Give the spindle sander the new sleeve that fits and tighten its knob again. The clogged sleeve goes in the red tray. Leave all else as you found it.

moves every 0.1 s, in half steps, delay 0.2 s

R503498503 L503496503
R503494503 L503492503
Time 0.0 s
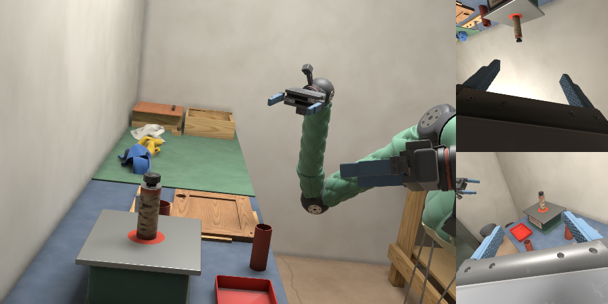C514 R547549603447517417415497553110e603647709 L555551444413531539452467419110e698613399

R503480503e499486496 L503480503e496480499
R501464504e501468496 L503466503e497464500
R501450504e500456497 L503450503e496452499
R503446503e491452497 L503444503e493446496
R503446503e490452496 L501444501e494446494
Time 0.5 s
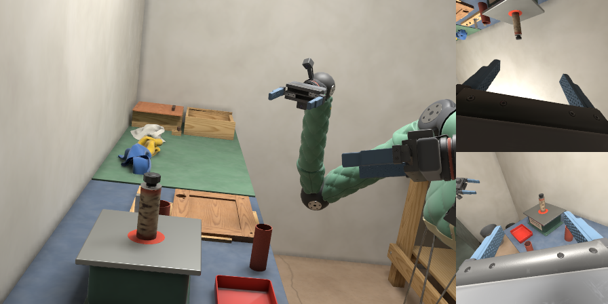C514 R547544603447517417415497553110e602643709 L555546444413531539452467419110e698609399

R501452501e496456496 L501452501e494452497
R501456501e500460497 L503456503e496456499
R501454504e500458497 L503452503e496454499
R503456503e501462496 L504454504e496454499
R503462503e504464496 L503460503e497458500
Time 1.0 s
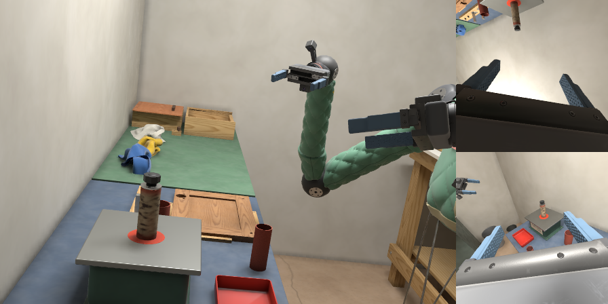C514 R547531602447517417415497553110e601630709 L555533444413531539452468419110e698596398

R503472503e511474497 L503470503e499468504
hold
hold
L500498503
hold
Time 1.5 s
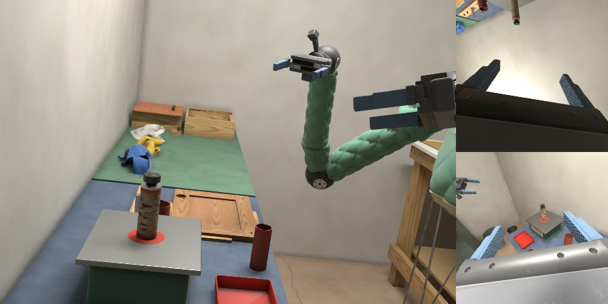C514 R548524603447517417415497553110e603621709 L555527444413531539452467419110e699588399

hold
L490502513493502499500
L476508524486504494495
R501496504 L468512527483504492500
L466514529483506492500
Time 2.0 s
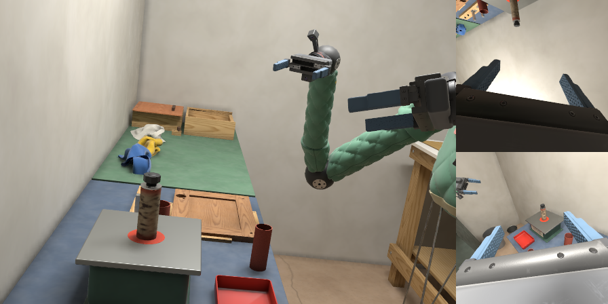C514 R547524602447517417415497553110e603622709 L553528446414533539450465420110e698586398

L466514529483506492500e477416472
L469512526483504492496e467430479
L469514526480506492500e438484498
L466516529482508490500e407538518
L462516530482508490500e394556528
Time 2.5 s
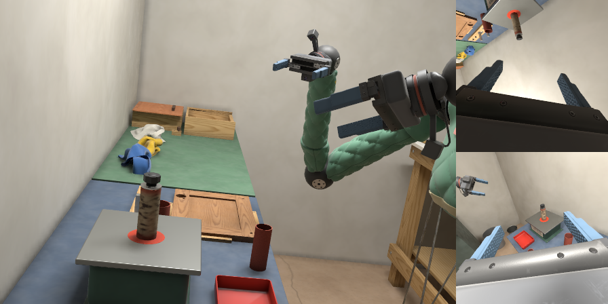C514 R547524603447517417415497553110e602622709 L543532452419546536444457429101e692567391

L459516533482508490496e384560538
L449522540476512487500e367562549
L438526549470516485496e356536552
L430530557467518482500e362506546
L428530556466518480496e373488543
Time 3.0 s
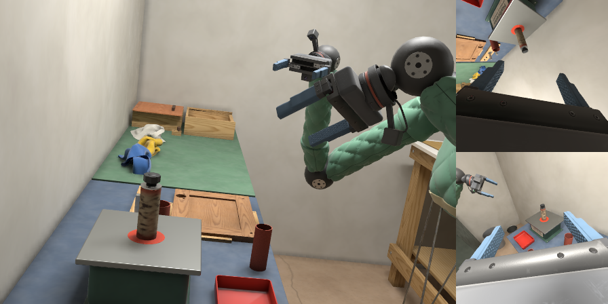C514 R547524602447517417415497553110e602621709 L531539461428561534432451445093e666579399

L428532556467520479500
L427532557469522478495
L427532557472524478500
L427530554473526479497
L431530553474526478500
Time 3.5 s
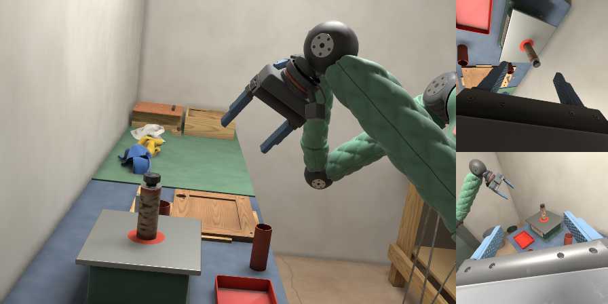C514 R547524603447517417415497553110e602621709 L510549476448582524415454475084e632576411

L430530554474526478495
L428530556476526476500e400458573
L430528554479528476496e410438566
L428528556480528475500e413418566
L428528553480528475497e412410576
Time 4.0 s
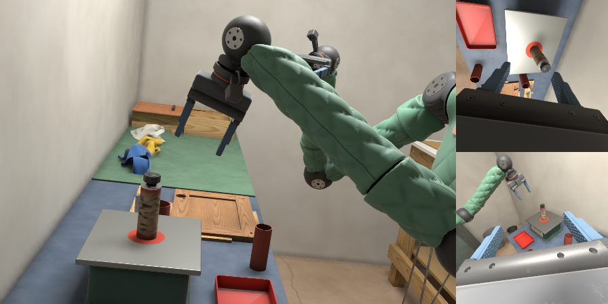C514 R547524603447517417415497553110e602621709 L490558491473595513404472507072e605566428

L433528549484528476500e417412581
L441526543487524479500e429438587
L461526529491516486500e444470574
L480526517497510492500e466496551
L493516501500504497500e482506530
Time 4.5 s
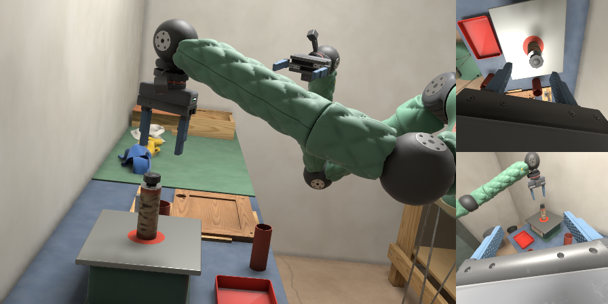C514 R547524603447517417415497553110e602621709 L472567505498600501406497534069e585544447

hold
hold
hold
hold
hold
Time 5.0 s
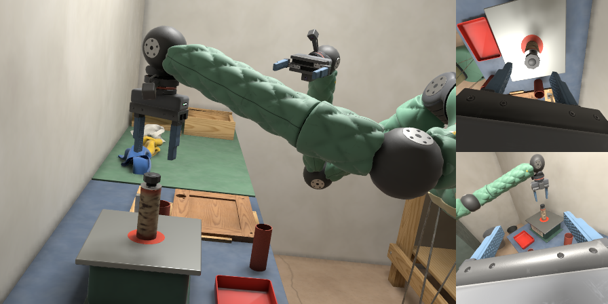C514 R547524603447517417415497553110e602621709 L470570506500600500407500536069e581543451

L504496499
L506494497
hold
L504496499
hold
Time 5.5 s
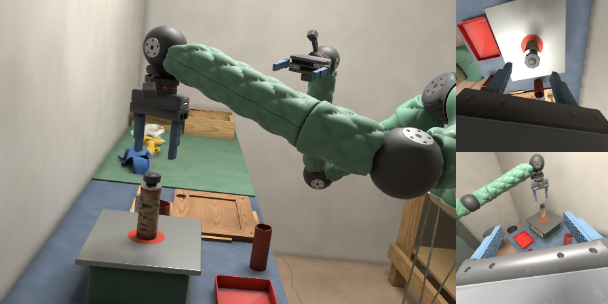C514 R547524603447517417415497553110e602621709 L470569506500600500407500536069e581543451

hold
L501516499500498500490
L501536499500498500484
L503552497500498500500
L501556496500498500500
L503548497500498500500
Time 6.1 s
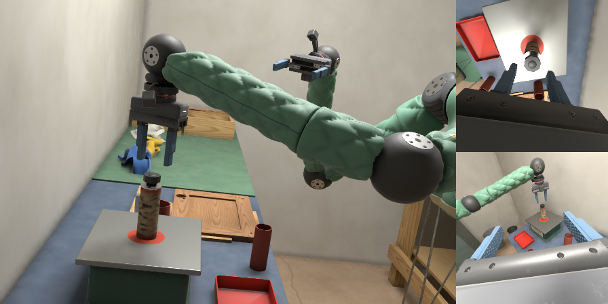C514 R547524603447517417415497553110e602621709 L470575506500600500406500535053e582545451

L503532500
L503514500
L503504500500500500460
L504498499500500500460
L503498500500500500460
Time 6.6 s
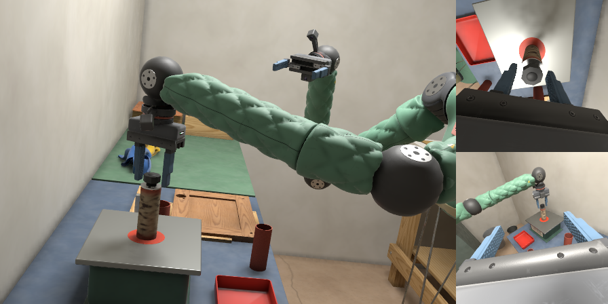C514 R547524603447517417415497553110e602621709 L470585505500600500406500534053e583550451

L501498499501500501463
hold
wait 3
L503498497500456500500
L503498497500410500500
L503498497500392500500e489520523
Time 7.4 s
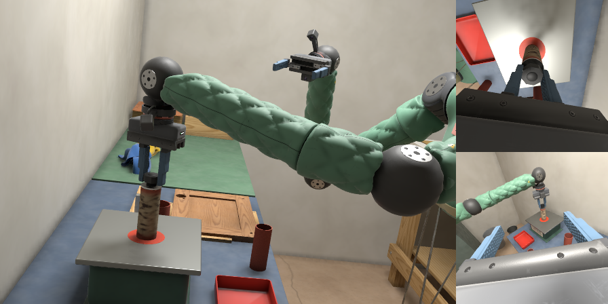C514 R547524603447517417415497553110e602621709 L470585506500600500406500534033e583551451

L503498497500392500500
L504498499500390500500
L504498499500394500500
L504498499500394500500e490522524
L504498499500392500500
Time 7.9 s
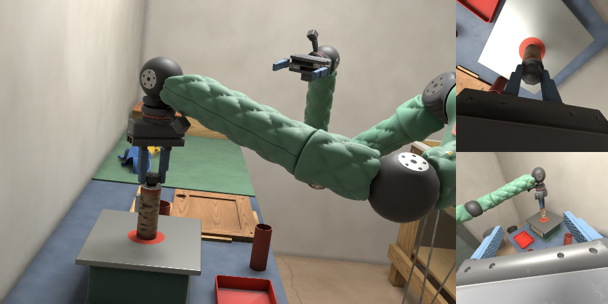C514 R547524603447517417415497553110e602621709 L469585506500600500417500445033e583554452

L504498499500392500500
L506498500500394500500
L506498500500392500500
L506498500500392500500e490524527
L506498500500392500500
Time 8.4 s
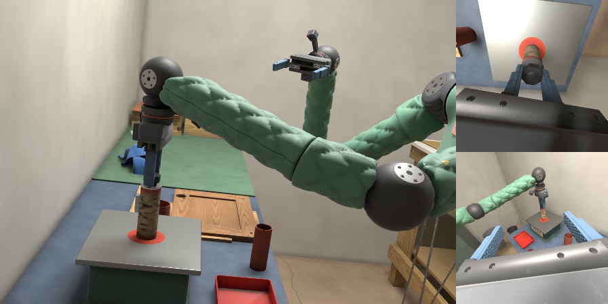C514 R547524603447517417415497553110e602621709 L469585505500600500501500400033e582559454

L506498500500392500500
L506498500500394500500
L504498501500392500500e489526534
L504498501500394500500
L504498501500392500500
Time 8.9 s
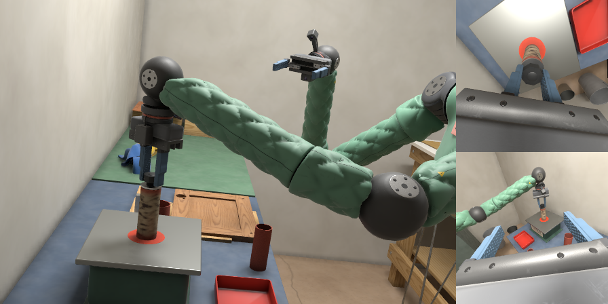C514 R547524603447517417415497553110e602621709 L469585505500600500585500448033e582565457

L504498501500394500500
L504498501500400500500
L503498503500422500500
L503498503500452500514e494492509
L503498503500476500500
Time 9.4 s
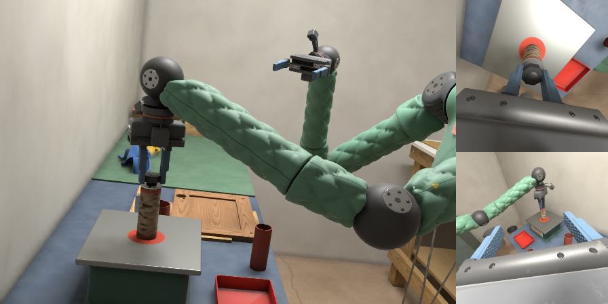C514 R547524603447517417415497553110e603621709 L470584505500600500591500542033e582571462

L503498500501490499500
hold
hold
hold
hold
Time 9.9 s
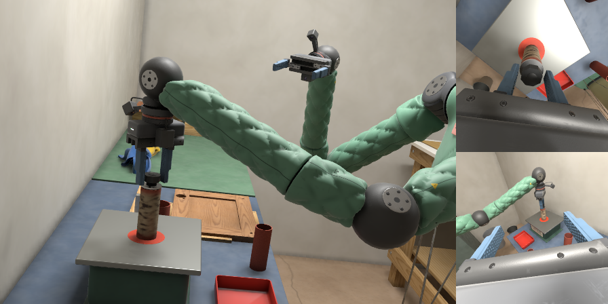C514 R547524603447517417415497553110e603621709 L470585506501600500578499563047e581571462

hold
hold
hold
L503496500500546503500e497448475
L503496500500592503500e497404452
L504492493500608500500
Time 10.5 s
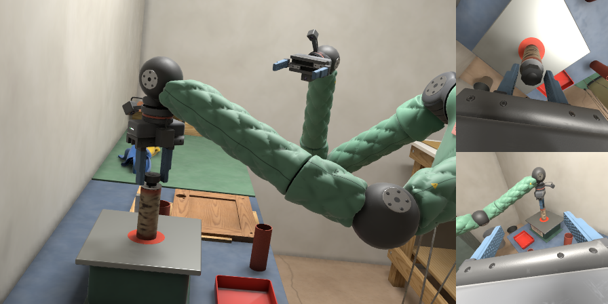C514 R547524603447517417415497553110e602621709 L470585505501600500578499563047e581571462

L504496496501612499500
L503498500501612499500
L501498499500610500500
L501496499500610500500
L504496499501610501500
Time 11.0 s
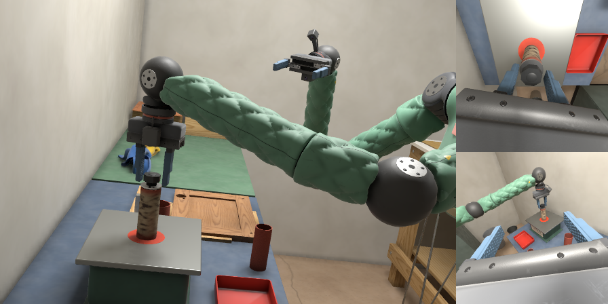C514 R547524603447517417415497553110e602621709 L470585505501600500596499473047e582556453

L504496499501612501500
L503496497500608500500
L501496499500608500500
L503498500500608500500
L503498500500610500500
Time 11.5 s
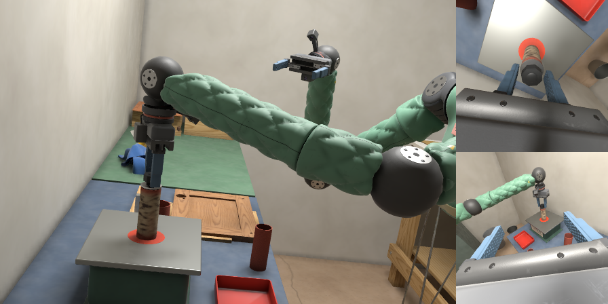C514 R547524603447517417415497553110e602621709 L470584505500600499526499403047e583550451

L503496500500608500500
L503496497500610500500
L503496497501612499500
L504498499501610499500
L503496500501610501500
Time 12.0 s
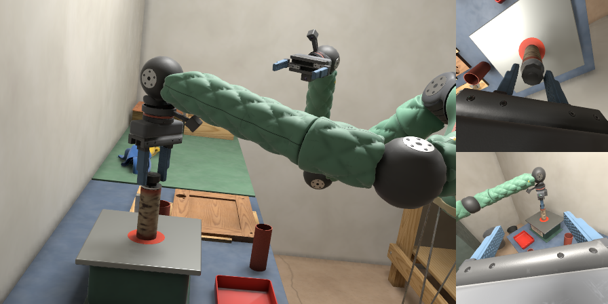C514 R547524603447517417415497553110e602621709 L470584505500600499431499428047e583546450

L503496500501610501500
L503496497500610500500
L503496497500612500500
L503498497500610500500
L503498500500608500500
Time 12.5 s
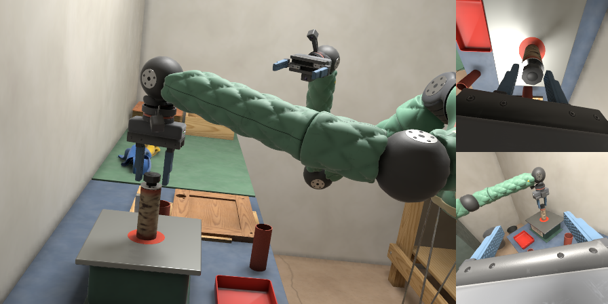C514 R547524603447517417415497553110e602621709 L470584506500600500403500522047e583543449

L503496500500608500500
L503496500500610500500
L503496497500604500500
L503496497500578500500
L504498499500548500460
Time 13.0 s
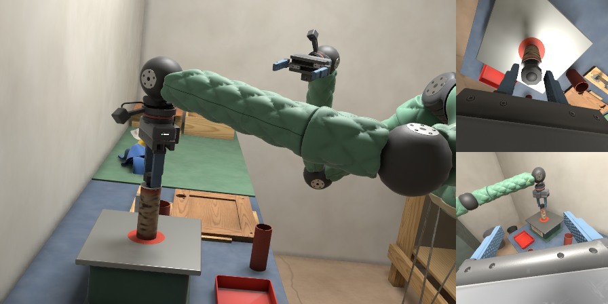C514 R547524603447517417415497553110e602621709 L470585506500600500469500595047e583541448

L503498500500524500460
L503498500500510500460
L503498500500502500463
hold
hold
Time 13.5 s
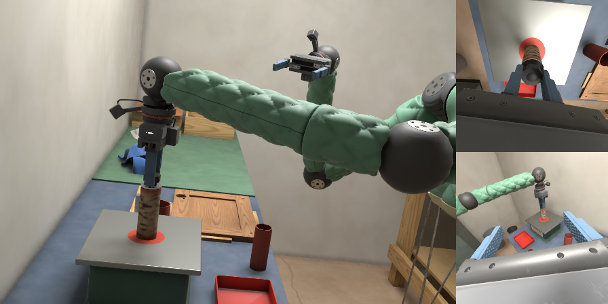C514 R547524603447517417415497553110e602621709 L470584505500600500511500599033e583540448

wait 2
L503498500500454500500
L503498500500408500500
L503496500500392500500e489518520
L503496500500392500500
L503496500500390500500
L503496500500392500500
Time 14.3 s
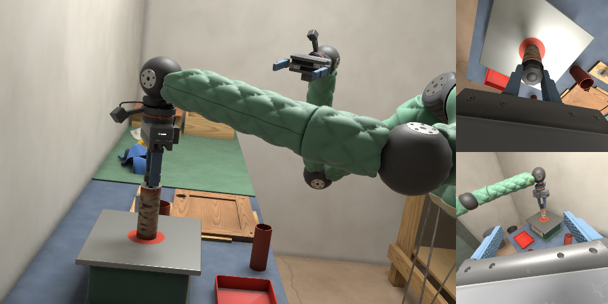C514 R547524603447517417415497553110e602621709 L470584505500600500459500591033e583541448

L503496500500392500500
L503496500500390500500
L503496500500388500500
L503496500500390500500
L503496500500388500500
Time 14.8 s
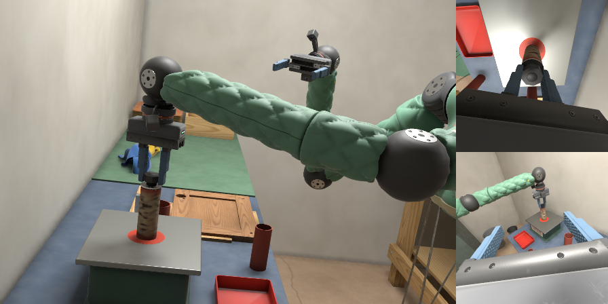C514 R547524603447517417415497553110e602621709 L470584505500600500401500511033e583544449

L503496500500390500500e490522521
L503496500500390500500
L503496500500392500500
L503496500500390500500
L504496499500392500500
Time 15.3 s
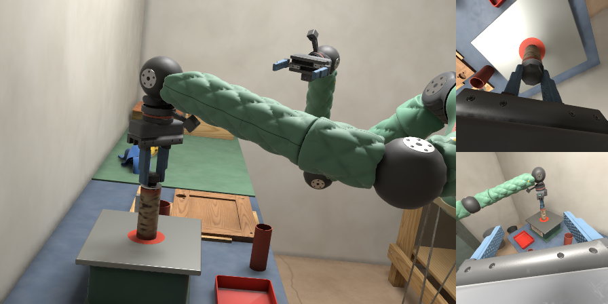C514 R547524603447517417415497553110e603621709 L470584505500600500439500420033e583547450

L504496499500390500500
L503496500500388500500
L504496501500388500500
L504496501500392500500
L504496501500390500500
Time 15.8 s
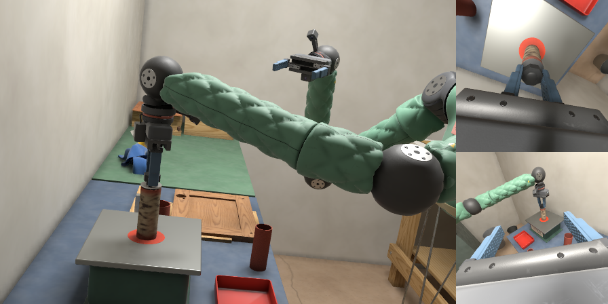C514 R547524603447517417415497553110e603621709 L470584505500600500537500407033e583550451

L504496501500390500500
L503496500500388500500
L503496500500388500500e487524527
L503496500500390500500
L503496500500398500500
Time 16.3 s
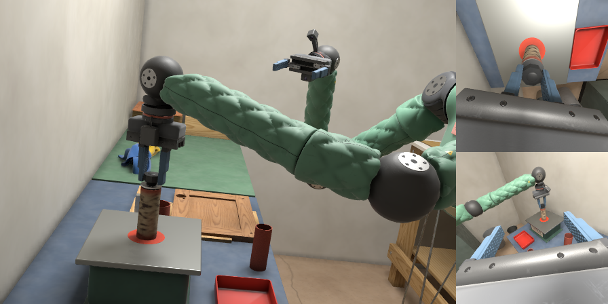C514 R547524603447517417415497553110e603621709 L470584505500600500599500484033e583554452

L504496501500422500500
L503496500500452500514
L503496500500476500500
L503496500500490500500
hold
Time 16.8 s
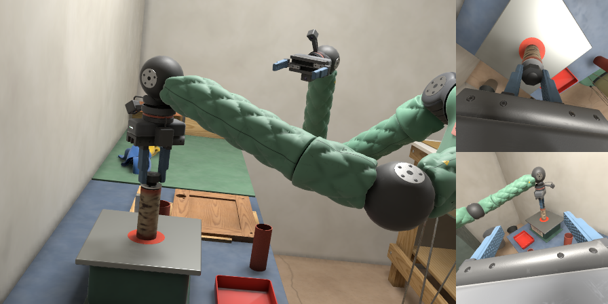C514 R547524603447517417415497553110e602621709 L470584505500600500581500559033e582558454

hold
hold
hold
L504498499
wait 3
L501496499500544500500
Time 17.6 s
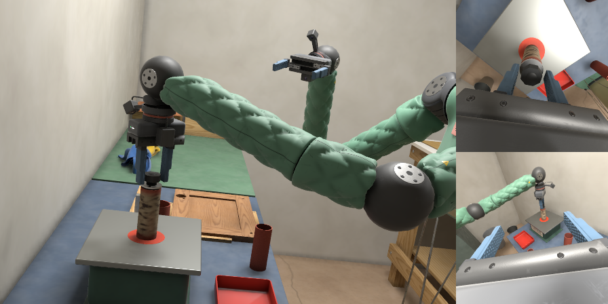C514 R547524603447517417415497553110e602621709 L470584506500600500578500562047e582559454

L501496499500590500500
L504496499500608500500
L504498499500610500500
L503496497500612500500
L503496497500610500500
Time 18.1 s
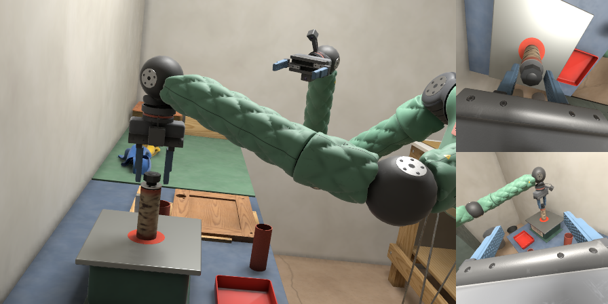C514 R547524603447517417415497553110e602621709 L470584506500600499600500503047e582556453

L504498499501610499500
L501496499501608499500
L501496499501610501500
L504498499501610501500
L504498499500610500500
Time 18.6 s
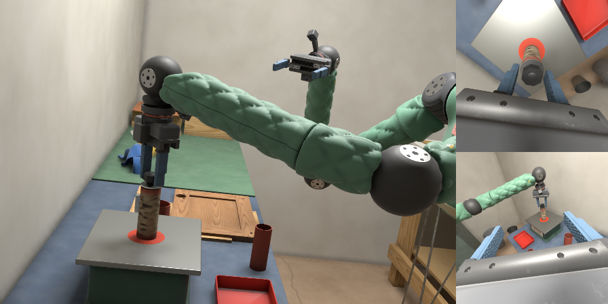C514 R547524603447517417415497553110e602621709 L470584505501600500554499416047e582551451

L503496500500608500500
L501496499500610500500e490498516
L501496499500608500500
L503498500500608500500
L504496499501608501500
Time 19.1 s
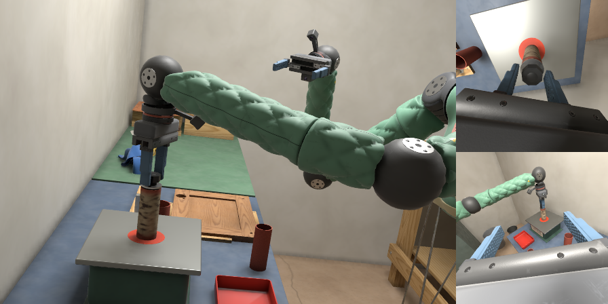C514 R547524603447517417415497553110e602621709 L470584505500600499455500411047e583547450

L504498499503612500500
L503496497500610500500
L501496499500608500500
L503496500500608500500
L504496499500610500500
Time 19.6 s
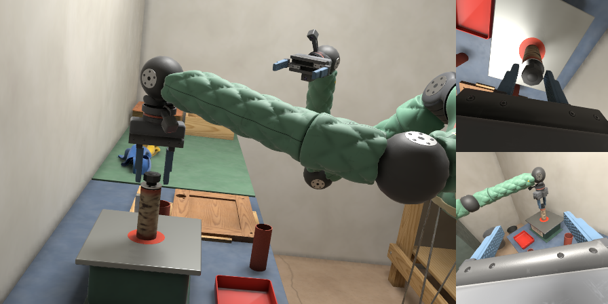C514 R547524603447517417415497553110e602621709 L470584505500600500400500493047e583545449

L503498497500610500500
L503498497500608500500
L503496500500608500500
L503496500500612500500
L503496500500606500500
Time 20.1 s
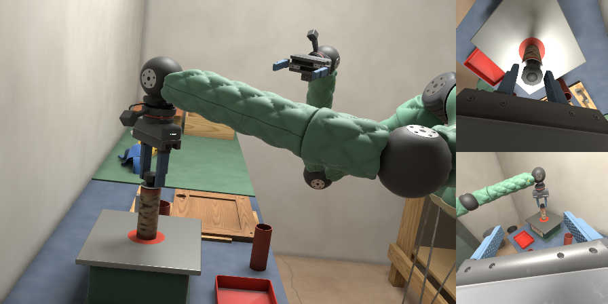C514 R547524603447517417415497553110e602621709 L470584505500600500442500582047e583542448

L503496497500578500500
L503496497500546500460
L503498497500524500460
L503498500500510500460
L503498500500504500490
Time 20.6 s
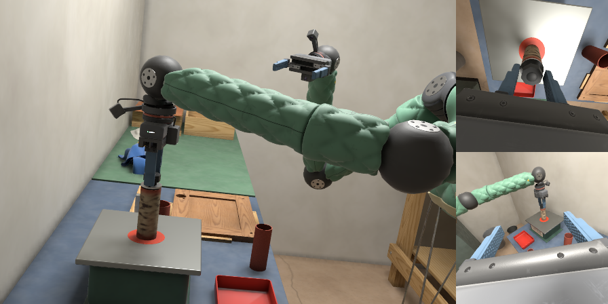C514 R547524603447517417415497553110e602621709 L470584505500600500510500600034e583540448

L503498500500500500490
L503498500500500500490
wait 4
L503498500500454500500
L503498500500408500500
L503498500500392500500
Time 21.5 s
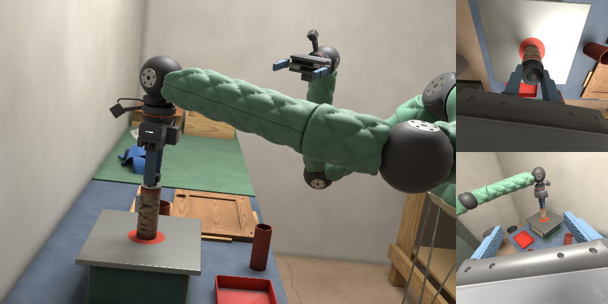C514 R547524603447517417415497553110e602621709 L470584505500600500512500599033e583540448

L503498500500392500500
L503498500500388500500e489520520
L503498500500388500500
L503498500500388500500
L503498500500390500500
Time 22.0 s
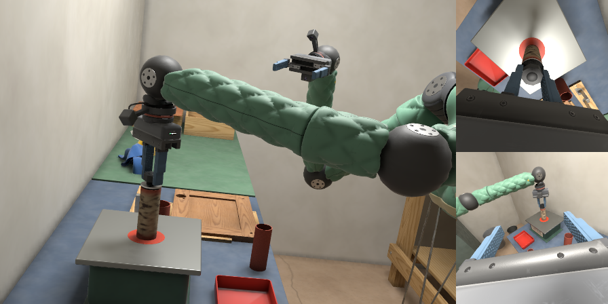C514 R547524603447517417415497553110e602621709 L470584505500600500427500568033e583542449

L503498500500388500500
L503498500500390500500
L503498500500390500500
L504498499500390500500
L504498499500390500500
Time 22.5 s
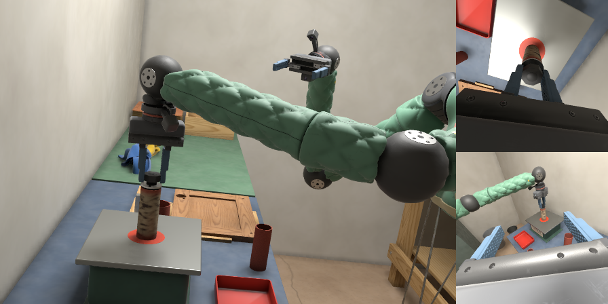C514 R547524603447517417415497553110e602621709 L470584505500600500404500471033e583544449

L504498499500390500500e492524520
L503498500500390500500
L503498500500392500500
L503498500500390500500
L504498499500390500500
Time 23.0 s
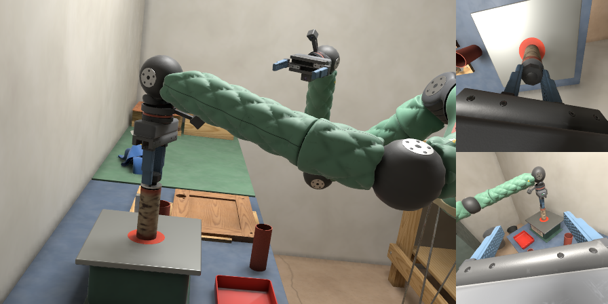C514 R547524603447517417415497553110e602621709 L470584505500600500476500403033e583548450

L504498499500388500500
L504498501500392500500
L504498501500390500500
L504498501500392500500
L504498501500390500500
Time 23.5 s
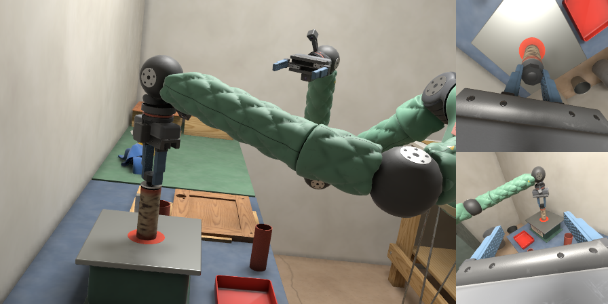C514 R547524603447517417415497553110e602621709 L470584505500600500571500430033e583551451

L503498500500390500500
L503498500500390500500
L503498500500394500500
L503498500500422500500e489520526
L503498500500452500514
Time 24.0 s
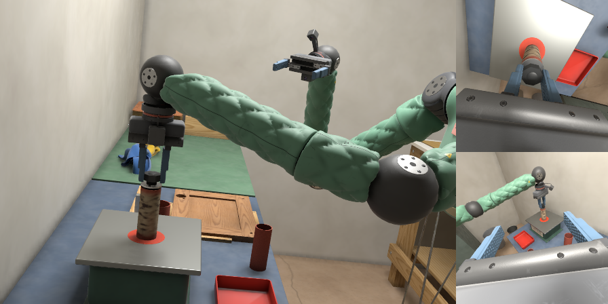C514 R547524603447517417415497553110e602621709 L470584505500600500597500525033e582555453

L503498500500478500500
L503498500500490500500
hold
hold
hold
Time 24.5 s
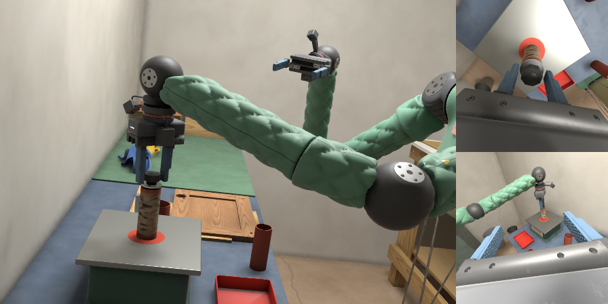C514 R547524603447517417415497553110e602621709 L470584505500600500578500562047e582558454

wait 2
L504496499500546500500
L504496499500592500500
L503496500500610500500
L501498499500610500500
L503496497500612500500
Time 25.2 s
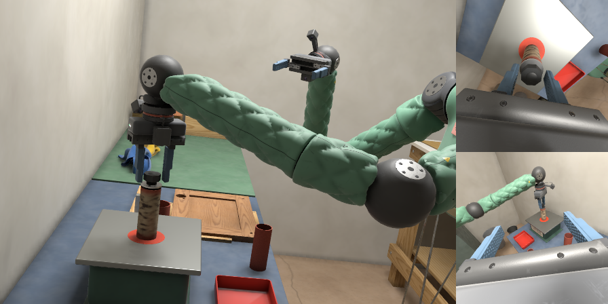C514 R547524603447517417415497553110e602621709 L470584505500600500594500533047e582556453

L503496497500610500500
L504498499501610499500
L503496497501610499500
L501496499501612501500
L503498500501612501500
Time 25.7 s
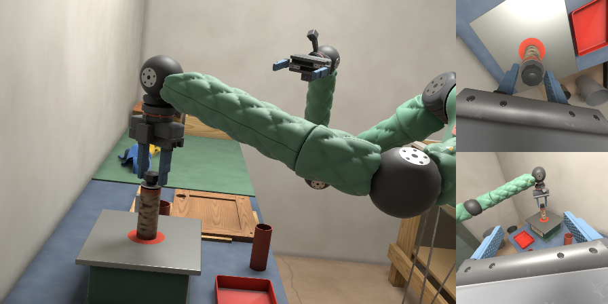C514 R547524603447517417415497553110e602621709 L470584505501600499576499436047e582551451

L504498499500610500500
L504496499500610500500
L503496500500610500500
L501496499500612500500
L501498499501612501500e490498513
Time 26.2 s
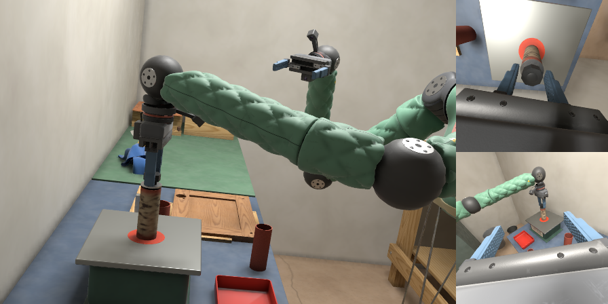C514 R547524603447517417415497553110e602621709 L470584505500600499483499401047e583547450

L503496497501612501500
L504496499500610500500
L504496499500610500500
L503498500500612500500
L501496499500610500500
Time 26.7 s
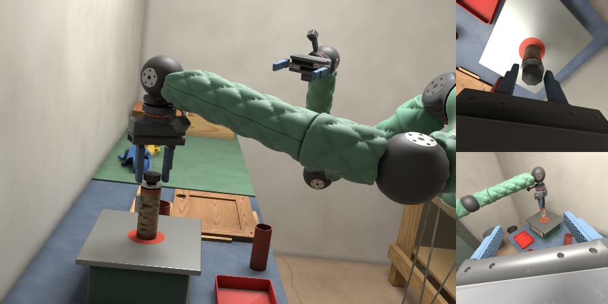C514 R547524603447517417415497553110e602621709 L470584505500600500406499465047e583544449

L501496499500610500500
L503498497500612500500
L504496499500612500500
L504496499500610500500
L503496500500610500500
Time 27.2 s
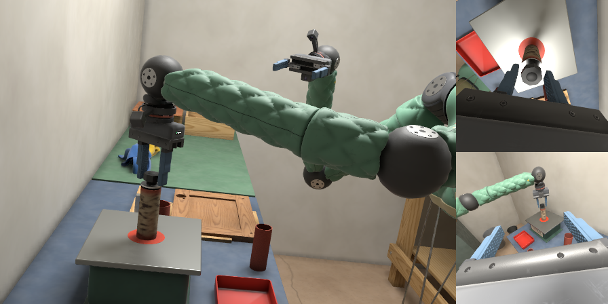C514 R547524603447517417415497553110e602621709 L470584505500600500423500563047e583542448

L503498500500606500500
L503498500500576500500
L503498497500548500460
L503496497500524500460
L503496500500510500460
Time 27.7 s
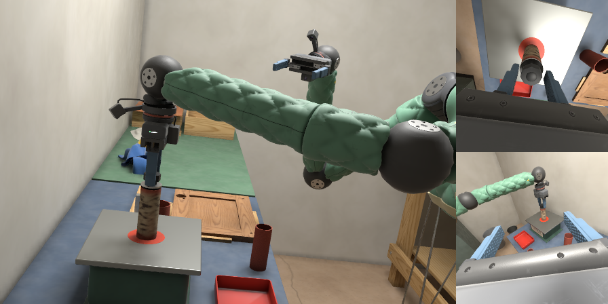C514 R547524603447517417415497553110e602621709 L470584506500600500505500600047e583540448

L503496500500502500467
hold
hold
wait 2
L503496500500454500500
L503496500500408500500
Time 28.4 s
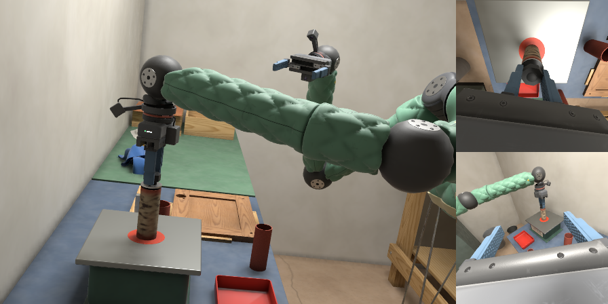C514 R547524603447517417415497553110e602621709 L470584505500600500517500599033e583539448

L503496500500388500500e489518520
L503496500500388500500
L503496500500388500500
L503496500500388500500
L503496500500392500500
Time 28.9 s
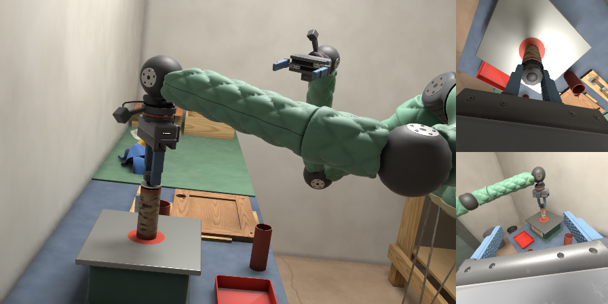C514 R547524603447517417415497553110e602621709 L470584505500600500445500584033e583541448

L503496500500388500500
L503496500500388500500
L503496500500388500500
L503496500500388500500
L504496499500388500500
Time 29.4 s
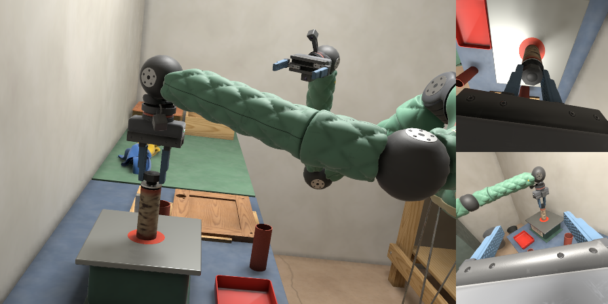C514 R547524603447517417415497553110e602621709 L470584505500600500400500495033e583543449

L504496499500390500500
L504496499500388500500e490524521
L503496500500388500500
L503496500500390500500
L503496500500388500500
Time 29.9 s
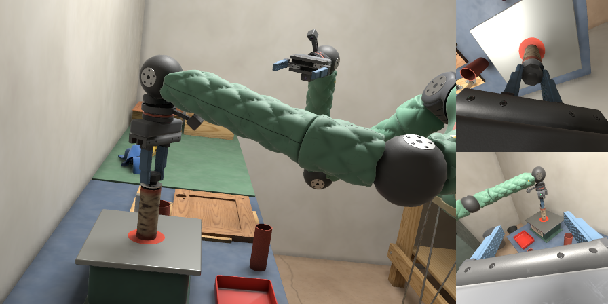C514 R547524603447517417415497553110e602621709 L470584505500600500455500411033e583547450

L503496500500388500500
L503496500500390500500
L504496501500390500500
L504496501500390500500
L504496501500388500500
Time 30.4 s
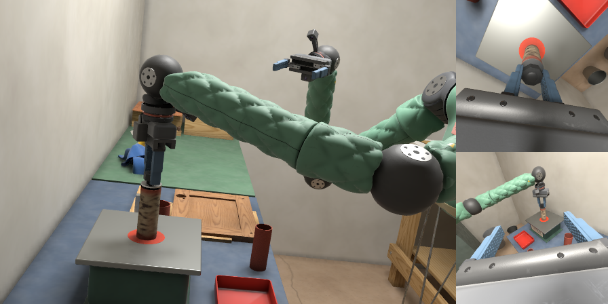C514 R547524603447517417415497553110e602621709 L470584505500600500554500416033e583550451

L504496501500390500500
L503496500500388500500
L503496500500390500500
L503496500500392500500
L503496500500424500500
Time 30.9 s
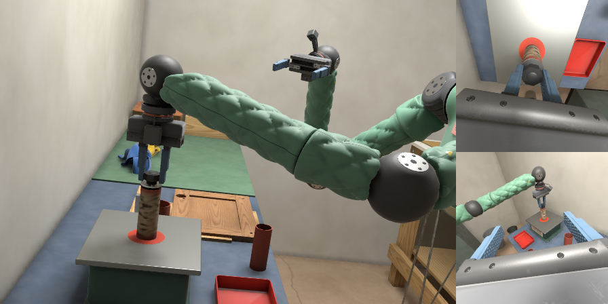C514 R547524603447517417415497553110e602621709 L470584505500600500600500503033e583554452

L503496500500452500514
L503496500500476500500
L503496500500490500500
hold
hold
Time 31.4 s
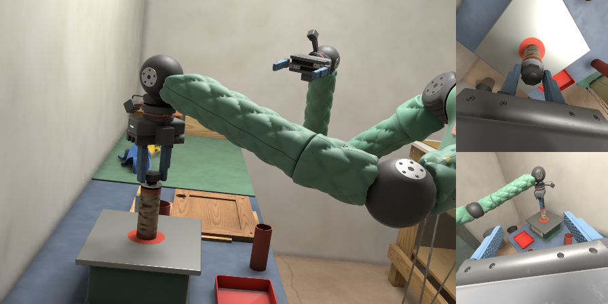C514 R547524603447517417415497553110e603621709 L470583505500600500579500561047e582557454

L504498499500500500500
hold
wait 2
L501498499500546500500
L501498499500592500500e492492511
L503496497500610500500
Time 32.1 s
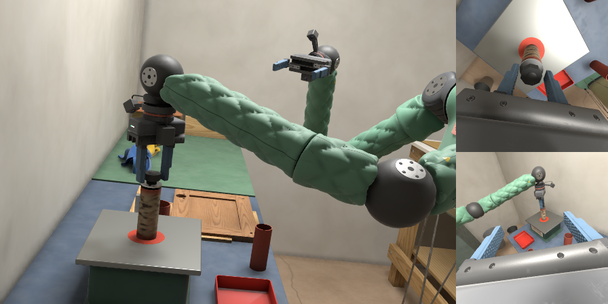C514 R547524603447517417415497553110e603621709 L470584505500600500578500562047e582557454

L504496499500612500500
L504494499501610501500
L504496499500610500500
L503496497500612500500
L501496499500612500500
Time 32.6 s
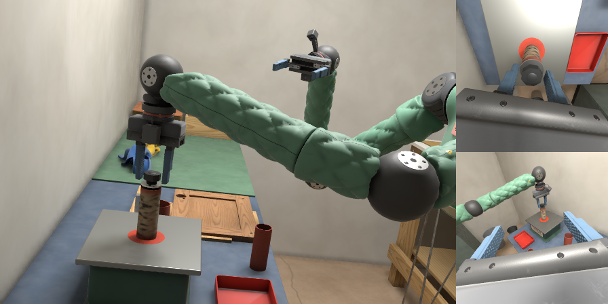C514 R547524603447517417415497553110e602621709 L470584506500600500596500472047e583553452

L501498499500610500500
L503498500500610500500
L503496500501612499500
L504496499501610499500
L503496497501612501500
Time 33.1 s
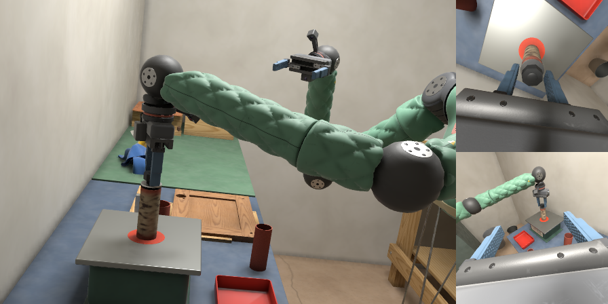C514 R547524603447517417415497553110e602621709 L470584505500600499523499403047e583548450

L503496497501610501500
L503496500500612500500
L503496500500612500500
L501498499500612500500
L503498497500610500500
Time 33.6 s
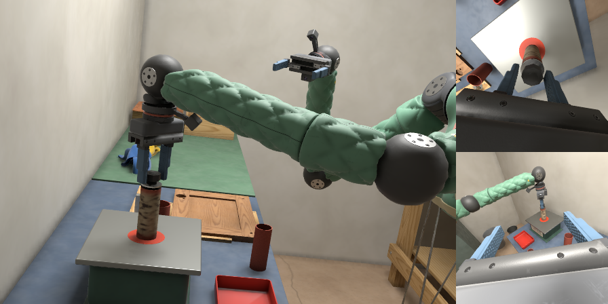C514 R547524603447517417415497553110e602621709 L470584506500600500428500430047e583545449

L504496499500610500500
L504496499500610500500
L501496499501612499500
L501496499501606499500
L503498500500578500500e493508516
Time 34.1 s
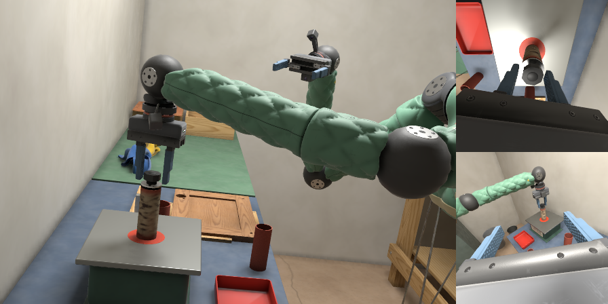C514 R547524603447517417415497553110e602621709 L470584506500600499404500527047e583542448

L504498499501550501460
L504498499500524500460
L503496497500510500460
L503496500500502500465
hold
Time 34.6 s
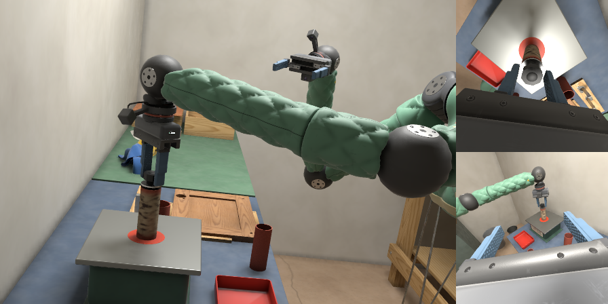C514 R547524603447517417415497553110e603621709 L470584505500600500439500579035e583541448

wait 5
L503494500
hold
hold
L503494500500456500500
L503494500500412500500
L503494500500394500500
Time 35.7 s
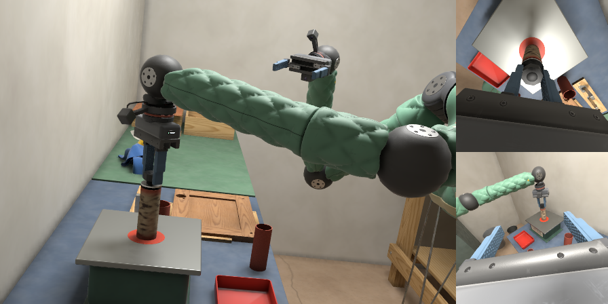C514 R547524603447517417415497553110e603621709 L470584505500600500437500577033e583541448

L503494500500396500500
L503494500500396500500
L503494500500396500500
L504494499500394500500
L504494499500394500500
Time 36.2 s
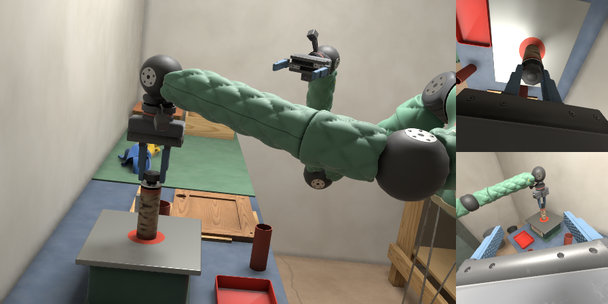C514 R547524603447517417415497553110e603621709 L470584505500600500400500491033e583543449

L504494499500392500500
L504494499500394500500
L506494500500396500500
L506494500500396500500
L506494500500396500500e486518523
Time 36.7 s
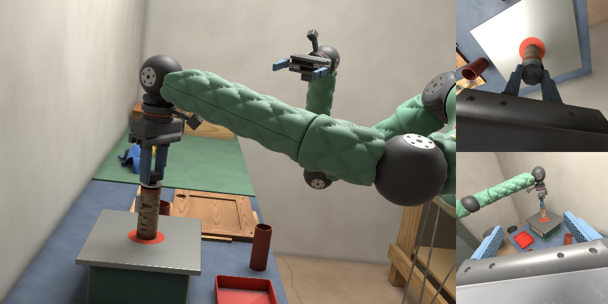C514 R547524603447517417415497553110e603621709 L469584505500600500453500412033e583546449

L506494500500394500500
L506494500500394500500
L506494500500396500500
L504494501500394500500
L504494501500394500500
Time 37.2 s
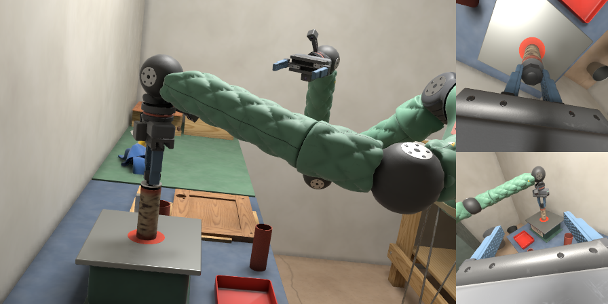C514 R547524603447517417415497553110e602621709 L469584505500600500547500412033e583549450

L504494501500396500500
L504494501500394500500
L504494501500394500500e487522527
L504494501500392500500
L504494501500394500500
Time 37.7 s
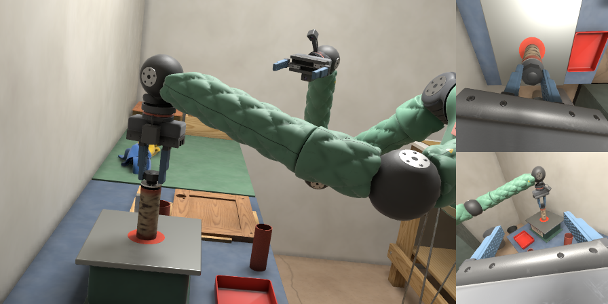C514 R547524603447517417415497553110e602621709 L470583505500600500600500490033e583552451

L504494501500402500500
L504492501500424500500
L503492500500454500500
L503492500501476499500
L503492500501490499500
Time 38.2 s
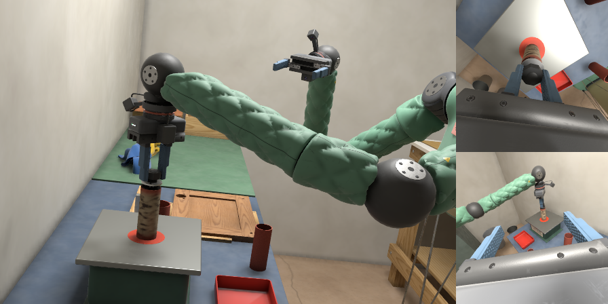C514 R547524603447517417415497553110e602621709 L470583505500600499573500568033e582557454

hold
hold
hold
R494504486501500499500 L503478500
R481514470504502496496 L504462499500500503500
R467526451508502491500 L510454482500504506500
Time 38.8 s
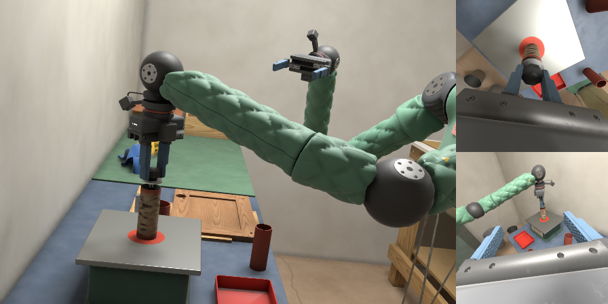C514 R547524603447517417415497553110e602621709 L470582505501600500568500573033e582557454

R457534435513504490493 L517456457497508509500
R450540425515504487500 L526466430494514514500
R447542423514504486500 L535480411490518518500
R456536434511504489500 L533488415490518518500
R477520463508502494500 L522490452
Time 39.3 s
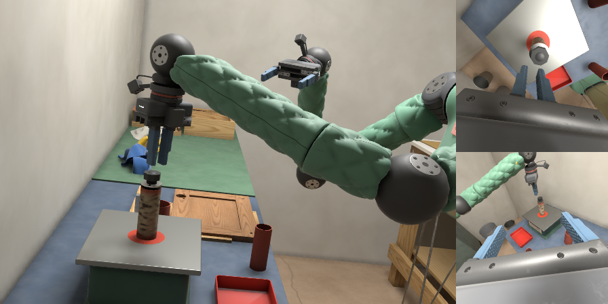C514 R537533590447528420416499555103e593619700 L473572497493600498572506569007e587553446

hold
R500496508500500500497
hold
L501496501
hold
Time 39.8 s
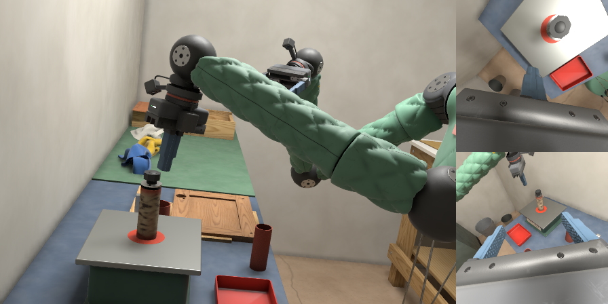C514 R530538581448536422417501556103e588617695 L477571486485599494577515562000e594553436

L503498500500500500511
L499498513501500499500
L495500528503500494533
L485502547504500490500
L479504558504500487528
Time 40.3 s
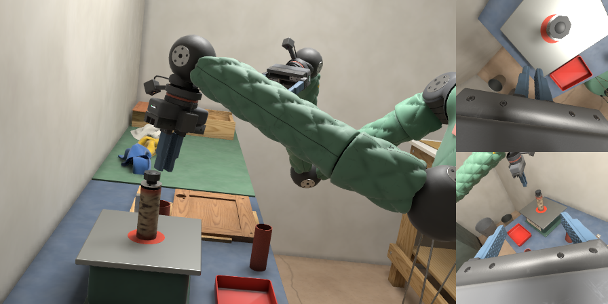C514 R530538581448535422417501556100e588617694 L477571487486599495577515562011e594553437

L478504565506500486500
L482504561504500487512
L489502545504500490500
L493500527503500494500
L499498513
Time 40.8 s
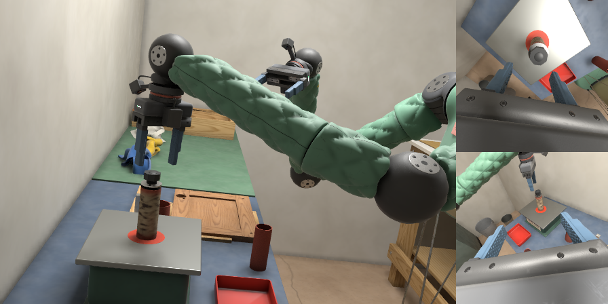C514 R530538581448535422417501556100e588617694 L471573502497600499578503563069e584552450

hold
hold
hold
L501498499500512500497
L501500499500526500492
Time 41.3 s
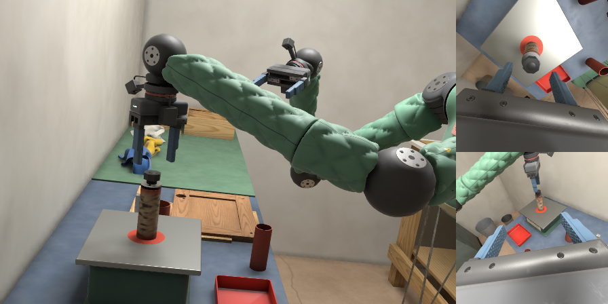C514 R530538581448535422417501556100e588617694 L470573506500600500578500563069e581552454

L501504499500542500500
L504506499500556500494e494486506
L503506497501562501500
L503506497501562501500
L501522499500546500500
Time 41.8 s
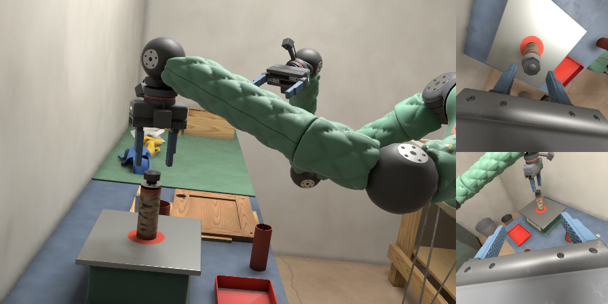C514 R530538581448535422417501556100e588617694 L470575505500600500595500531055e581550453

L503532500500530500500
L503532500500516500500
L503522500
L503510500
L503502500500498500460
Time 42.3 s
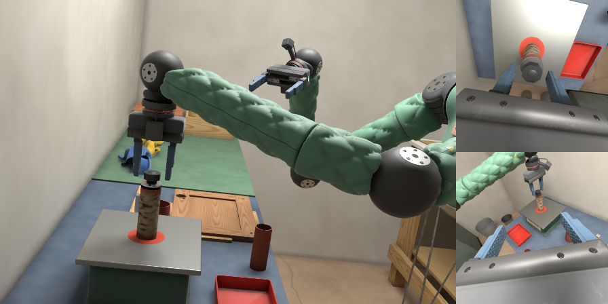C514 R530538581448535422417501556100e588617694 L470582505500600500600500499055e582551451

L503498500500500500460
R503498500 L503496500500500500460
L501496499500500500462
hold
hold
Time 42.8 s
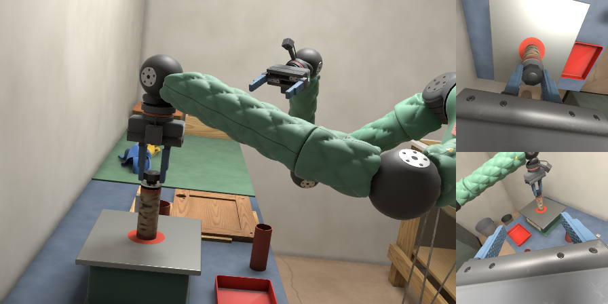C514 R530538581448535422417501556100e588617695 L470584505500600500600500499033e583552452

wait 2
L504496499500472500500
L504496499500448500500
L503494497500448500500
L503492500500458500500
L503490500500474500500
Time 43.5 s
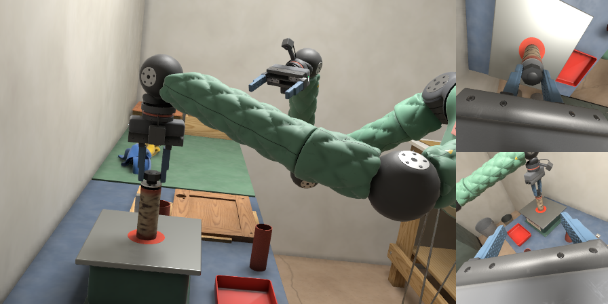C514 R530538581448535422417501556100e588617695 L470583505500600500598500521035e583553452

L501486501500486500500
hold
hold
L503498500
hold
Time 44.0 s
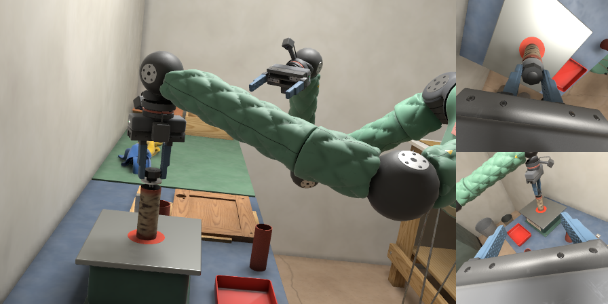C514 R530538581448535422417501556100e588617695 L470582505500600500593500537035e582553452

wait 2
R494504486503500497500 L503482500
R480514469506502494497 L503464497
R466528449510504493500 L503448489499500504500
R454536435513504490500 L503442475497498509500
R450540425514506489497 L502444449497498514500
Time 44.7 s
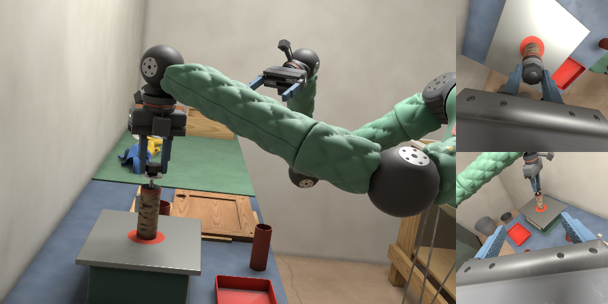C514 R527541577448539424418502557100e586617692 L470578505500600500593500537035e582551452

R447542423515506487494 L501446431496500518500
R446544421515506487500 L502444418495500523500
R447540425514506489500e467486425 L502444418493500524500
R447542425514508489500 L504442414492500526500
R447542425514508489495 L502442418490500524500
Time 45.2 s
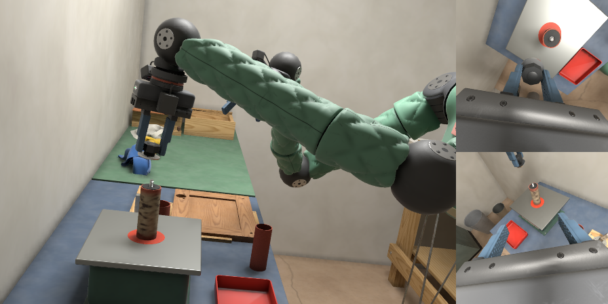C514 R511553557450555433421503561091e575612676 L469563488484599496591517537035e588545442

R446542427514508489500 L502442418490500524500
R446542430514508489497 L501440419493500524500
R446542430515508487500 L501442422493500524500
R444540428514508489500 L502446429493500521500
R443542427514508489500e478470411 L502460449494500517500
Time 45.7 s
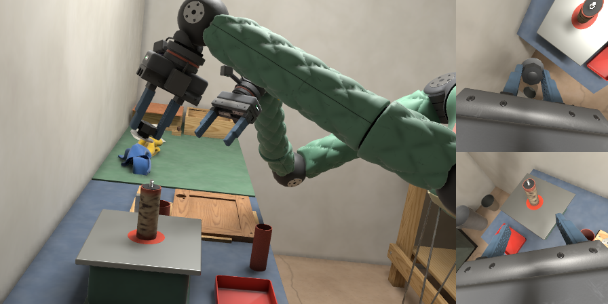C514 R496566536453569445426503567083e566606657 L469548465462592489585539535035e600541427

R444542428515508490495e479466407 L501472467497500511500
R449538433514508491500 L501486487
R453536440514508491500 L501492499499500501500
R463526455510506493500
R477512472506504497500
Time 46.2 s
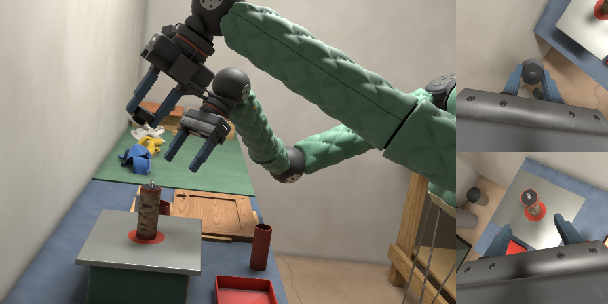C514 R480578516458581459431501572078e560597635 L469541454452587486580550534035e606539421

R491504489
R499496499500502500500 L504494504
hold
L503496503
hold
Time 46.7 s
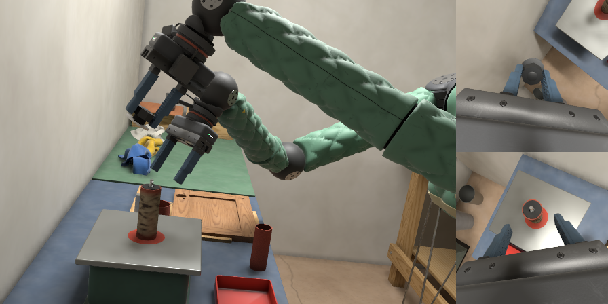C514 R476581510459584463433500574078e558592626 L469541454452587486580550533035e606539421

hold
R504496504 L501496504
R504494504 L501496507
hold
hold
R503496503
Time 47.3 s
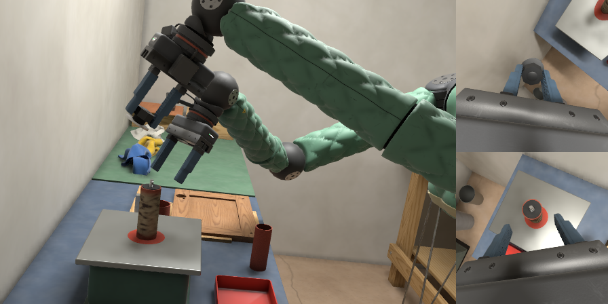C514 R476581510459583463433500574078e558592627 L468541454452587486580550533035e606539421

hold
R497504500
R489518494
R480536486500500500491
R473552479e508506466
R473554479499500501488e511510463
R479544482
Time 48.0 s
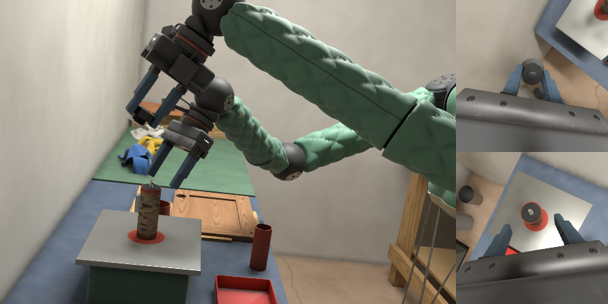C514 R473586508459584463433500574078e558592625 L469541454452587486580550533035e606539421

R484530487
R491522492
R496516496
R497506497
hold
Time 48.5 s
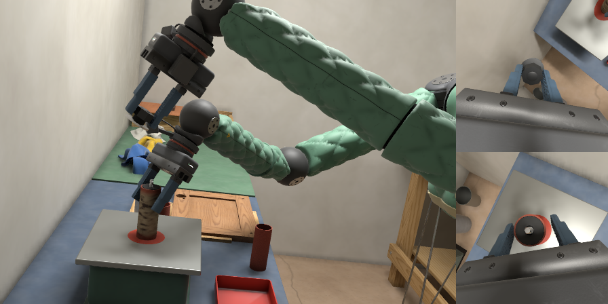C514 R467598503459583463433500574066e560594620 L468541454452587486580550533035e606539421

hold
R501496504500500500470
hold
hold
hold
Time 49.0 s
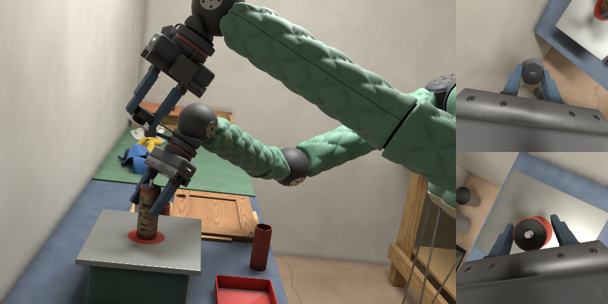C514 R466599503459583463433500574065e560594620 L469541454452587486580550533035e606539421

hold
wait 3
R503484503
R503470503
R503460503
R501454501
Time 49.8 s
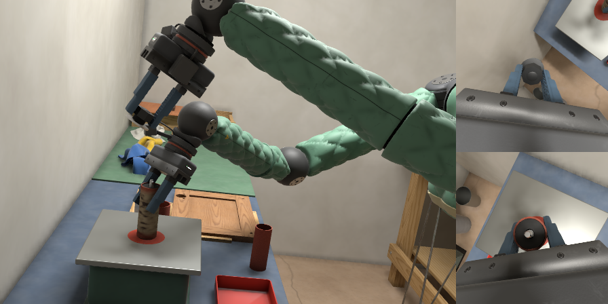C514 R466597503459583463433500574041e560594620 L468541454452587486580550533035e606539421

R501438501
R503424503e486460475
R503416503e486456472
R503408503e484450473
R503414503e486452475
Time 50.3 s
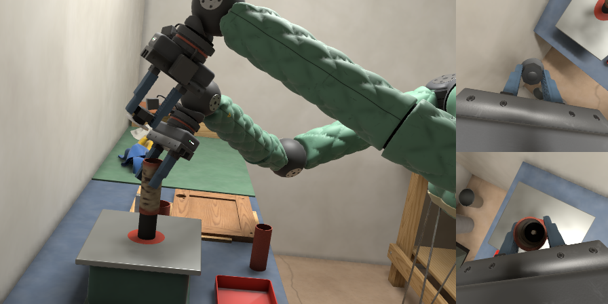C514 R466582503459583463433500574041e557587619 L468541454452587486580550533035e606539421

R501418501 L503496503
R501438501
R503458503
R503480503
R503490503
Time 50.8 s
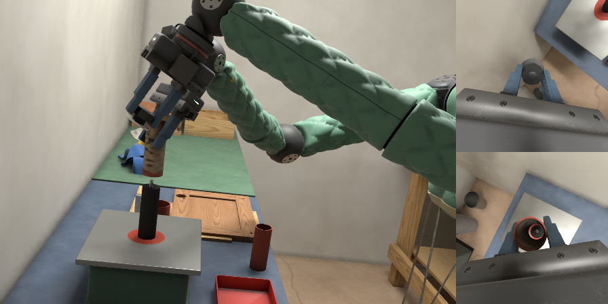C514 R466563503459583463433500574041e553576616 L469541454452587486580550533035e606539421

hold
hold
R520496500500498500500
R541496498500496500500
R565504494500494500500
R581516492500492500500e516540496
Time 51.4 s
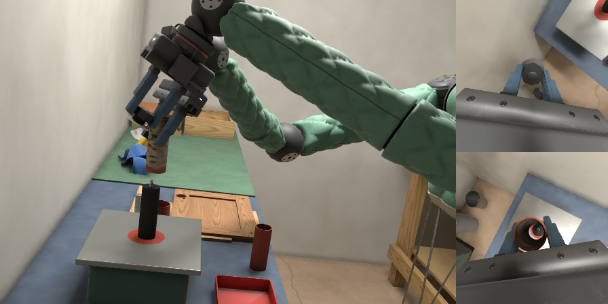C514 R469561502459583463432500574041e553575616 L468541454452587486580550533035e606539421

R582538491500492500500
R578558492499494499500
R573570494500494497500
R571572494501494499500
R572572492500494500500e533562504
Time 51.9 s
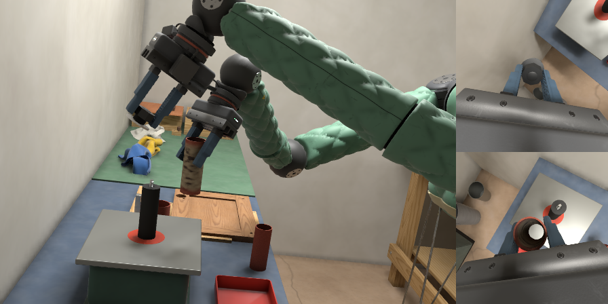C514 R489572500461583460428500569041e557588619 L469541454452587486580550533035e606539421

R575576492500492500500e537566505
R572572492500492500500
R575574492500494500500
R573576494500494500500
R572576492500494500500
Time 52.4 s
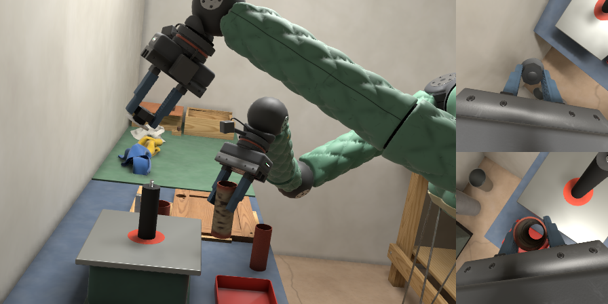C514 R508592497464583458424499565041e566605624 L469541454452587486580550533035e606539421

R565574494499494499500e538552507
R555572495499494499500e540548505
R535558498500496500500e528534505
R514536500
R504520501
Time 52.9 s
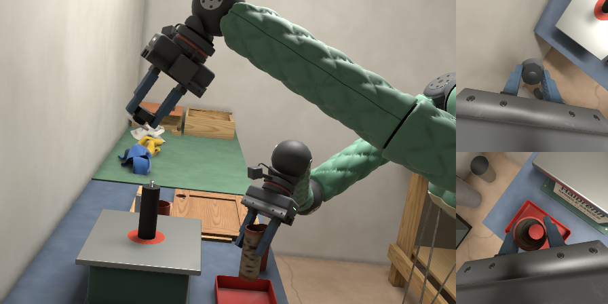C514 R525613495466583456421500561041e576619628 L469541454452587486580550533035e606539421

hold
hold
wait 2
R503512503
R503532503
R500546503
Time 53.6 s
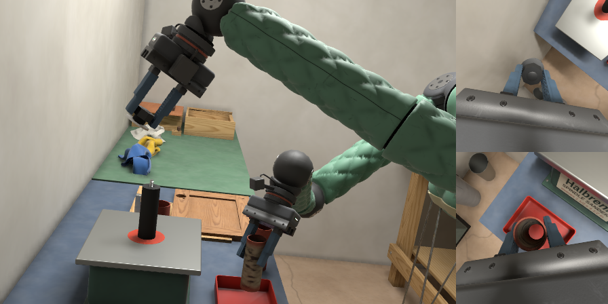C514 R526617494466583456420500561041e578621629 L469541454452587486580550533035e606539421

R500550503
R503540503
R503522503
R501508501
R501502501500500500527
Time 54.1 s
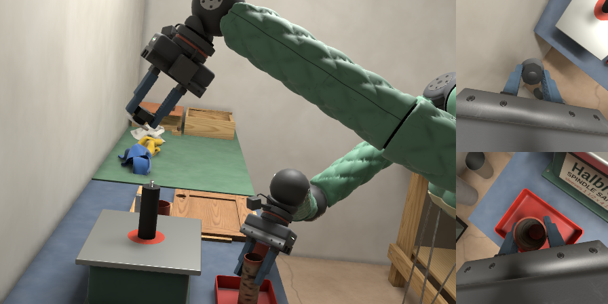C514 R526629495466583456420500561041e581625632 L468541454452587486580550533035e606539421

hold
hold
hold
hold
hold
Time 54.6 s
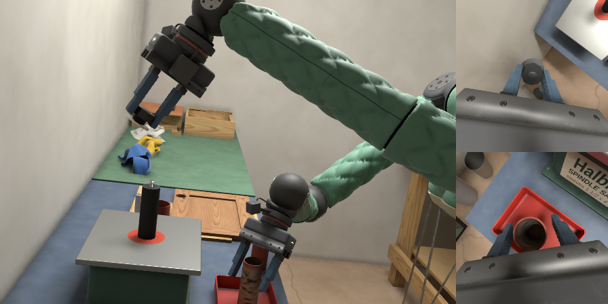C514 R526630495466583456420500561068e582626632 L469541454452587486580550533035e606539421

R507476507
R510454513500500500506
R514430520e487486496
R520416528500500500508e484484499
R523422542500502500500e486486511
R523444559500504500500
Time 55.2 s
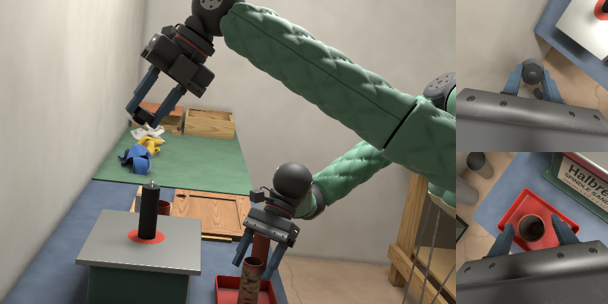C514 R527622497466583456421500561074e580624632 L469541454452587486580550533035e606539421

R523472582500506500500
R525494600501510499500
R525506609501512499500e525524580
R526506610500510500500e530524583
R528506609501510499500e532520585
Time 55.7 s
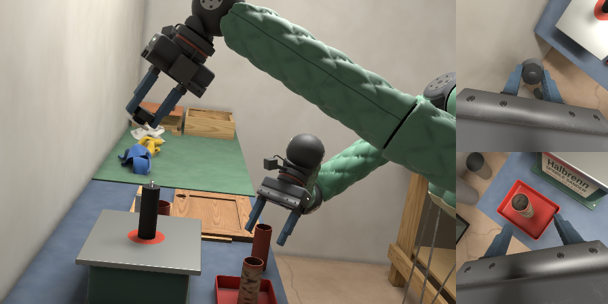C514 R534611515464584458424500565076e580624645 L469541454452587486580550533035e606539421

R526506610501512499500e533516589
R523504604500510500500e533512583
R523506599500510500500
R519504578500508500500
R512500548501504499500
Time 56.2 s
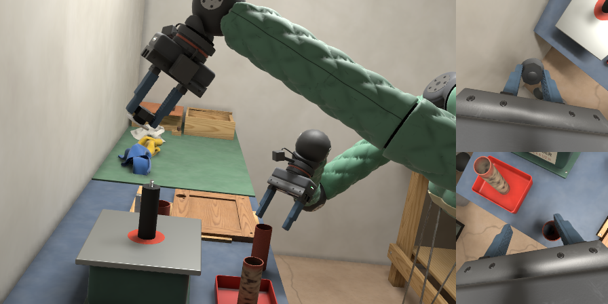C514 R541612543461584462430500572076e589630669 L469541454452587486580550533035e606539421

R506500523501502499500
R501498507
R501498501
hold
R500500503
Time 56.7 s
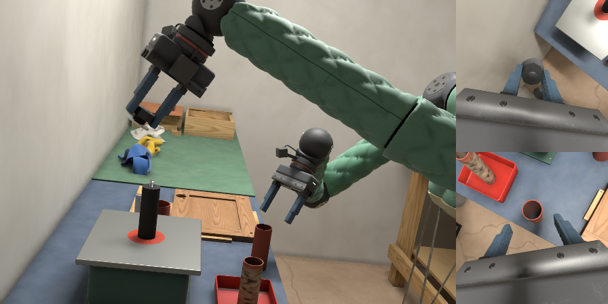C514 R543613555460584464433500575076e594630680 L469541454452587486580550533035e606539421

R493512499
R486530492500500500493
R477546483
R473556479500500500489
R477552480
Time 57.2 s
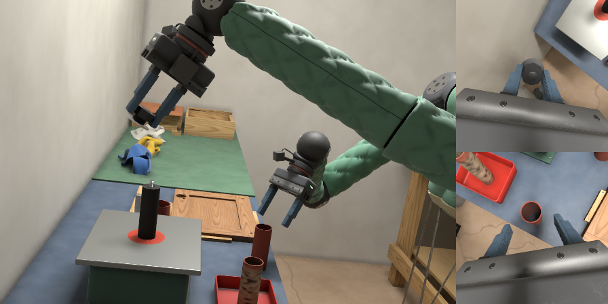C514 R542617554460584464433500575076e595631680 L469541454452587486580550533035e606539421

R481540485499500501500
R486526489
R491520492
R496510496
hold
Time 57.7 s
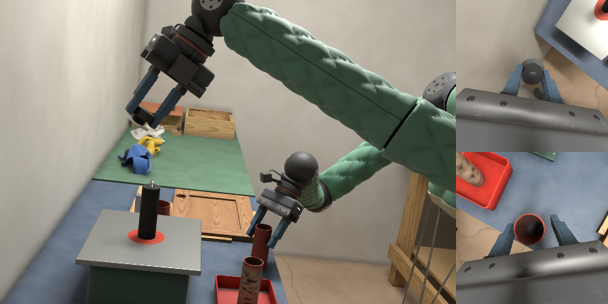C514 R535630549460584464433500575065e597634677 L469541454452587486580550533035e606539421

R501498501
R501498501500500500471
hold
hold
hold
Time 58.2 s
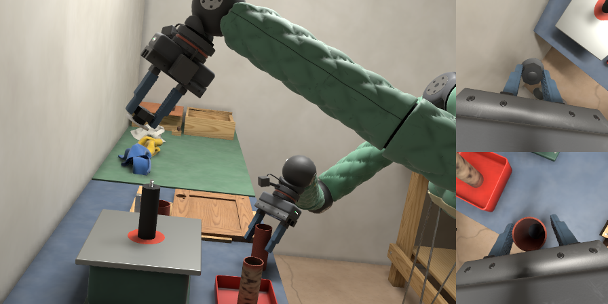C514 R534632548459584464433500575064e597634677 L469541454452587486580550533035e606539421

hold
hold
R501478501
R500458500
R490440493
R479430485501500499500e460476458
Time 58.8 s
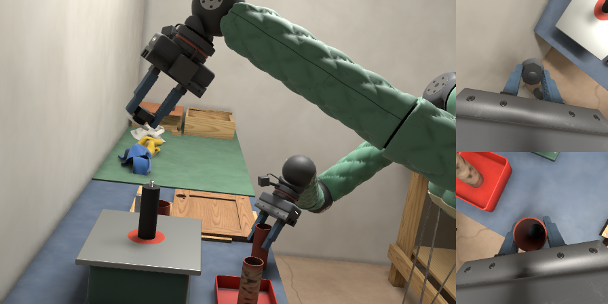C514 R534630548459584464433500575041e596633677 L469541454452587486580550533035e606539421

R459426473e449468441
R446432464501500499500
R439434459503500497500
R436430457
R436430457501500499500e425422451
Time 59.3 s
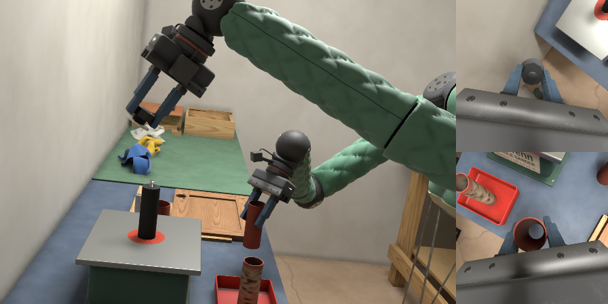C514 R526613542460585465433500575041e585626666 L469541454452587486580550533035e606539421

R437430458501500499500e426414458
R436426457501500499500
R437430455501500499500
R437432458501500499500
R435430458501500499500
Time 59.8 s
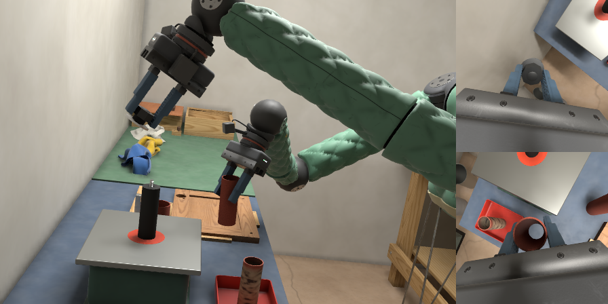C514 R507595530463587467433500575041e567607652 L468541454452587486580550533035e606539421

R437430458501500499500
R436428457501500499500e468432424
R436430457501500499500e473430422
R437432455501500499500e475424422
R435430455501500499500e478418422
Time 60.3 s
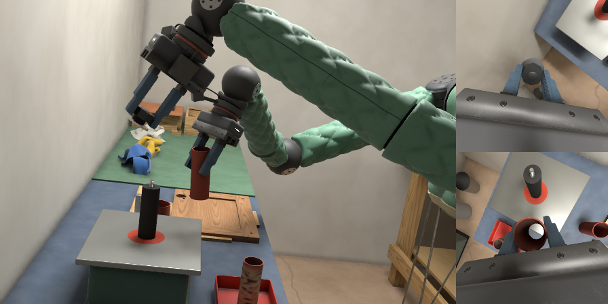C514 R489577518465588469433500574041e556589635 L468541454452587486580550533035e606539421

R435436455501500499500e482416418
R433456457501500499500
R439478459501500499500
R459504473
R484522490
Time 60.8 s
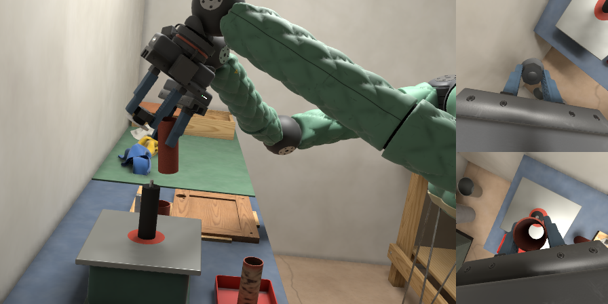C514 R471562505468590470433500574041e551569617 L469541454452587486580550533035e606539421

R497518503
hold
R503496503
hold
hold
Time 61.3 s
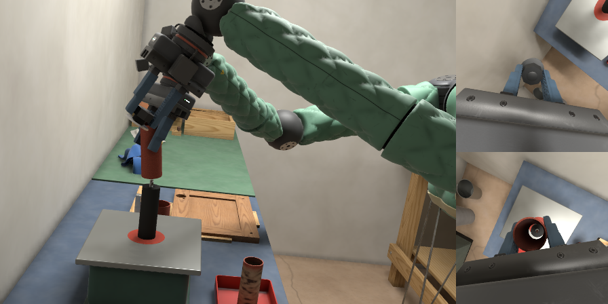C514 R465565501468590471433500574041e551565612 L468541454452587486580550533035e606539421

hold
R501498504
R501502504501500501500
R501506504
R501508504
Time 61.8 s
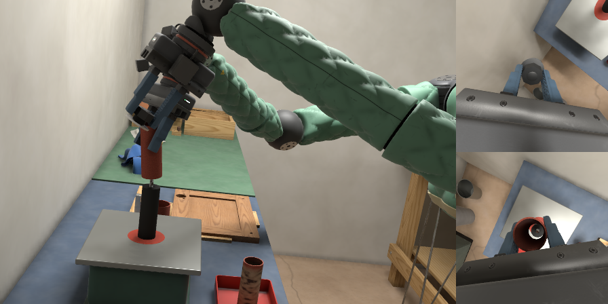C514 R465565501468590471433500574041e551565612 L469541454452587486580550533035e606539421

R501508504
R503508503
R503508503
R503508503
R503508503
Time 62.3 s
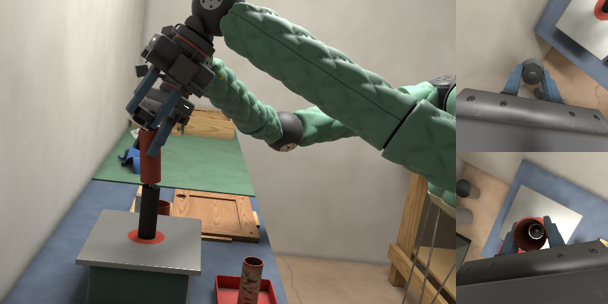C514 R465568501467590471433499574041e551567613 L469541454452587486580550533035e606539421

R503506503
R503504503
R504502504
R504500507
R506498508
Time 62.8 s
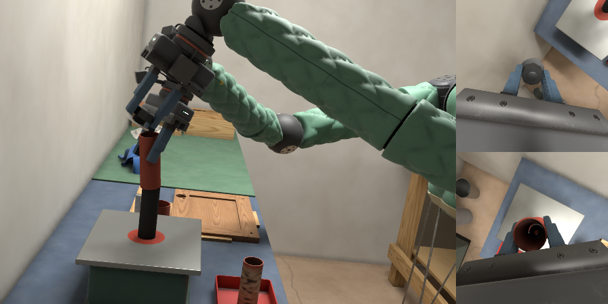C514 R465571501467590471433499574041e551568613 L469541454452587486580550533035e606539421

R506500506
R506500506499500501500
R506502506496500504500
R506502506494500506500e508520494
R506502506493500507500
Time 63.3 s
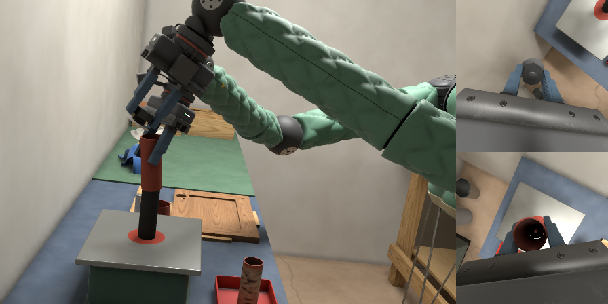C514 R465572502467590471433499574041e551570615 L469541454452587486580550533035e606539421

R507502504493500507500
R504502504493500507500
hold
hold
hold
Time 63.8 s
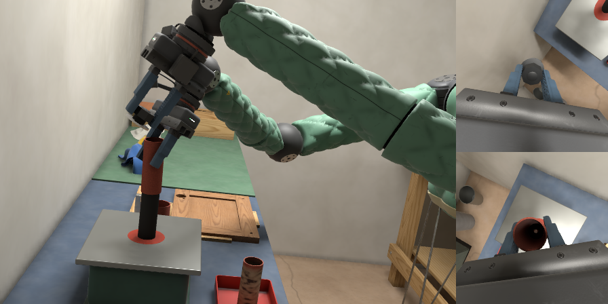C514 R466574503461586466433500574041e553576618 L469541454452587486580550533035e606539421

R503496503
R503498503499500501500
R503510503
R503524503497500503500
R503536503
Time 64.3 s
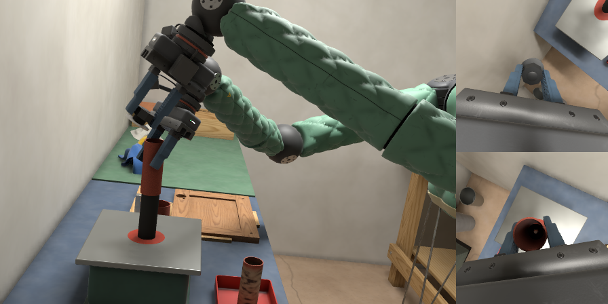C514 R466574503460585465433500574041e553577619 L469541454452587486580550533035e606539421

R503544503
R503552503
R503562503
R503564503
R501554504e515528487
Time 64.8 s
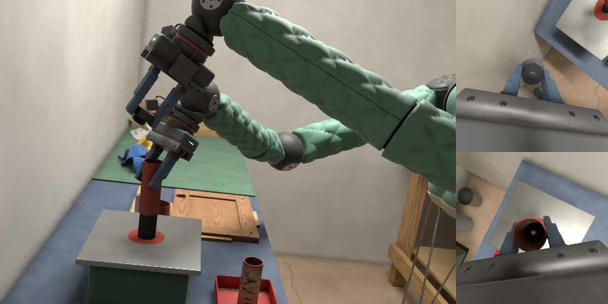C514 R466587503460584464433500574041e555583621 L469541454452587486580550533035e606539421

R501538504
R503524503
R501506501
R503500503500500500527
hold
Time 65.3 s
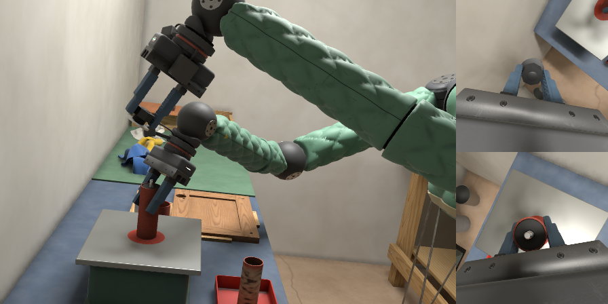C514 R466599503460584464433500574041e558590622 L469541454452587486580550533035e606539421

hold
hold
hold
R501496501
hold
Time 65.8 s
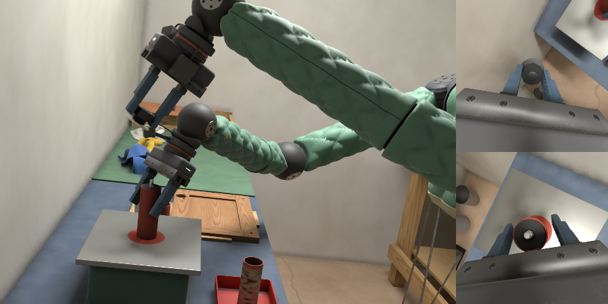C514 R466599503460584464433500574068e558590622 L469541454452587486580550533035e606539421

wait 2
R507480507
R513460513500500500506 L503498506
R521436521 L503506520501500496500
R527420527500500500511 L503516537504498490500
R530414535 L502532561507494484500
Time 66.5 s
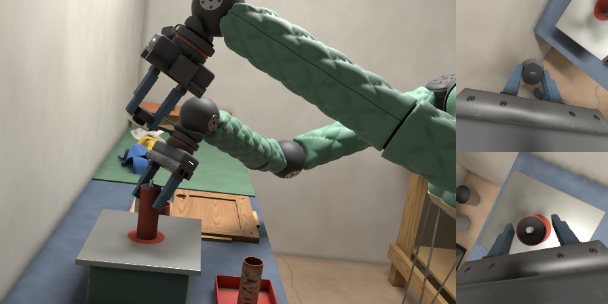C514 R468594504460584464433499574073e557589623 L469542455452587486580549533035e606539421

R530424544500504500500e492486514 L503546579508492480500
R529448562501508499500e499502527 L502554592510492476500
R530472578500512497505 L502552592511492474500
R533482594500516497500 L504554596511492474500
R535486599501516496503 L505552595510492476500
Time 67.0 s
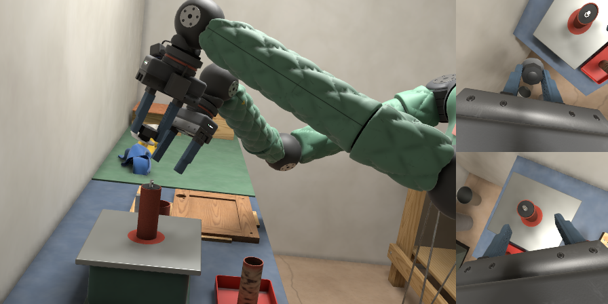C514 R476576516458584466436499577084e555586631 L469554473469595491585532541035e598542430

R533486600503518497500e502504575 L505550592510492476500
R535488602501518499503e499492589 L505554592510492476500
R533488603501518499500 L503558582508492477500
R533488600500518497500e509496582 L503554565507494482500
R532488593500516497500e509490582 L503548540504496490500
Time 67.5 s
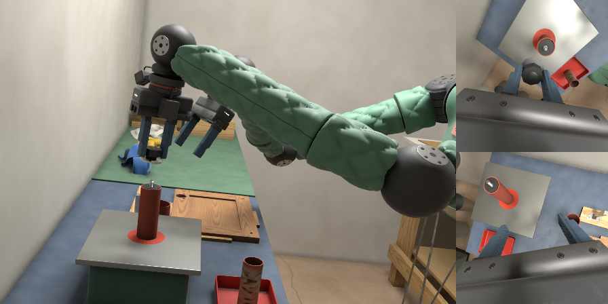C514 R485573543455585474450500586090e556589654 L470570498493600498586508550035e586548446

R529488587501514499503e506470588 L503536517501498496500
R523490568501512499500e505472569 L504516504
R517492545500508500500 L504502501
R509498520
hold
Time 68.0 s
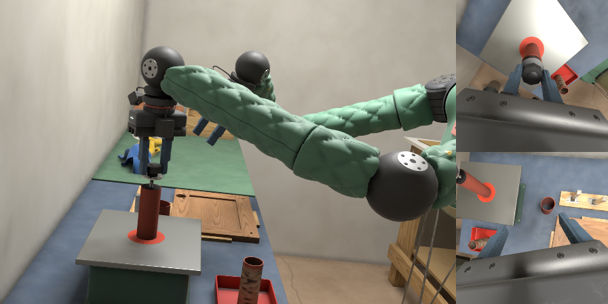C514 R492571565452586480461500592093e559584677 L470579505500600500585500552035e582553452

R501498499
hold
hold
hold
L503494500
R504496499 L504494499
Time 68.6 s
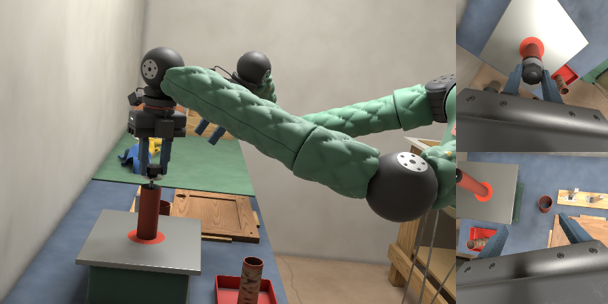C514 R492571566452586480462500593093e559584680 L470580505500600500585500552035e582553452

hold
hold
hold
L501500501
L501504501
L501506501
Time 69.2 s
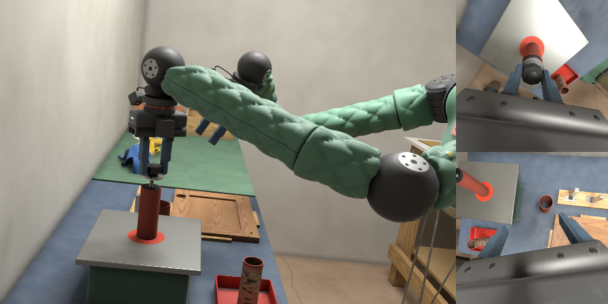C514 R493571566452586480462500593093e559584679 L470579505500600500585500552035e582553452

L501506501
L503506503
L504506501
L503506500
L503506500
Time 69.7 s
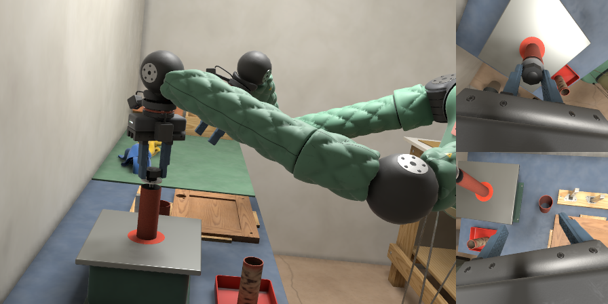C514 R492571566452586480462500593093e559584679 L470582505500600500585500552035e583554452

L501504501
hold
hold
hold
L503500500500544500500
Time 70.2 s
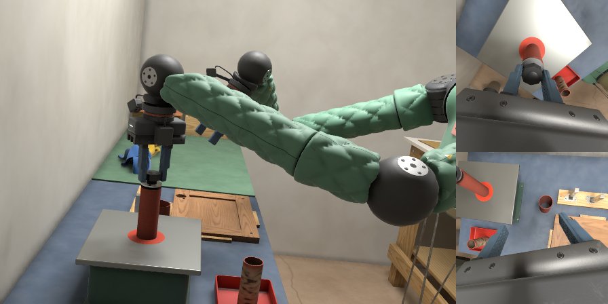C514 R493571566452586480462500593093e559584679 L470583505500600500585500552035e583555452

L503500500500590500500
L504500501500608500500
L504500501500608500500
L504500501500610500500
L504500501500608500500
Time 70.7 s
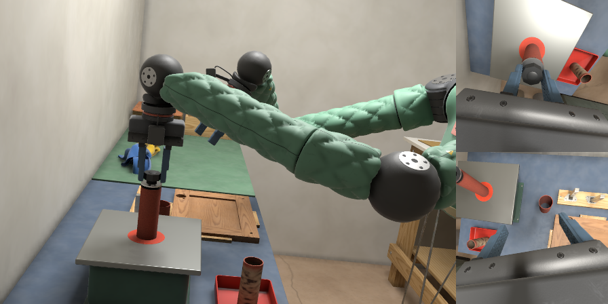C514 R492571566452586480462500593093e559584679 L470583505500600500600500503035e583552451

L504500501500610500500
L506500503500610500500
L507500501500608500500
L507500501500612500500
L507500501500610500500
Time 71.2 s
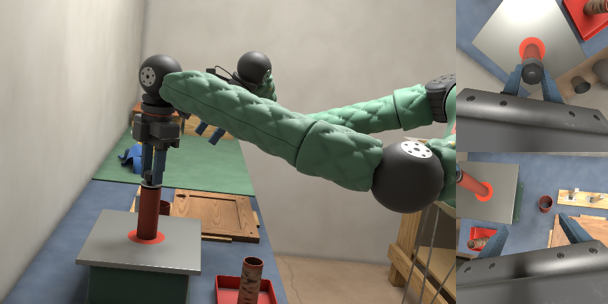C514 R492571566452586480462500593093e559584679 L469583505500600500555500417035e583548450

L507500499500610500500
L507500499500610500500
L507500499500610500500
L507500499499610499500
L506500497499608499500
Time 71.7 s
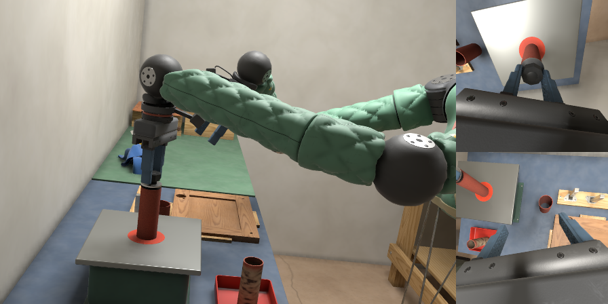C514 R492571566452586480462500593093e559584679 L469583505500600500458500409035e583545449

L506500497499610499500
L507500496499608499500
L504500496499608499500
L504500496499612499500
L504500496500608500500
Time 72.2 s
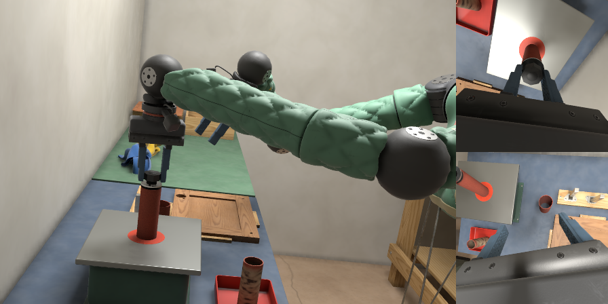C514 R493571566452586480462500593093e559584679 L470584506500600500401500488035e583542448

L504500496500610500500
L503500494499610501500
L501500496499608501500
L501500496500608500500
L503500497500606500500
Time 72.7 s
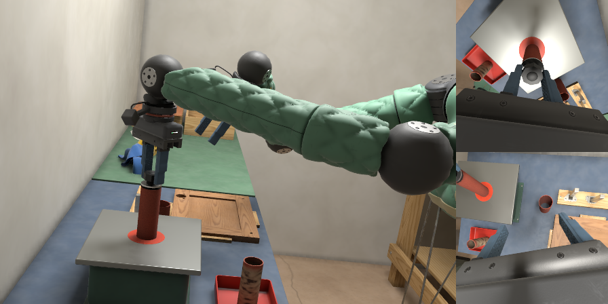C514 R493571566452586480462500593093e559584679 L470584506500600500438500579035e583540448

L501500499499578501500
L501500499499548501511
L501500499500524500500
L501500499500510500500
hold
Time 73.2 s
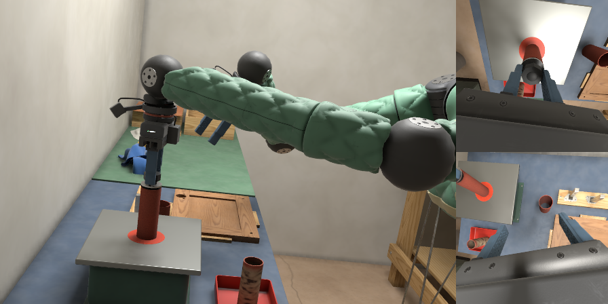C514 R493571566452586480462500593093e559584679 L470584505500600500511500599035e584538447

hold
hold
hold
hold
hold
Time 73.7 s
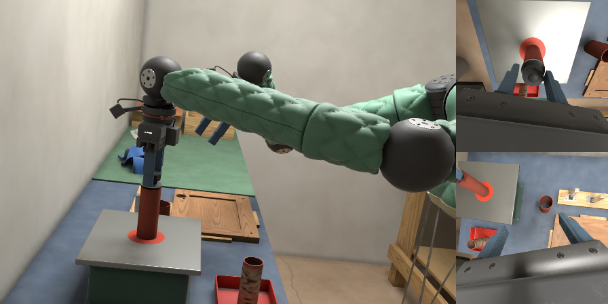C514 R492571566452586480462500593093e559584679 L470584505500600500516500599046e584538447

L501498501
hold
L501498501
L501498501
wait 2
L503498503500458500500
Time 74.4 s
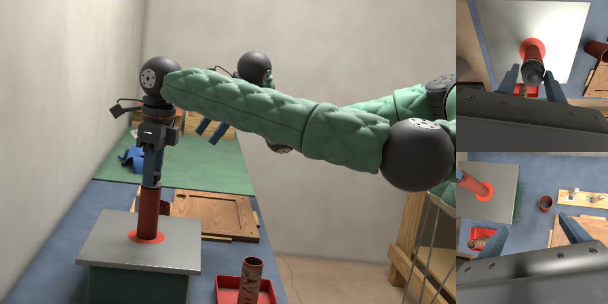C514 R493571566452586480462500593093e559584679 L470584505500600500516500599046e583538447

L503496503500414500500
L501496501500398500500
L503496500500398500500
L504498501500398500500e487520521
L504498501500398500500
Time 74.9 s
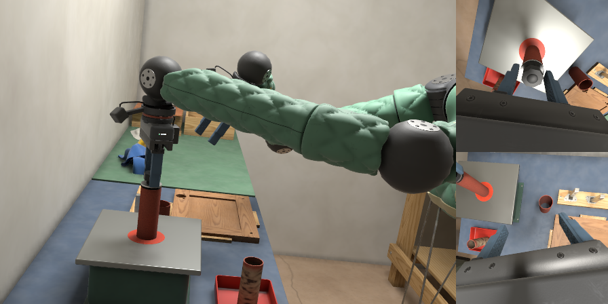C514 R493571566452586480462500593093e559584679 L469584505500600500457500590046e583539448

L501498501500396500500
L501496501500396500500
L503496503500396500500
L504496501500396500500
L503496500500398500500
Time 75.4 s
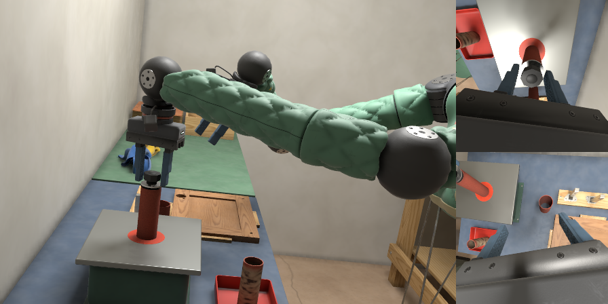C514 R492571566452586480462500593093e559584679 L470585505500600500401500515046e583542448

L503496500500398500500
L501498501500396500500
L501498501500398500500
L501498501499398499500
L504496501499396499500
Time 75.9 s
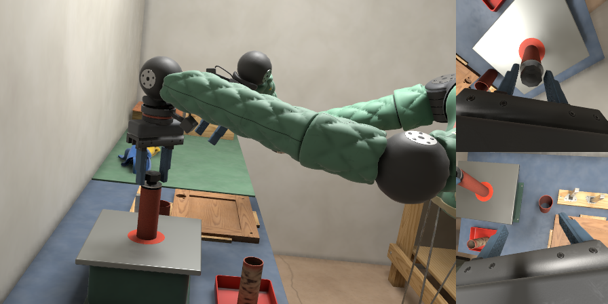C514 R493571566452586480462500593093e559584679 L470585505500600500432501427046e583544449

L504496501499398501500e490524521
L501496501499396501500
L501498501500396500500
L503496503500396500500
L503496503500396500500
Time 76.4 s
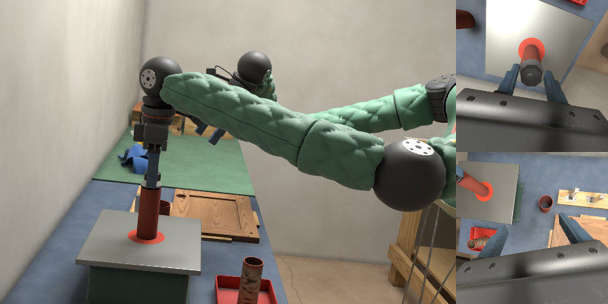C514 R493571566452586480462500593093e559584679 L470585505500600500522500402046e583548450

L503496503500396500500
L503496500500398500500
L501498501500396500500
L501498501500394500500
L503496503500400500500
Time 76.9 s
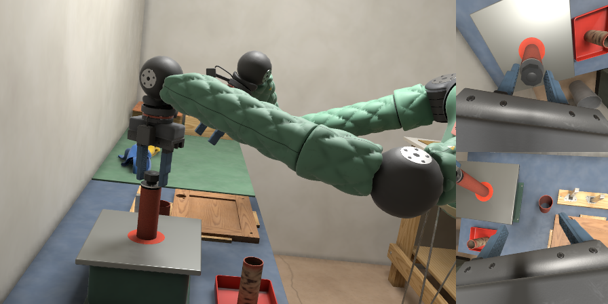C514 R493571566452586480462500593093e559584679 L470584505500600500593500463046e583551450

L504496501500424500500
L503496500500454500460
L503496500500476500460
L503498503500490500460
L503498503500498500466
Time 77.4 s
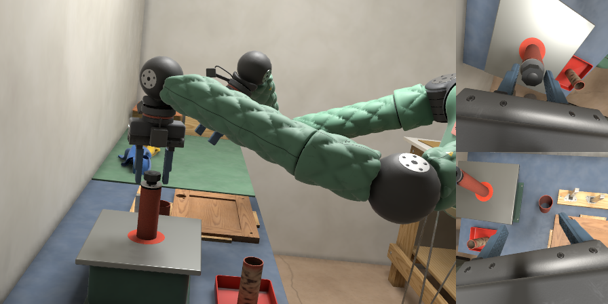C514 R493571566452586480462500593093e559584679 L470584505500600501596500530045e583554451

L501498501
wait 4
L501498501500542500500
L501498501500586500500
L501498501500604500500
L501498501500602500500
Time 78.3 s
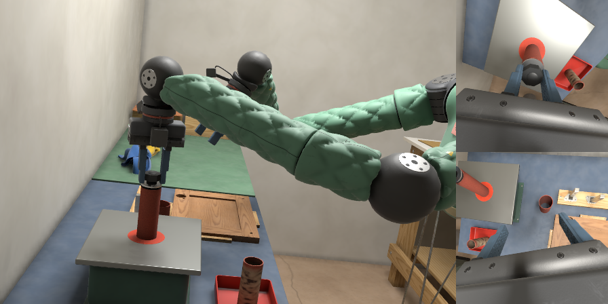C514 R493571566452586480462500593093e559584679 L470584505500600501598500520033e583553451

L503498503500604500500
L504498501499604501500
L504498501500604500500
L504498501500606500500
L504498501500606500500
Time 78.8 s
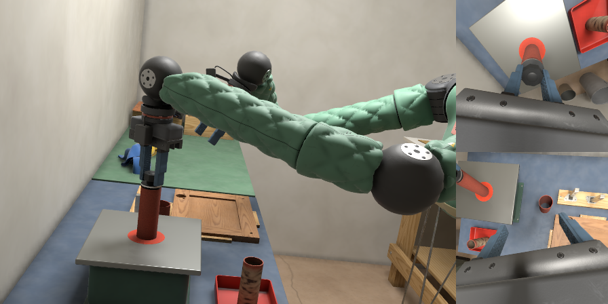C514 R492571566452586480462500593093e559584679 L469584505500600500572500431033e583549450

L504498501500602500500
L504498501500604500500
L506498500500604500500
L504498499500604500500
L504498499500604500500
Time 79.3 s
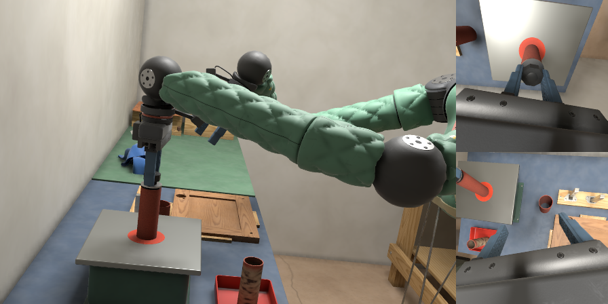C514 R492571566452586480462500593093e559584679 L469584505500600500483500401033e583545449

L504498499500604500500
L504498499500604500500
L504498499500604500500
L503498497500604500500
L503498497500602500500
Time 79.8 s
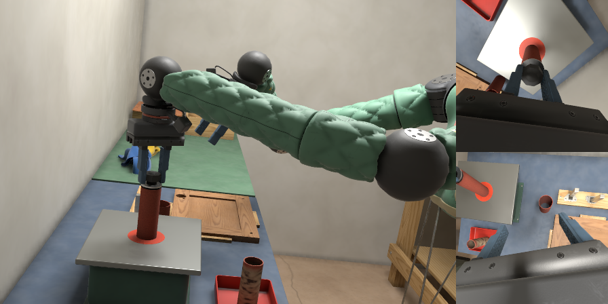C514 R493571566452586480462500593093e559584679 L470584506500600500409500459033e583543449

L503498497500602500500
L503498497500602500500
L503498497500604500500
L501498499500604500500
L501498499500602500500
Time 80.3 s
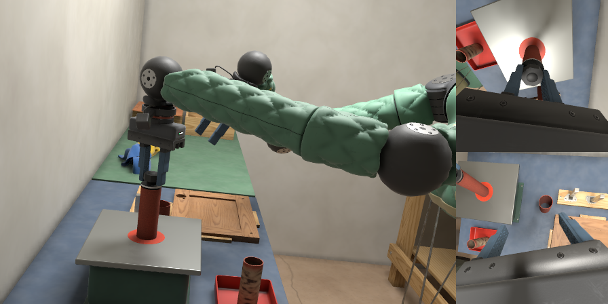C514 R493571566452586480462500593093e559584679 L470585506500600500414500551033e583540448

L501498499500604500500
L501498499500600500500
L501498499500574500500
L501498499500544500514
L500498500500522500500
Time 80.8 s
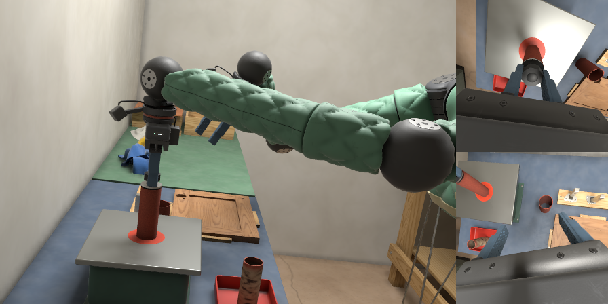C514 R493571566452586480462500593093e559584679 L470585505500600500493500600033e583538448

L500498500500510500500
hold
hold
hold
hold
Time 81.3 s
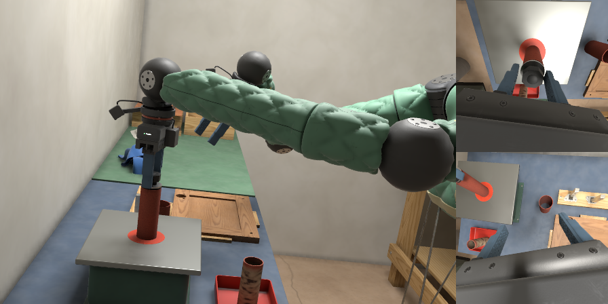C514 R492571566452586480462500593093e559584679 L469585505500600500516500599047e583538448

hold
hold
L501498501500454500500
L503496500500408500500e487520521
L504496501500394500500
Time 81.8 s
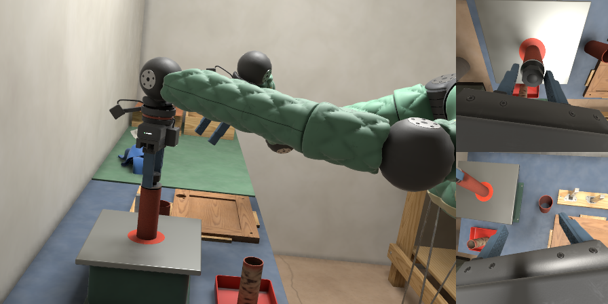C514 R492571566452586480462500593093e559584679 L469585505500600500512500599047e583538447

L504496501500390500500
L503498503500388500500
L501498501500392500500
L501498501500390500500
L503496500500390500500
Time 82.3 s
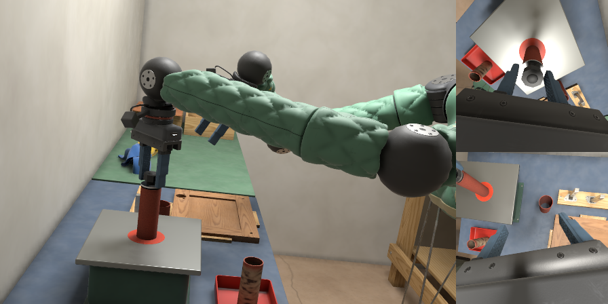C514 R493571566452586480462500593093e559584679 L470585505500600500422500563047e583541448

L504496501500388500500
L504496501499390501500
L501496501499390501500
L501496501500388500500
L501496501500392500500
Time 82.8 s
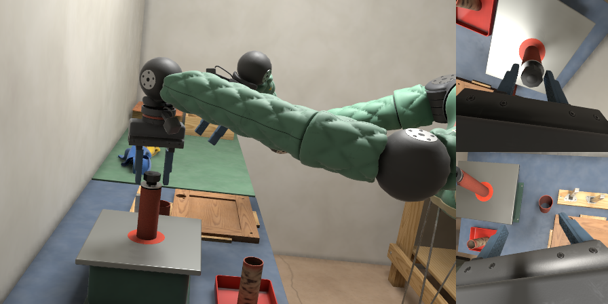C514 R493571566452586480462500593093e559584679 L470585505500600500406500465047e583543448

L503498500500388500500
L504498501500390500500
L504498501500390500500
L503496503500392500500e487520524
L501496501500392500500
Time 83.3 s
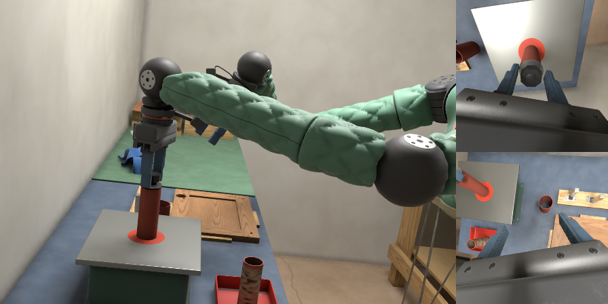C514 R492571566452586480462500593093e559584679 L470585505501600500482500402047e583545449

L501496501499392501500
L501498501499392501500
L503496503500390500500
L504496501500388500500
L503496503500390500500
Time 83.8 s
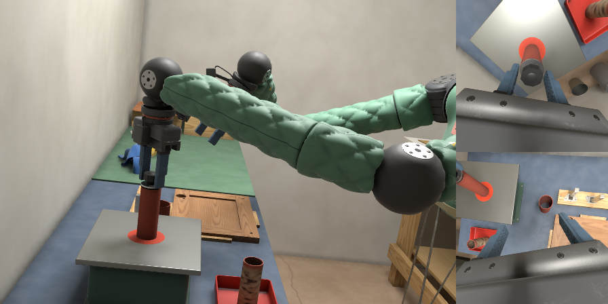C514 R493571566452586480462500593093e559584679 L469585505500600500575500433047e583549450

L501498501500392500500
L501498501500392500500
L501496501500394500500e486522528
L504496501500422500500
L504498501500454500460
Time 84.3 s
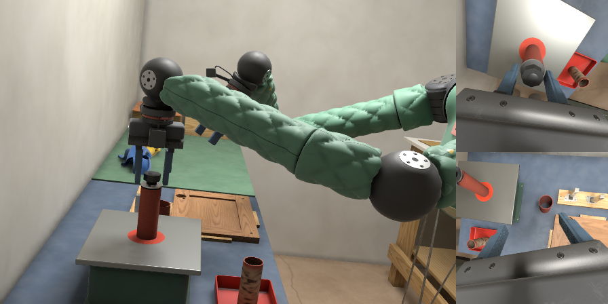C514 R492571566452586480462500593093e559584679 L469585505500600500596500530047e583552451

L503496500500478500460
L501496501500490500460
L503496500500496500466
hold
hold
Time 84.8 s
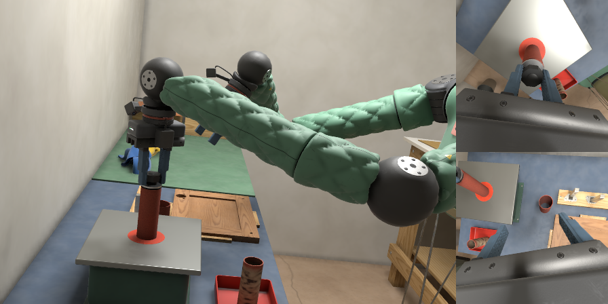C514 R493571566452586480462500593093e559584679 L470585505500600500581500559033e583555452

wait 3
L501496501500546500500
L501496501500592500500
L503496500500610500500
L503496500500610500500
L503496500500610500500
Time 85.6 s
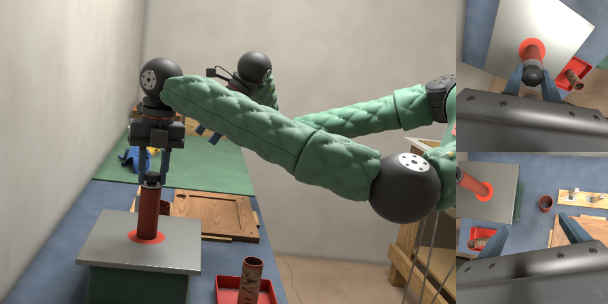C514 R493571566452586480462500593093e559584679 L470585505500600500598500519033e583554451

L503496500500610500500
L503496500500612500500
L503496500500610500500
L503496500499608501500
L503496500499610501500
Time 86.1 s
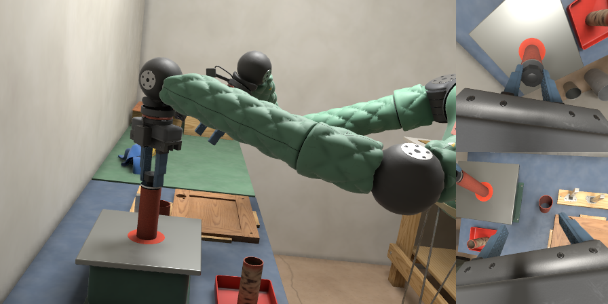C514 R492571566452586480462500593093e559584679 L470585505500600501567500425033e583549450

L503496500500608500500
L503496500500610500500
L503496500500608500500
L504496499500608500500
L504496499500608500500
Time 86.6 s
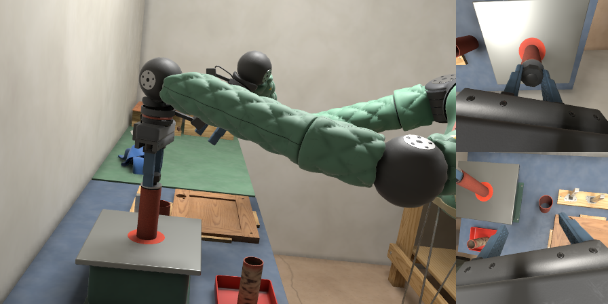C514 R493571566452586480462500593093e559584679 L470585505500600500470500405033e583546449

L503496500500610500500
L503496500500608500500
L503496500500610500500
L503496500500612500500
L503496500500608500500
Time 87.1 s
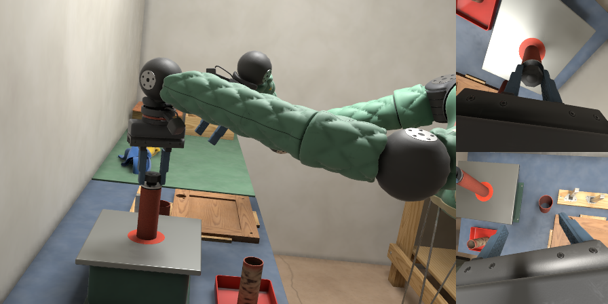C514 R493571566452586480462500593093e559584679 L470585505500600500403500476033e583543448

L503496500500610500500
L503496500500610500500
L503496500500612500500
L503496500500608500500
L503496500500612500500
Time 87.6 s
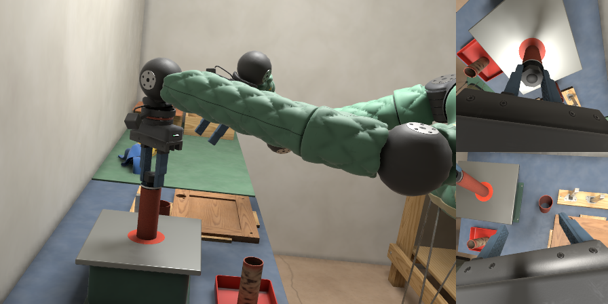C514 R492571566452586480462500593093e559584679 L470585505500600500429500571033e583540448

L503496500500604500500
L503496500500578500500
L503496500500546500514
L503496500500522500500
L503496500500510500500
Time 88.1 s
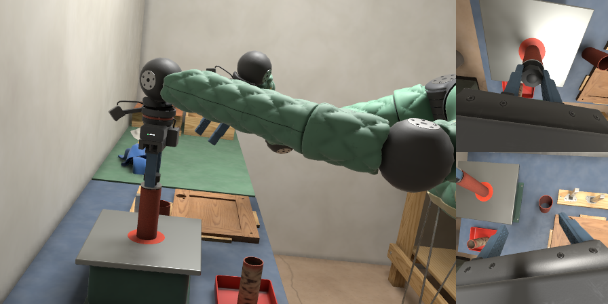C514 R492571566452586480462500593093e559584679 L470585505500600500509500600033e583538448

hold
hold
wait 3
L501496501500454500500
L501496501500408500500
L503498500500390500500
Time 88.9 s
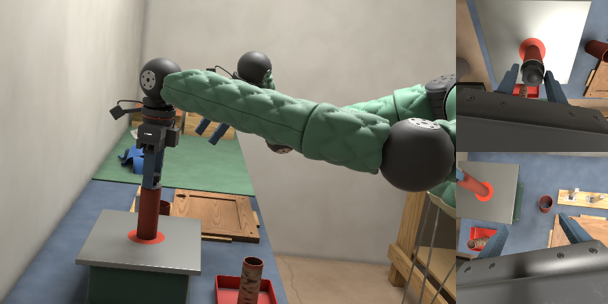C514 R493571566452586480462500593093e559584679 L470585505500600500516500599047e583538447

L503498500500390500500
L504496501500388500500e486522523
L503496503500390500500
L503498503500390500500
L501496501499392501500
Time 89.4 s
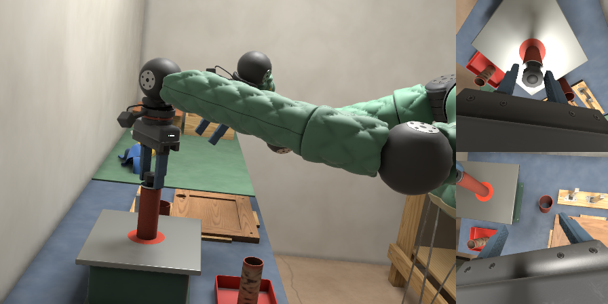C514 R493571566452586480462500593093e559584679 L470585505500600500429500571047e583540448

L503496500499390501500
L503496500500390500500
L503496500500392500500
L503498503500390500500
L503498503500390500500
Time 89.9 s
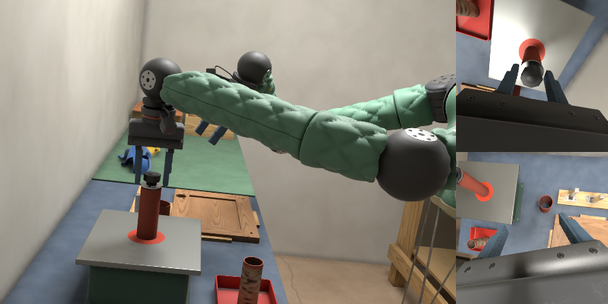C514 R493571566452586480462500593093e559584679 L470585505500600500403500475047e583543448

L501498501500392500500
L503496500499390501500
L504496501499392501500
L503496503500390500500
L501496501500390500500
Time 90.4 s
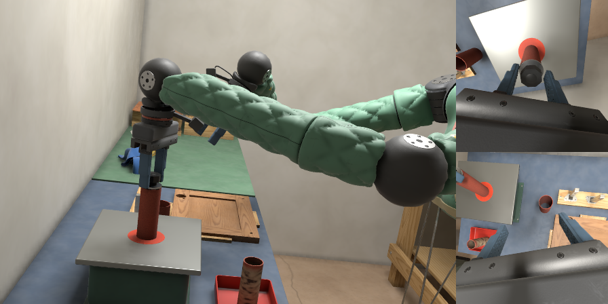C514 R492571566452586480462500593093e559584679 L470585505500600500471500404047e583545449

L501496501500390500500
L503498503500390500500
L504498501500392500500e487522524
L503496500500392500500
L501496501500390500500
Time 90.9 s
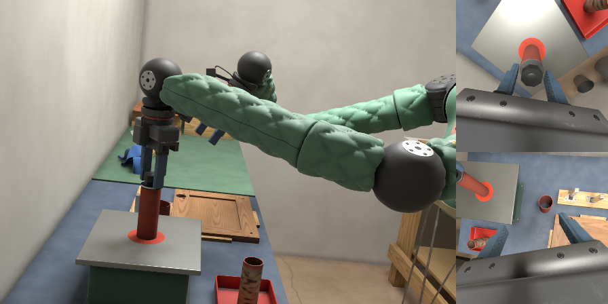C514 R493571566452586480462500593093e559584679 L470585505500600500568500427047e583548450

L501496501500392500500
L503498503500392500500
L503496503500394500500
L503496503500420500500
L503496500500452500460
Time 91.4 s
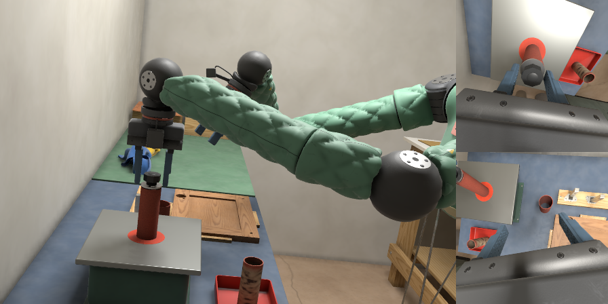C514 R493571566452586480462500593093e559584679 L470585505500600501598500519047e583553451

L503498500500476500460
L503498500500490500460
L503496500500498500460
L501496501500500500490
L501496501500500500490
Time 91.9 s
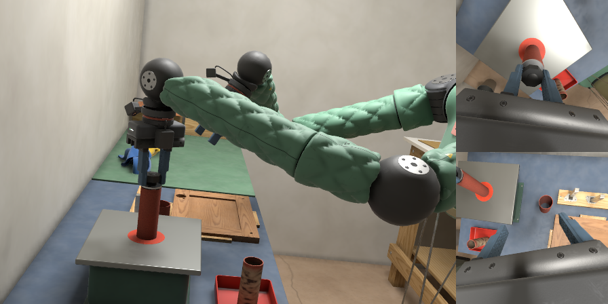C514 R493571566452586480462500593093e559584679 L470585505500600501581500558034e583555452

L501496501500500500490
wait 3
L503496500500546500500
L503496500500592500500
L503496500500608500500
L501496501499608501500
L501496501499608501500
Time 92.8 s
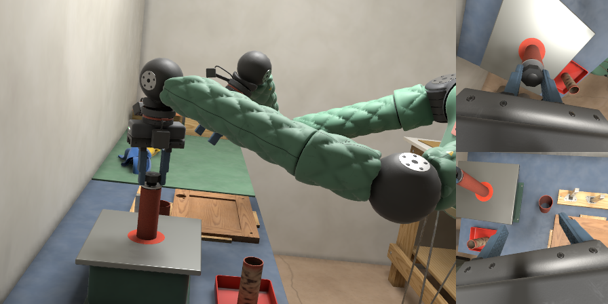C514 R492571566452586480462500593093e559584679 L470585505500600501596500528033e583553451

L503496500500610500500
L503496500500608500500
L503496500500610500500
L503496500500610500500
L503496500500610500500
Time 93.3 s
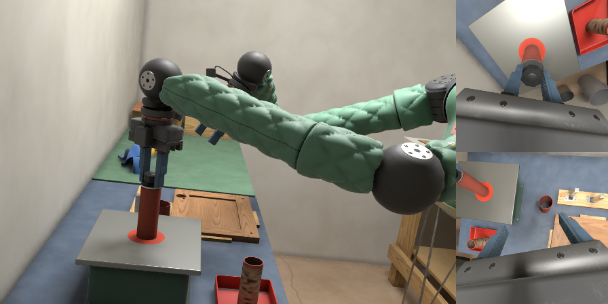C514 R492571566452586480462500593093e559584679 L470585505500600500574500433033e583549450

L503496500500610500500
L503496500500610500500
L503496500500610500500
L504496499500610500500
L504496499500610500500
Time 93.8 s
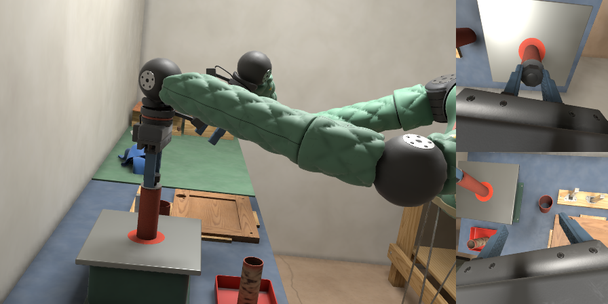C514 R493571566452586480462500593093e559584679 L469585505500600500481500402033e583545449

L504496499500610500500
L503496500500610500500
L503496500500612500500e486502520
L503496500500610500500
L501496499500612500500
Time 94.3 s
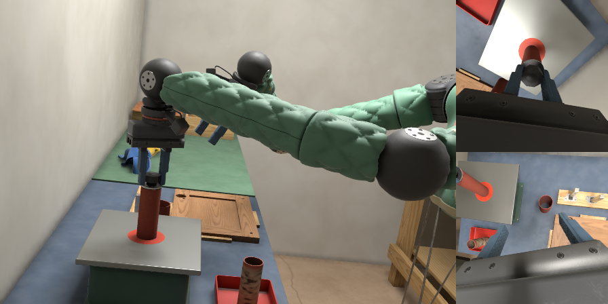C514 R493571566452586480462500593093e559584679 L470585505500600500406500466033e583542448

L501496499500608500500
L501496499500610500500
L501496499500610500500
L501496499500610500500
L501496499500608500500
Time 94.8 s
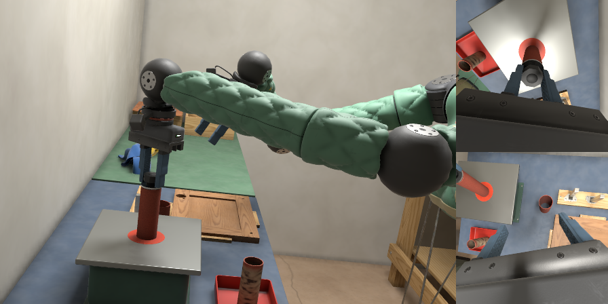C514 R493571566452586480462500593093e559584679 L470585505500600500422500563033e583541448

L501496499500604500500
L501496499500578500500
L501496499500546500514
L501496499500524500500
L503496500500510500500
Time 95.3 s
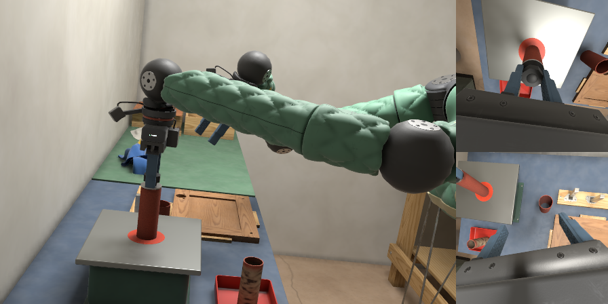C514 R493571566452586480462500593093e559584679 L470585505500600500505500600033e583539447

hold
hold
hold
L501496501
hold
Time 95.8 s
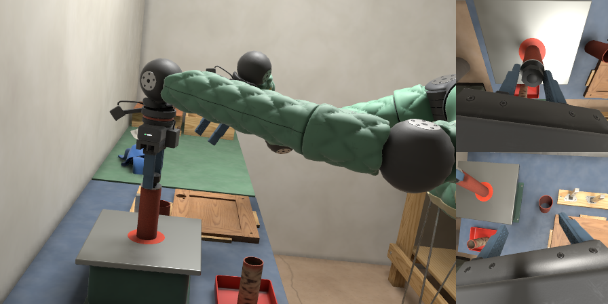C514 R492571566452586480462500593093e559584679 L470586505500600500516500599047e584539447

hold
hold
hold
L504496501500454500500
L504496501500408500500
L501498501500392500500
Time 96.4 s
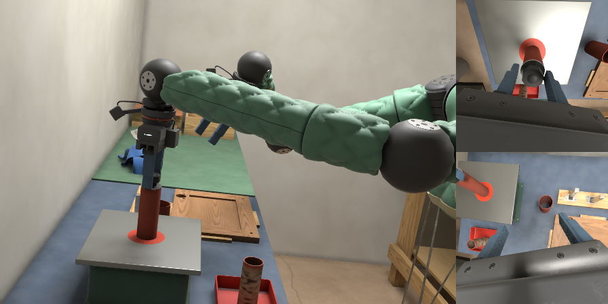C514 R493571566452586480462500593093e559584679 L470585505500600500511500599047e583539447

L501496501500390500500
L503496503500388500500
L504498501500392500500
L503498500500390500500
L501496501500388500500
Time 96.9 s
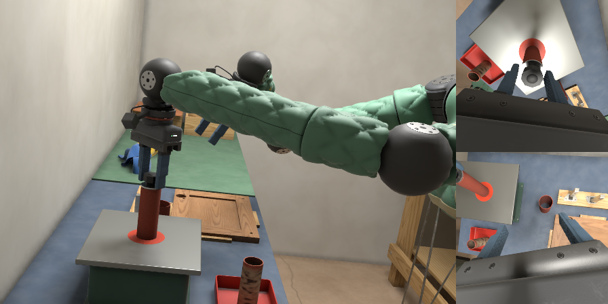C514 R492571566452586480462500593093e559584679 L470585505500600500422500562047e583540448

L501496501500392500500e489520523
L503498500500388500500
L504498501500388500500
L503496503499388501500
L501496501499390501500
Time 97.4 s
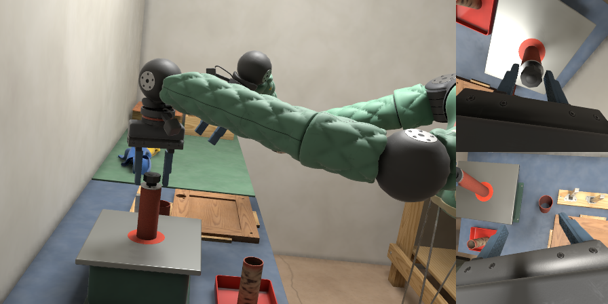C514 R493571566452586480462500593093e559584679 L470586505500600500407501463047e583543448

L503496500500390500500
L503496500500390500500
L501496501500388500500
L503498503500390500500
L504498501500390500500
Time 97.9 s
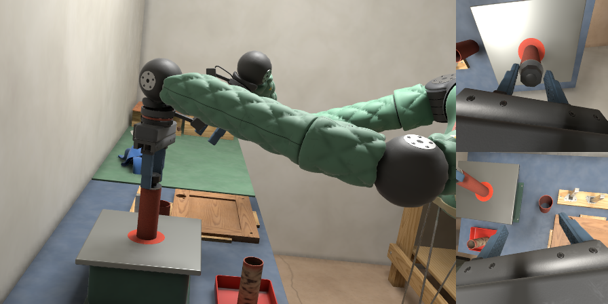C514 R493571566452586480462500593093e559584679 L470585505500600500484500401047e583545449

L503496503500388500500
L501496501500388500500
L501496501500390500500e486520526
L501496501500394500500
L503498503500422500500
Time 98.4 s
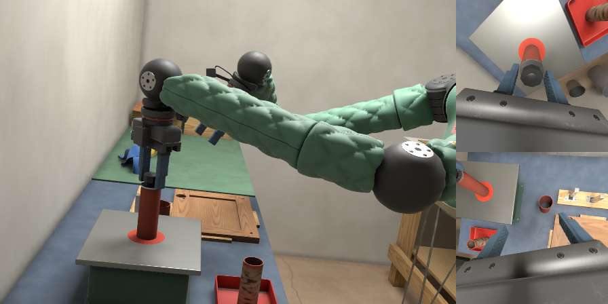C514 R493571566452586480462500593093e559584679 L470585505500600500577500436047e583548450

L504498501500452500460
L504498501500478500460
L501496501500492500460
L501496501500498500460
L501496501500500500490
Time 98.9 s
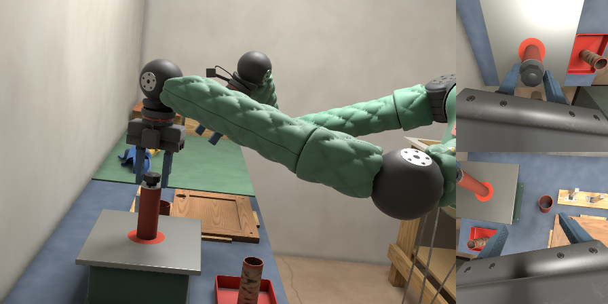C514 R493571566452586480462500593093e559584679 L470586505500600501599500483034e583551450

L503496500500500500490
L503496500499500501490
hold
hold
L501496501500500500500
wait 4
L503496500500544500500
L503496500500586500500
L503496500500604500500
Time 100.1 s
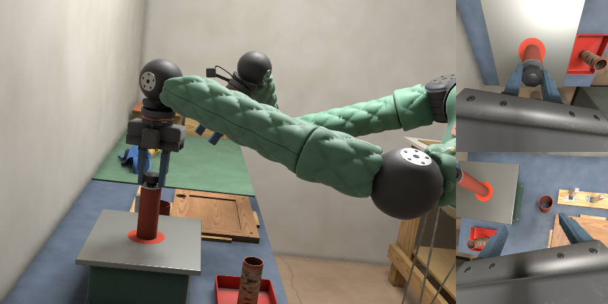C514 R493571566452586480462500593093e559584679 L470586505500600500599500484033e583551450

L504496501500602500500
L504496501500604500500
L504496501500604500500
L504496501500602500500
L504496501500604500500
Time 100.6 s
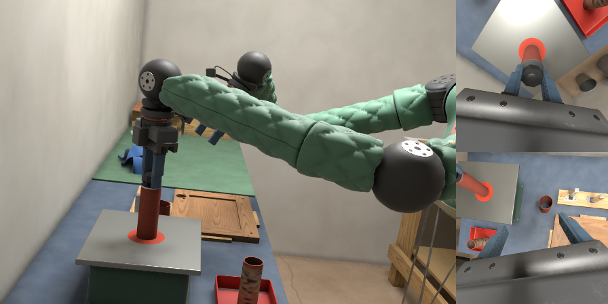C514 R492571566452586480462500593093e559584679 L469586505500600500549500413033e583548450

L504496499500604500500
L504496499500606500500
L504496499500604500500
L504496499500604500500
L504496499500602500500
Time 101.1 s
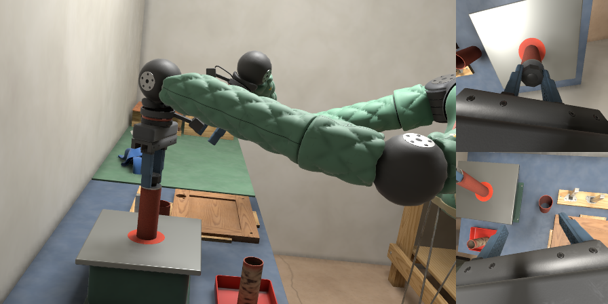C514 R493571566452586480462500593093e559584679 L469586505500600500456500410033e583545449

L504496499500602500500
L503496497500604500500
L503496497500600500500
L503496497500580500500
L503496497500558500500
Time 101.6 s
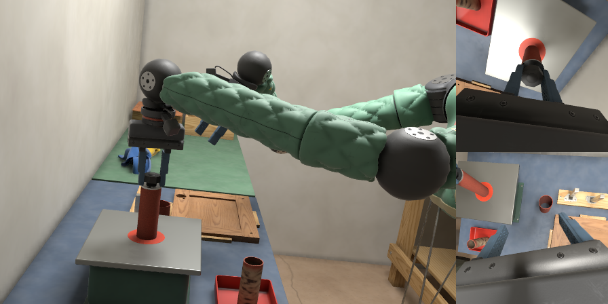C514 R493571566452586480462500593093e559584679 L470586506500600500401500486033e583542448

L503496497500538500500
L503496497500526500500
L501496499500522500500
L501496499500522500500
L501496499500522500500
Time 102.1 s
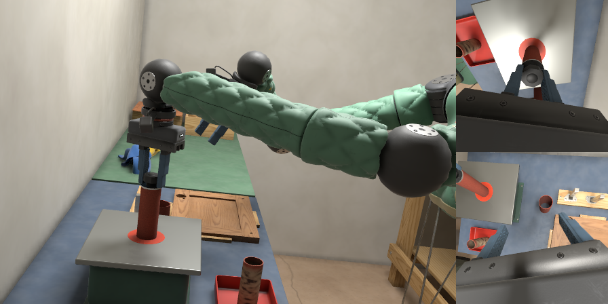C514 R492571566452586480462500593093e559584679 L470586506500600500407500537033e583541448

L501496499500522500500
L501496499500524500500
L501496499500524500500
L501496499500522500500
L501496499500522500500
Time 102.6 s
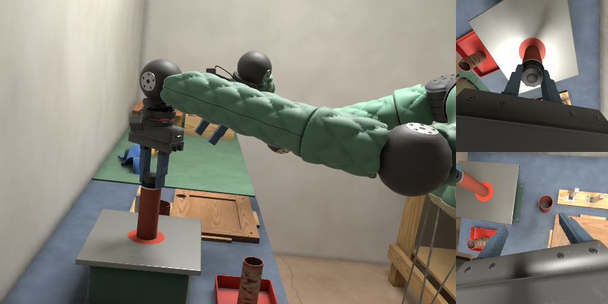C514 R493571566452586480462500593093e559584679 L470586505500600500417500556033e583540448

L501496499500518500500
L501496499500512500500
L503496500500496500500
hold
hold
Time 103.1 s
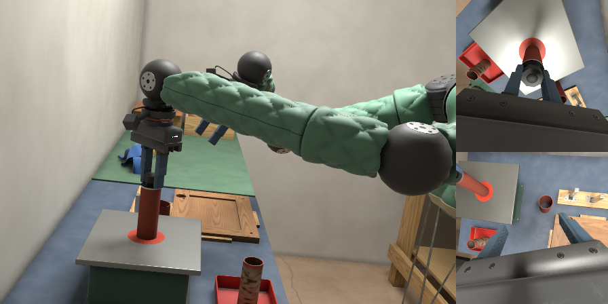C514 R493571566452586480462500593093e559584679 L470586505500600500427500568033e583540448

hold
hold
L504496501500504500500
L504496501500512500500
L504496501500514500500
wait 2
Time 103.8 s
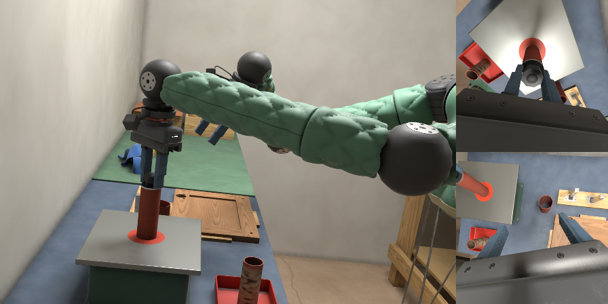C514 R492571566452586480462500593093e559584679 L470586505500600500427500569033e583540448

L504496501500506500528
hold
hold
hold
hold
hold
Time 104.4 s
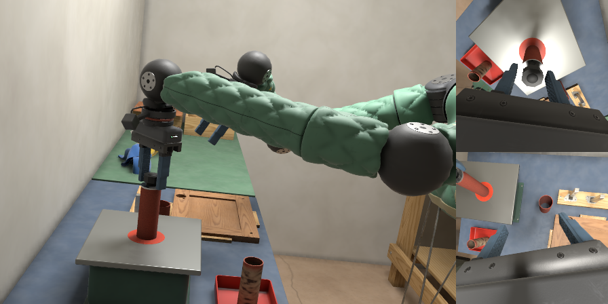C514 R493571566452586480462500593093e559584679 L470586505500600500429500571061e583540448

L501496501500500500505
L501480501
L504458501499500501512
L513438496499498504500
L523430489499492507503
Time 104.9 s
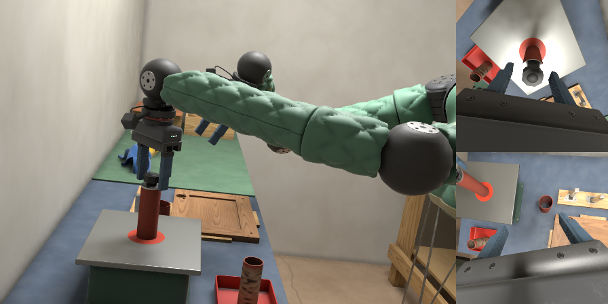C514 R492571566452586480462500593093e559584679 L470585505500600500430500571066e583539448

L541448476497486514500
L558476464496480521503
L568492457497478525500
L568496457499476527503
L569496458500476525500
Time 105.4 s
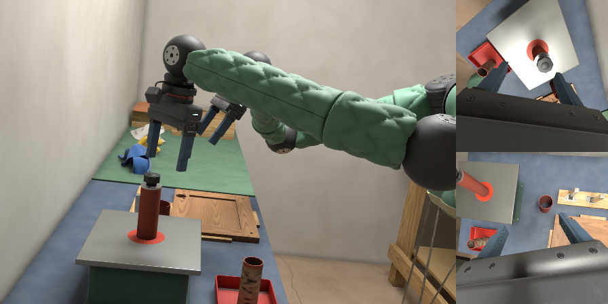C514 R493571566452586480462500592093e559584679 L478572500490599497424494564084e592535436

L569496458500476525503
L568496460502478527500
L566496461502478527503
L565496463503480525500
L561494467504482524500
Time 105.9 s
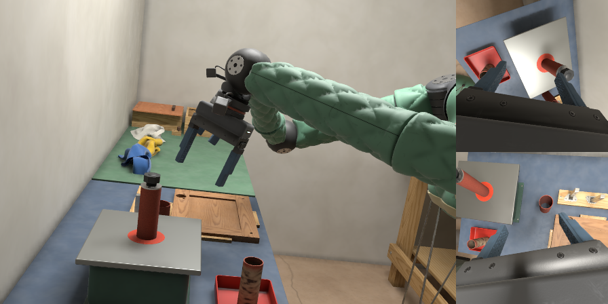C514 R493571566452586480462500593093e559584679 L496572488466594492416473546090e613538415

L546494473503486517500
L530496484501492510500
L514496494501496504500
hold
L501498504500500500500
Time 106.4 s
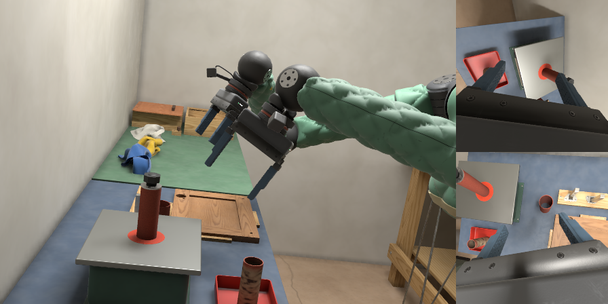C514 R493571566452586480462500593093e559584680 L509571479450586488416456533093e631540404

hold
hold
hold
hold
hold
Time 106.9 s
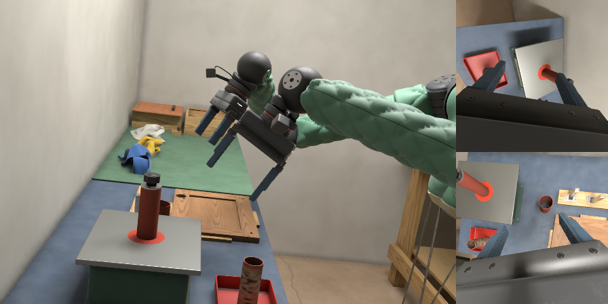C514 R492571566452586480462500593093e559584679 L510571479450586489416456532093e632541403

hold
hold
hold
hold
hold
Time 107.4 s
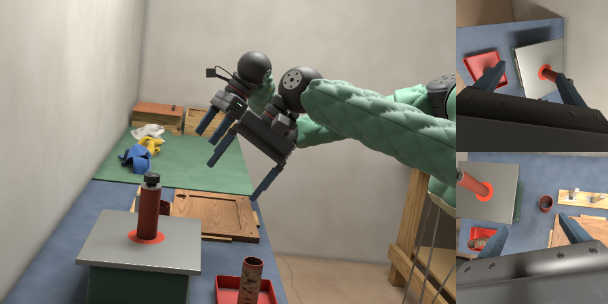C514 R493571566452586480462500593093e559584679 L510571479450586489416456532093e632541403

hold
hold
hold
hold
hold
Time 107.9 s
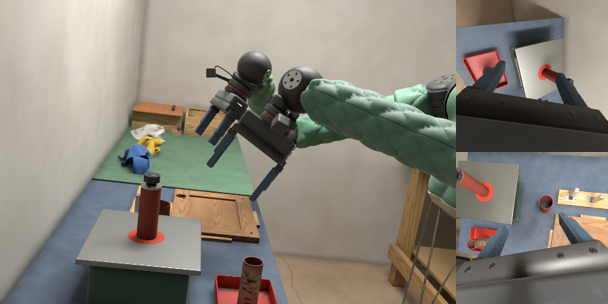C514 R493571566452586480462500593093e559584679 L510571479450586489416456532093e632541403

done
